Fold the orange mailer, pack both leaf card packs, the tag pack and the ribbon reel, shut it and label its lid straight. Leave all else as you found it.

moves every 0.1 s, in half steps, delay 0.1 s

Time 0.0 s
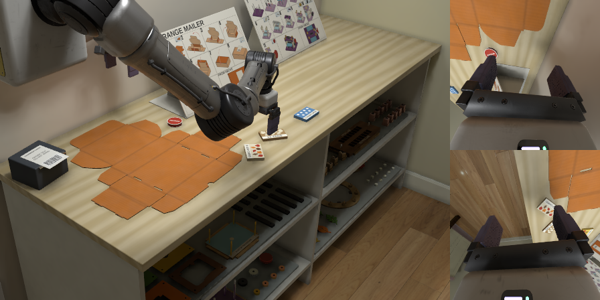C532 R531698602500600500422500563094e508646524 L426693680500600500422500563094e368656623

hold
R500494500 L500494500
R500480500e500482500 L500480500e500482500
R500462500e500464500 L500464500e500464500
R502450501e500452500 L499450502e500452500
R500450500e502454501 L500450500e499454502
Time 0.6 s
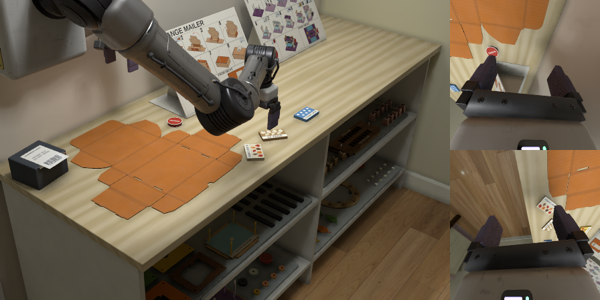C532 R531691602500600500422500563094e508640524 L426686680500600500422500563094e368650623

R500456500e500456500 L500454500e500456500
R500468500e498458501 L500468500e501458498
R500484500 L500484500e501474498
hold
hold
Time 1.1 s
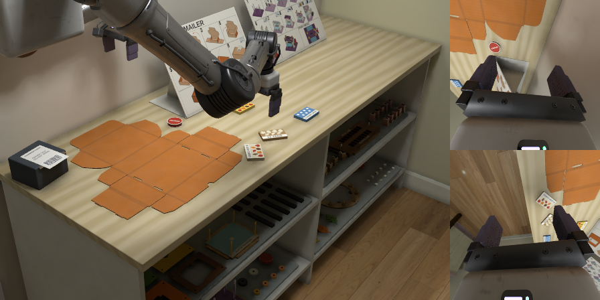C532 R531684602500600500422500563094e508632524 L426679680500600500422500563094e368641623

hold
hold
hold
B501500497
B504500490
B507500483
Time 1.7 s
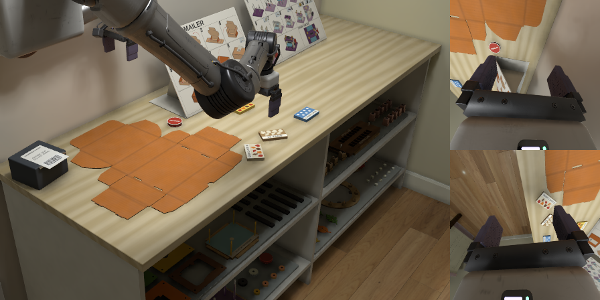C532 R531684602500600500422500563094e508632523 L426680680500600500422500563094e369642624

B510500475
B513500469
B516501461
B519502455
B522502449
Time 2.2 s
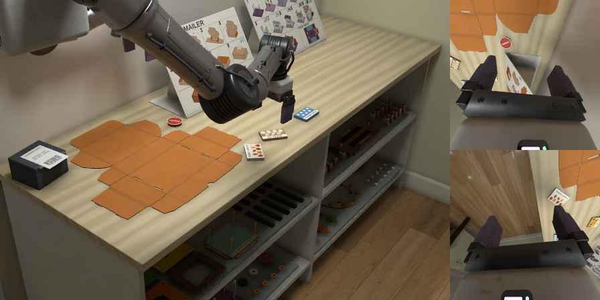C532 R543684592500600500430500571094e511632515 L447680681500600500430500571094e385642632

B526503443
B529505438
B532507433
B534509428
B537511423
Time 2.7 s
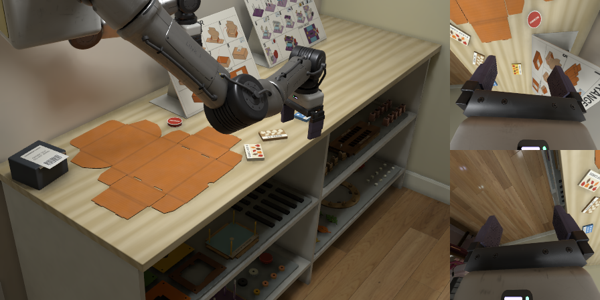C532 R559684573500600500444500583094e514632506 L482679679500600500444500583094e410642642

B538514420
B540518417
B540521415
B541524413
B540527412
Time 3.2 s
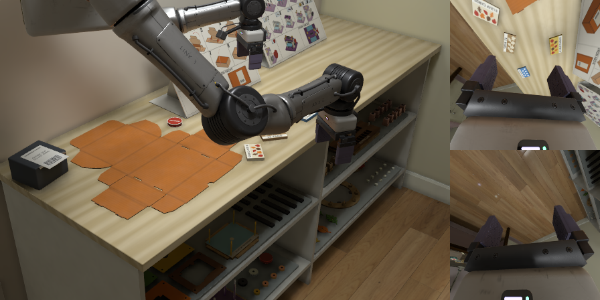C532 R576684543500600500474500596094e511632492 L537679668500600500474500596094e461642656

B539530411
B537533411
B534535411
B531535413
B528536414
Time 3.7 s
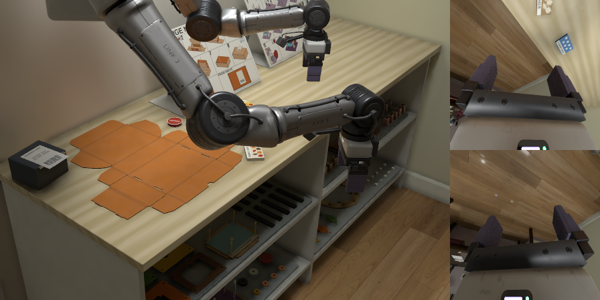C532 R579684516500600500505500600094e500632489 L580679647500600500505500600094e504642660

B525537417
B521536420
B518535424
B515533428
B512531432
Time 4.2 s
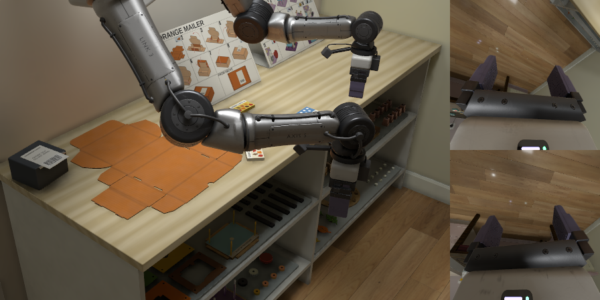C532 R569684497500600500531500595094e488632491 L605679623500600500531500595094e531642657

B509528437
B506526443
B505523449
B504519455
B502516461
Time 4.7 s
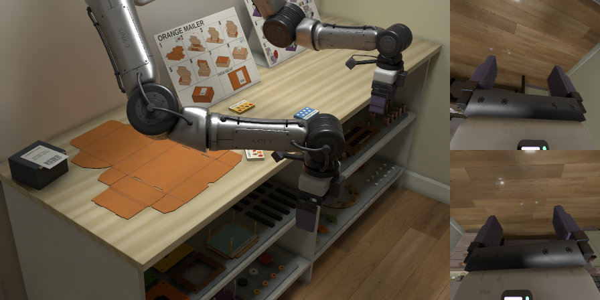C532 R553685485500600500552500585094e471632499 L617680599500600500553500585094e555642648

B501513468
B501510475
B501507483
B500504490
hold
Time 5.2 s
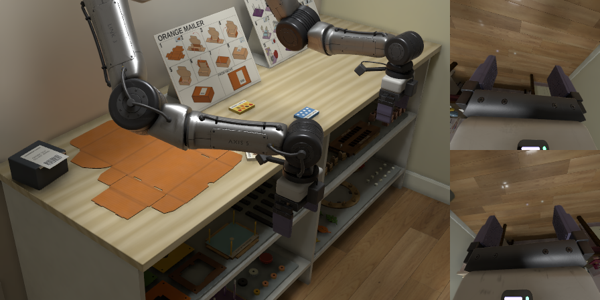C532 R545684481500600500560500580094e466632502 L619679589500600500560500580094e560642645

hold
hold
hold
hold
R464516532500472500460 L458516524500526500460
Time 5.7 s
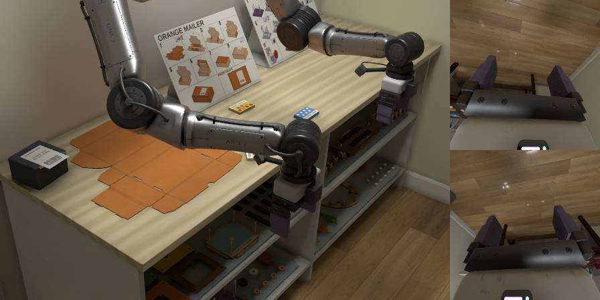C532 R544684481500600500561500580094e465632502 L619679588500600500561500580094e560642645

R427530563500446500460 L419534548500554500460
R398544584499432502460 L389548567502566501460
R405540582500432500500 L394544562500568500500
R412536580502432501500 L399540558500568500500
R408540581502432501460 L394542560499568502460
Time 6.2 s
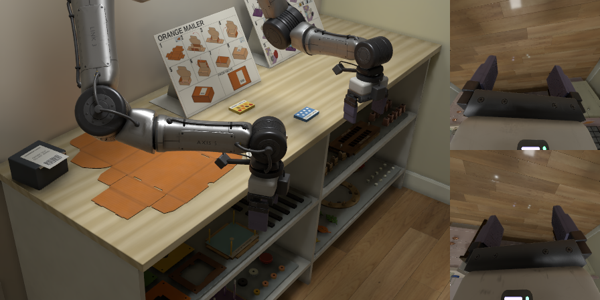C532 R527691495500600499522501598086e446637502 L601687599501600500588499548088e550647663

R408540581500432500460 L394542560499566502460
R408538579500432500460 L397542559499566502460
R410538581502432501460 L397542559500566500460
R410538579501432502460 L397542559500566500460
R410538581500432500460 L396542561502568501460
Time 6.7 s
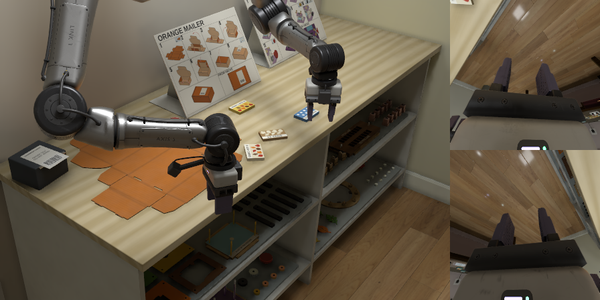C532 R504701516500600500462500593042e425636502 L574698614500600500600499490043e541645689

R410538579500432500467 L398542562501566502466
R408538579500432500500 L397542559499566502500e479470563
R410538579500434500500 L397542559500566500500e479470556
R408538579500434500500 L397540559500566500500e483472547
R410538579502434501500 L399540560500566500500
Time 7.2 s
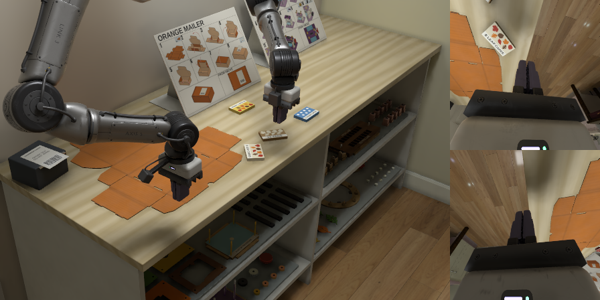C532 R480711536500600500416501554000e412633503 L547709630500600500577500436000e535637706

R410538579501434502500 L399542560500566500500
R410538579499432502500 L396542561500568500500
R410538581500432500500 L396542561499568502500
R410538581500434500500 L399540560499566502500
R408538579500434500500 L397540559500566500500
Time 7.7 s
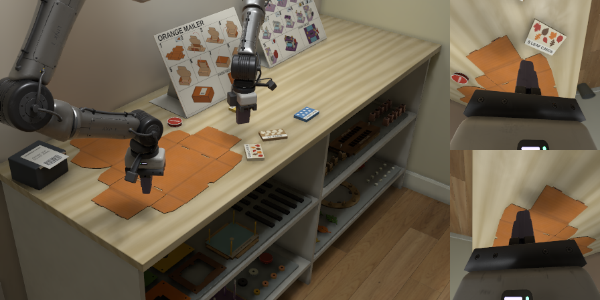C532 R454722559500600500400500491000e405635509 L518720646500600500521500402000e531631715

R408538579500432500500 L396540561500568500500
R410538579500434500500e500520531 L397542559500566500500
R410538579500434500500 L399542560500566500500
R410536579500434500500 L396540561500566500500
R414534574500438500500 L404538555500562500500
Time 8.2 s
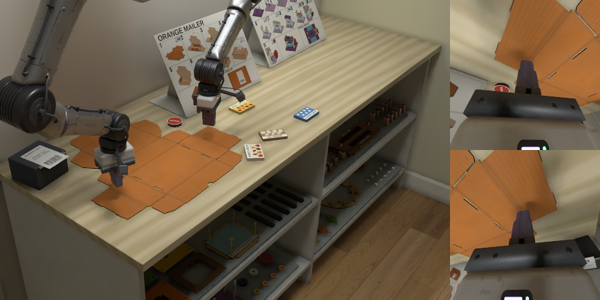C532 R431732579500600500423500436000e404640518 L491731662500600500461500408000e523633715

R446522547502460501500 L439524535502540501500
R481508518499484502500
L502500499500502500500
hold
hold
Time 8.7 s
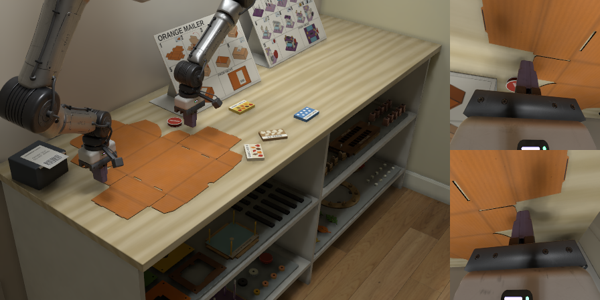C532 R421735588500600499441500419000e404643523 L480735668500600500440500420000e520635714

hold
hold
L502500501
R501500498 L502500499
hold
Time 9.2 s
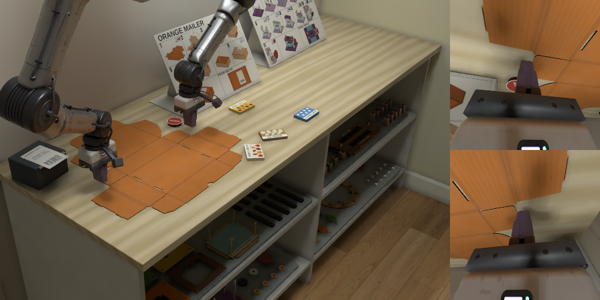C532 R421735587500600500441500419000e404643523 L480735668500600500441500420000e520635714

hold
hold
R493518504500510500500 L494518507500490500500
R486536507500518500500 L489536511500482500500
R487538509502514501500 L487538511500484500500
R496528505 L493528502
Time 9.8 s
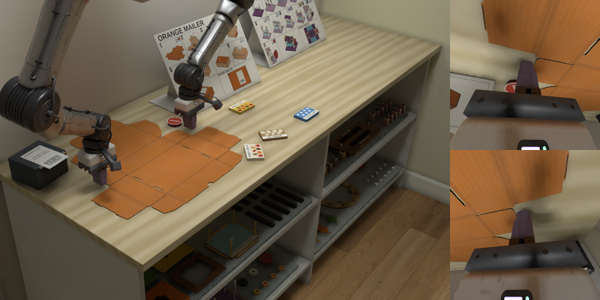C532 R420739588500600500436500423000e403643525 L479739669500600500446500416000e518636713

R505516504 L500516494
R507510506 L498508493
R509510511500500500500 L495508488
R513510514 L492506485
L490506483
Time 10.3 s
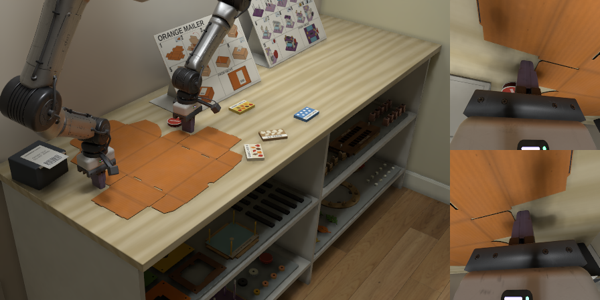C532 R419742588499600499434499425000e404644527 L478742669501600501448501414000e516637712

hold
hold
R501500502500500500500 L506500508500500500510
L506500508502500499505
hold
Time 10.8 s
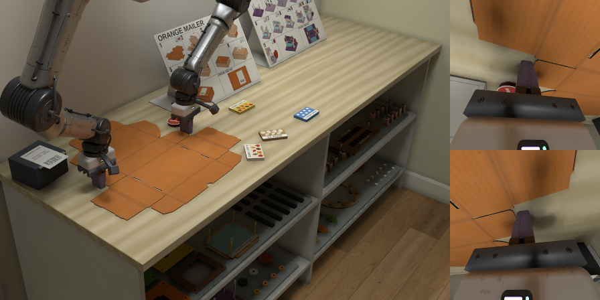C532 R420741589499600499434498425000e404645527 L478742668500600501448501414000e516637712

L499500498500500500500
L499500498
hold
R501504498501500498500 L497502497498500501500
R501506498502500499500 L494504492
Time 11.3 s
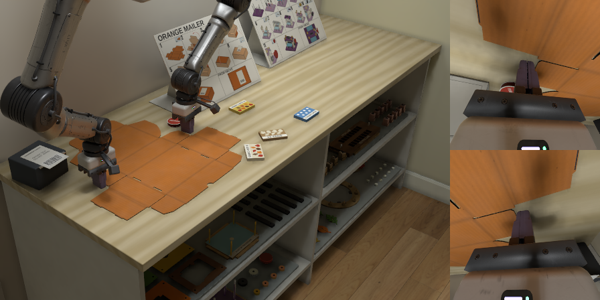C532 R420742589499600499434499425000e404644527 L478742668501600501448501414000e515637712

R502506499502500499500 L492504490498500501500
R504506501 L493504488
R505506504 L491504487
R507506504 L492504490
hold
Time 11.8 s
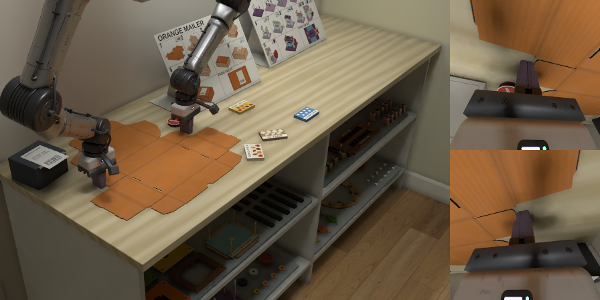C532 R420742589500600500434499425000e404644527 L477742667500600500448500415000e515638711

hold
R507498504504500501500 L494496492501500504500
R507490506507500506500 L494488492503500511500
R507484506516500517500 L496482493509498521500
R508482508526500526500 L496480493516498531500
R512480509531498531500 L495480488521500537500
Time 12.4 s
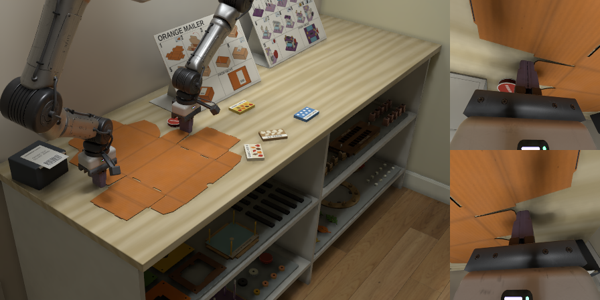C532 R420740589491599506435499424000e407644523 L477739667491599506448500414000e521638710

R513476514529496531500 L492476485521504537500
R516470519519492520500 L486470482514510525500
R518466524511488507500 L483468479505514512500
R520468526504490501500 L482468476499510504500
R521472529 L480470474
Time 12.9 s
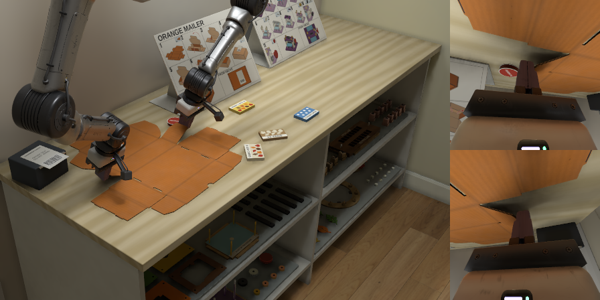C532 R422733592472594520441499419000e414644518 L475732664473594520441500419000e527639706

R523474531 L479474471
R526480534501500496500 L477480469
R525488536494500490500 L475488468494500492500
R526492534487500480500 L473492468485500479500
R525498538475500464500 L470498465475500464500
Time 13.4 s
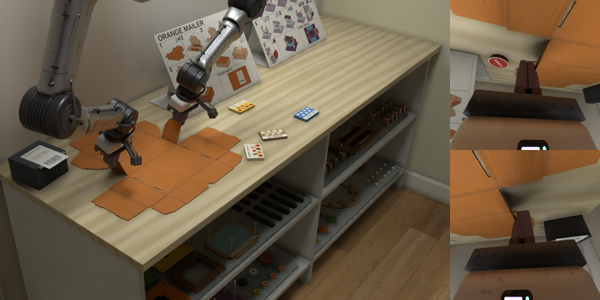C532 R428727599476596517441500419000e415647523 L470727656476596517441500419000e522641705

R530504541468500456500 L469504461468500456500
R531514546476500467500 L468514458475500468500
R532528542 L470526459
R530538533 L478538459
R524542527 L480542468
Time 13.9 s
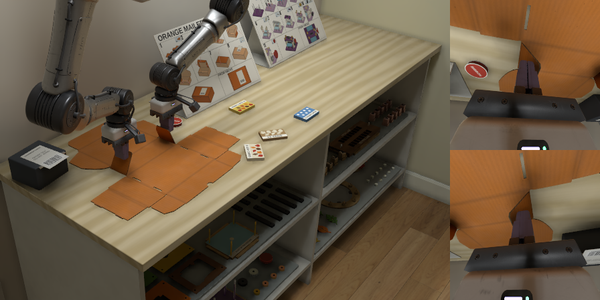C532 R435731610500600500442500419000e416652539 L462731646500600500441499419000e509646699

R515540521 L485540479
R507538512 L487536486
R489526501 L480526490
R471510492 L470512490
R466484487 L478482498
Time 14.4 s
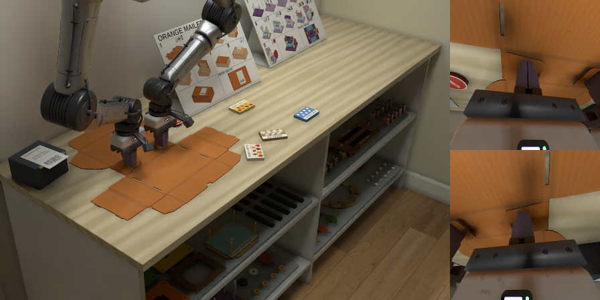C532 R438739613501600500441500419000e419654544 L458739642500600500441500419000e504649693

R475460485 L493458504
R490436485 L510434515
R493426481e483484456 L518424517
R502430461 L537430510
R517446438 L564448501
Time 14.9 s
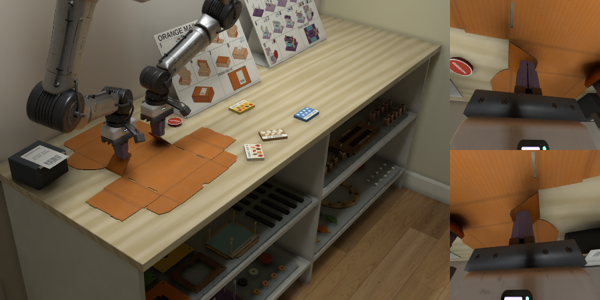C532 R433728610500600500441500419000e413651536 L457727643499600500441499419000e506646699

R527474416 L587476499
R525500407 L596500503
R528516406 L597518501
R533524409 L597524495
R538530413 L594530488
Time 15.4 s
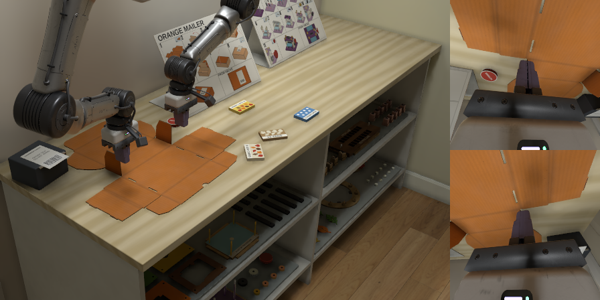C532 R438722590500600500442500419000e413644519 L477722644499600500441499419000e521642705

R542534414 L593534486
R543534416 L593536484
R543534416 L593534484
R543532416 L593534486
R540530422 L587532486
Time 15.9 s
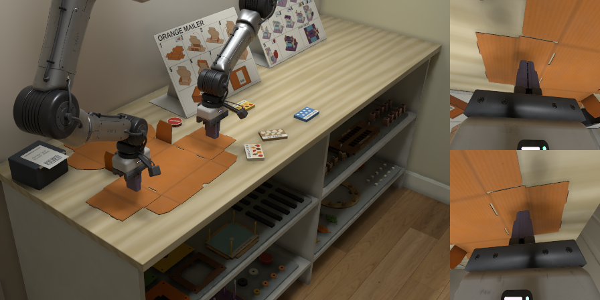C532 R450732566500600500442500419000e420638506 L504731640499600500441499419000e537640700

R524520449 L555520490
L520506495
R498500501 L497500503
hold
hold
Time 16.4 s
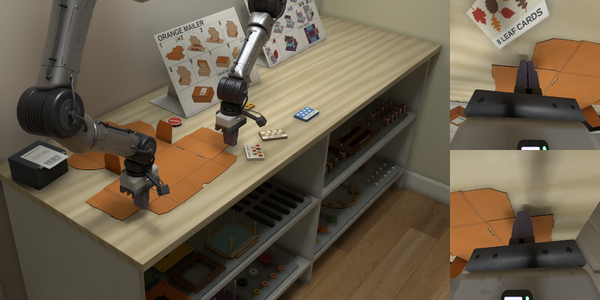C532 R454735557500600500442500419000e422636504 L513735639499600500441499419000e541640699

hold
R498502501 L498500501
R497502503 L498500501
hold
hold
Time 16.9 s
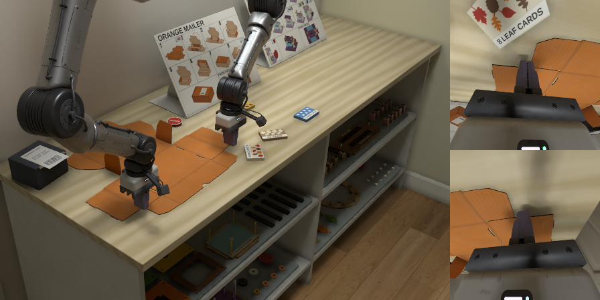C532 R454735558500600500442500419000e421637504 L513735639500600500441499419000e540640699

hold
R516518496500510500500 L509520496500490500500
R527536493500518500500 L518538495500480500500
R524536494 L516538494500484500500
R510524501500504500500 L504524495
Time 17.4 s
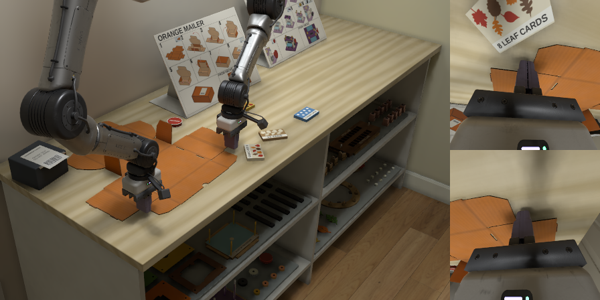C532 R457740557500600500435500424000e424639507 L516740638500600500448499414000e539642697

R503512505 L496512493
R506506508 L494504492e486506496
R508506510 L494504490e486506496
R509506513 L492504490e491506494
R508506515 L491502487e496508493
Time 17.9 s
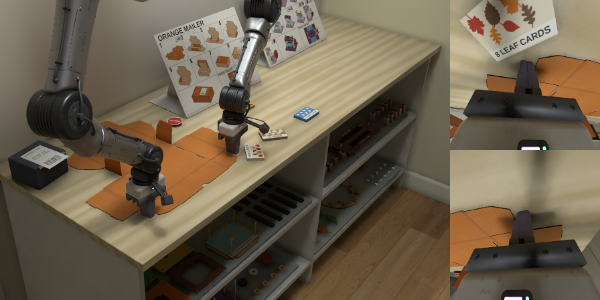C532 R458742557499600499435499424000e425640508 L515742638500600501449501414000e537643696

R510504515 L492502490e498506493
hold
hold
R509498513504502501500 L497496497501500504500
R509490513509502505500 L497488497504500509500
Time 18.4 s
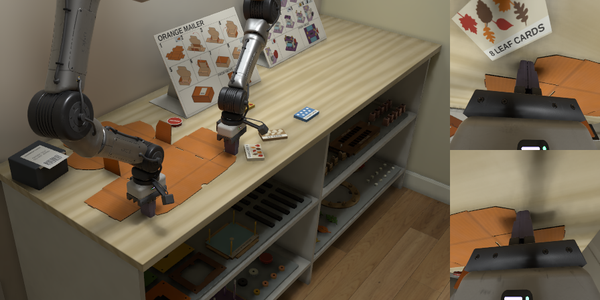C532 R458742557499600499435498424000e425640508 L514742636500600500449500414000e537643695

R509484513519500515500 L497482495511500522500
R506480508526500526500 L495480488516500531500
R509478511531498531500 L494478484519502538500
R512474516529496531500 L490474485519504538500
R515470521519492520500 L486470482514508526500
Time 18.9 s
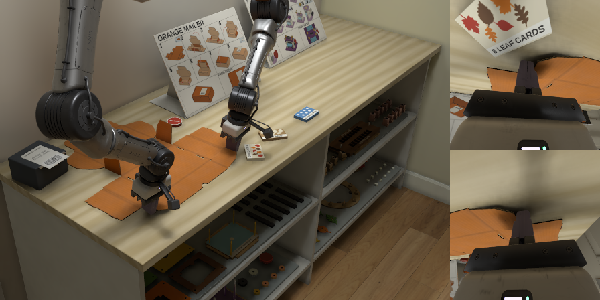C532 R459738558479597516436499423000e434637502 L514737636478597514448500415000e545642690

R518466524511488507500 L483466477505514512500
R519468528504490501500 L480468474
R519472528 L480470474
R522474533 L479476471
R524478535501500496500 L477480469498500499500
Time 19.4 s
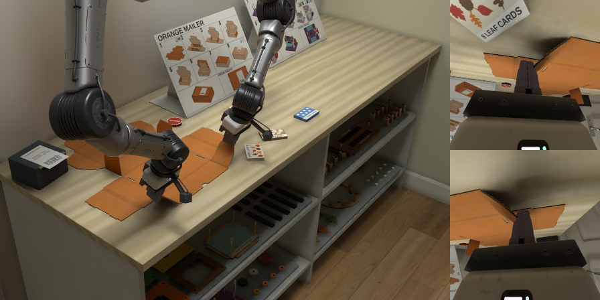C532 R462729563471594519442499419000e439636502 L511729631472594520442500419000e547643687

R524486535494500490500 L476486467492500490500
R522492533487500480500 L476490467485500479500
R525500538475498464500 L471498463475500464500
R530504543468498456500 L469504461468498456500
R531516546478500467500 L466516458475498468500
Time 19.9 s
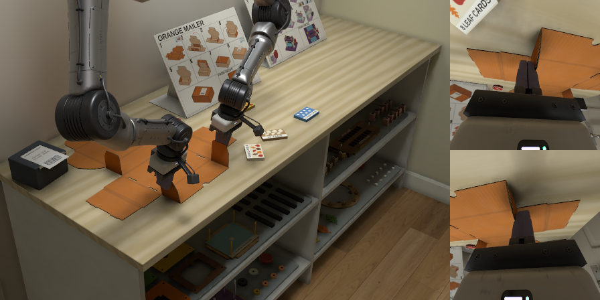C532 R469727572490599507442499418000e438642509 L505727622490599507441500419000e539647686

R532528544 L470528459
R530538533 L478538459
R521542529 L480540468
R513542520 L485540479
R509536513 L491536487
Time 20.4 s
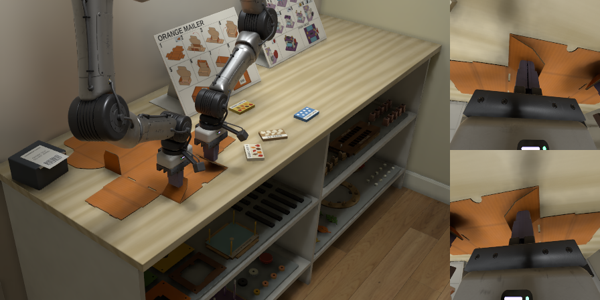C532 R476734581500600500442500419000e442647518 L498734613500600500442500419000e532651678

R504526507 L495526495
R501510502
R497484497 L503482505
R494458492 L506456510e511492528
R491434487 L510434515
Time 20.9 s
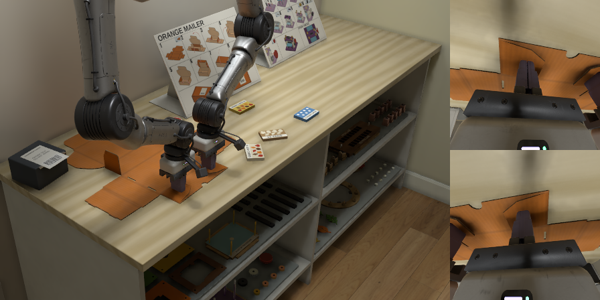C532 R476737582500600500442500419000e443648520 L497737612500600500442500419000e531652677

R490424485e490476454 L512424516
R495428482 L516428511
R504440476 L511442507
R529464456502500507500 L471474509
R551488435507500512500 L426504513
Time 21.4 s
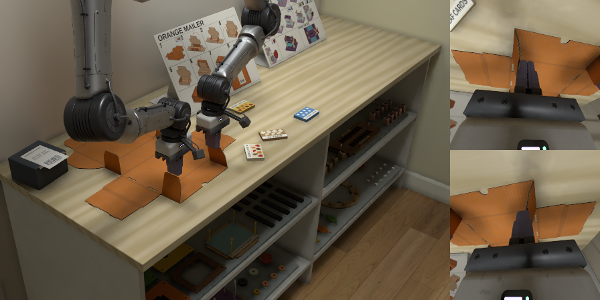C532 R475721579500600500442500419000e441643511 L500721615499600500442499419000e536649684

R556518424510500515500 L400522516
R542536430512500516500 L400528518
R524528459 L407536529
R509510484 L414546535
L419554540
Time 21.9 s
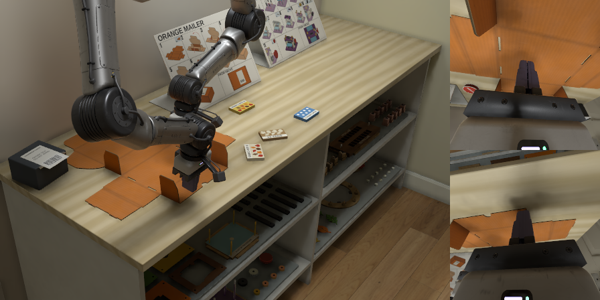C532 R486724563489599508442500418000e448637503 L478726619500600500442500419000e522652683

L426552536
L452534522
L481512509
hold
hold
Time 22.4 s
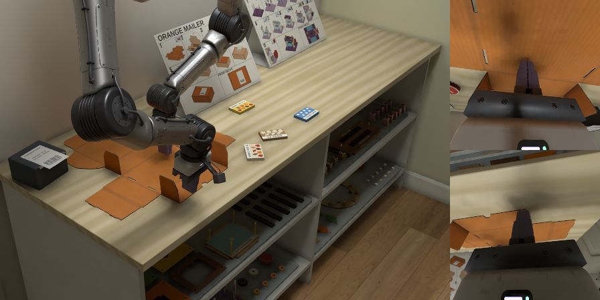C532 R486725563489599508442500418000e448637503 L464736626500600500442500418000e511653682

hold
hold
L502500499
L502500499
hold
hold
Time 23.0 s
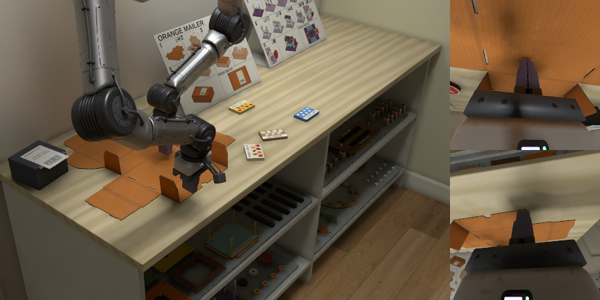C532 R486725563489599508442500418000e448637503 L464736626499600500442499419000e511653682

hold
R492534506 L499514504
R484564514500502500500 L498528506500502500500
R478552519 L498530508
R484518514 L499522502
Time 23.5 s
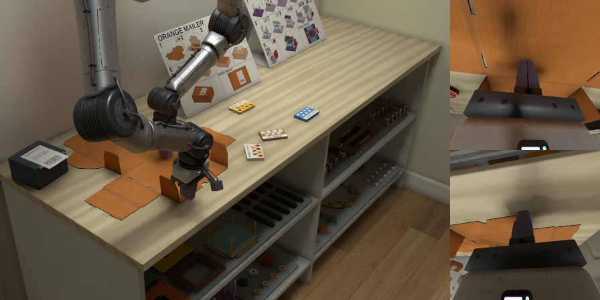C532 R483733565489599508441500419000e448641508 L464740627499600500441500419000e511654681

R488500507 L501514498
R487494509 L501510498
R485482510497500495500
R480472513494500490500
R472468519491500489500
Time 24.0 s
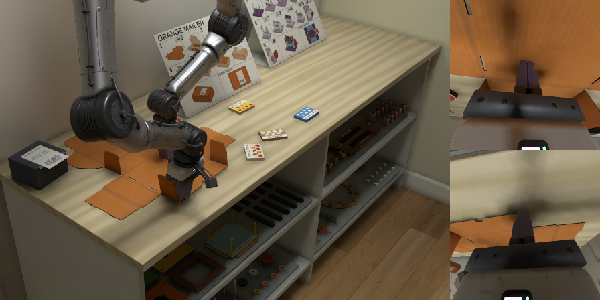C532 R481731567492599506441500419000e446641508 L464741627500600500441500419000e510654680

R466468526491500489500
R461470531491500487500 L501510498
R454478533491500487500
R453484535492500490500
R453492537492500490500
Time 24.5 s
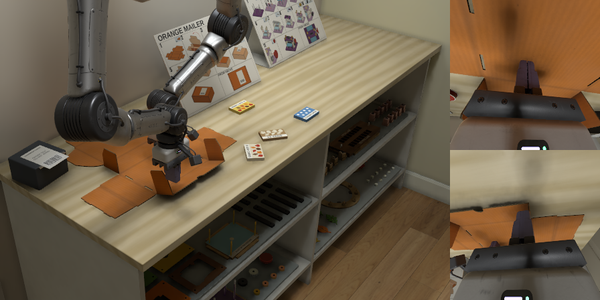C532 R472723574505600496441500419000e436642509 L463741627500600500441500419000e510654680

R453502535492500490500
R454510533492500490500
R462518527494500490500
R470522519496500493500 L502504499499500498540
R483522510495498495500 L498480508491500487500
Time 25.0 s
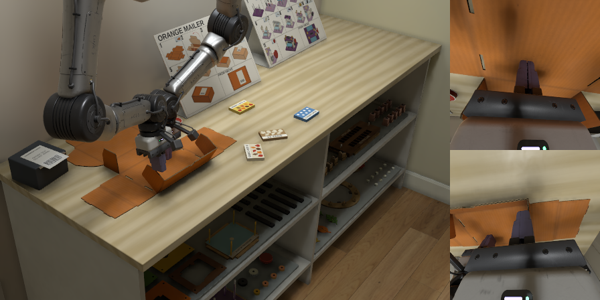C532 R463722581512599491441500419000e429645515 L463741627500600500441500419000e510654680

R494522500 L492452521482500476500
L481436538479500471500
L477440546477500469500
L472448550477498469500
L470452556477498469500
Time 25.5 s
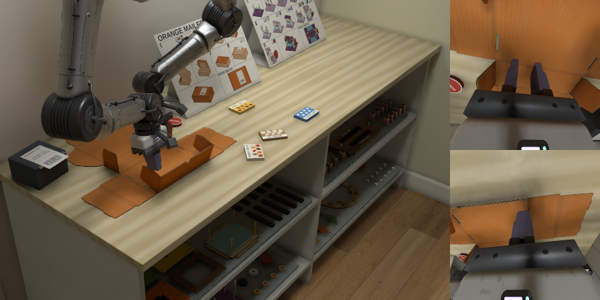C532 R461722583512599491442500419000e429646516 L459729634521596484441499419030e506650690

L469456560477500469500
L472460565476500467500
L478470581473500462500
L484480591473500462500
L493488564482500474500
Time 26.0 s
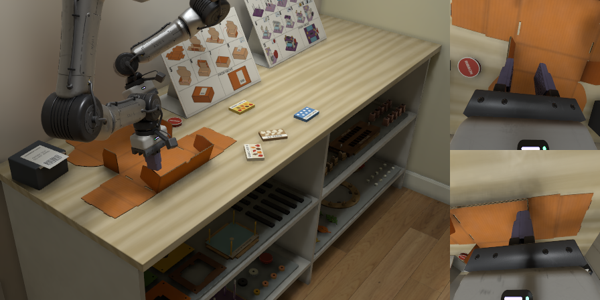C532 R461722583512599491442500419000e429646516 L451719655551578463441500419040e493643701

L500494523492500490500
hold
hold
hold
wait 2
L503502497
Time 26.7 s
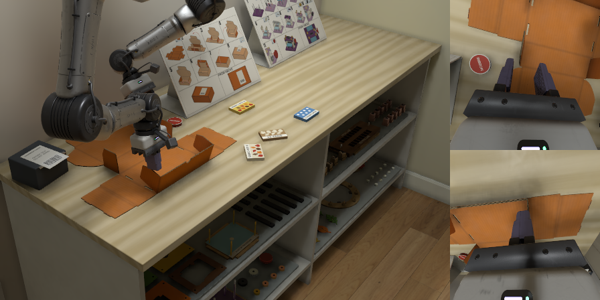C532 R461722583512599491442500419000e429646516 L451718658554574461441500419040e492642702

hold
hold
hold
R502518494
R496518499
R491518502 L502500501
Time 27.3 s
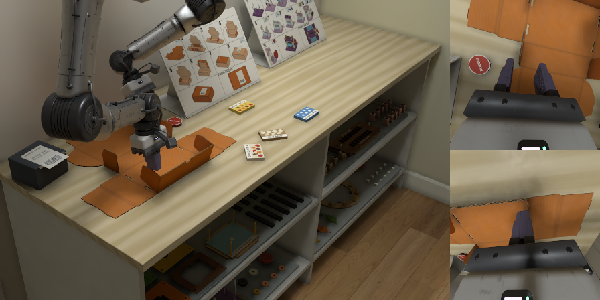C532 R460722583513599491442500419000e428646516 L451718658554574461441500419040e492643701

R491516502
R492516500
R494514500
hold
R501510496
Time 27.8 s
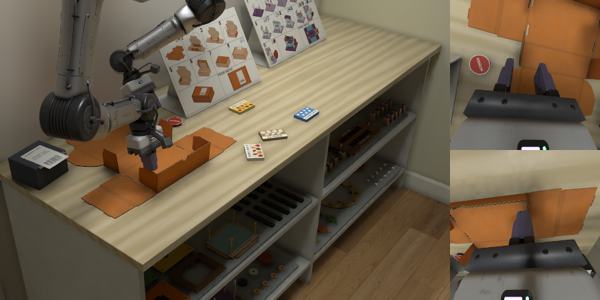C532 R458723585513599490442500419000e427646518 L451718658554574461441500419040e492643702

hold
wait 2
R501510496 L518524496500506500500
L531546492500510500480
R501510498 L537552487500508500500
R501510498 L525538484500504500460
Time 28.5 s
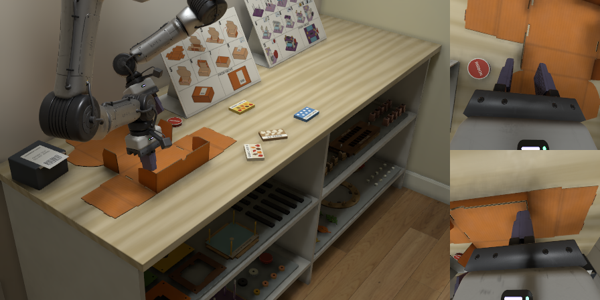C532 R457724585513599490442500419000e427647518 L455724657553574458438500422040e495644699

L516522488500500500500
L510512494
L505506497
L502502499
hold
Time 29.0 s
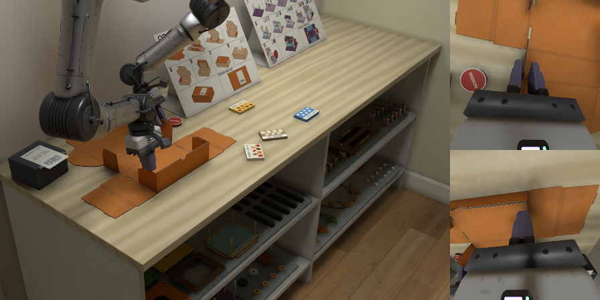C532 R457724586513599490442500419000e426647519 L458729655552574458438500422011e495645698

hold
hold
hold
L504498501505500505500
L507494498511500513500
L512490493520500524500
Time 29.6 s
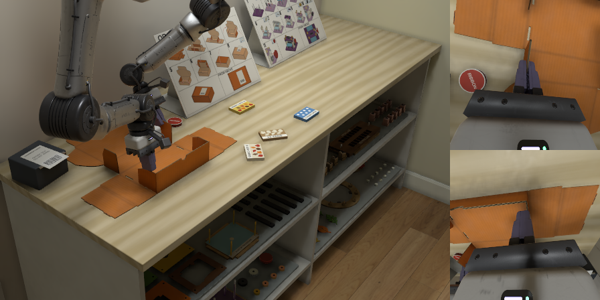C532 R457724585513599490442500419000e426647519 L459728654550576459438499422002e498645699

L517488490528500533500
L523486485534500542500e569494519
L528488483539500548500e575498508
L530492479540500550500e574500495
L531496477540500550500
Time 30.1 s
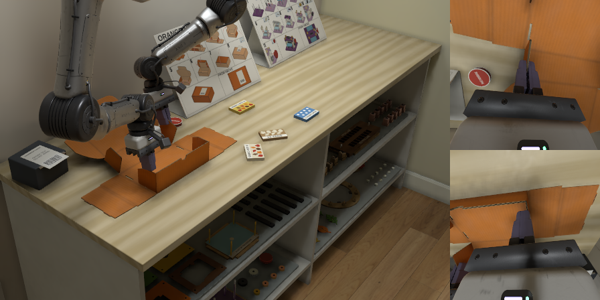C532 R457724586513599490442500419000e426647519 L463725651525595480438500422002e511644703

L531500477540500550500
L533504478541502548500
L533508478539502548500
L530512479539500548500
L528516481537500545500
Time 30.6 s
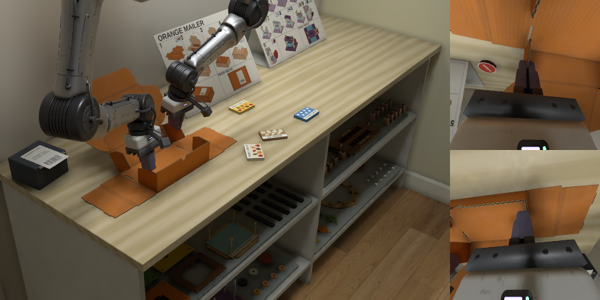C532 R456724586513599490442500419000e426647519 L470724645480597515437500422002e528646695

L526518482534500542500
L521518485531500537500
L518518488527500532500
L513516489522500527500
L510514492515500521500
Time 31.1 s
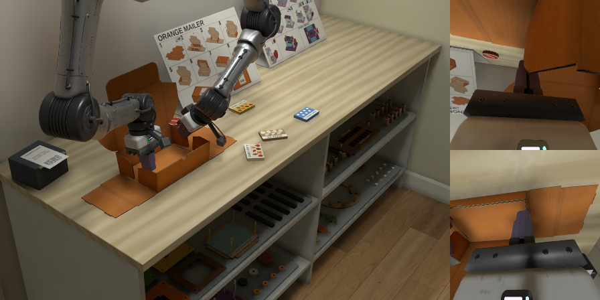C532 R457724586513599490442500419000e426647519 L476728640448574541438500422002e535649681

L505508495508500510500
hold
R504508493499500498500
hold
hold
R484490481500502500500 L505508497504502507500
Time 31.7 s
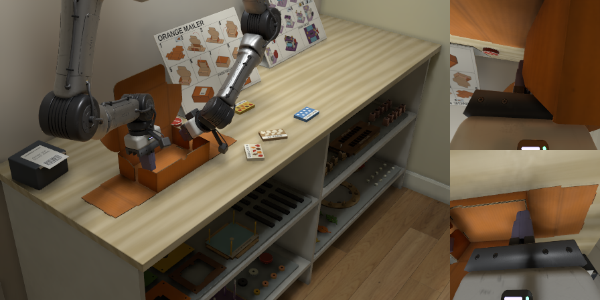C532 R457724586514599490442500419000e426647519 L477729640443568545438500422002e535650678

R463476469501502502500
R435480456505502505500 L503508497
R422498450506502508500
R420518443506502508500
R422530444506502508500e464464463
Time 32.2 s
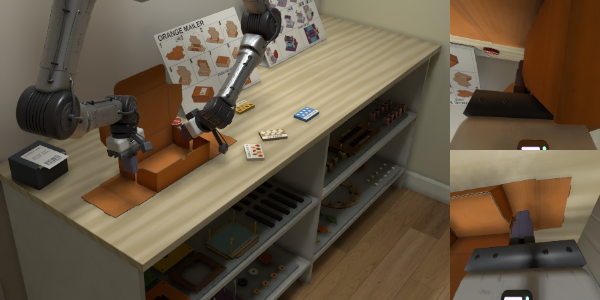C532 R441722575509599494440500420000e416639509 L477729640443568545438500422002e536650678

R426540443506504508500
R431546442506504508500
R431550442506504510500 L503508497
R434546447506502510500
R457528466
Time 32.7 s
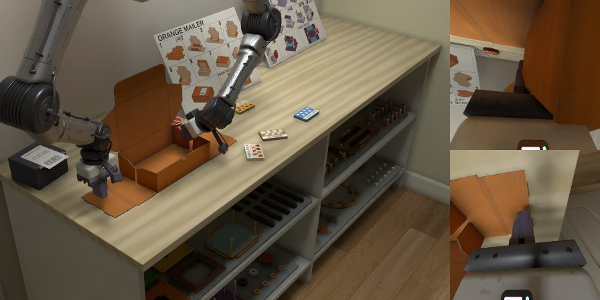C532 R424733562501600498438500422000e410633504 L477728640442568545438500422002e536650678

R483510485
hold
hold
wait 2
R504500495
R505500495
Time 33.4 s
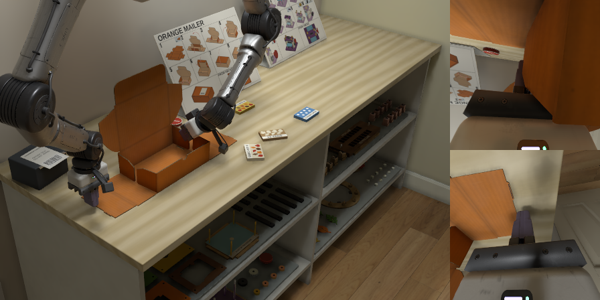C532 R420735560500600500438500422000e408631503 L477728640442568546438500422002e536650678

R504500495
hold
hold
R498518499500510500500
R496534499500520500500
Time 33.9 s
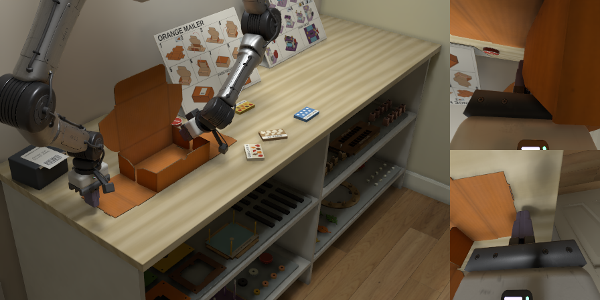C532 R421737559500600500436500423000e408632503 L477728640442568546438500422002e536650678

R498536501500516500500
R502524501
R505512504
R507504506
R510506509
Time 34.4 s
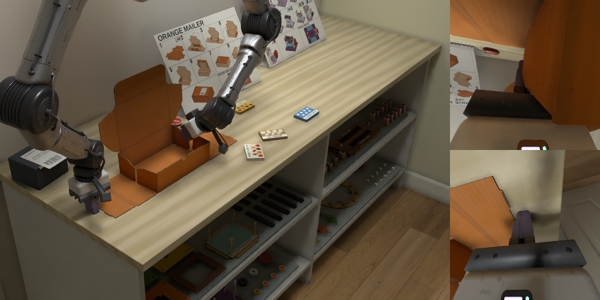C532 R420742560500600499431499428000e409634507 L477728640442568546438500422002e536650678

R513506512
R517504515
R518504517
hold
R511504511
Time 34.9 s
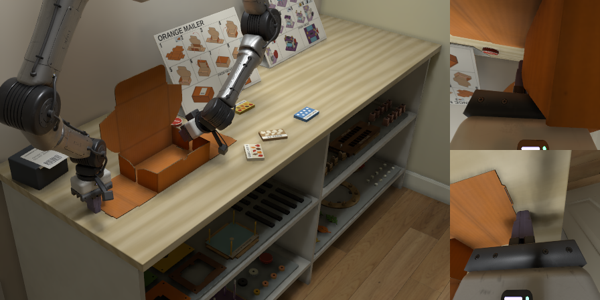C532 R421742561499600499431498428000e410635507 L477729639442568546438500422002e536650677

hold
hold
R511498511506502500500
R511490511509502505500
R512484509519500513500
R512482508527500524500
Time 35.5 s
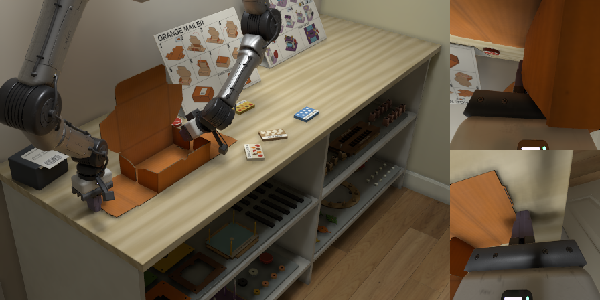C532 R421740562493600504431498428000e411634505 L477729640442567546437500422002e536650677

R514480510531500529500
R515476514532498527500e568490464
R518470517522492518500
R522468518511486507500
R523468523
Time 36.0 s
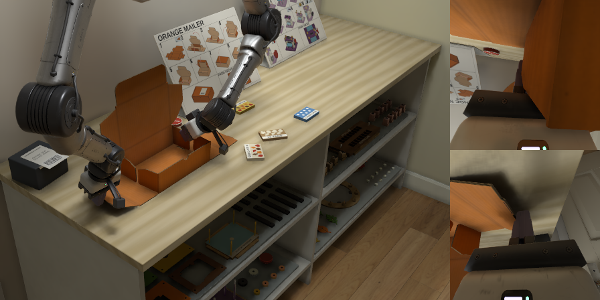C532 R423734563473594521436499423000e424632498 L477729639442567546437500422002e536651677

R524472525502496494500
R527478530505502474500
R532486534508504455500
R535500539512508439500
R530512533511510437500
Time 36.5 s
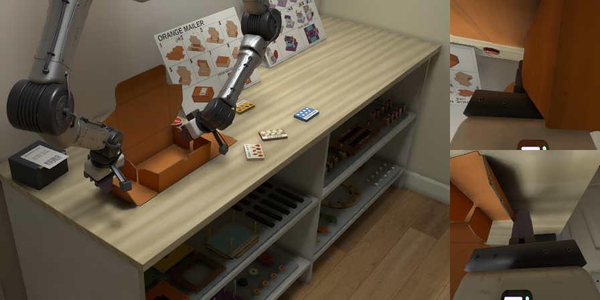C532 R430729571499597526438519424000e415631499 L477729639442567546437500422002e536651677

R517524521512510447500
R510536515512506464500
R507544512509502482500
R506534508
R509502506
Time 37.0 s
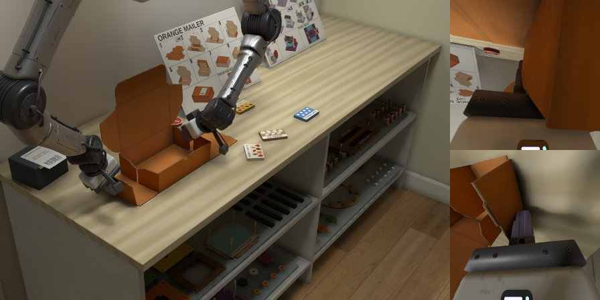C532 R432736574526591533443542429000e402633508 L477729639442567546437500422002e536651677

R513470512498502501540
R519450520495502503540
R524448525495500503540
R528452533497500503540
R533460538497500503540
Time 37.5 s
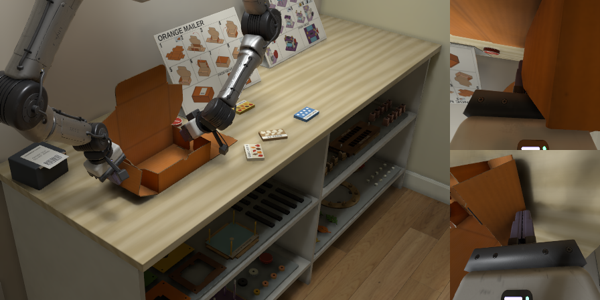C532 R436727578524592530442538428005e403632506 L477729639442567546437500422002e536651677

R538472543497500503539
R540484544
R538498543496500501500
R537508541495500503500
R535514539
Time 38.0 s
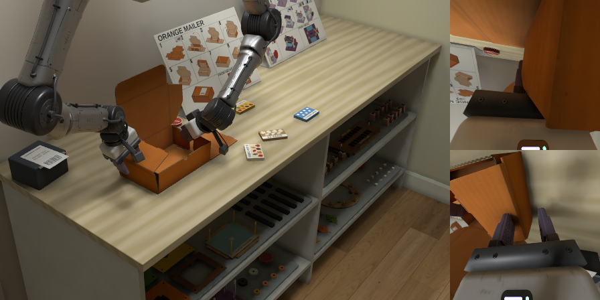C532 R445723590522594527441535427048e411639511 L477729639442567546437500422002e536651677

R534516534
R524512525
hold
hold
hold
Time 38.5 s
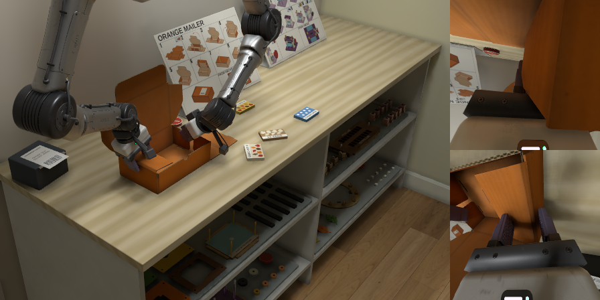C532 R450725595522594527441535427048e415642515 L477729639442567546437500422002e536651677

hold
R505516495487498509490
R508528494477496517486
R508536494473498522500
R500538492473500522500
R498540491474500520500
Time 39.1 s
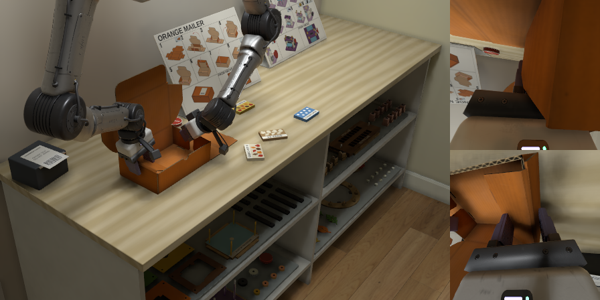C532 R450730594510599513439517422040e421647521 L477729639442567546438500422002e536651677

R501538496479500515500e534522534
R501530498487500511500
R499522496492500506490
R497512495498500501473
R499506498
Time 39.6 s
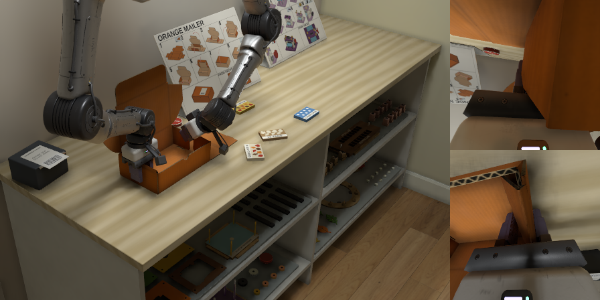C532 R450737593500600500438500421027e426650526 L477729639442567546437500422002e536651677

R499506498
R499506498
R499506498500500500500
R497506495
hold
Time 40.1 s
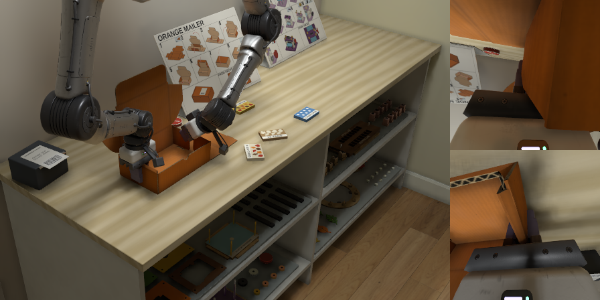C532 R448737591500600500438500421011e425649525 L477729639442567546437500422002e536651677

R499506498498500499510
R499506498495500503500
R497506497492500506503
hold
hold
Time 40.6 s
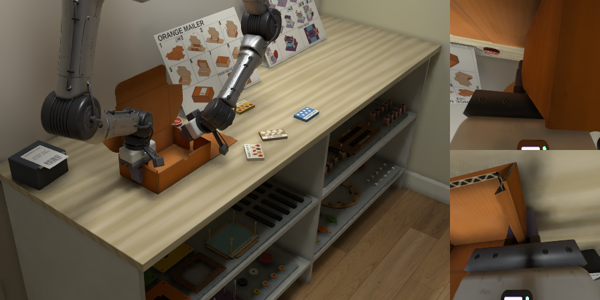C532 R448737591498600498438497421015e426650526 L477729639442567546437500422002e536651677

hold
hold
R497502495
hold
hold
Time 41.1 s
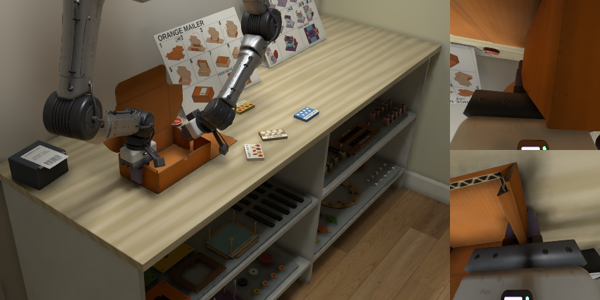C532 R448738591498600497438496421013e426650526 L478729639442567546438500422002e536651677

R497502495495500505500
R497504495492500506500
R497508495493500504500
R497514495
R499518496
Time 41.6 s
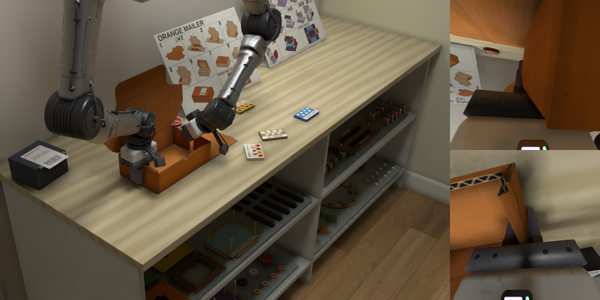C532 R448738591496600494439493421014e427650527 L477729639442567546438500422002e536651677

R499520498
R499522498498500501500
R499524498
R499524498
R499524498
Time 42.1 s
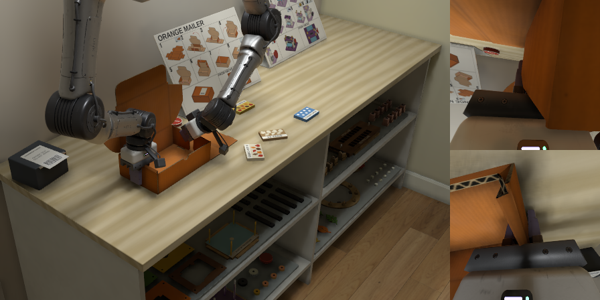C532 R448739591495600494439492421014e427651528 L477729639442567546438500422002e536651677

R499524498
hold
hold
hold
R502514501504500495500 L499500498503500505518
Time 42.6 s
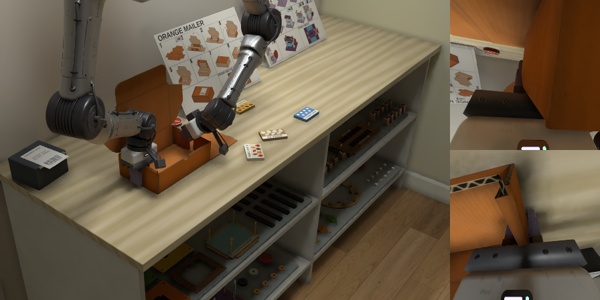C532 R448739591495600494439492422014e427651528 L477729639442567546437500422002e536651677

R503506503508500492495 L497496497
R503504503508500492500 L494494492
R503504503508500494500 L492488490503500505500
R502506501 L505462491500500500500
L518438501497500497500
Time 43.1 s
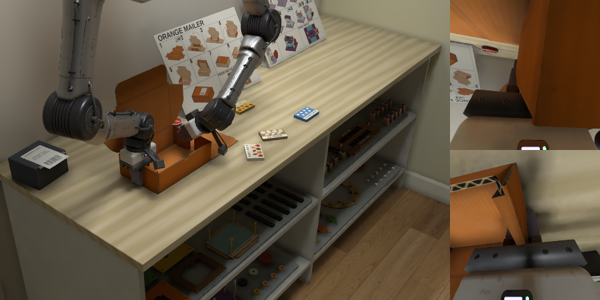C532 R448739592500600500438500421009e425650526 L476727638441566547438500422020e536651677

L534452522489500487500
L543484541483500477500
L548506552479500471500
L550514553477498471480
L555522556473498468500e511456573
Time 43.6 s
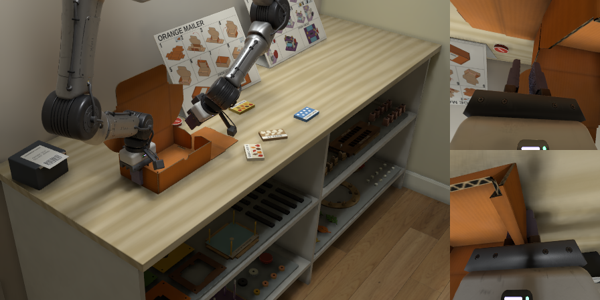C532 R448739592500600500438500421009e425650526 L485720644452578539437500422020e543644688

L560532562471500463500
L563544565467500460500
L565552565466498458500
L569554566466498458500
L564550561467500460500
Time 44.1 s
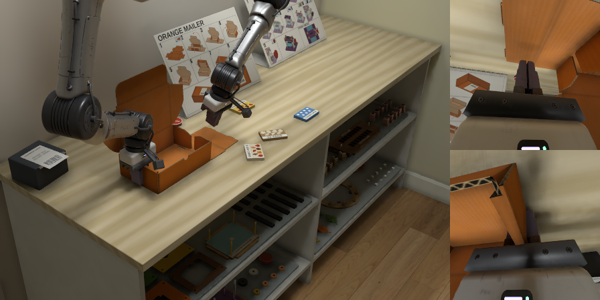C532 R448739592500600500438500421009e425650526 L502730661484598512438500421000e544631709

L541532538478500473500
L517512515
hold
L502500501
hold
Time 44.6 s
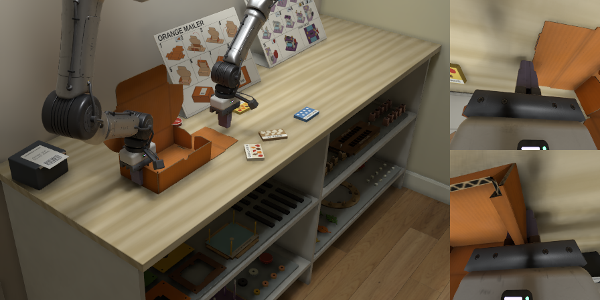C532 R448739592500600500438500421009e425650526 L509735668499600499438499421000e541629713

hold
L499500504
L497500503
hold
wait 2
L501518504500490500500
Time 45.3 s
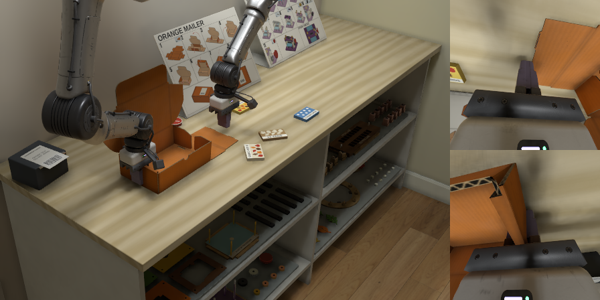C532 R448739592500600500438500421009e425650526 L508735668499600499438499421000e541629713

L502534507500482500500
L501536504500486500500
L501524498
L497512495
L496504493
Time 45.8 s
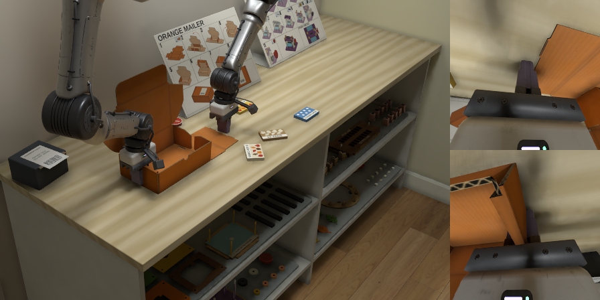C532 R448739592500600500438500421009e425650526 L508742669499600499445499416000e538632711

L492504490
L489504487
L488504482
L489504487
hold
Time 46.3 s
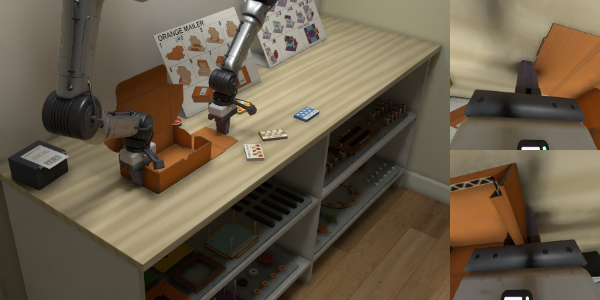C532 R448739592499600499438499421009e425650526 L507742668500600500445500416000e537633711

hold
L492496490501500504500
L491490489504500509500
L493484488511500522500
L491482487516498531500
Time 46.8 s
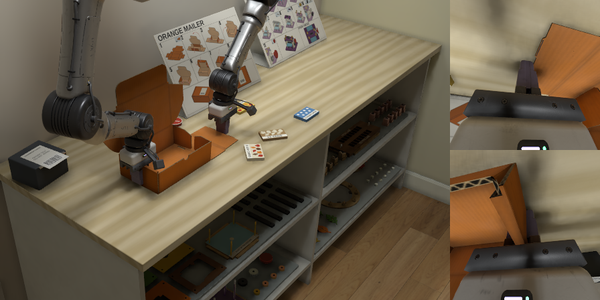C532 R448739592499600499438499421009e425650526 L507741668498600503445501417000e538633710

L490478485521500539500
L486474484521504537500
L485470477512510524500
L484468475503512511500
L480468474499508504500
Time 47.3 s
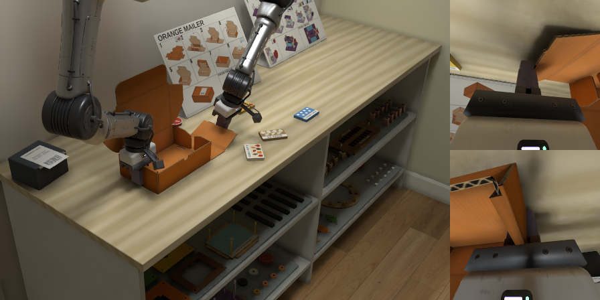C532 R448739591499600499438499422009e425650526 L505734666474594521440501420000e549632704

L481472472495502503500
L476478467475498500500
L473488462453496498500
L470500459438492498500
L475512468436490497500
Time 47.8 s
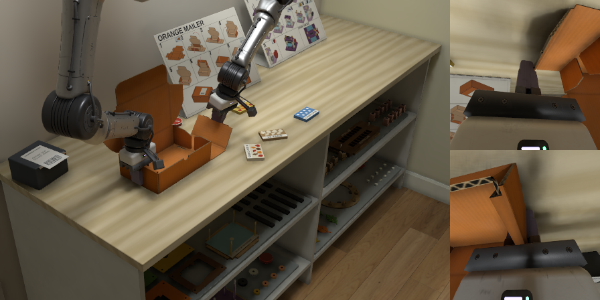C532 R448739591500600500438499422009e425650526 L501729659474596506439489422000e548630707

L483524479446492502500
L485534486461494506500
L489544489480496505500
L493534494
L496500493
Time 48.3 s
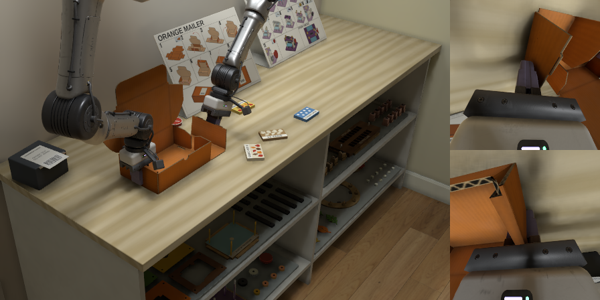C532 R448739591499600500438499422009e425650526 L497736654474591467444458429000e539631712

L491468487501500498540
L485450479503500497540
L480448474503500497540
L474452466505500497540
L471460463505500497540e482510499
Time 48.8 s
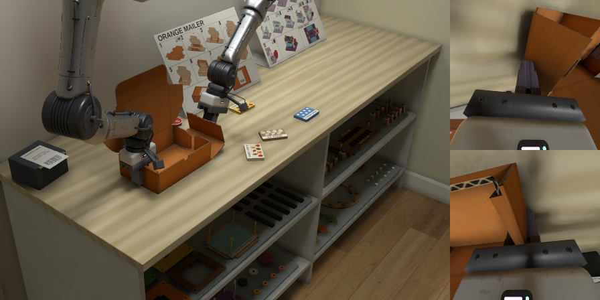C532 R448739591499600500438499421009e425650526 L494728651476592468443460428000e539629714

L466472456503500497540
L465484455503500497534
L465496455
L466506456502500499500
L470514459502500499500
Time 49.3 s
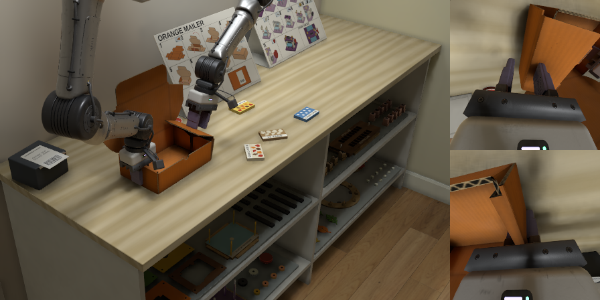C532 R448739591500600500438499421009e425650526 L486722640478593471442463427042e533634711

L471514461502500499500
L480510474
hold
hold
hold
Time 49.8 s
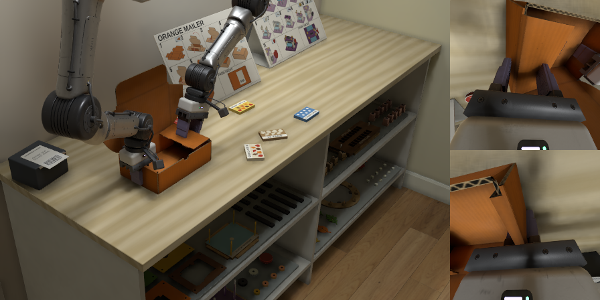C532 R448739591500600500438499421009e425650526 L480725633478594472442465426049e528640705

hold
L500514500511500491489
L501528498521500483486
L501538498527500478500
L505540504527500478500
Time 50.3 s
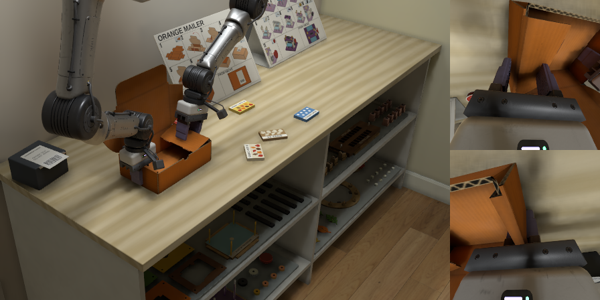C532 R448739591500600500438499421009e425650526 L480727633483596479440473424049e525642703

L504540501524500480500
L500540500519500484500
L502532501513500489500
L502524501507500496473
L505512504502500499500
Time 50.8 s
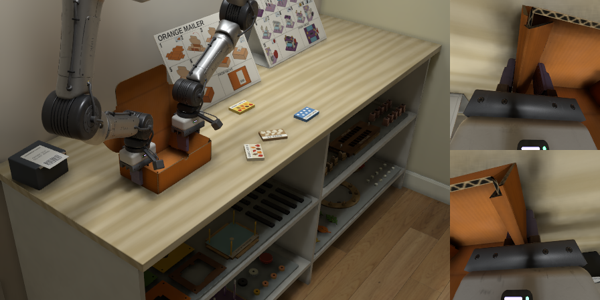C532 R448739591499600500438499421009e425650526 L481736634500600500438500422032e518648694

L503508503
L502508501
L502508501
L503508503
L503508503
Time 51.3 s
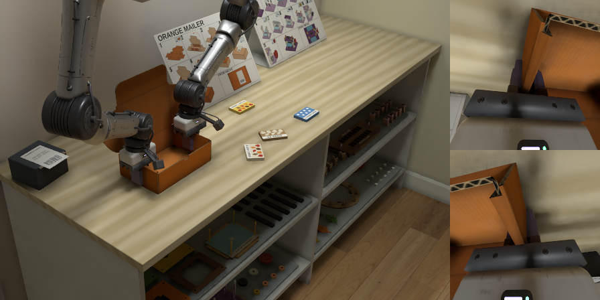C532 R448739591499600500438499421009e425650526 L482736635500600500438500422013e519647695

L503508503500500500495
L502508501500500500510
L503508503503500497500
L503508503506500493500
hold
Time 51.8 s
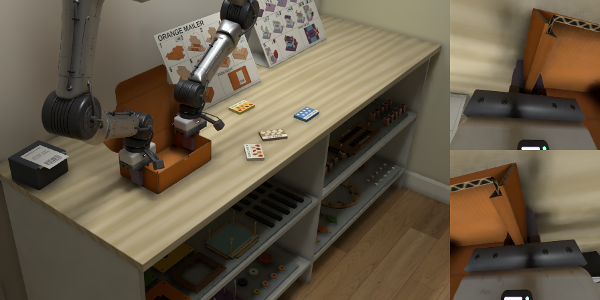C532 R448739591499600500438499421009e425650526 L483736636500600500438500422010e519647695

L503504503503500497500
L503502503502500499491
hold
hold
hold
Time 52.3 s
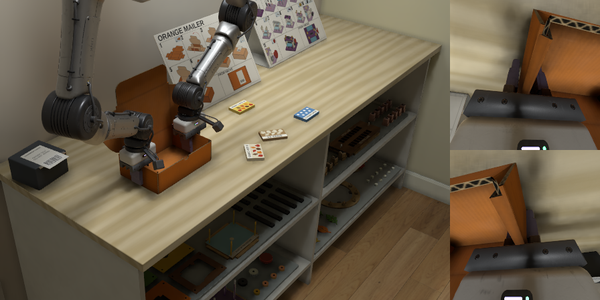C532 R448739591500600500438500421009e425650526 L482737635502600503438504422017e518648694

L503500503
hold
hold
hold
hold
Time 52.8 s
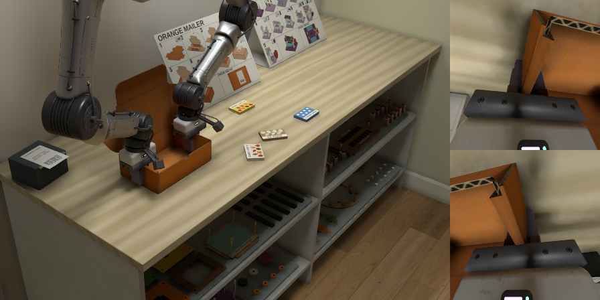C532 R448739591500600500438500421009e425650526 L483737636502600502438503422014e518648694

L503502503505500495500
L503504503510500492500
L503508503
L501512502
L502516501
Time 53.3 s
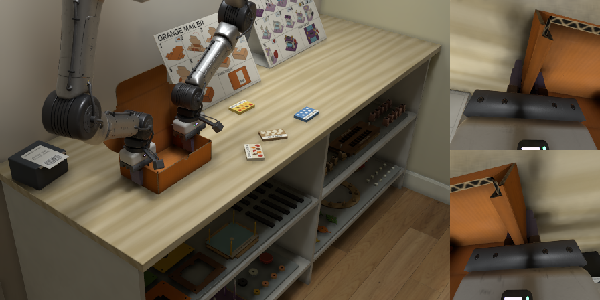C532 R448739591500600500438500421009e425650526 L483738636505600506438508422014e517649693

L502520501
L500522500
L500524500
L500524500
L500524500
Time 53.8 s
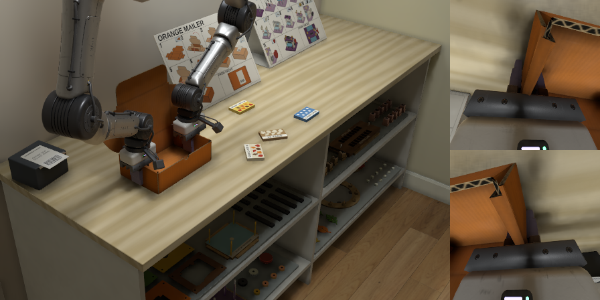C532 R448739592499600500438499421009e425650526 L483738636505600506438508422014e517649692

hold
hold
hold
hold
hold
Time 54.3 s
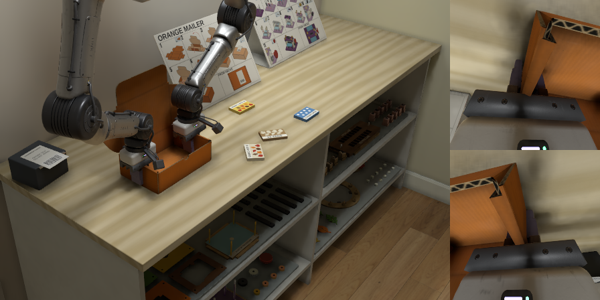C532 R448739592499600500438499421009e425650526 L483739636505600507438508422014e517649692

L500522500
L500524500
hold
hold
L500524500
L500526500
hold
hold
L500526500
L500528500
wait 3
L499510498498500501500
L497494495492500506493
L495490495490500508500
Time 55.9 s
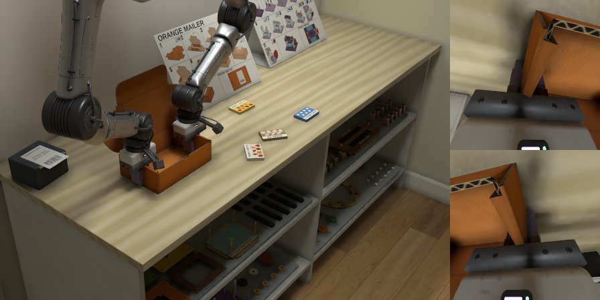C532 R448739592500600500438499421009e425650526 L483739636504600505438506422014e517649692

L495494495490500508500
L497498495
hold
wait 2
L495500495498500501497
hold
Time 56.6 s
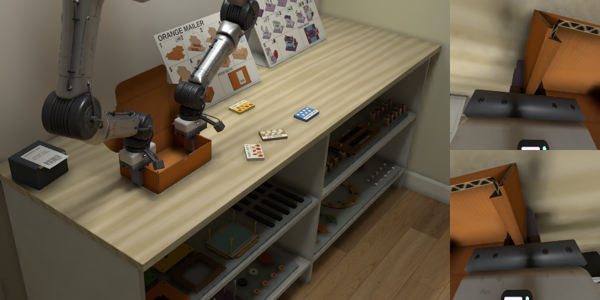C532 R448739591500600500438499421009e425650526 L483738636500600500438500422009e519648694

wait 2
L499498498502500499504
L501498502505500495500
L503500503505500495500
L505502505508500494500
hold
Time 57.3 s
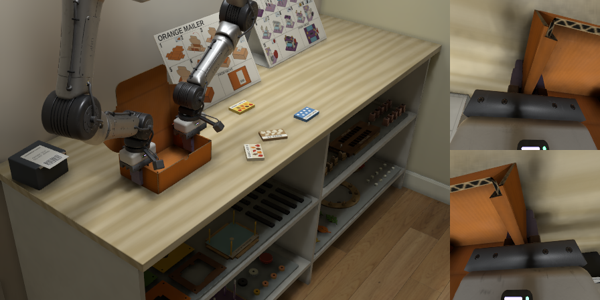C532 R448739591500600500438500421009e425650526 L483738636502600503438504422013e518648694

L501500502
hold
hold
hold
L501500502
L503500503
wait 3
L501502502502500499500
L501506502
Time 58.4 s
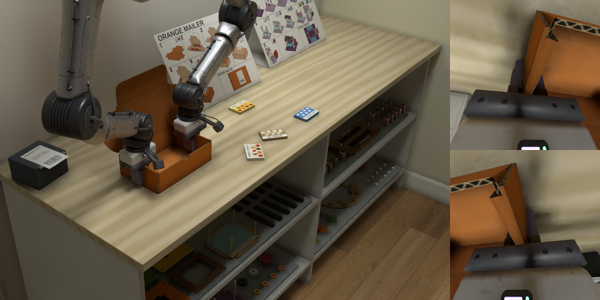C532 R448739591500600500438500421009e425650526 L483738636504600505438506422013e518648693

L501512502502500499500
L501514502
L501516502
L501518502
L503518503
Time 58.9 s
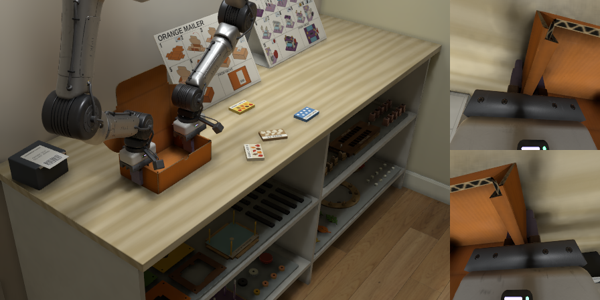C532 R448739591500600500438499421009e425650526 L483739636504600506438507422014e517649692

L503518503
L503520503
hold
hold
hold
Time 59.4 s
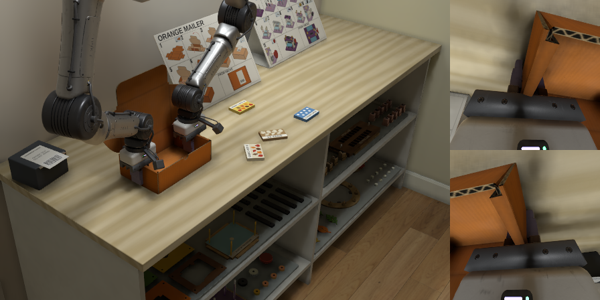C532 R448739591500600500438499421009e425650526 L483739636504600506438507422013e517649692

L501504502495500505517
L499482502487500509500
L502438501490500508500e518476540
L508400502495498503540e520470549
L529402514499486502540
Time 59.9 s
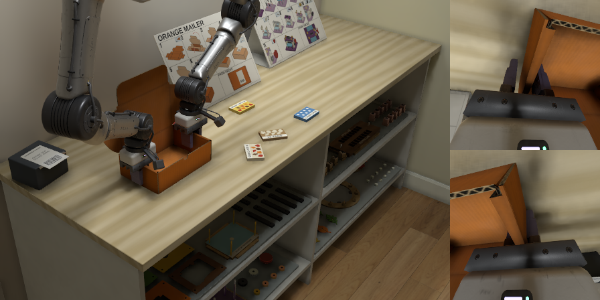C532 R448739591500600500438500421009e425650526 L483731636500600500438500421033e520647697

L552430537500470500540
L574466562500454500535
L586490581500442500500
L586504596500436500500
L575510605500436500500
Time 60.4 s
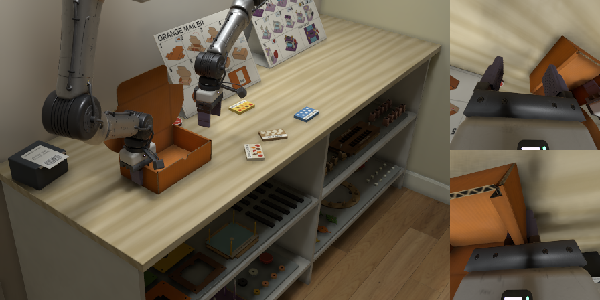C532 R448739591500600500438500421009e425650526 L501719652500600499475499403081e530630717

L559516611500436500500
L551520617500436500500
L544520622500436500500
L541518615502440501500
L528510574502462501500
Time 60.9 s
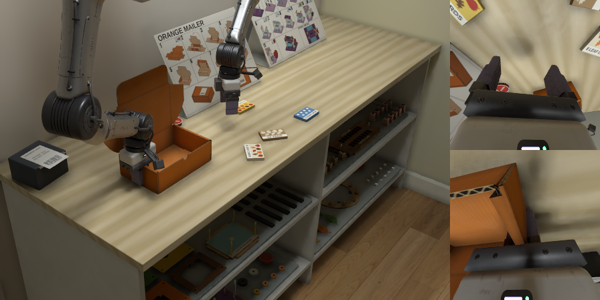C532 R448739591500600500438500421009e425650526 L513723679500600499526499403081e533616728

L511504528
hold
hold
hold
hold
L501500498
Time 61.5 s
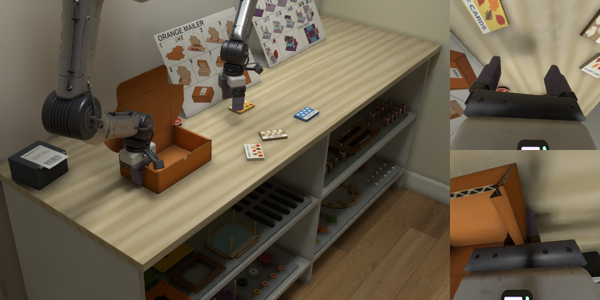C532 R448739591500600500438500421009e425650526 L515724686499600500537500407081e533612731

hold
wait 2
L500500500500498500500
L501502502500496500500
L504504507499492498500e504500499
L507508514499488498500e518498495
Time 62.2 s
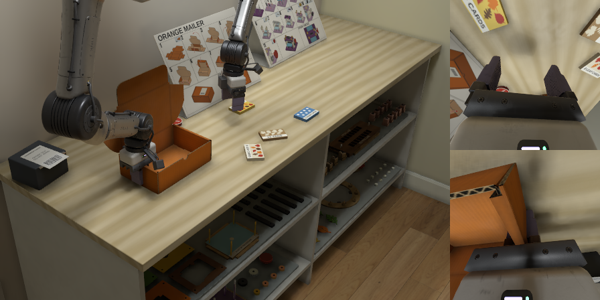C532 R448739591500600500438500421009e425650526 L515724685500600500538500408081e533612731

L509510521499484498500e529496491
L511510530498480499500e536494489
L514510539498476499500e542492489
L518508546498474499500e544488489
L521506553500474500500e544486489
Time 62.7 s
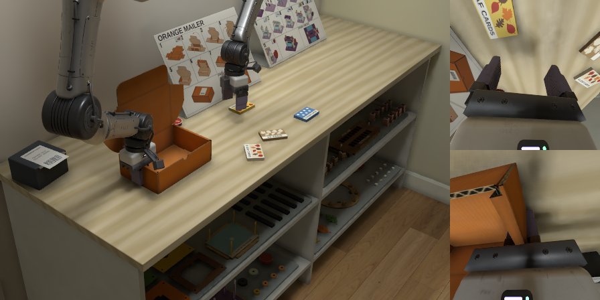C532 R448739591500600500438500421009e425650526 L517727691501600498552498414081e540611729

L520502557501474502500e540484490
L522498558501474502500e538482492
L520496555501478502500e533482492
L518496546504482501500e524486494
L513496537504486501500e518490496
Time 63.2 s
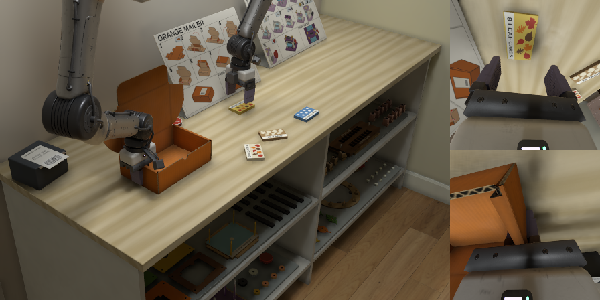C532 R448739591500600500438500421009e425650526 L522727705501600498569498428081e550607726

L508498523502490501500e511494497
Le504496499
hold
hold
hold
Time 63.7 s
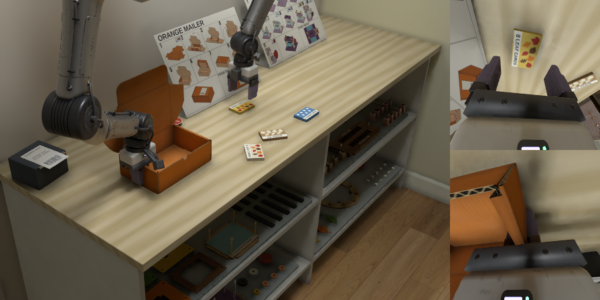C532 R448739591500600500438500421009e425650526 L524727710500600500574500433081e553605726

L501532502
L503562505500502500485
L501566502
L501548502502500501469
L501532502
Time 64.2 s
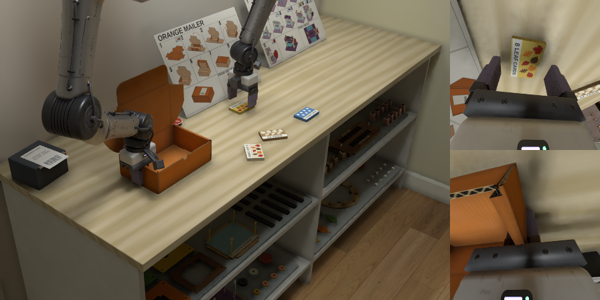C532 R448739591500600500438500421009e425650526 L524737711500600500574500433076e548615722

L500520500500500500500
L501508502
hold
hold
R500502500500500500521 L500492500500500500496
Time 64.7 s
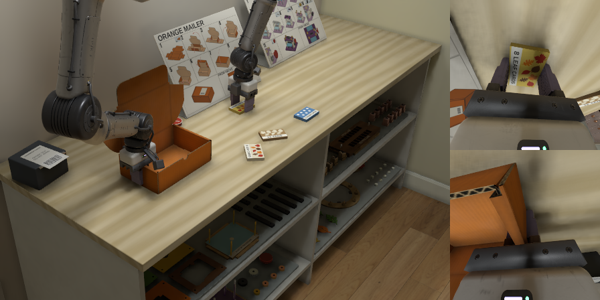C532 R448739592500600500438500421009e425650526 L524741711500600500574500433053e547617721

R501500498 L499478498
R501498498 L492448475
R501492498 L484428446
R502456499 L472436412
R502420499500500500521 L463458391500498500500
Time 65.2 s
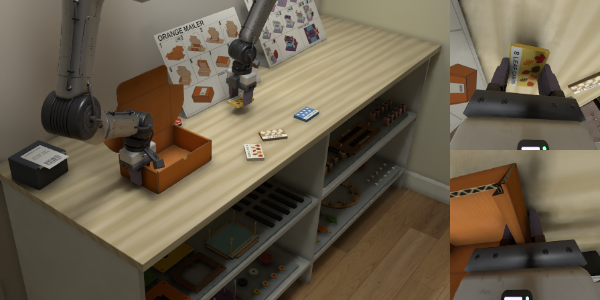C532 R449735591500600500438500421028e425649524 L521728701500600500574500433053e552610723

R498404493500502500500 L457474374
R492412490500506500500 L459476375500498500500e501544465
R491436489502518499500 L461476377500498500500
R487460486504530499500 L461476377
R483474485506536500500 L454478380500498500500
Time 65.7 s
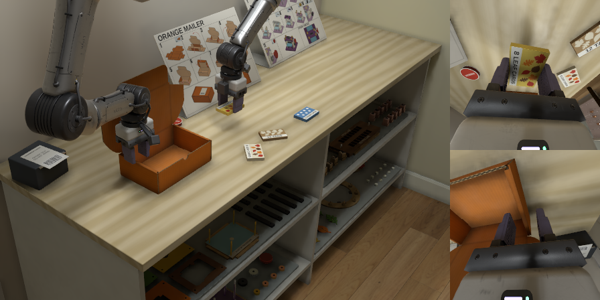C532 R447716589500600501429501429040e418644517 L511722670500600501575500434053e552621715

R479478486506538500500 L448482384
R479478484504538501500 L439488390498498499500
R478478484504536501500 L426494397e455574436
R479478484504536499500 L415498402500498500500
R479478484504536499500 L412502404500498500500
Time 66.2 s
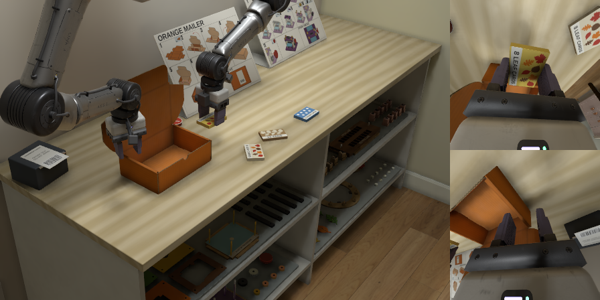C532 R442711585501600505412503453040e409639514 L496719644500600500576500435053e544635703

R479478484506536500500 L410502405499496502500
R479478484506536500500 L412502406
R478478484504536499500 L412502406500498500500
R477478485504536501500 L410502405e421542408
R478478490506536502500 L409502407500498500500e422534406
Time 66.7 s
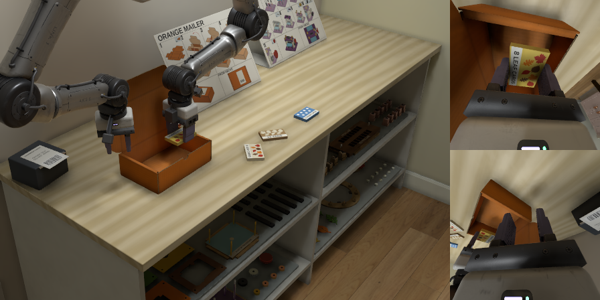C532 R436705581504599509401505488040e396631510 L471719617500600500577500437053e521653679

R479480492506538500500 L416502411
R473482499504542499500 L445500444
R465484507506548500500 L479498480
R465488522508554500500
R459492528508558500500e457480521
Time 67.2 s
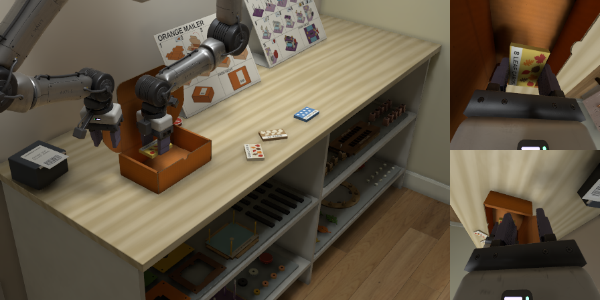C532 R430700581508599513403505523040e388625510 L460719605500600500578500437053e510657666

R453492535508562500500e457482530
R458492534506558500500
R473496522504536499500
R490500508502514499500
L502500499
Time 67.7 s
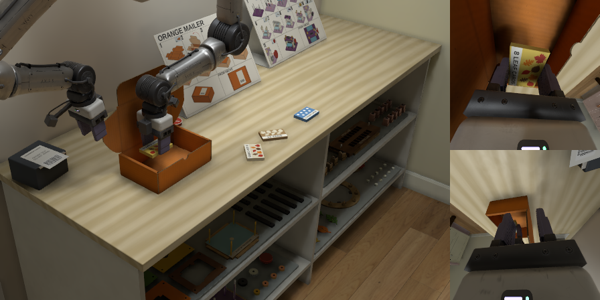C532 R421699588514598514422502562040e378620516 L460719605500600500578500437053e511657667

R500500500
hold
hold
R499500502
hold
hold
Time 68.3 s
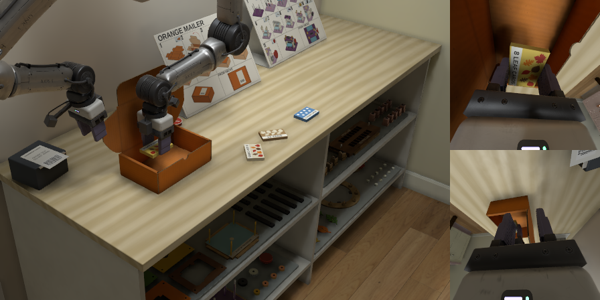C532 R421699588514598514422502562040e378620517 L460719605500600500578500437053e511657667

hold
L501534498
L501568498500498500500
L501584498
L498578499
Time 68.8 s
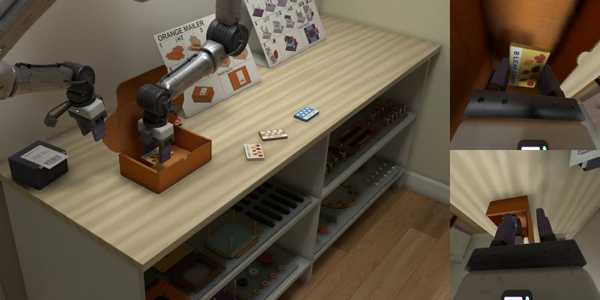C532 R421699588514598514422502562040e378620517 L460731604500600500578500438053e509657664

L500560500
L500538500500500500513
L500518500
L500508500
hold
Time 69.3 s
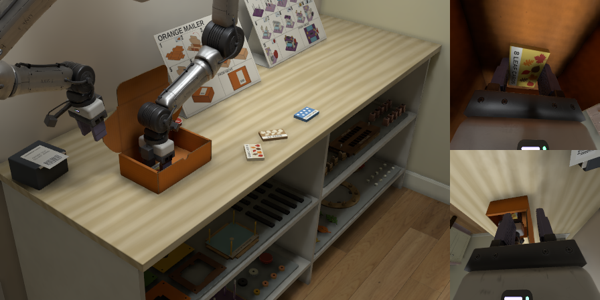C532 R421699588514598514422502562040e378620517 L460740604500600500579500438055e506657661

L500502500
hold
hold
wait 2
L500450500
L501404502500500500515e528498533
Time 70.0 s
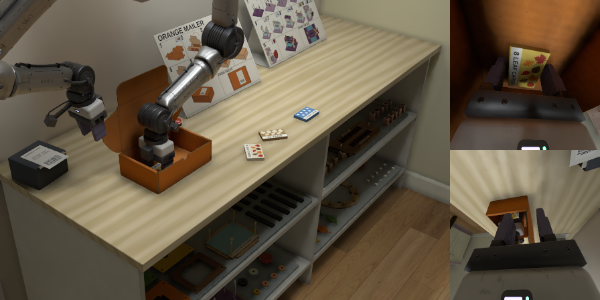C532 R421699588514598514422502562040e378620517 L460740604500600500578500438066e506657661

L509390511
L524410525
L548446550
L572480578
L587500592
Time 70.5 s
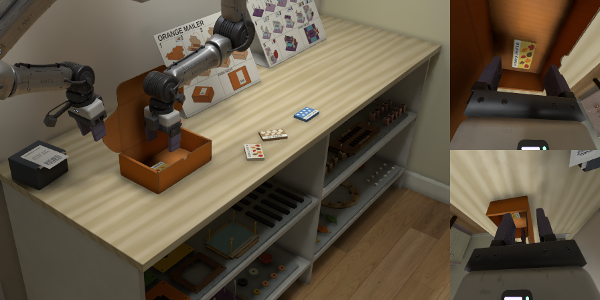C532 R420699588514598514422502562040e377620517 L466718611500600500578500438081e515656672

L586502594
L583500591e579454577
L584500589
L586500590
L584502587
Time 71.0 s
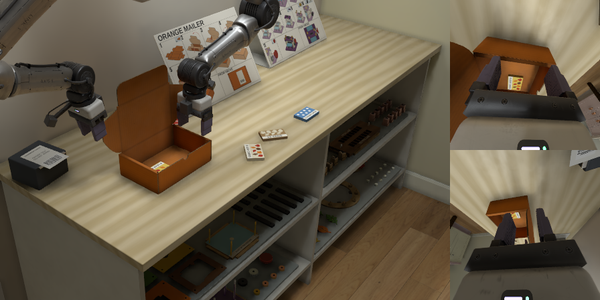C532 R421699588514598514422502562040e377620517 L488718635500600500579500438081e534645693

L584504572500496500500
L586508548500488500500
L585516515500466500500
L583522485500446500500
L583526462500434500500e514502487
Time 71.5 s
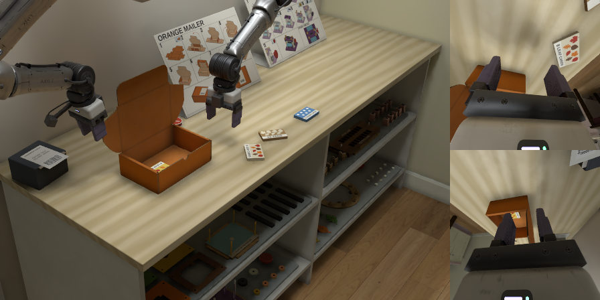C532 R421699588514598514422502562040e377620517 L512721647500600500590500457081e548631706

L586526451500432500500
L587528445500432500500
L580526449500436500500
L550516468500458500500
hold
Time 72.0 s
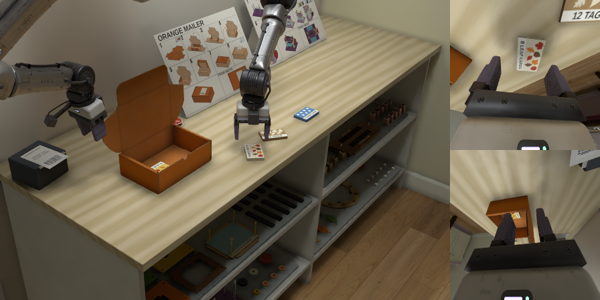C532 R421699588514598514422502562040e377620517 L531727636499600500600501508081e549634701

hold
hold
hold
L500500500
L500516500
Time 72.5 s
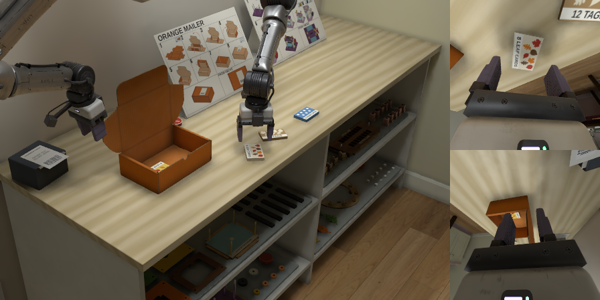C532 R421699588514598514422502562040e377620517 L532728635499600500599500510081e549635700

L498542499
L496558499500500500487
L498554499
L502540501500500500470
L502524501
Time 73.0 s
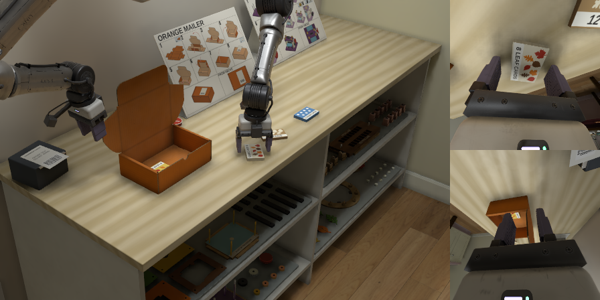C532 R421699588514598514422502562040e377620517 L532739635499600500599501510077e546639695

L500514500
hold
hold
hold
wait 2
L500490500
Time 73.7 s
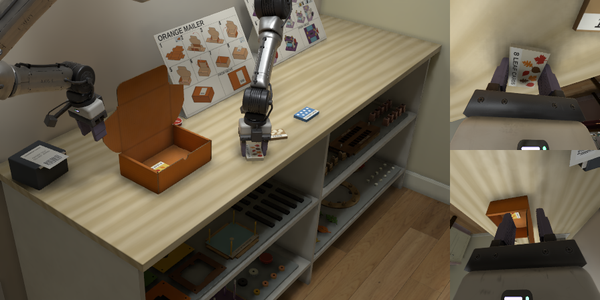C532 R421699588514598514422502562040e377620517 L532741635499600500599501510053e545640695

L497476503
L484448512501506498500
L468428525500514500500
L450434538500534500500e516466540
L440454544500552500500
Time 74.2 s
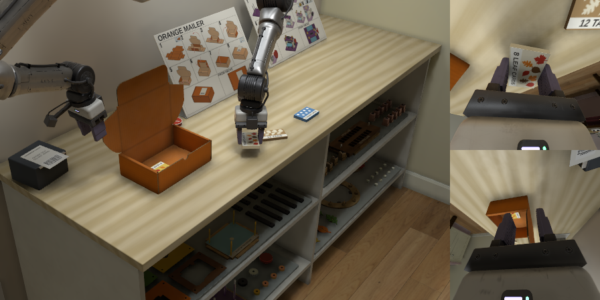C532 R421699588514598514422502562040e377620517 L526728640500600500600500499053e548634702

L434466546500562500500
L434468546500564500500
L433472540500566500500
L431476525500560500500
L428482499500542500500
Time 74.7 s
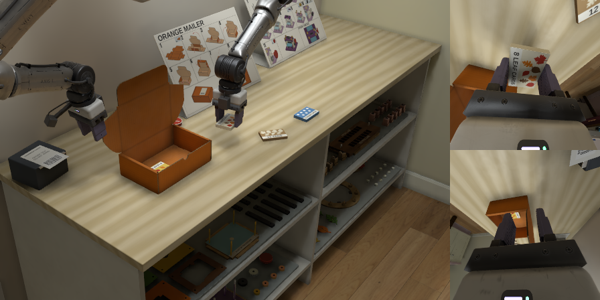C532 R421699588514598514422502562040e377620517 L509721650500600500584500446053e548631707

L422486475499522502500
L419494447
L417500430e447560442
L417502417
L419502418
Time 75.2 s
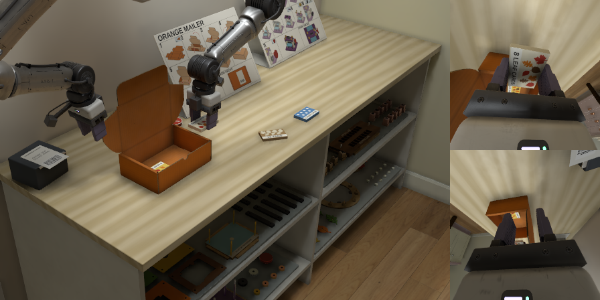C532 R421699588514598514422502562040e377620517 L488719636500600500578500438053e536643696

L418502420
L423502425
L450500449
hold
hold
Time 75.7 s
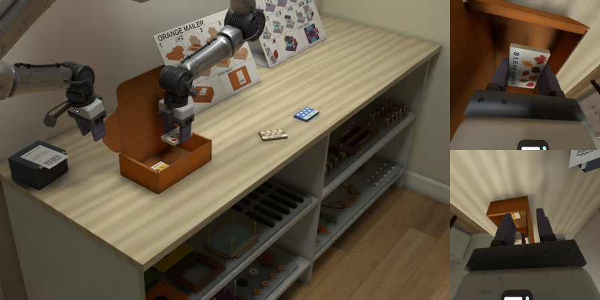C532 R421699588513598514422502562040e377620517 L473719621500600500579500438053e523652683

hold
L500534500500500500500
L499568502
L499586502
L498578499e487510472
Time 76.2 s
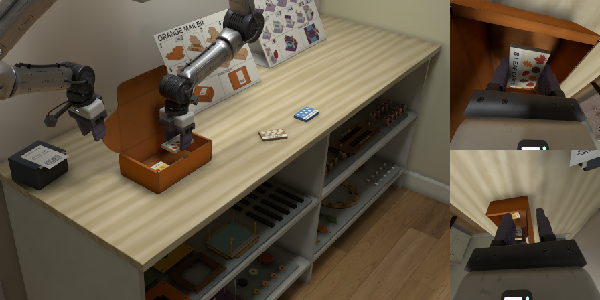C532 R421699588514598514422502562040e377620517 L473731622500600500579500438053e521653680

L500560500e492508475
L500538500500500500513
L499520502
hold
L501502498
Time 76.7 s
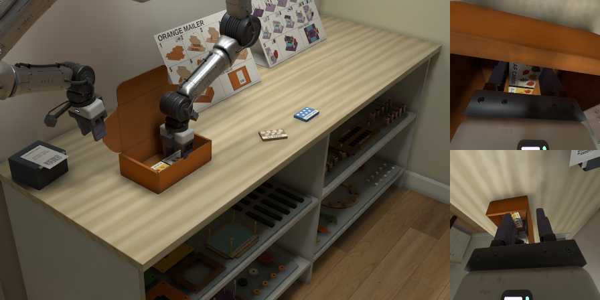C532 R421699588514598514422502562040e377620517 L473740622500600500579500438066e519654676

hold
hold
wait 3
L500448500
L503398503500500500507
L518390511500504500500
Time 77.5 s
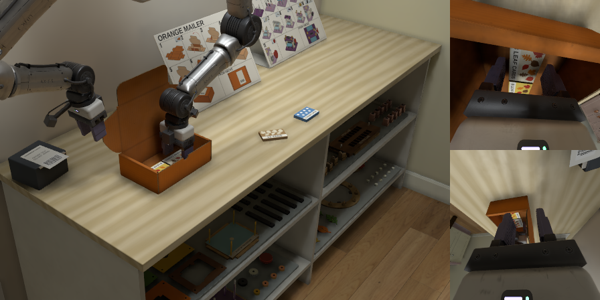C532 R421699588514598514422502562040e377620517 L473730622500600500579500438066e522653680

L540418521500510500500
L573460538500518500500
L601494554500524500500e594456542
L618514563501528498500e601448540
L618514563500528500500
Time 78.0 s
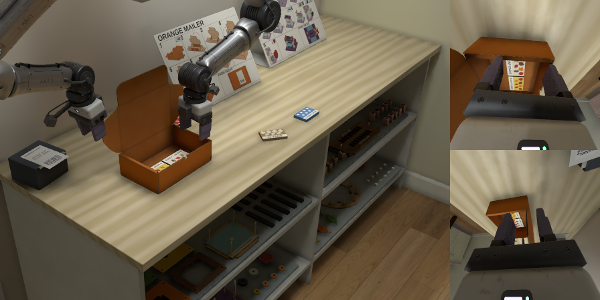C532 R421699588514598514422502562040e377620517 L490720631500600500569500428073e535647689

L613514564500528500500
L616514562500528500500
L616514561500530500500
L614514562500528500500
L615514564500528500500
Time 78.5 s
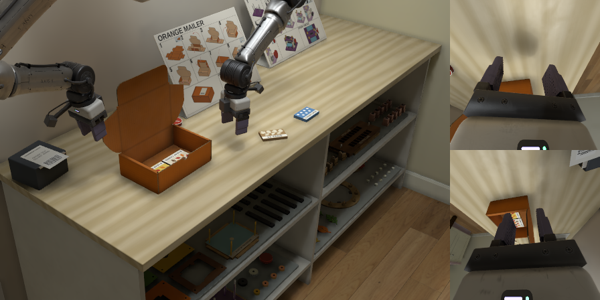C532 R421699588514598514422502562040e377620517 L522725648500600500546500411073e559627701

L614514562500528500500
L616514561500528500500
L607512556500526500500
L569508537500516500500
L525504515
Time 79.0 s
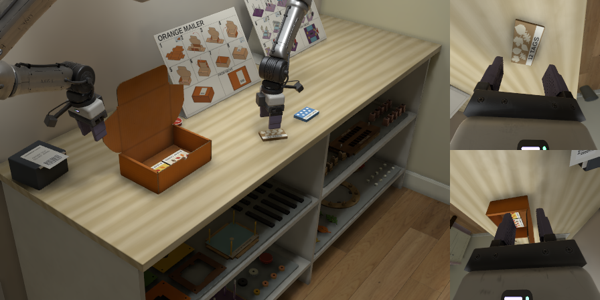C532 R421699588514598514422502562040e377620517 L549728663500600500526500403073e569614705

hold
L498500499
L501504498
L501528498501502498500
L497552497500502500492
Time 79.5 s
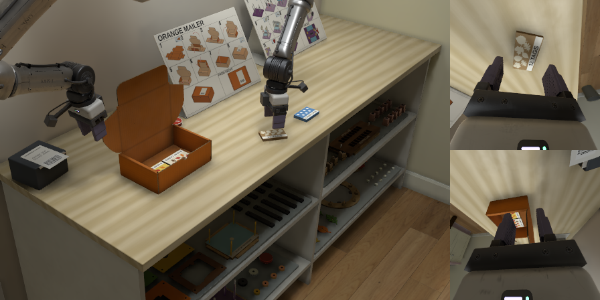C532 R421699588514598514422502562040e378620517 L549730663500600500525500403073e569616704

L496558499e492538469
L500548500500500500476
L502532501
L500518500
L500508500
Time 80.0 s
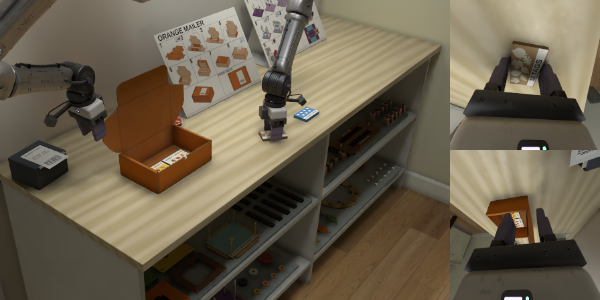C532 R421699588514598514422502562040e377620517 L549740663500600500525500403053e567622699

hold
hold
L500494500
L496480499
L480450490500498500500
L458426480500494500500
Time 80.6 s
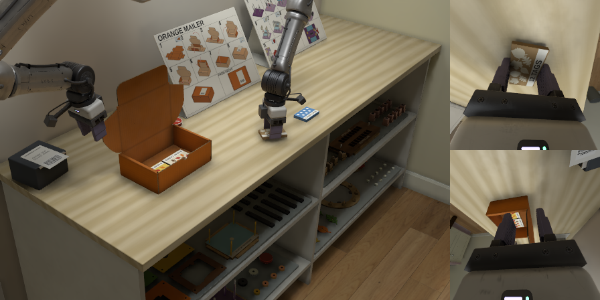C532 R421699588514598514422502562040e377620517 L548738663500600500525500403051e567622699

L431432463500488500500
L413452447500482500500
L404466435500478500500
L402468434500478500500
L403470436500478500500
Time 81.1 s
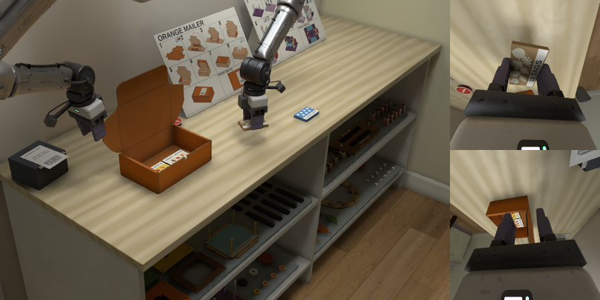C532 R421699588514598514422502562040e377620517 L526723649500600500540500408050e562625701

L403472436500478500500
L403480436500478500500e451558460
L401490436500478500500
L399498435500478500500
L397500435499478502500
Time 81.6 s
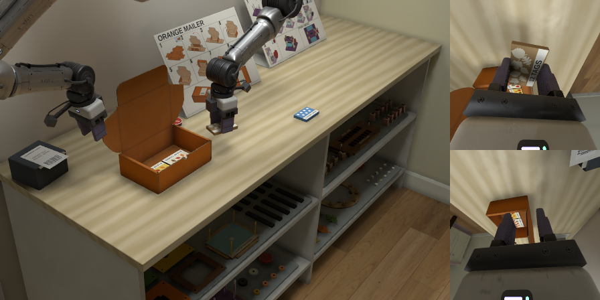C532 R421699588514598514422502562040e378620517 L501719632500600500557500418050e548640691

L399500435499480502500
L401502438500480500500
L401502438500478500500
L399502435500478500500e410540440
L399502435500478500500e409532438
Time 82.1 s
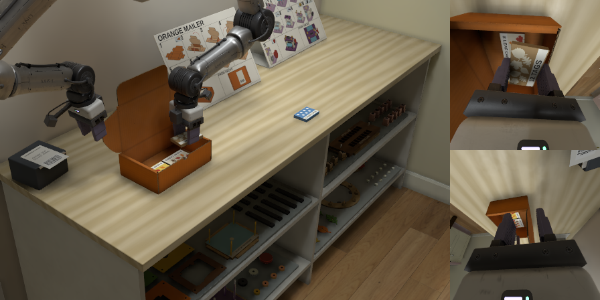C532 R421699588513598514422502562040e378620517 L475719616500600500572500430050e525653677

L407500439500480500500e412524441
L440500463500488500500
L477500485
hold
hold
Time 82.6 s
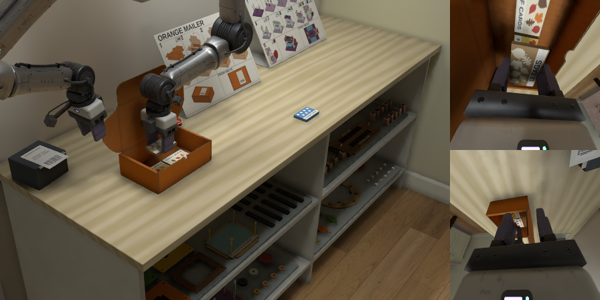C532 R421699588514598514422502562040e378620517 L462719607500600500578500438050e513656669

hold
hold
L502522499500498500500
L502546499500496500500
L502566499
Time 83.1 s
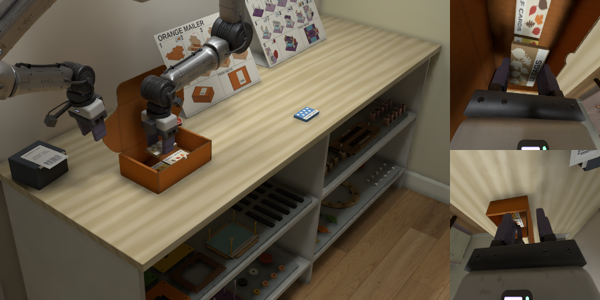C532 R421699588514598514422502562040e377620517 L463724607500600500579500438050e512656668

L501572498
L501558498
L500538500500500500513
L500520500
L500510500
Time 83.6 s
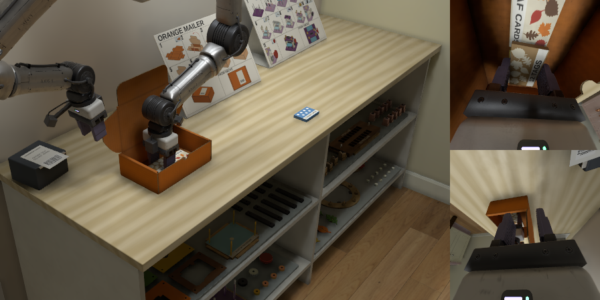C532 R421699588514598514422502562040e377620517 L463737607500600500579500439050e510657665

hold
hold
hold
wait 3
L500450500
L503404503500500500513
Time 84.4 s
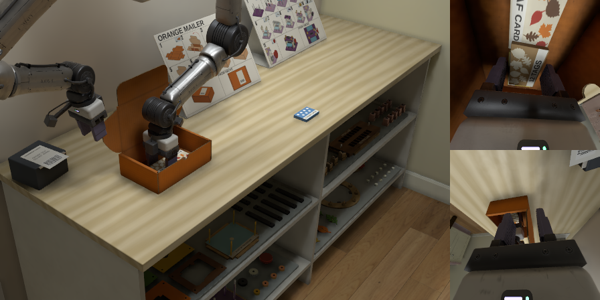C532 R421699588514598514422502562040e377620517 L463737607500600500579500439063e510657666

L520400524500502500500e542490544
L541434546500506500500
L566468570500510500500
L578490587500510500500
L586500596500510500500
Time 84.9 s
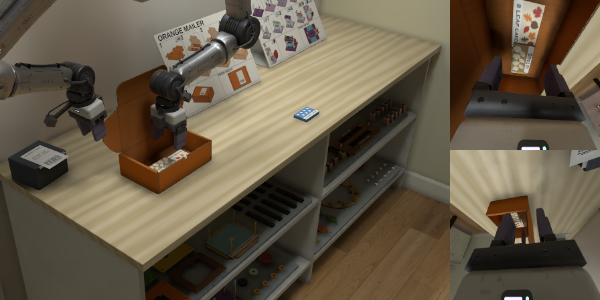C532 R421699588514598514422502562040e377620517 L472719618500600500576500435076e525652681

L588502596500512500500
L586500594500512500500
L585500593500512500500e577438568
L574502593500512500500e568436562
L562504591500510500500e553440556
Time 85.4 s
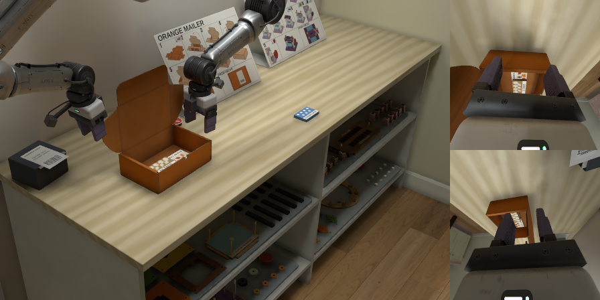C532 R421699588514598514422502562040e377620517 L494719642500600500569500428076e544637700

L528508588500510500500
L491512587500512500500
L449518581500512500500
L420522580500512500500
L403522575500510500500
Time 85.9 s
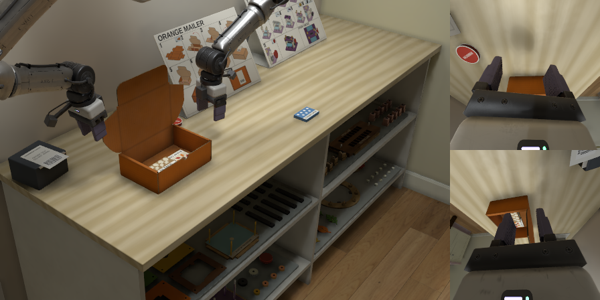C532 R421699588514598514422502562040e377620517 L496721662500600500562500422076e546630709

L396522569500510500500
L393524560501512498500e432524500
L397524551500512500500
L432516529
L474506512
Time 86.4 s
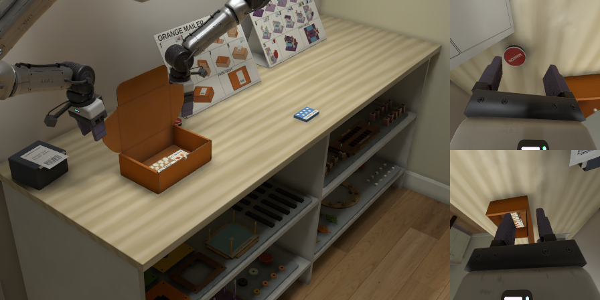C532 R421699588513598514422502562040e378620517 L469727679500600499554499416076e529635711

hold
hold
L502526501
L502554501500500500489
L502560499
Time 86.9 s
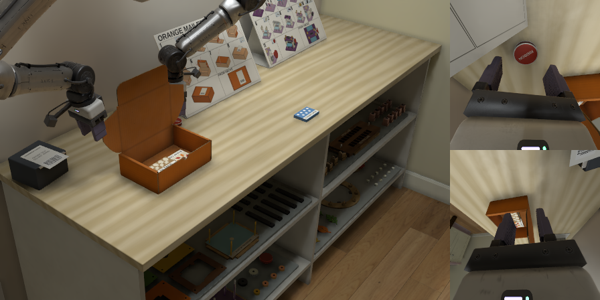C532 R421699588514598514422502562040e378620517 L466732681500600500553500415076e525637710

L500548500500500500474
L501532502
L500520500
hold
hold
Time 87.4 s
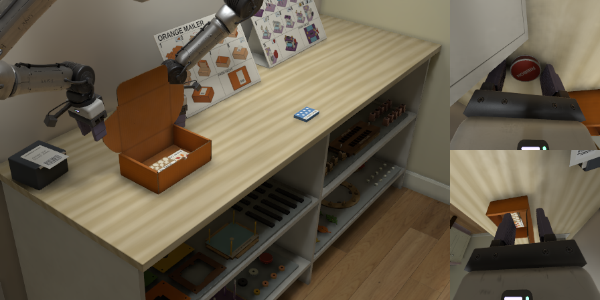C532 R421699588514598514422502562040e378620517 L466741681500600499553500415055e522640706

L500500500
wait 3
L500490500
L502476499
L523446492
L548424482500498500500e561466527
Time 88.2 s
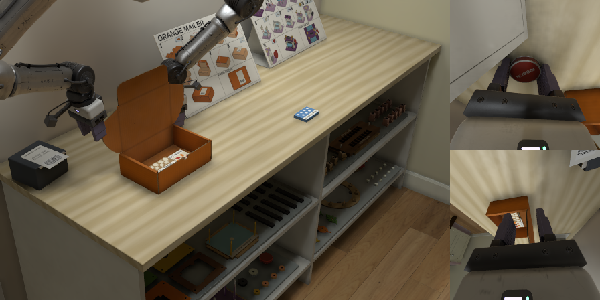C532 R421699588514598514422502562040e378620517 L467738681500600500553500415051e525638709

L579428468500492500500e575464520
L594448453500488500500e574468510
L598464437500486500500e567476497
L597474427500486500500e559484487
L589478423500488500500e551490479
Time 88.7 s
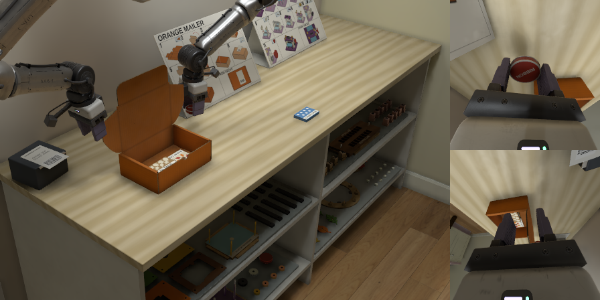C532 R421699588514598514422502562040e377620517 L488723669500600500560500420051e543631711

L575480421500488500500e540498474
L543484418500486500500
L510490416500486500500
L467496414500486500500
L438500415501486498500
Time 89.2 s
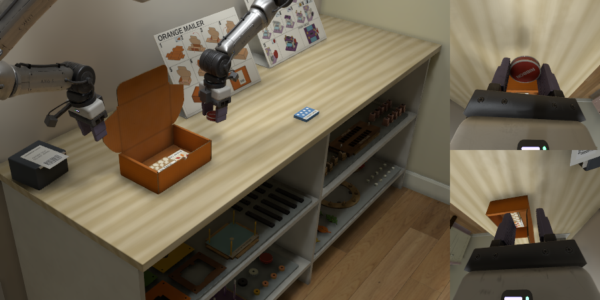C532 R421699588514598514422502562040e377620517 L500719649499600500569500428051e546636702

L416502413500486500500
L412502412498488499500e428562431
L414502412500488500500
L418502420500488500500
L446500448500492500500
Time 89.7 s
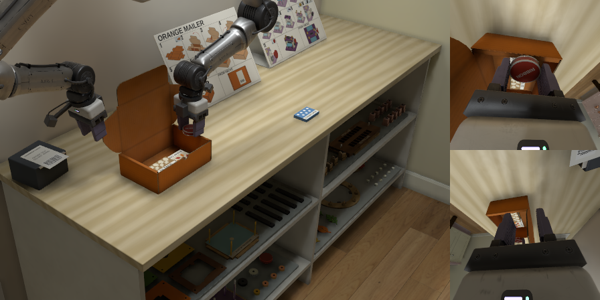C532 R421699588514598514422502562040e377620517 L481720628500600500576500435051e531648688

L481500480
L502500501
hold
hold
hold
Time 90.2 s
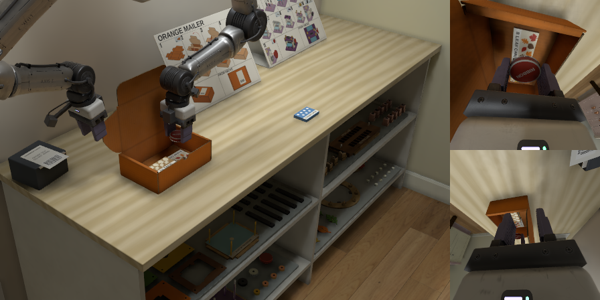C532 R421699588514598514422502562040e377620517 L474720622500600500579500438051e524652683

L500522500
L498546499500498500500
L498566499
L499572502
L502560501
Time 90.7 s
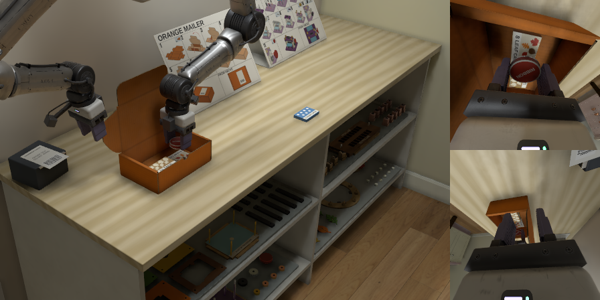C532 R421699588514598514422502562040e377620517 L474730622500600500579500439051e522653680

L500540500500500500513
L500518500
L500508500
hold
hold
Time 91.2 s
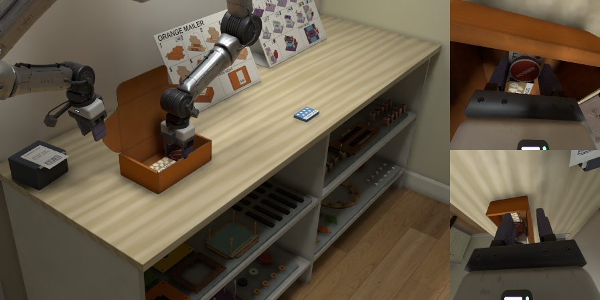C532 R421699588514598514422502562040e377620517 L474737622500600500579500439064e520654678

hold
hold
hold
L502458499e516494511
L504416499500500500476e527488524
L510400509e532484536
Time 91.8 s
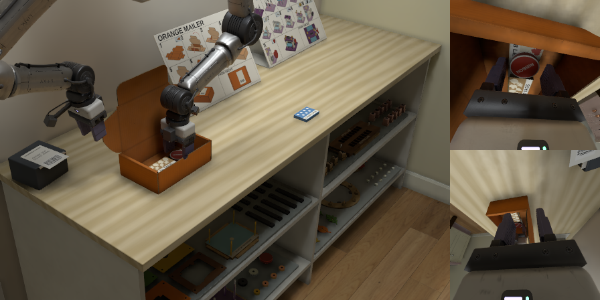C532 R421699588514598514422502562040e377620517 L475729621500600500579500439064e523653680

L515412523498500501500
L527430547495500503500
L539444569493500504500
L546454583492500506500
L545456585492500506500
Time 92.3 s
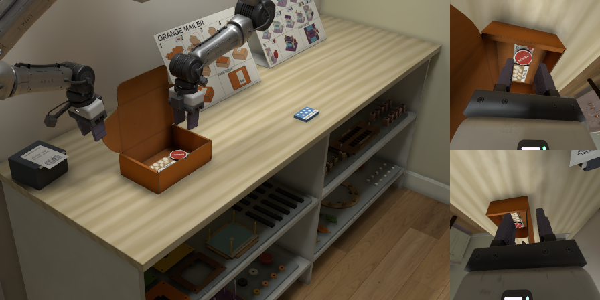C532 R421699588514598514422502562040e377620517 L481713632498600496579499439040e531646692

L546456583492500506500
L542456582493500504500
L522460580491500504500
L496468576490500506500e524436556
L460476572492500506500e501456544
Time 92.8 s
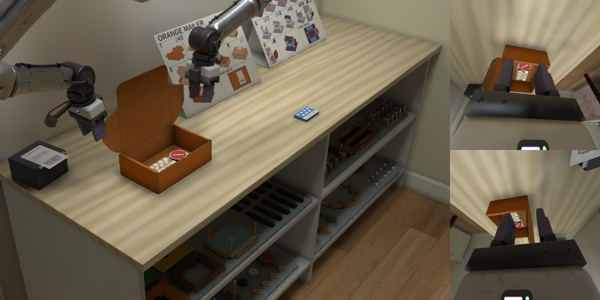C532 R421699588514598514422502562040e377620517 L489701655492599487579499439040e545625716

L440484560492500506500
L448492540
hold
hold
hold
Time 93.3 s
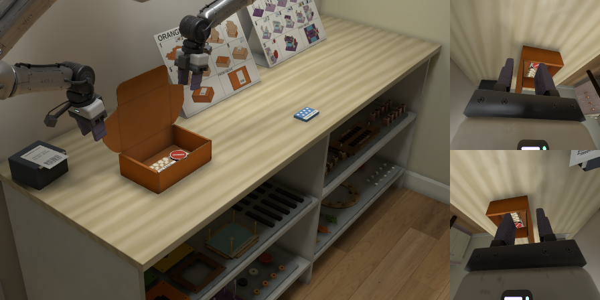C532 R421699588514598514422502562040e378620517 L480699663489598484579498439040e542621720

R508502510498500499484 L492502490499502498484
R517504521499500498474 L483504477497502497474
R527506536 L472506465
R532506542500500500460 L468506458500500500465
R528504535 L472504465
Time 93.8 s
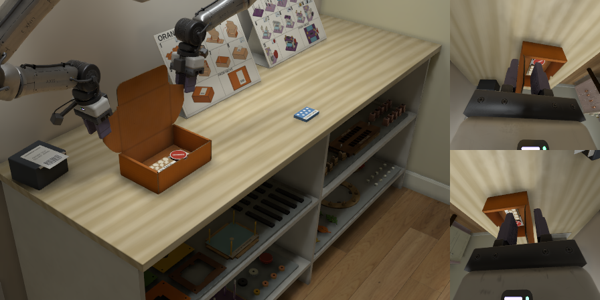C532 R425700593515598513422503562028e378624520 L476700658491598482579497438022e539625718

R518502519 L483502479
R508502508 L492502492
hold
hold
R507500498501486502500 L504502493501514502500
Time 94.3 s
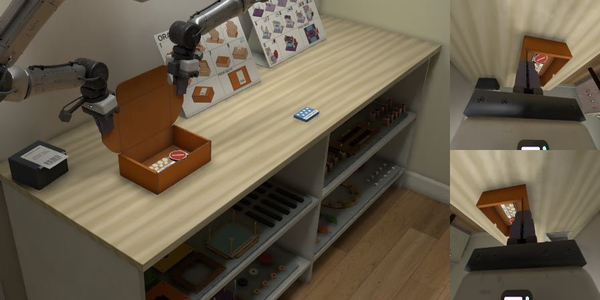C532 R428700597514598513421503562002e380628525 L473700655490598483579497438002e535630715

R515500492503470505500 L512502487505528505500
R524502488503452505500 L516502479503548503500
R525502490501438502500 L514502479501562502500e544520452
R529502493502428501500 L513502475501574502500e548524438
R535502495502420501500 L513502468501580502500e548526428
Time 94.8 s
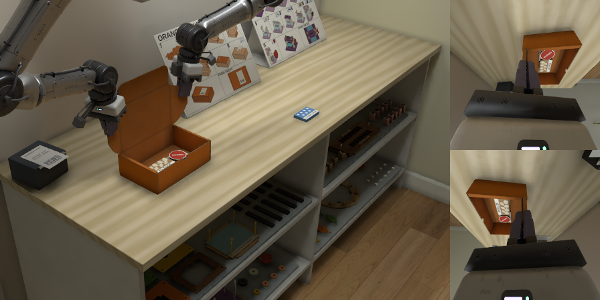C532 R431700595505598518404499529002e387631520 L476700651483598490551500414002e542632709

R536502497504416501500 L511502466501584504500e544528421
R537504502505416504500 L507504465501584504500e540530413
R536504506507420504500 L505504466502580509500
R538506506511422507500 L503506466503578511500
R536510506516426511500e606524483 L504510464505574518500
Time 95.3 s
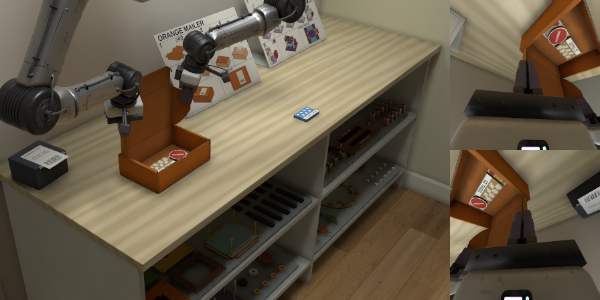C532 R440701595488597521409497458002e407639514 L479701643476597507481503402002e553638689

R536512504522432512500 L506512464506570522500
R534516499525444515500 L507514467509556527500
R530520496528456520500 L510518472512542530500
R528528489531476529500 L516526478521524537500
R526534482532490536500 L524532480529510539500
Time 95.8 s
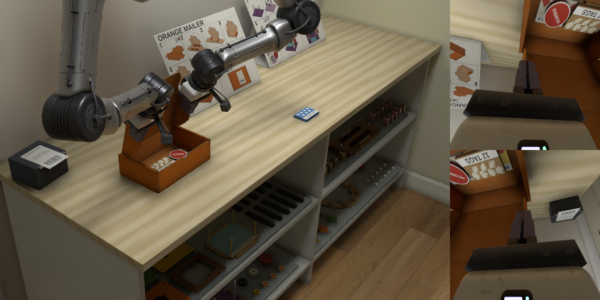C532 R449705595459585531442501419002e434642509 L481705634459585533435498424002e563640664

R525540478531500539500 L526536482533500540500
R522542479530502541500 L523538485533498538500
R517540482527504538500 L518536488530496535500
R512534487523504531500 L513530491526496528500
R506522491514502518500 L505516495514498516500
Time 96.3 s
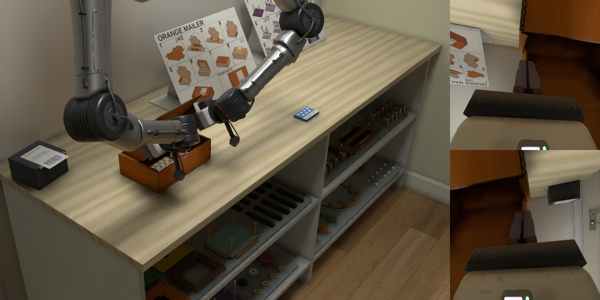C532 R454714590435556551439501421002e443644512 L486715631435556551438498422002e562641656

L502506499
hold
hold
hold
L502500501501500498520
L506500502501498498500
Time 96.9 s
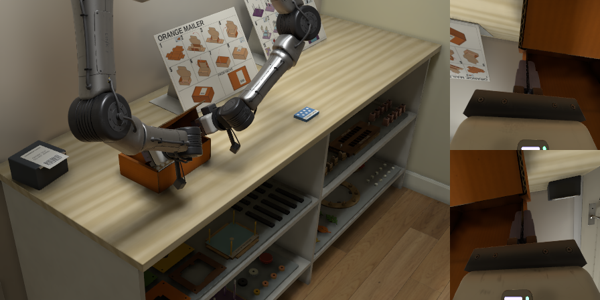C532 R454715590433553552439501421002e444644513 L486715631433552553438499422002e561642655

L506500502501498498500
L507500498
L515496490
L527490476
L537480469
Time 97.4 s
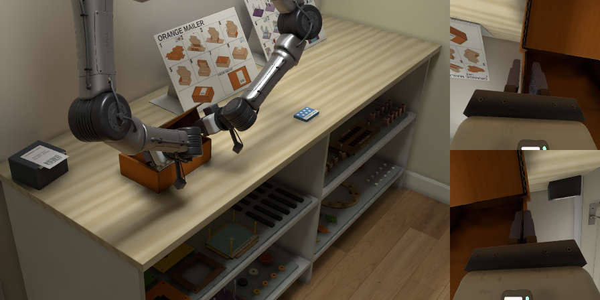C532 R454715590433553552439501421002e444644513 L490715629433553552438500421022e562641655

L545476473
L562480517
L573488561501496498506
L559480564503478482500
L530470533505458466500
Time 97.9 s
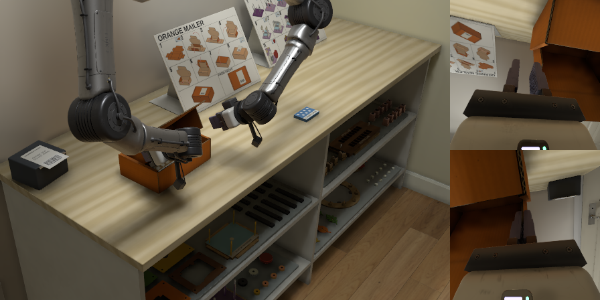C532 R454715590433553552439501421002e443644513 L503710633433554551440501420022e569635660

L509460506506444456500e532452575
L501458498505438452500
L500454494505436452500
L497454495505434452500
L500454494507434450500
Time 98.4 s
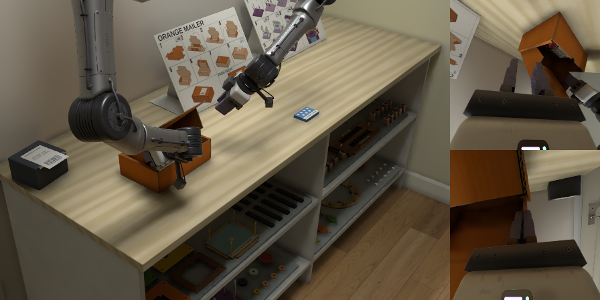C532 R454715590433553552439501421002e444644513 L506698634444581517498520402028e576623684

L497456495507434450500
L500458494505434450500
L500458494505434450500
L498460491505434450500
L492466483505438452500
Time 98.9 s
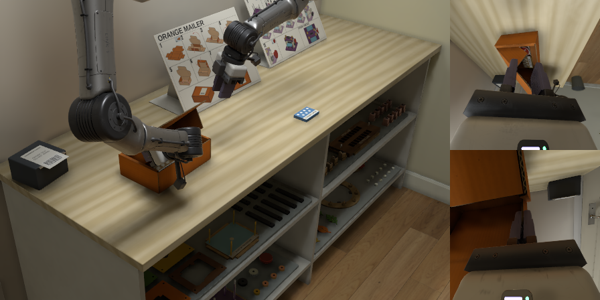C532 R454715590433553552439501421002e444644513 L505687633480598500560512421028e566626694

L476472467504452462500
L457480443504470476500
L439492419503486488500
L425504403
L416508396
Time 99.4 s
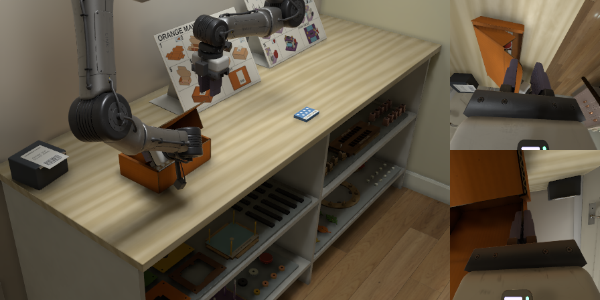C532 R454715590433553552439501421002e444644513 L494683617500600500579500438028e549645677

L422508404
L450504439
L482502476
hold
hold
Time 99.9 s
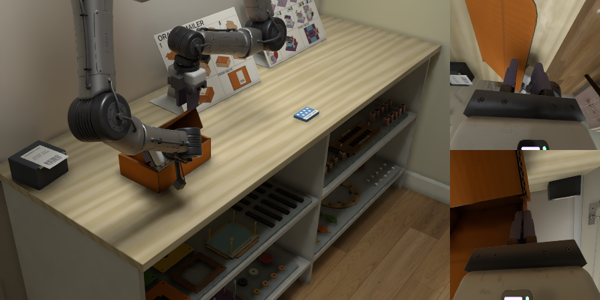C532 R454715590433553552439501421002e443644513 L483684604500600500579500438028e538653662

hold
hold
R502502499498500499520 L502522501500498500500
R504502499 L503540503500496500500
R505504497498500499500 L503534503
R505502495
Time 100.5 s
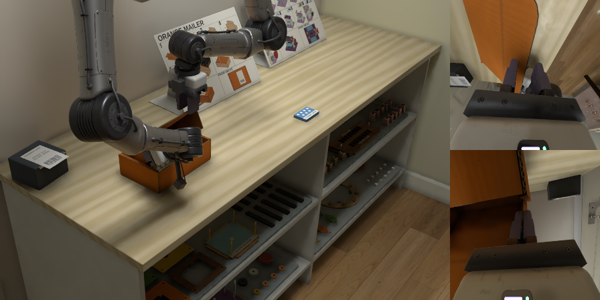C532 R454715590433553552439500421010e444644513 L483689604500600500580500439028e538652664

R515496490
R528488481
R539480469
R536476460
R498482437
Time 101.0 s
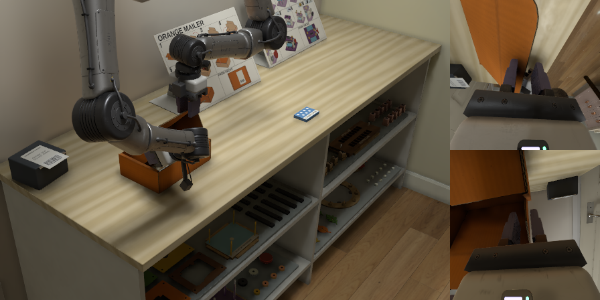C532 R461713585433553552439500421022e447642510 L483690604500600500580500440028e538652664

R457492420498504501540
R445502442485522500540
R459508483472544497540
R473512515462560494540
R476514527458568495540
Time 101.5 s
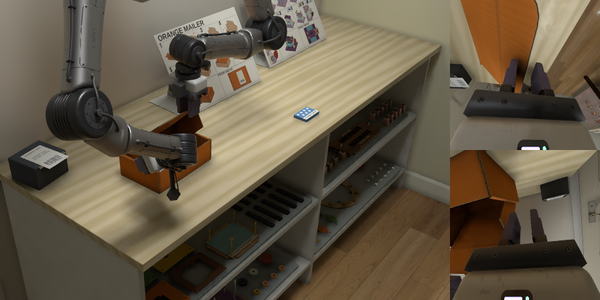C532 R454712573442559556428493431022e434636501 L483690604500600500580500440028e538652664

R479516532456572494540
R478516534456572494535
R480514534456570492500
R480514534456570492500
R480516534456572494500
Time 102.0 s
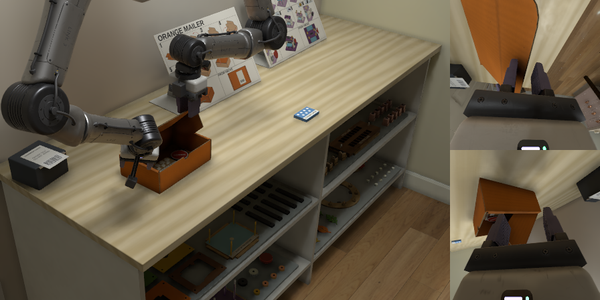C532 R448715581480583552402482491066e412634504 L483690604500600500580500440028e538652664

R481516532456572494500
R481516532454572494500
R481518532456566494500 L502504499
R493524527472544497500 L510516494
R507528519 L520530487
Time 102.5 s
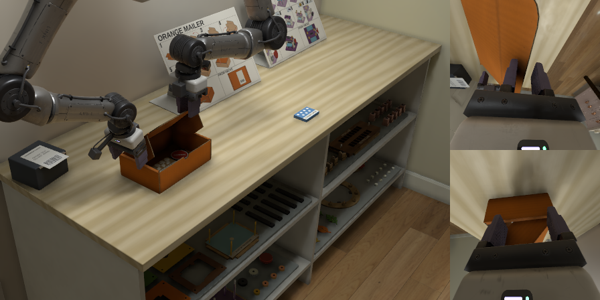C532 R443719589509598520416497554074e390637527 L483690604500600500580500440028e538652664

R512526508 L532548475
R503522505 L539560469
R498518501 L540572467e521494483
R498520499 L539578469
R498522499 L533578476
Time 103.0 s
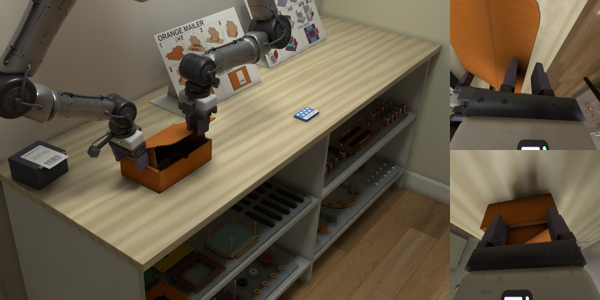C532 R444724592511598515421500561074e390639533 L491702598500600500580500440028e542651662

L528572483
L520556489
L512540493
L505520497
hold
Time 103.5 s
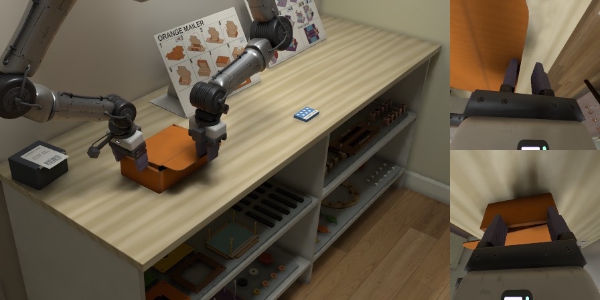C532 R444724592512598516421500561074e390639533 L497720593500600500580500439028e542651659

hold
hold
L501500502
hold
L503500505
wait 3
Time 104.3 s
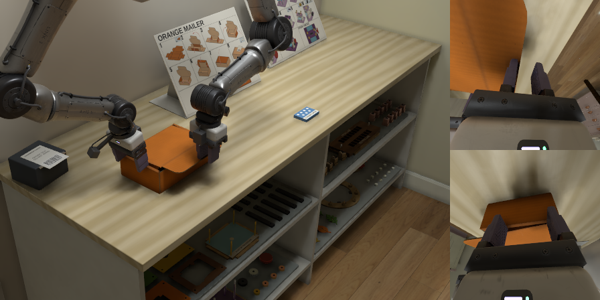C532 R444724592512598516421500561074e390639533 L497720594500600500580500440028e542651659

L504514499
L506528500
L503534503
L494532509
L486532515
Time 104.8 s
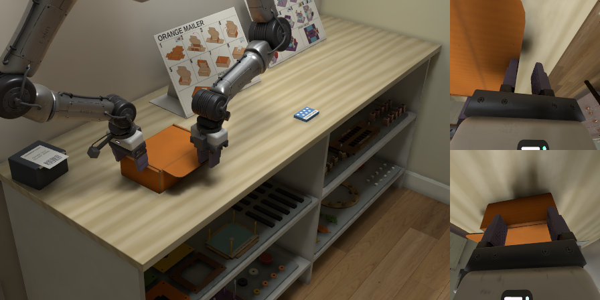C532 R444724592512598516421500561074e390639533 L498724594500600500580500440028e541652658

L478530519
L473524524500500500500
L468514527
R498520499495500503500 L465500528
L466486526
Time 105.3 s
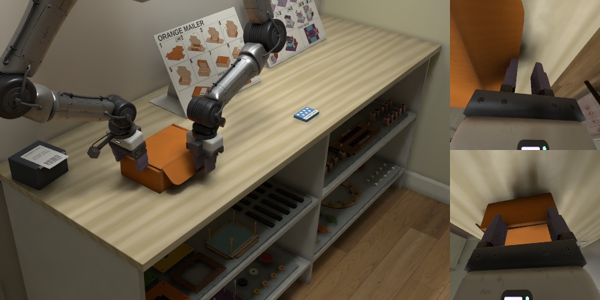C532 R444724592512598516420500560074e390639533 L494730597501600499580499440027e537653659

L471470523
L474456520e505498514
L476450518e507496512
L476452518e505498514
L474462520
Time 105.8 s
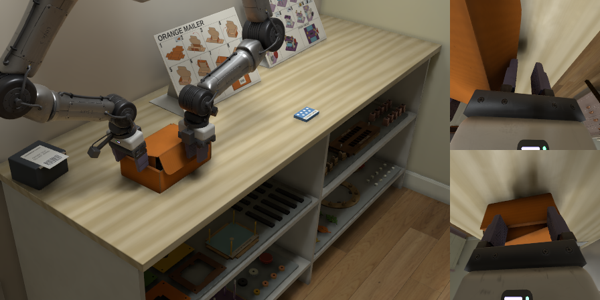C532 R444724592511598515420500560074e390639533 L488722601501600499580499440028e537653664

L474472520
L482484514
hold
hold
hold
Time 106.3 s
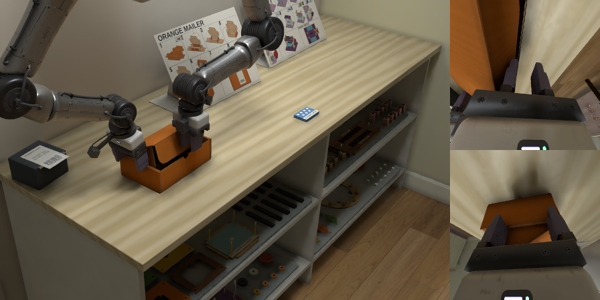C532 R444724592511598515420500561074e390639533 L485717604501600500580499440028e536653665

L497510503499498502500
L501520504
L501528504502498501500
L501528502
L507522498
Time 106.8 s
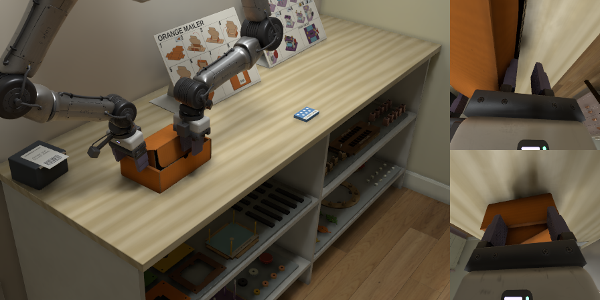C532 R444724592511598515420500561074e390639533 L486721603500600500581499441028e535653665

L512512495
L515504492
L515506492
L512520493
L507540498
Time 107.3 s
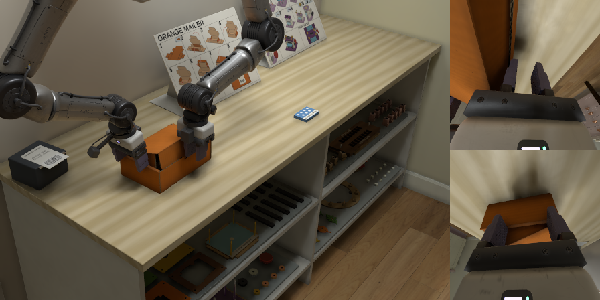C532 R444724592511598515420500561074e390639533 L489724601500600500581500441028e536653663

L502554501
L499558502
L499552504
L499538502498500499500
L501524502
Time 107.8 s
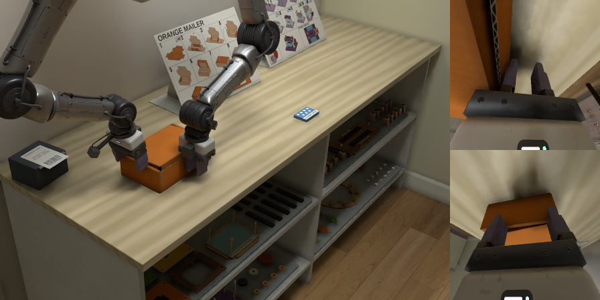C532 R444724592511598515420500561074e390639533 L489737601500600500581500441028e532654660

L501516502
hold
hold
hold
R498498499 L506490500
R493474496495500503500 L510474494e519494499
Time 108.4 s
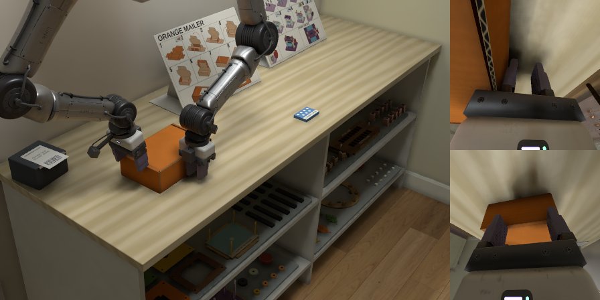C532 R444724592511598515420500561074e389639533 L489739601500600500581500441028e532655660

R479448484487498509500 L510444492
R461432469480498519460 L504418495
R448442469490500528460 L499406502
R444462479511502536460 L492408508500500500486
R442482484530506543460 L475426522
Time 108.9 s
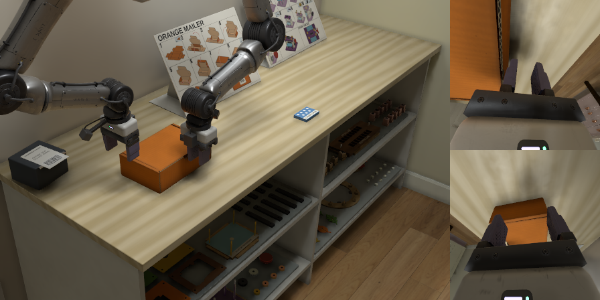C532 R437712587499600507420495560070e385635530 L490724600500600499581500441028e537653663

R440492492543508547465 L452446539
R439496496549510549500 L435460555
R437496495551510549500 L430464558e469504529
R438496493551512549500 L427466561e467504530
R439498494549512549500 L429466562e463504531
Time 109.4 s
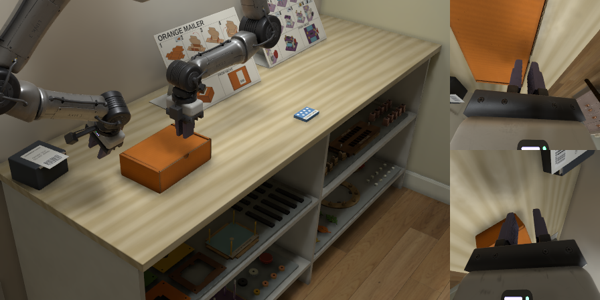C532 R420709585460580545439440552026e387629516 L477708612500600499581500441014e532653672

R439498496549512549500 L427466561e458502532
R439498496551510549500 L435468557
R441498496551510549500 L458480534
R443502497549512549500 L484494514
R451512497544510543500 L500500500
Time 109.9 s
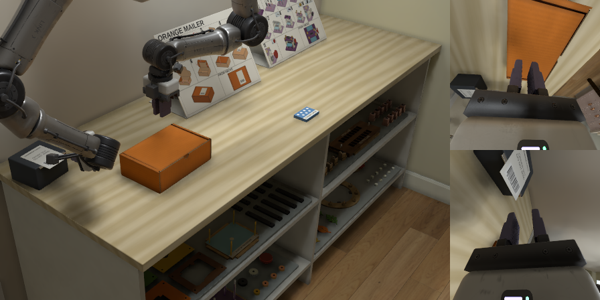C532 R405708583441536573474407525026e391631515 L462701624500600499581500441014e524653677

R457530497538508537500
R473562499523504523500
R487586501
R498566499
hold
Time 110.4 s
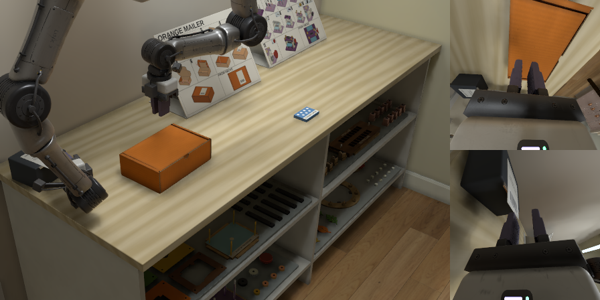C532 R397722583442499581500400499026e403645530 L462701624500600500581500441014e524653677

hold
R499502498498500499500
R500502500
hold
hold
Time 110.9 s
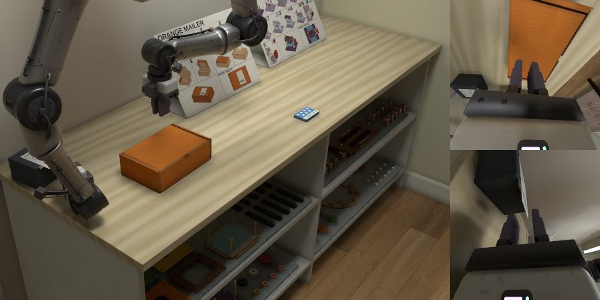C532 R397723583442500581500400500026e403645530 L462701624500600500581500441014e524653677

hold
L498502499
R498500499 L499502498
L499500498
hold
hold
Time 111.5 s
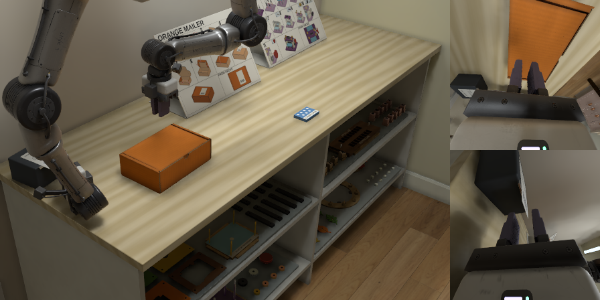C532 R396723583442500581500400500026e403645530 L462701624500600499581500441014e524653677

hold
R487500517
R477500533
R470500542
R477500533500500500474
R486500521
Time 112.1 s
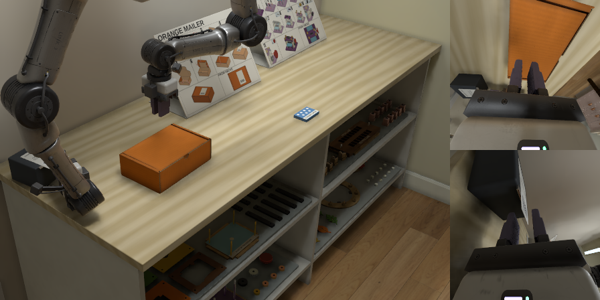C532 R392723589442500581500400500026e401645534 L462701624500600500581500441014e524653677

R492500514
hold
hold
hold
hold
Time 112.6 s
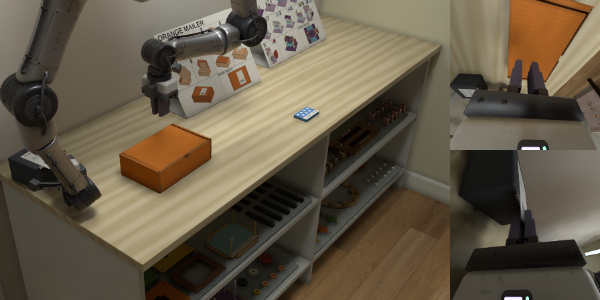C532 R390723591442500581500400500001e400645535 L462701624500600499581500441014e524653677

hold
hold
R505494495
R513482491
R525452486
R533428484
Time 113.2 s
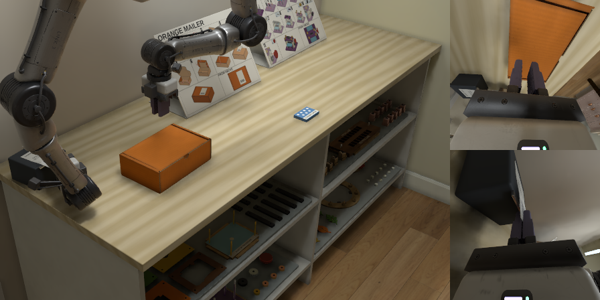C532 R391721591442500581500400500000e399644533 L462701624500600500581500441014e524653677

R545432496
R564456507500502500500
R586480519500504500500
R593494523502504501500
R598502529502504501500
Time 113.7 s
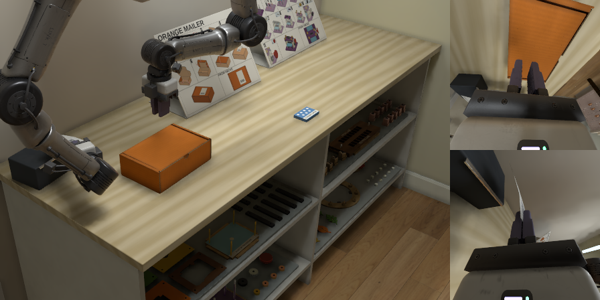C532 R405708591442501582500400501000e396640525 L462701624500600499581500441014e524653677

R598504529500504500500
R598502527500504500500
R597502526500504500500
R598504529500504500500
R596504528500504500500e565526522
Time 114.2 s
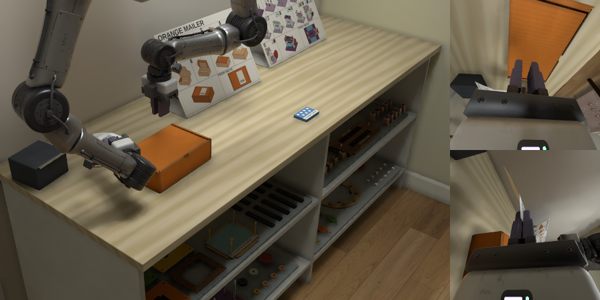C532 R430709598445500584500400500000e409648531 L462701624500600499581500441014e524653677

R597502526500504500500
R598502527500504500500
R598502529500504500500
R596502528500504500500
R597502526500504500500
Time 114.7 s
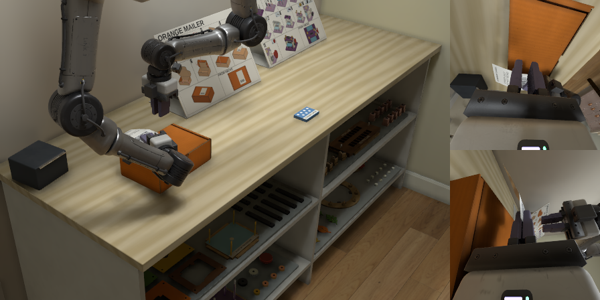C532 R458710606448500586500400500000e430655540 L462701624500600500581500441014e524653677

R593506525500504500500
R574520526
R547532525498502499500
R521524516
R507510506
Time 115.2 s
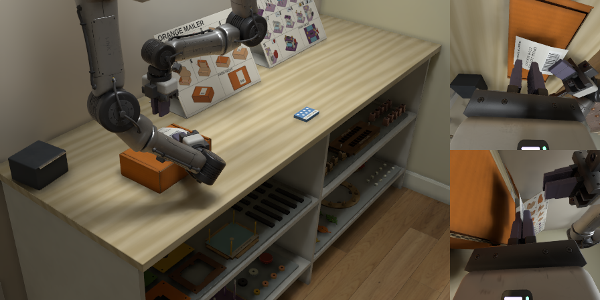C532 R476714612450500587500400500000e446656550 L462701624500600500581500441014e524653677

hold
hold
R500516500 L499524502
R502528501 L498548501
R503522503 L498564501
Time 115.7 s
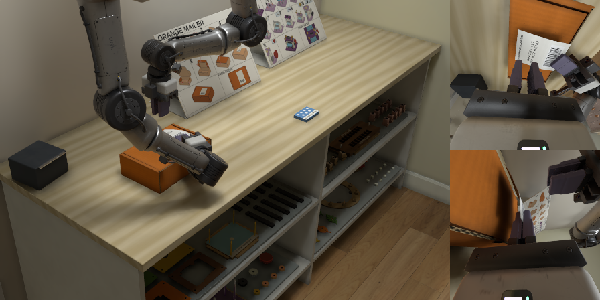C532 R477716612450500587500400500000e447656550 L462702624500600499581500441014e524653677

R501508502 L498568501
L498566501
L499558502
L500544500e499504487
L500530500
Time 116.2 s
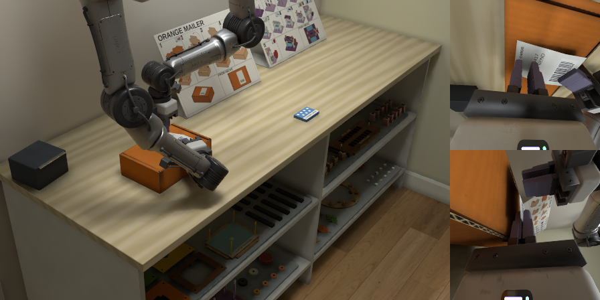C532 R477718613450500587500400500000e450656553 L461720624500600500581500441014e522654675

L501518498
L500512500
hold
hold
R500500500500500500511
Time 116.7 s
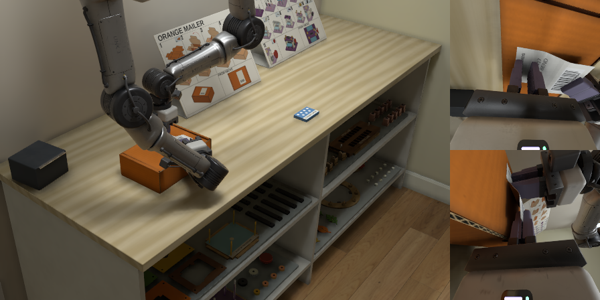C532 R477718613450500587500400500000e450656553 L461723624500600500581500441014e522654674

hold
hold
hold
hold
hold
hold
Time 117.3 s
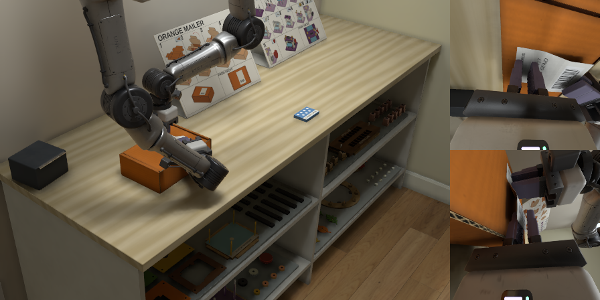C532 R477718613450500587500400500011e450656553 L461723624500600500581500441014e522654674

R505500491 L499508502
R510500480
R521500462
R523498446
R512486425
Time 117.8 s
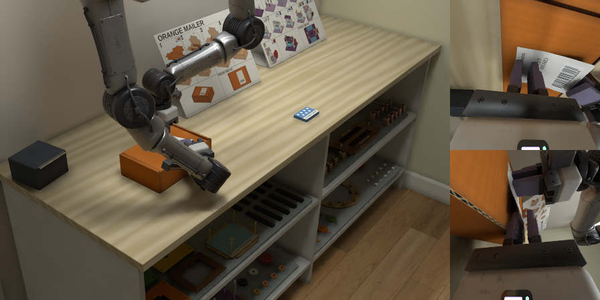C532 R480718608450500587500400500011e453656550 L461723624500600500581500441014e522654674

R489472410e462492427 L500506500
R465462408e434490414 L505492497
R453454415e421484418 L515480490
R442452422e415480425 L539484471
R443452429e423474433 L557496457
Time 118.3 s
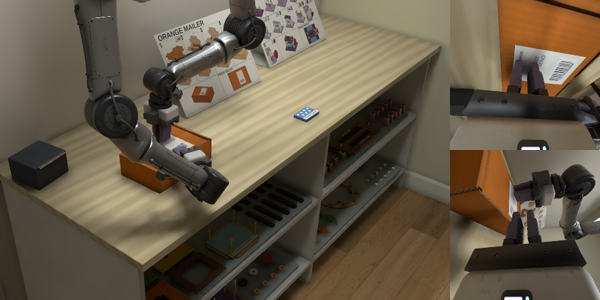C532 R476711588450501587500400501011e442654534 L463721623500600500581500441014e523654674

R463470453 L547512465
L520520487
R499500504 L503520503
R499500502502500501500 L499514502
hold
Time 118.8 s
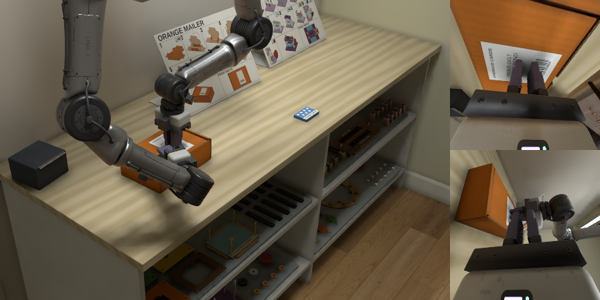C532 R468705578450500587500400500011e432650525 L471724617500600500581500441014e528654671

L498504499
L502490499
L508478494
L524480482
L539496471
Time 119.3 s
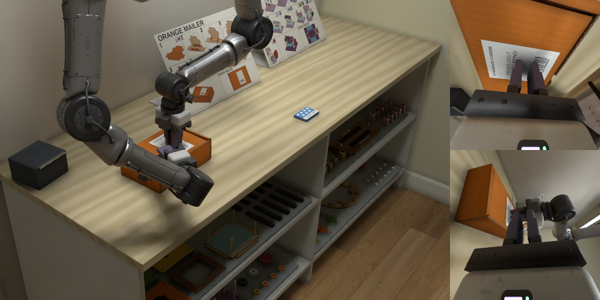C532 R468705578450500587500400500011e431650525 L472721616500600500581500441014e530653671

L531512477
L513522491
R499500502 L498520501
L500514500
L500508500
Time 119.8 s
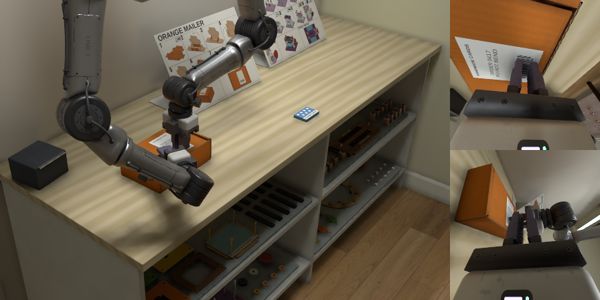C532 R468705578450500587500400500011e432650525 L477724613500600500581500441014e531653669

hold
hold
R500500500500500500540 L500488500
R500500500500500500540 L501464502500500500540
R500500500500500500540 L505438514500500500540e522492518
R500500500500500500540 L511426528500500500540e528486528
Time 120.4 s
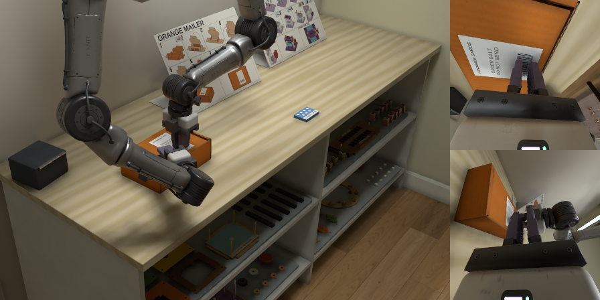C532 R468705578450500587500400500012e432650525 L477719613500600500581500441014e533653671

R500500500500500500540 L513420537500500500540e527484536
R500500500500500500535 L511424536500500500540e522484535
L506452522500500500533
L502482509
hold
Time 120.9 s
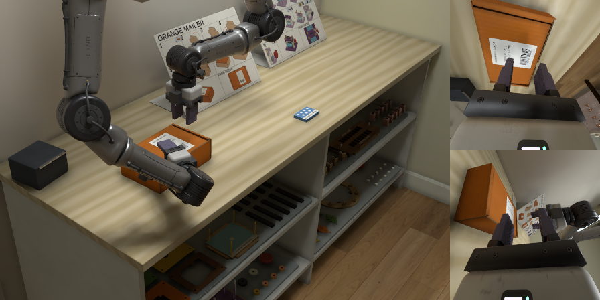C532 R468705578451500587500400500052e431650525 L479703620500600500581500441046e538650678

hold
hold
hold
hold
hold
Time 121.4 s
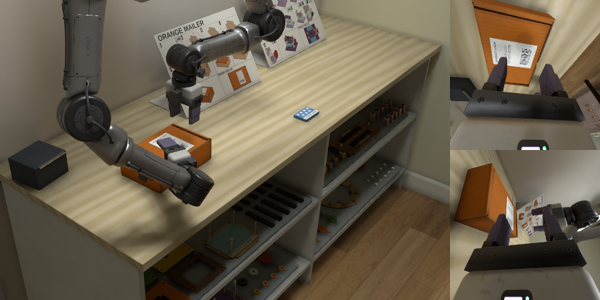C532 R468705578450500587500400500060e432650525 L479703620500600500581500441061e538650678

hold
hold
hold
hold
hold
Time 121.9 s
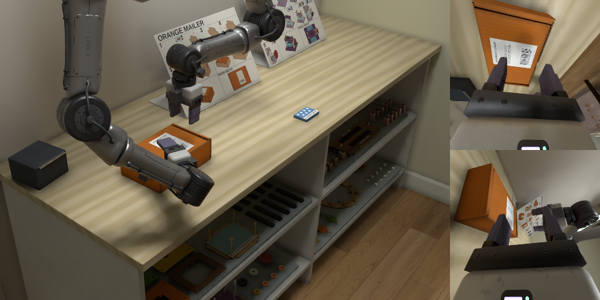C532 R468705578450500587500400500060e432650525 L479703620500600500581500441061e538650678

hold
hold
hold
hold
hold
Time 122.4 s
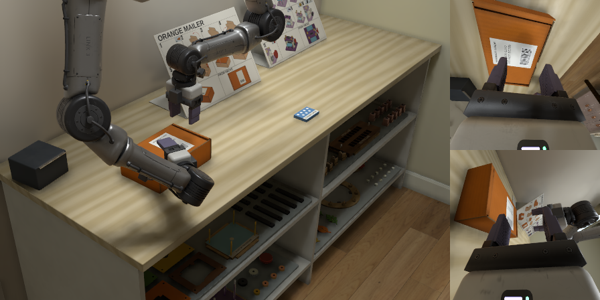C532 R468705578450500587500400500060e432650525 L479703620500600500581500441061e537650678

done
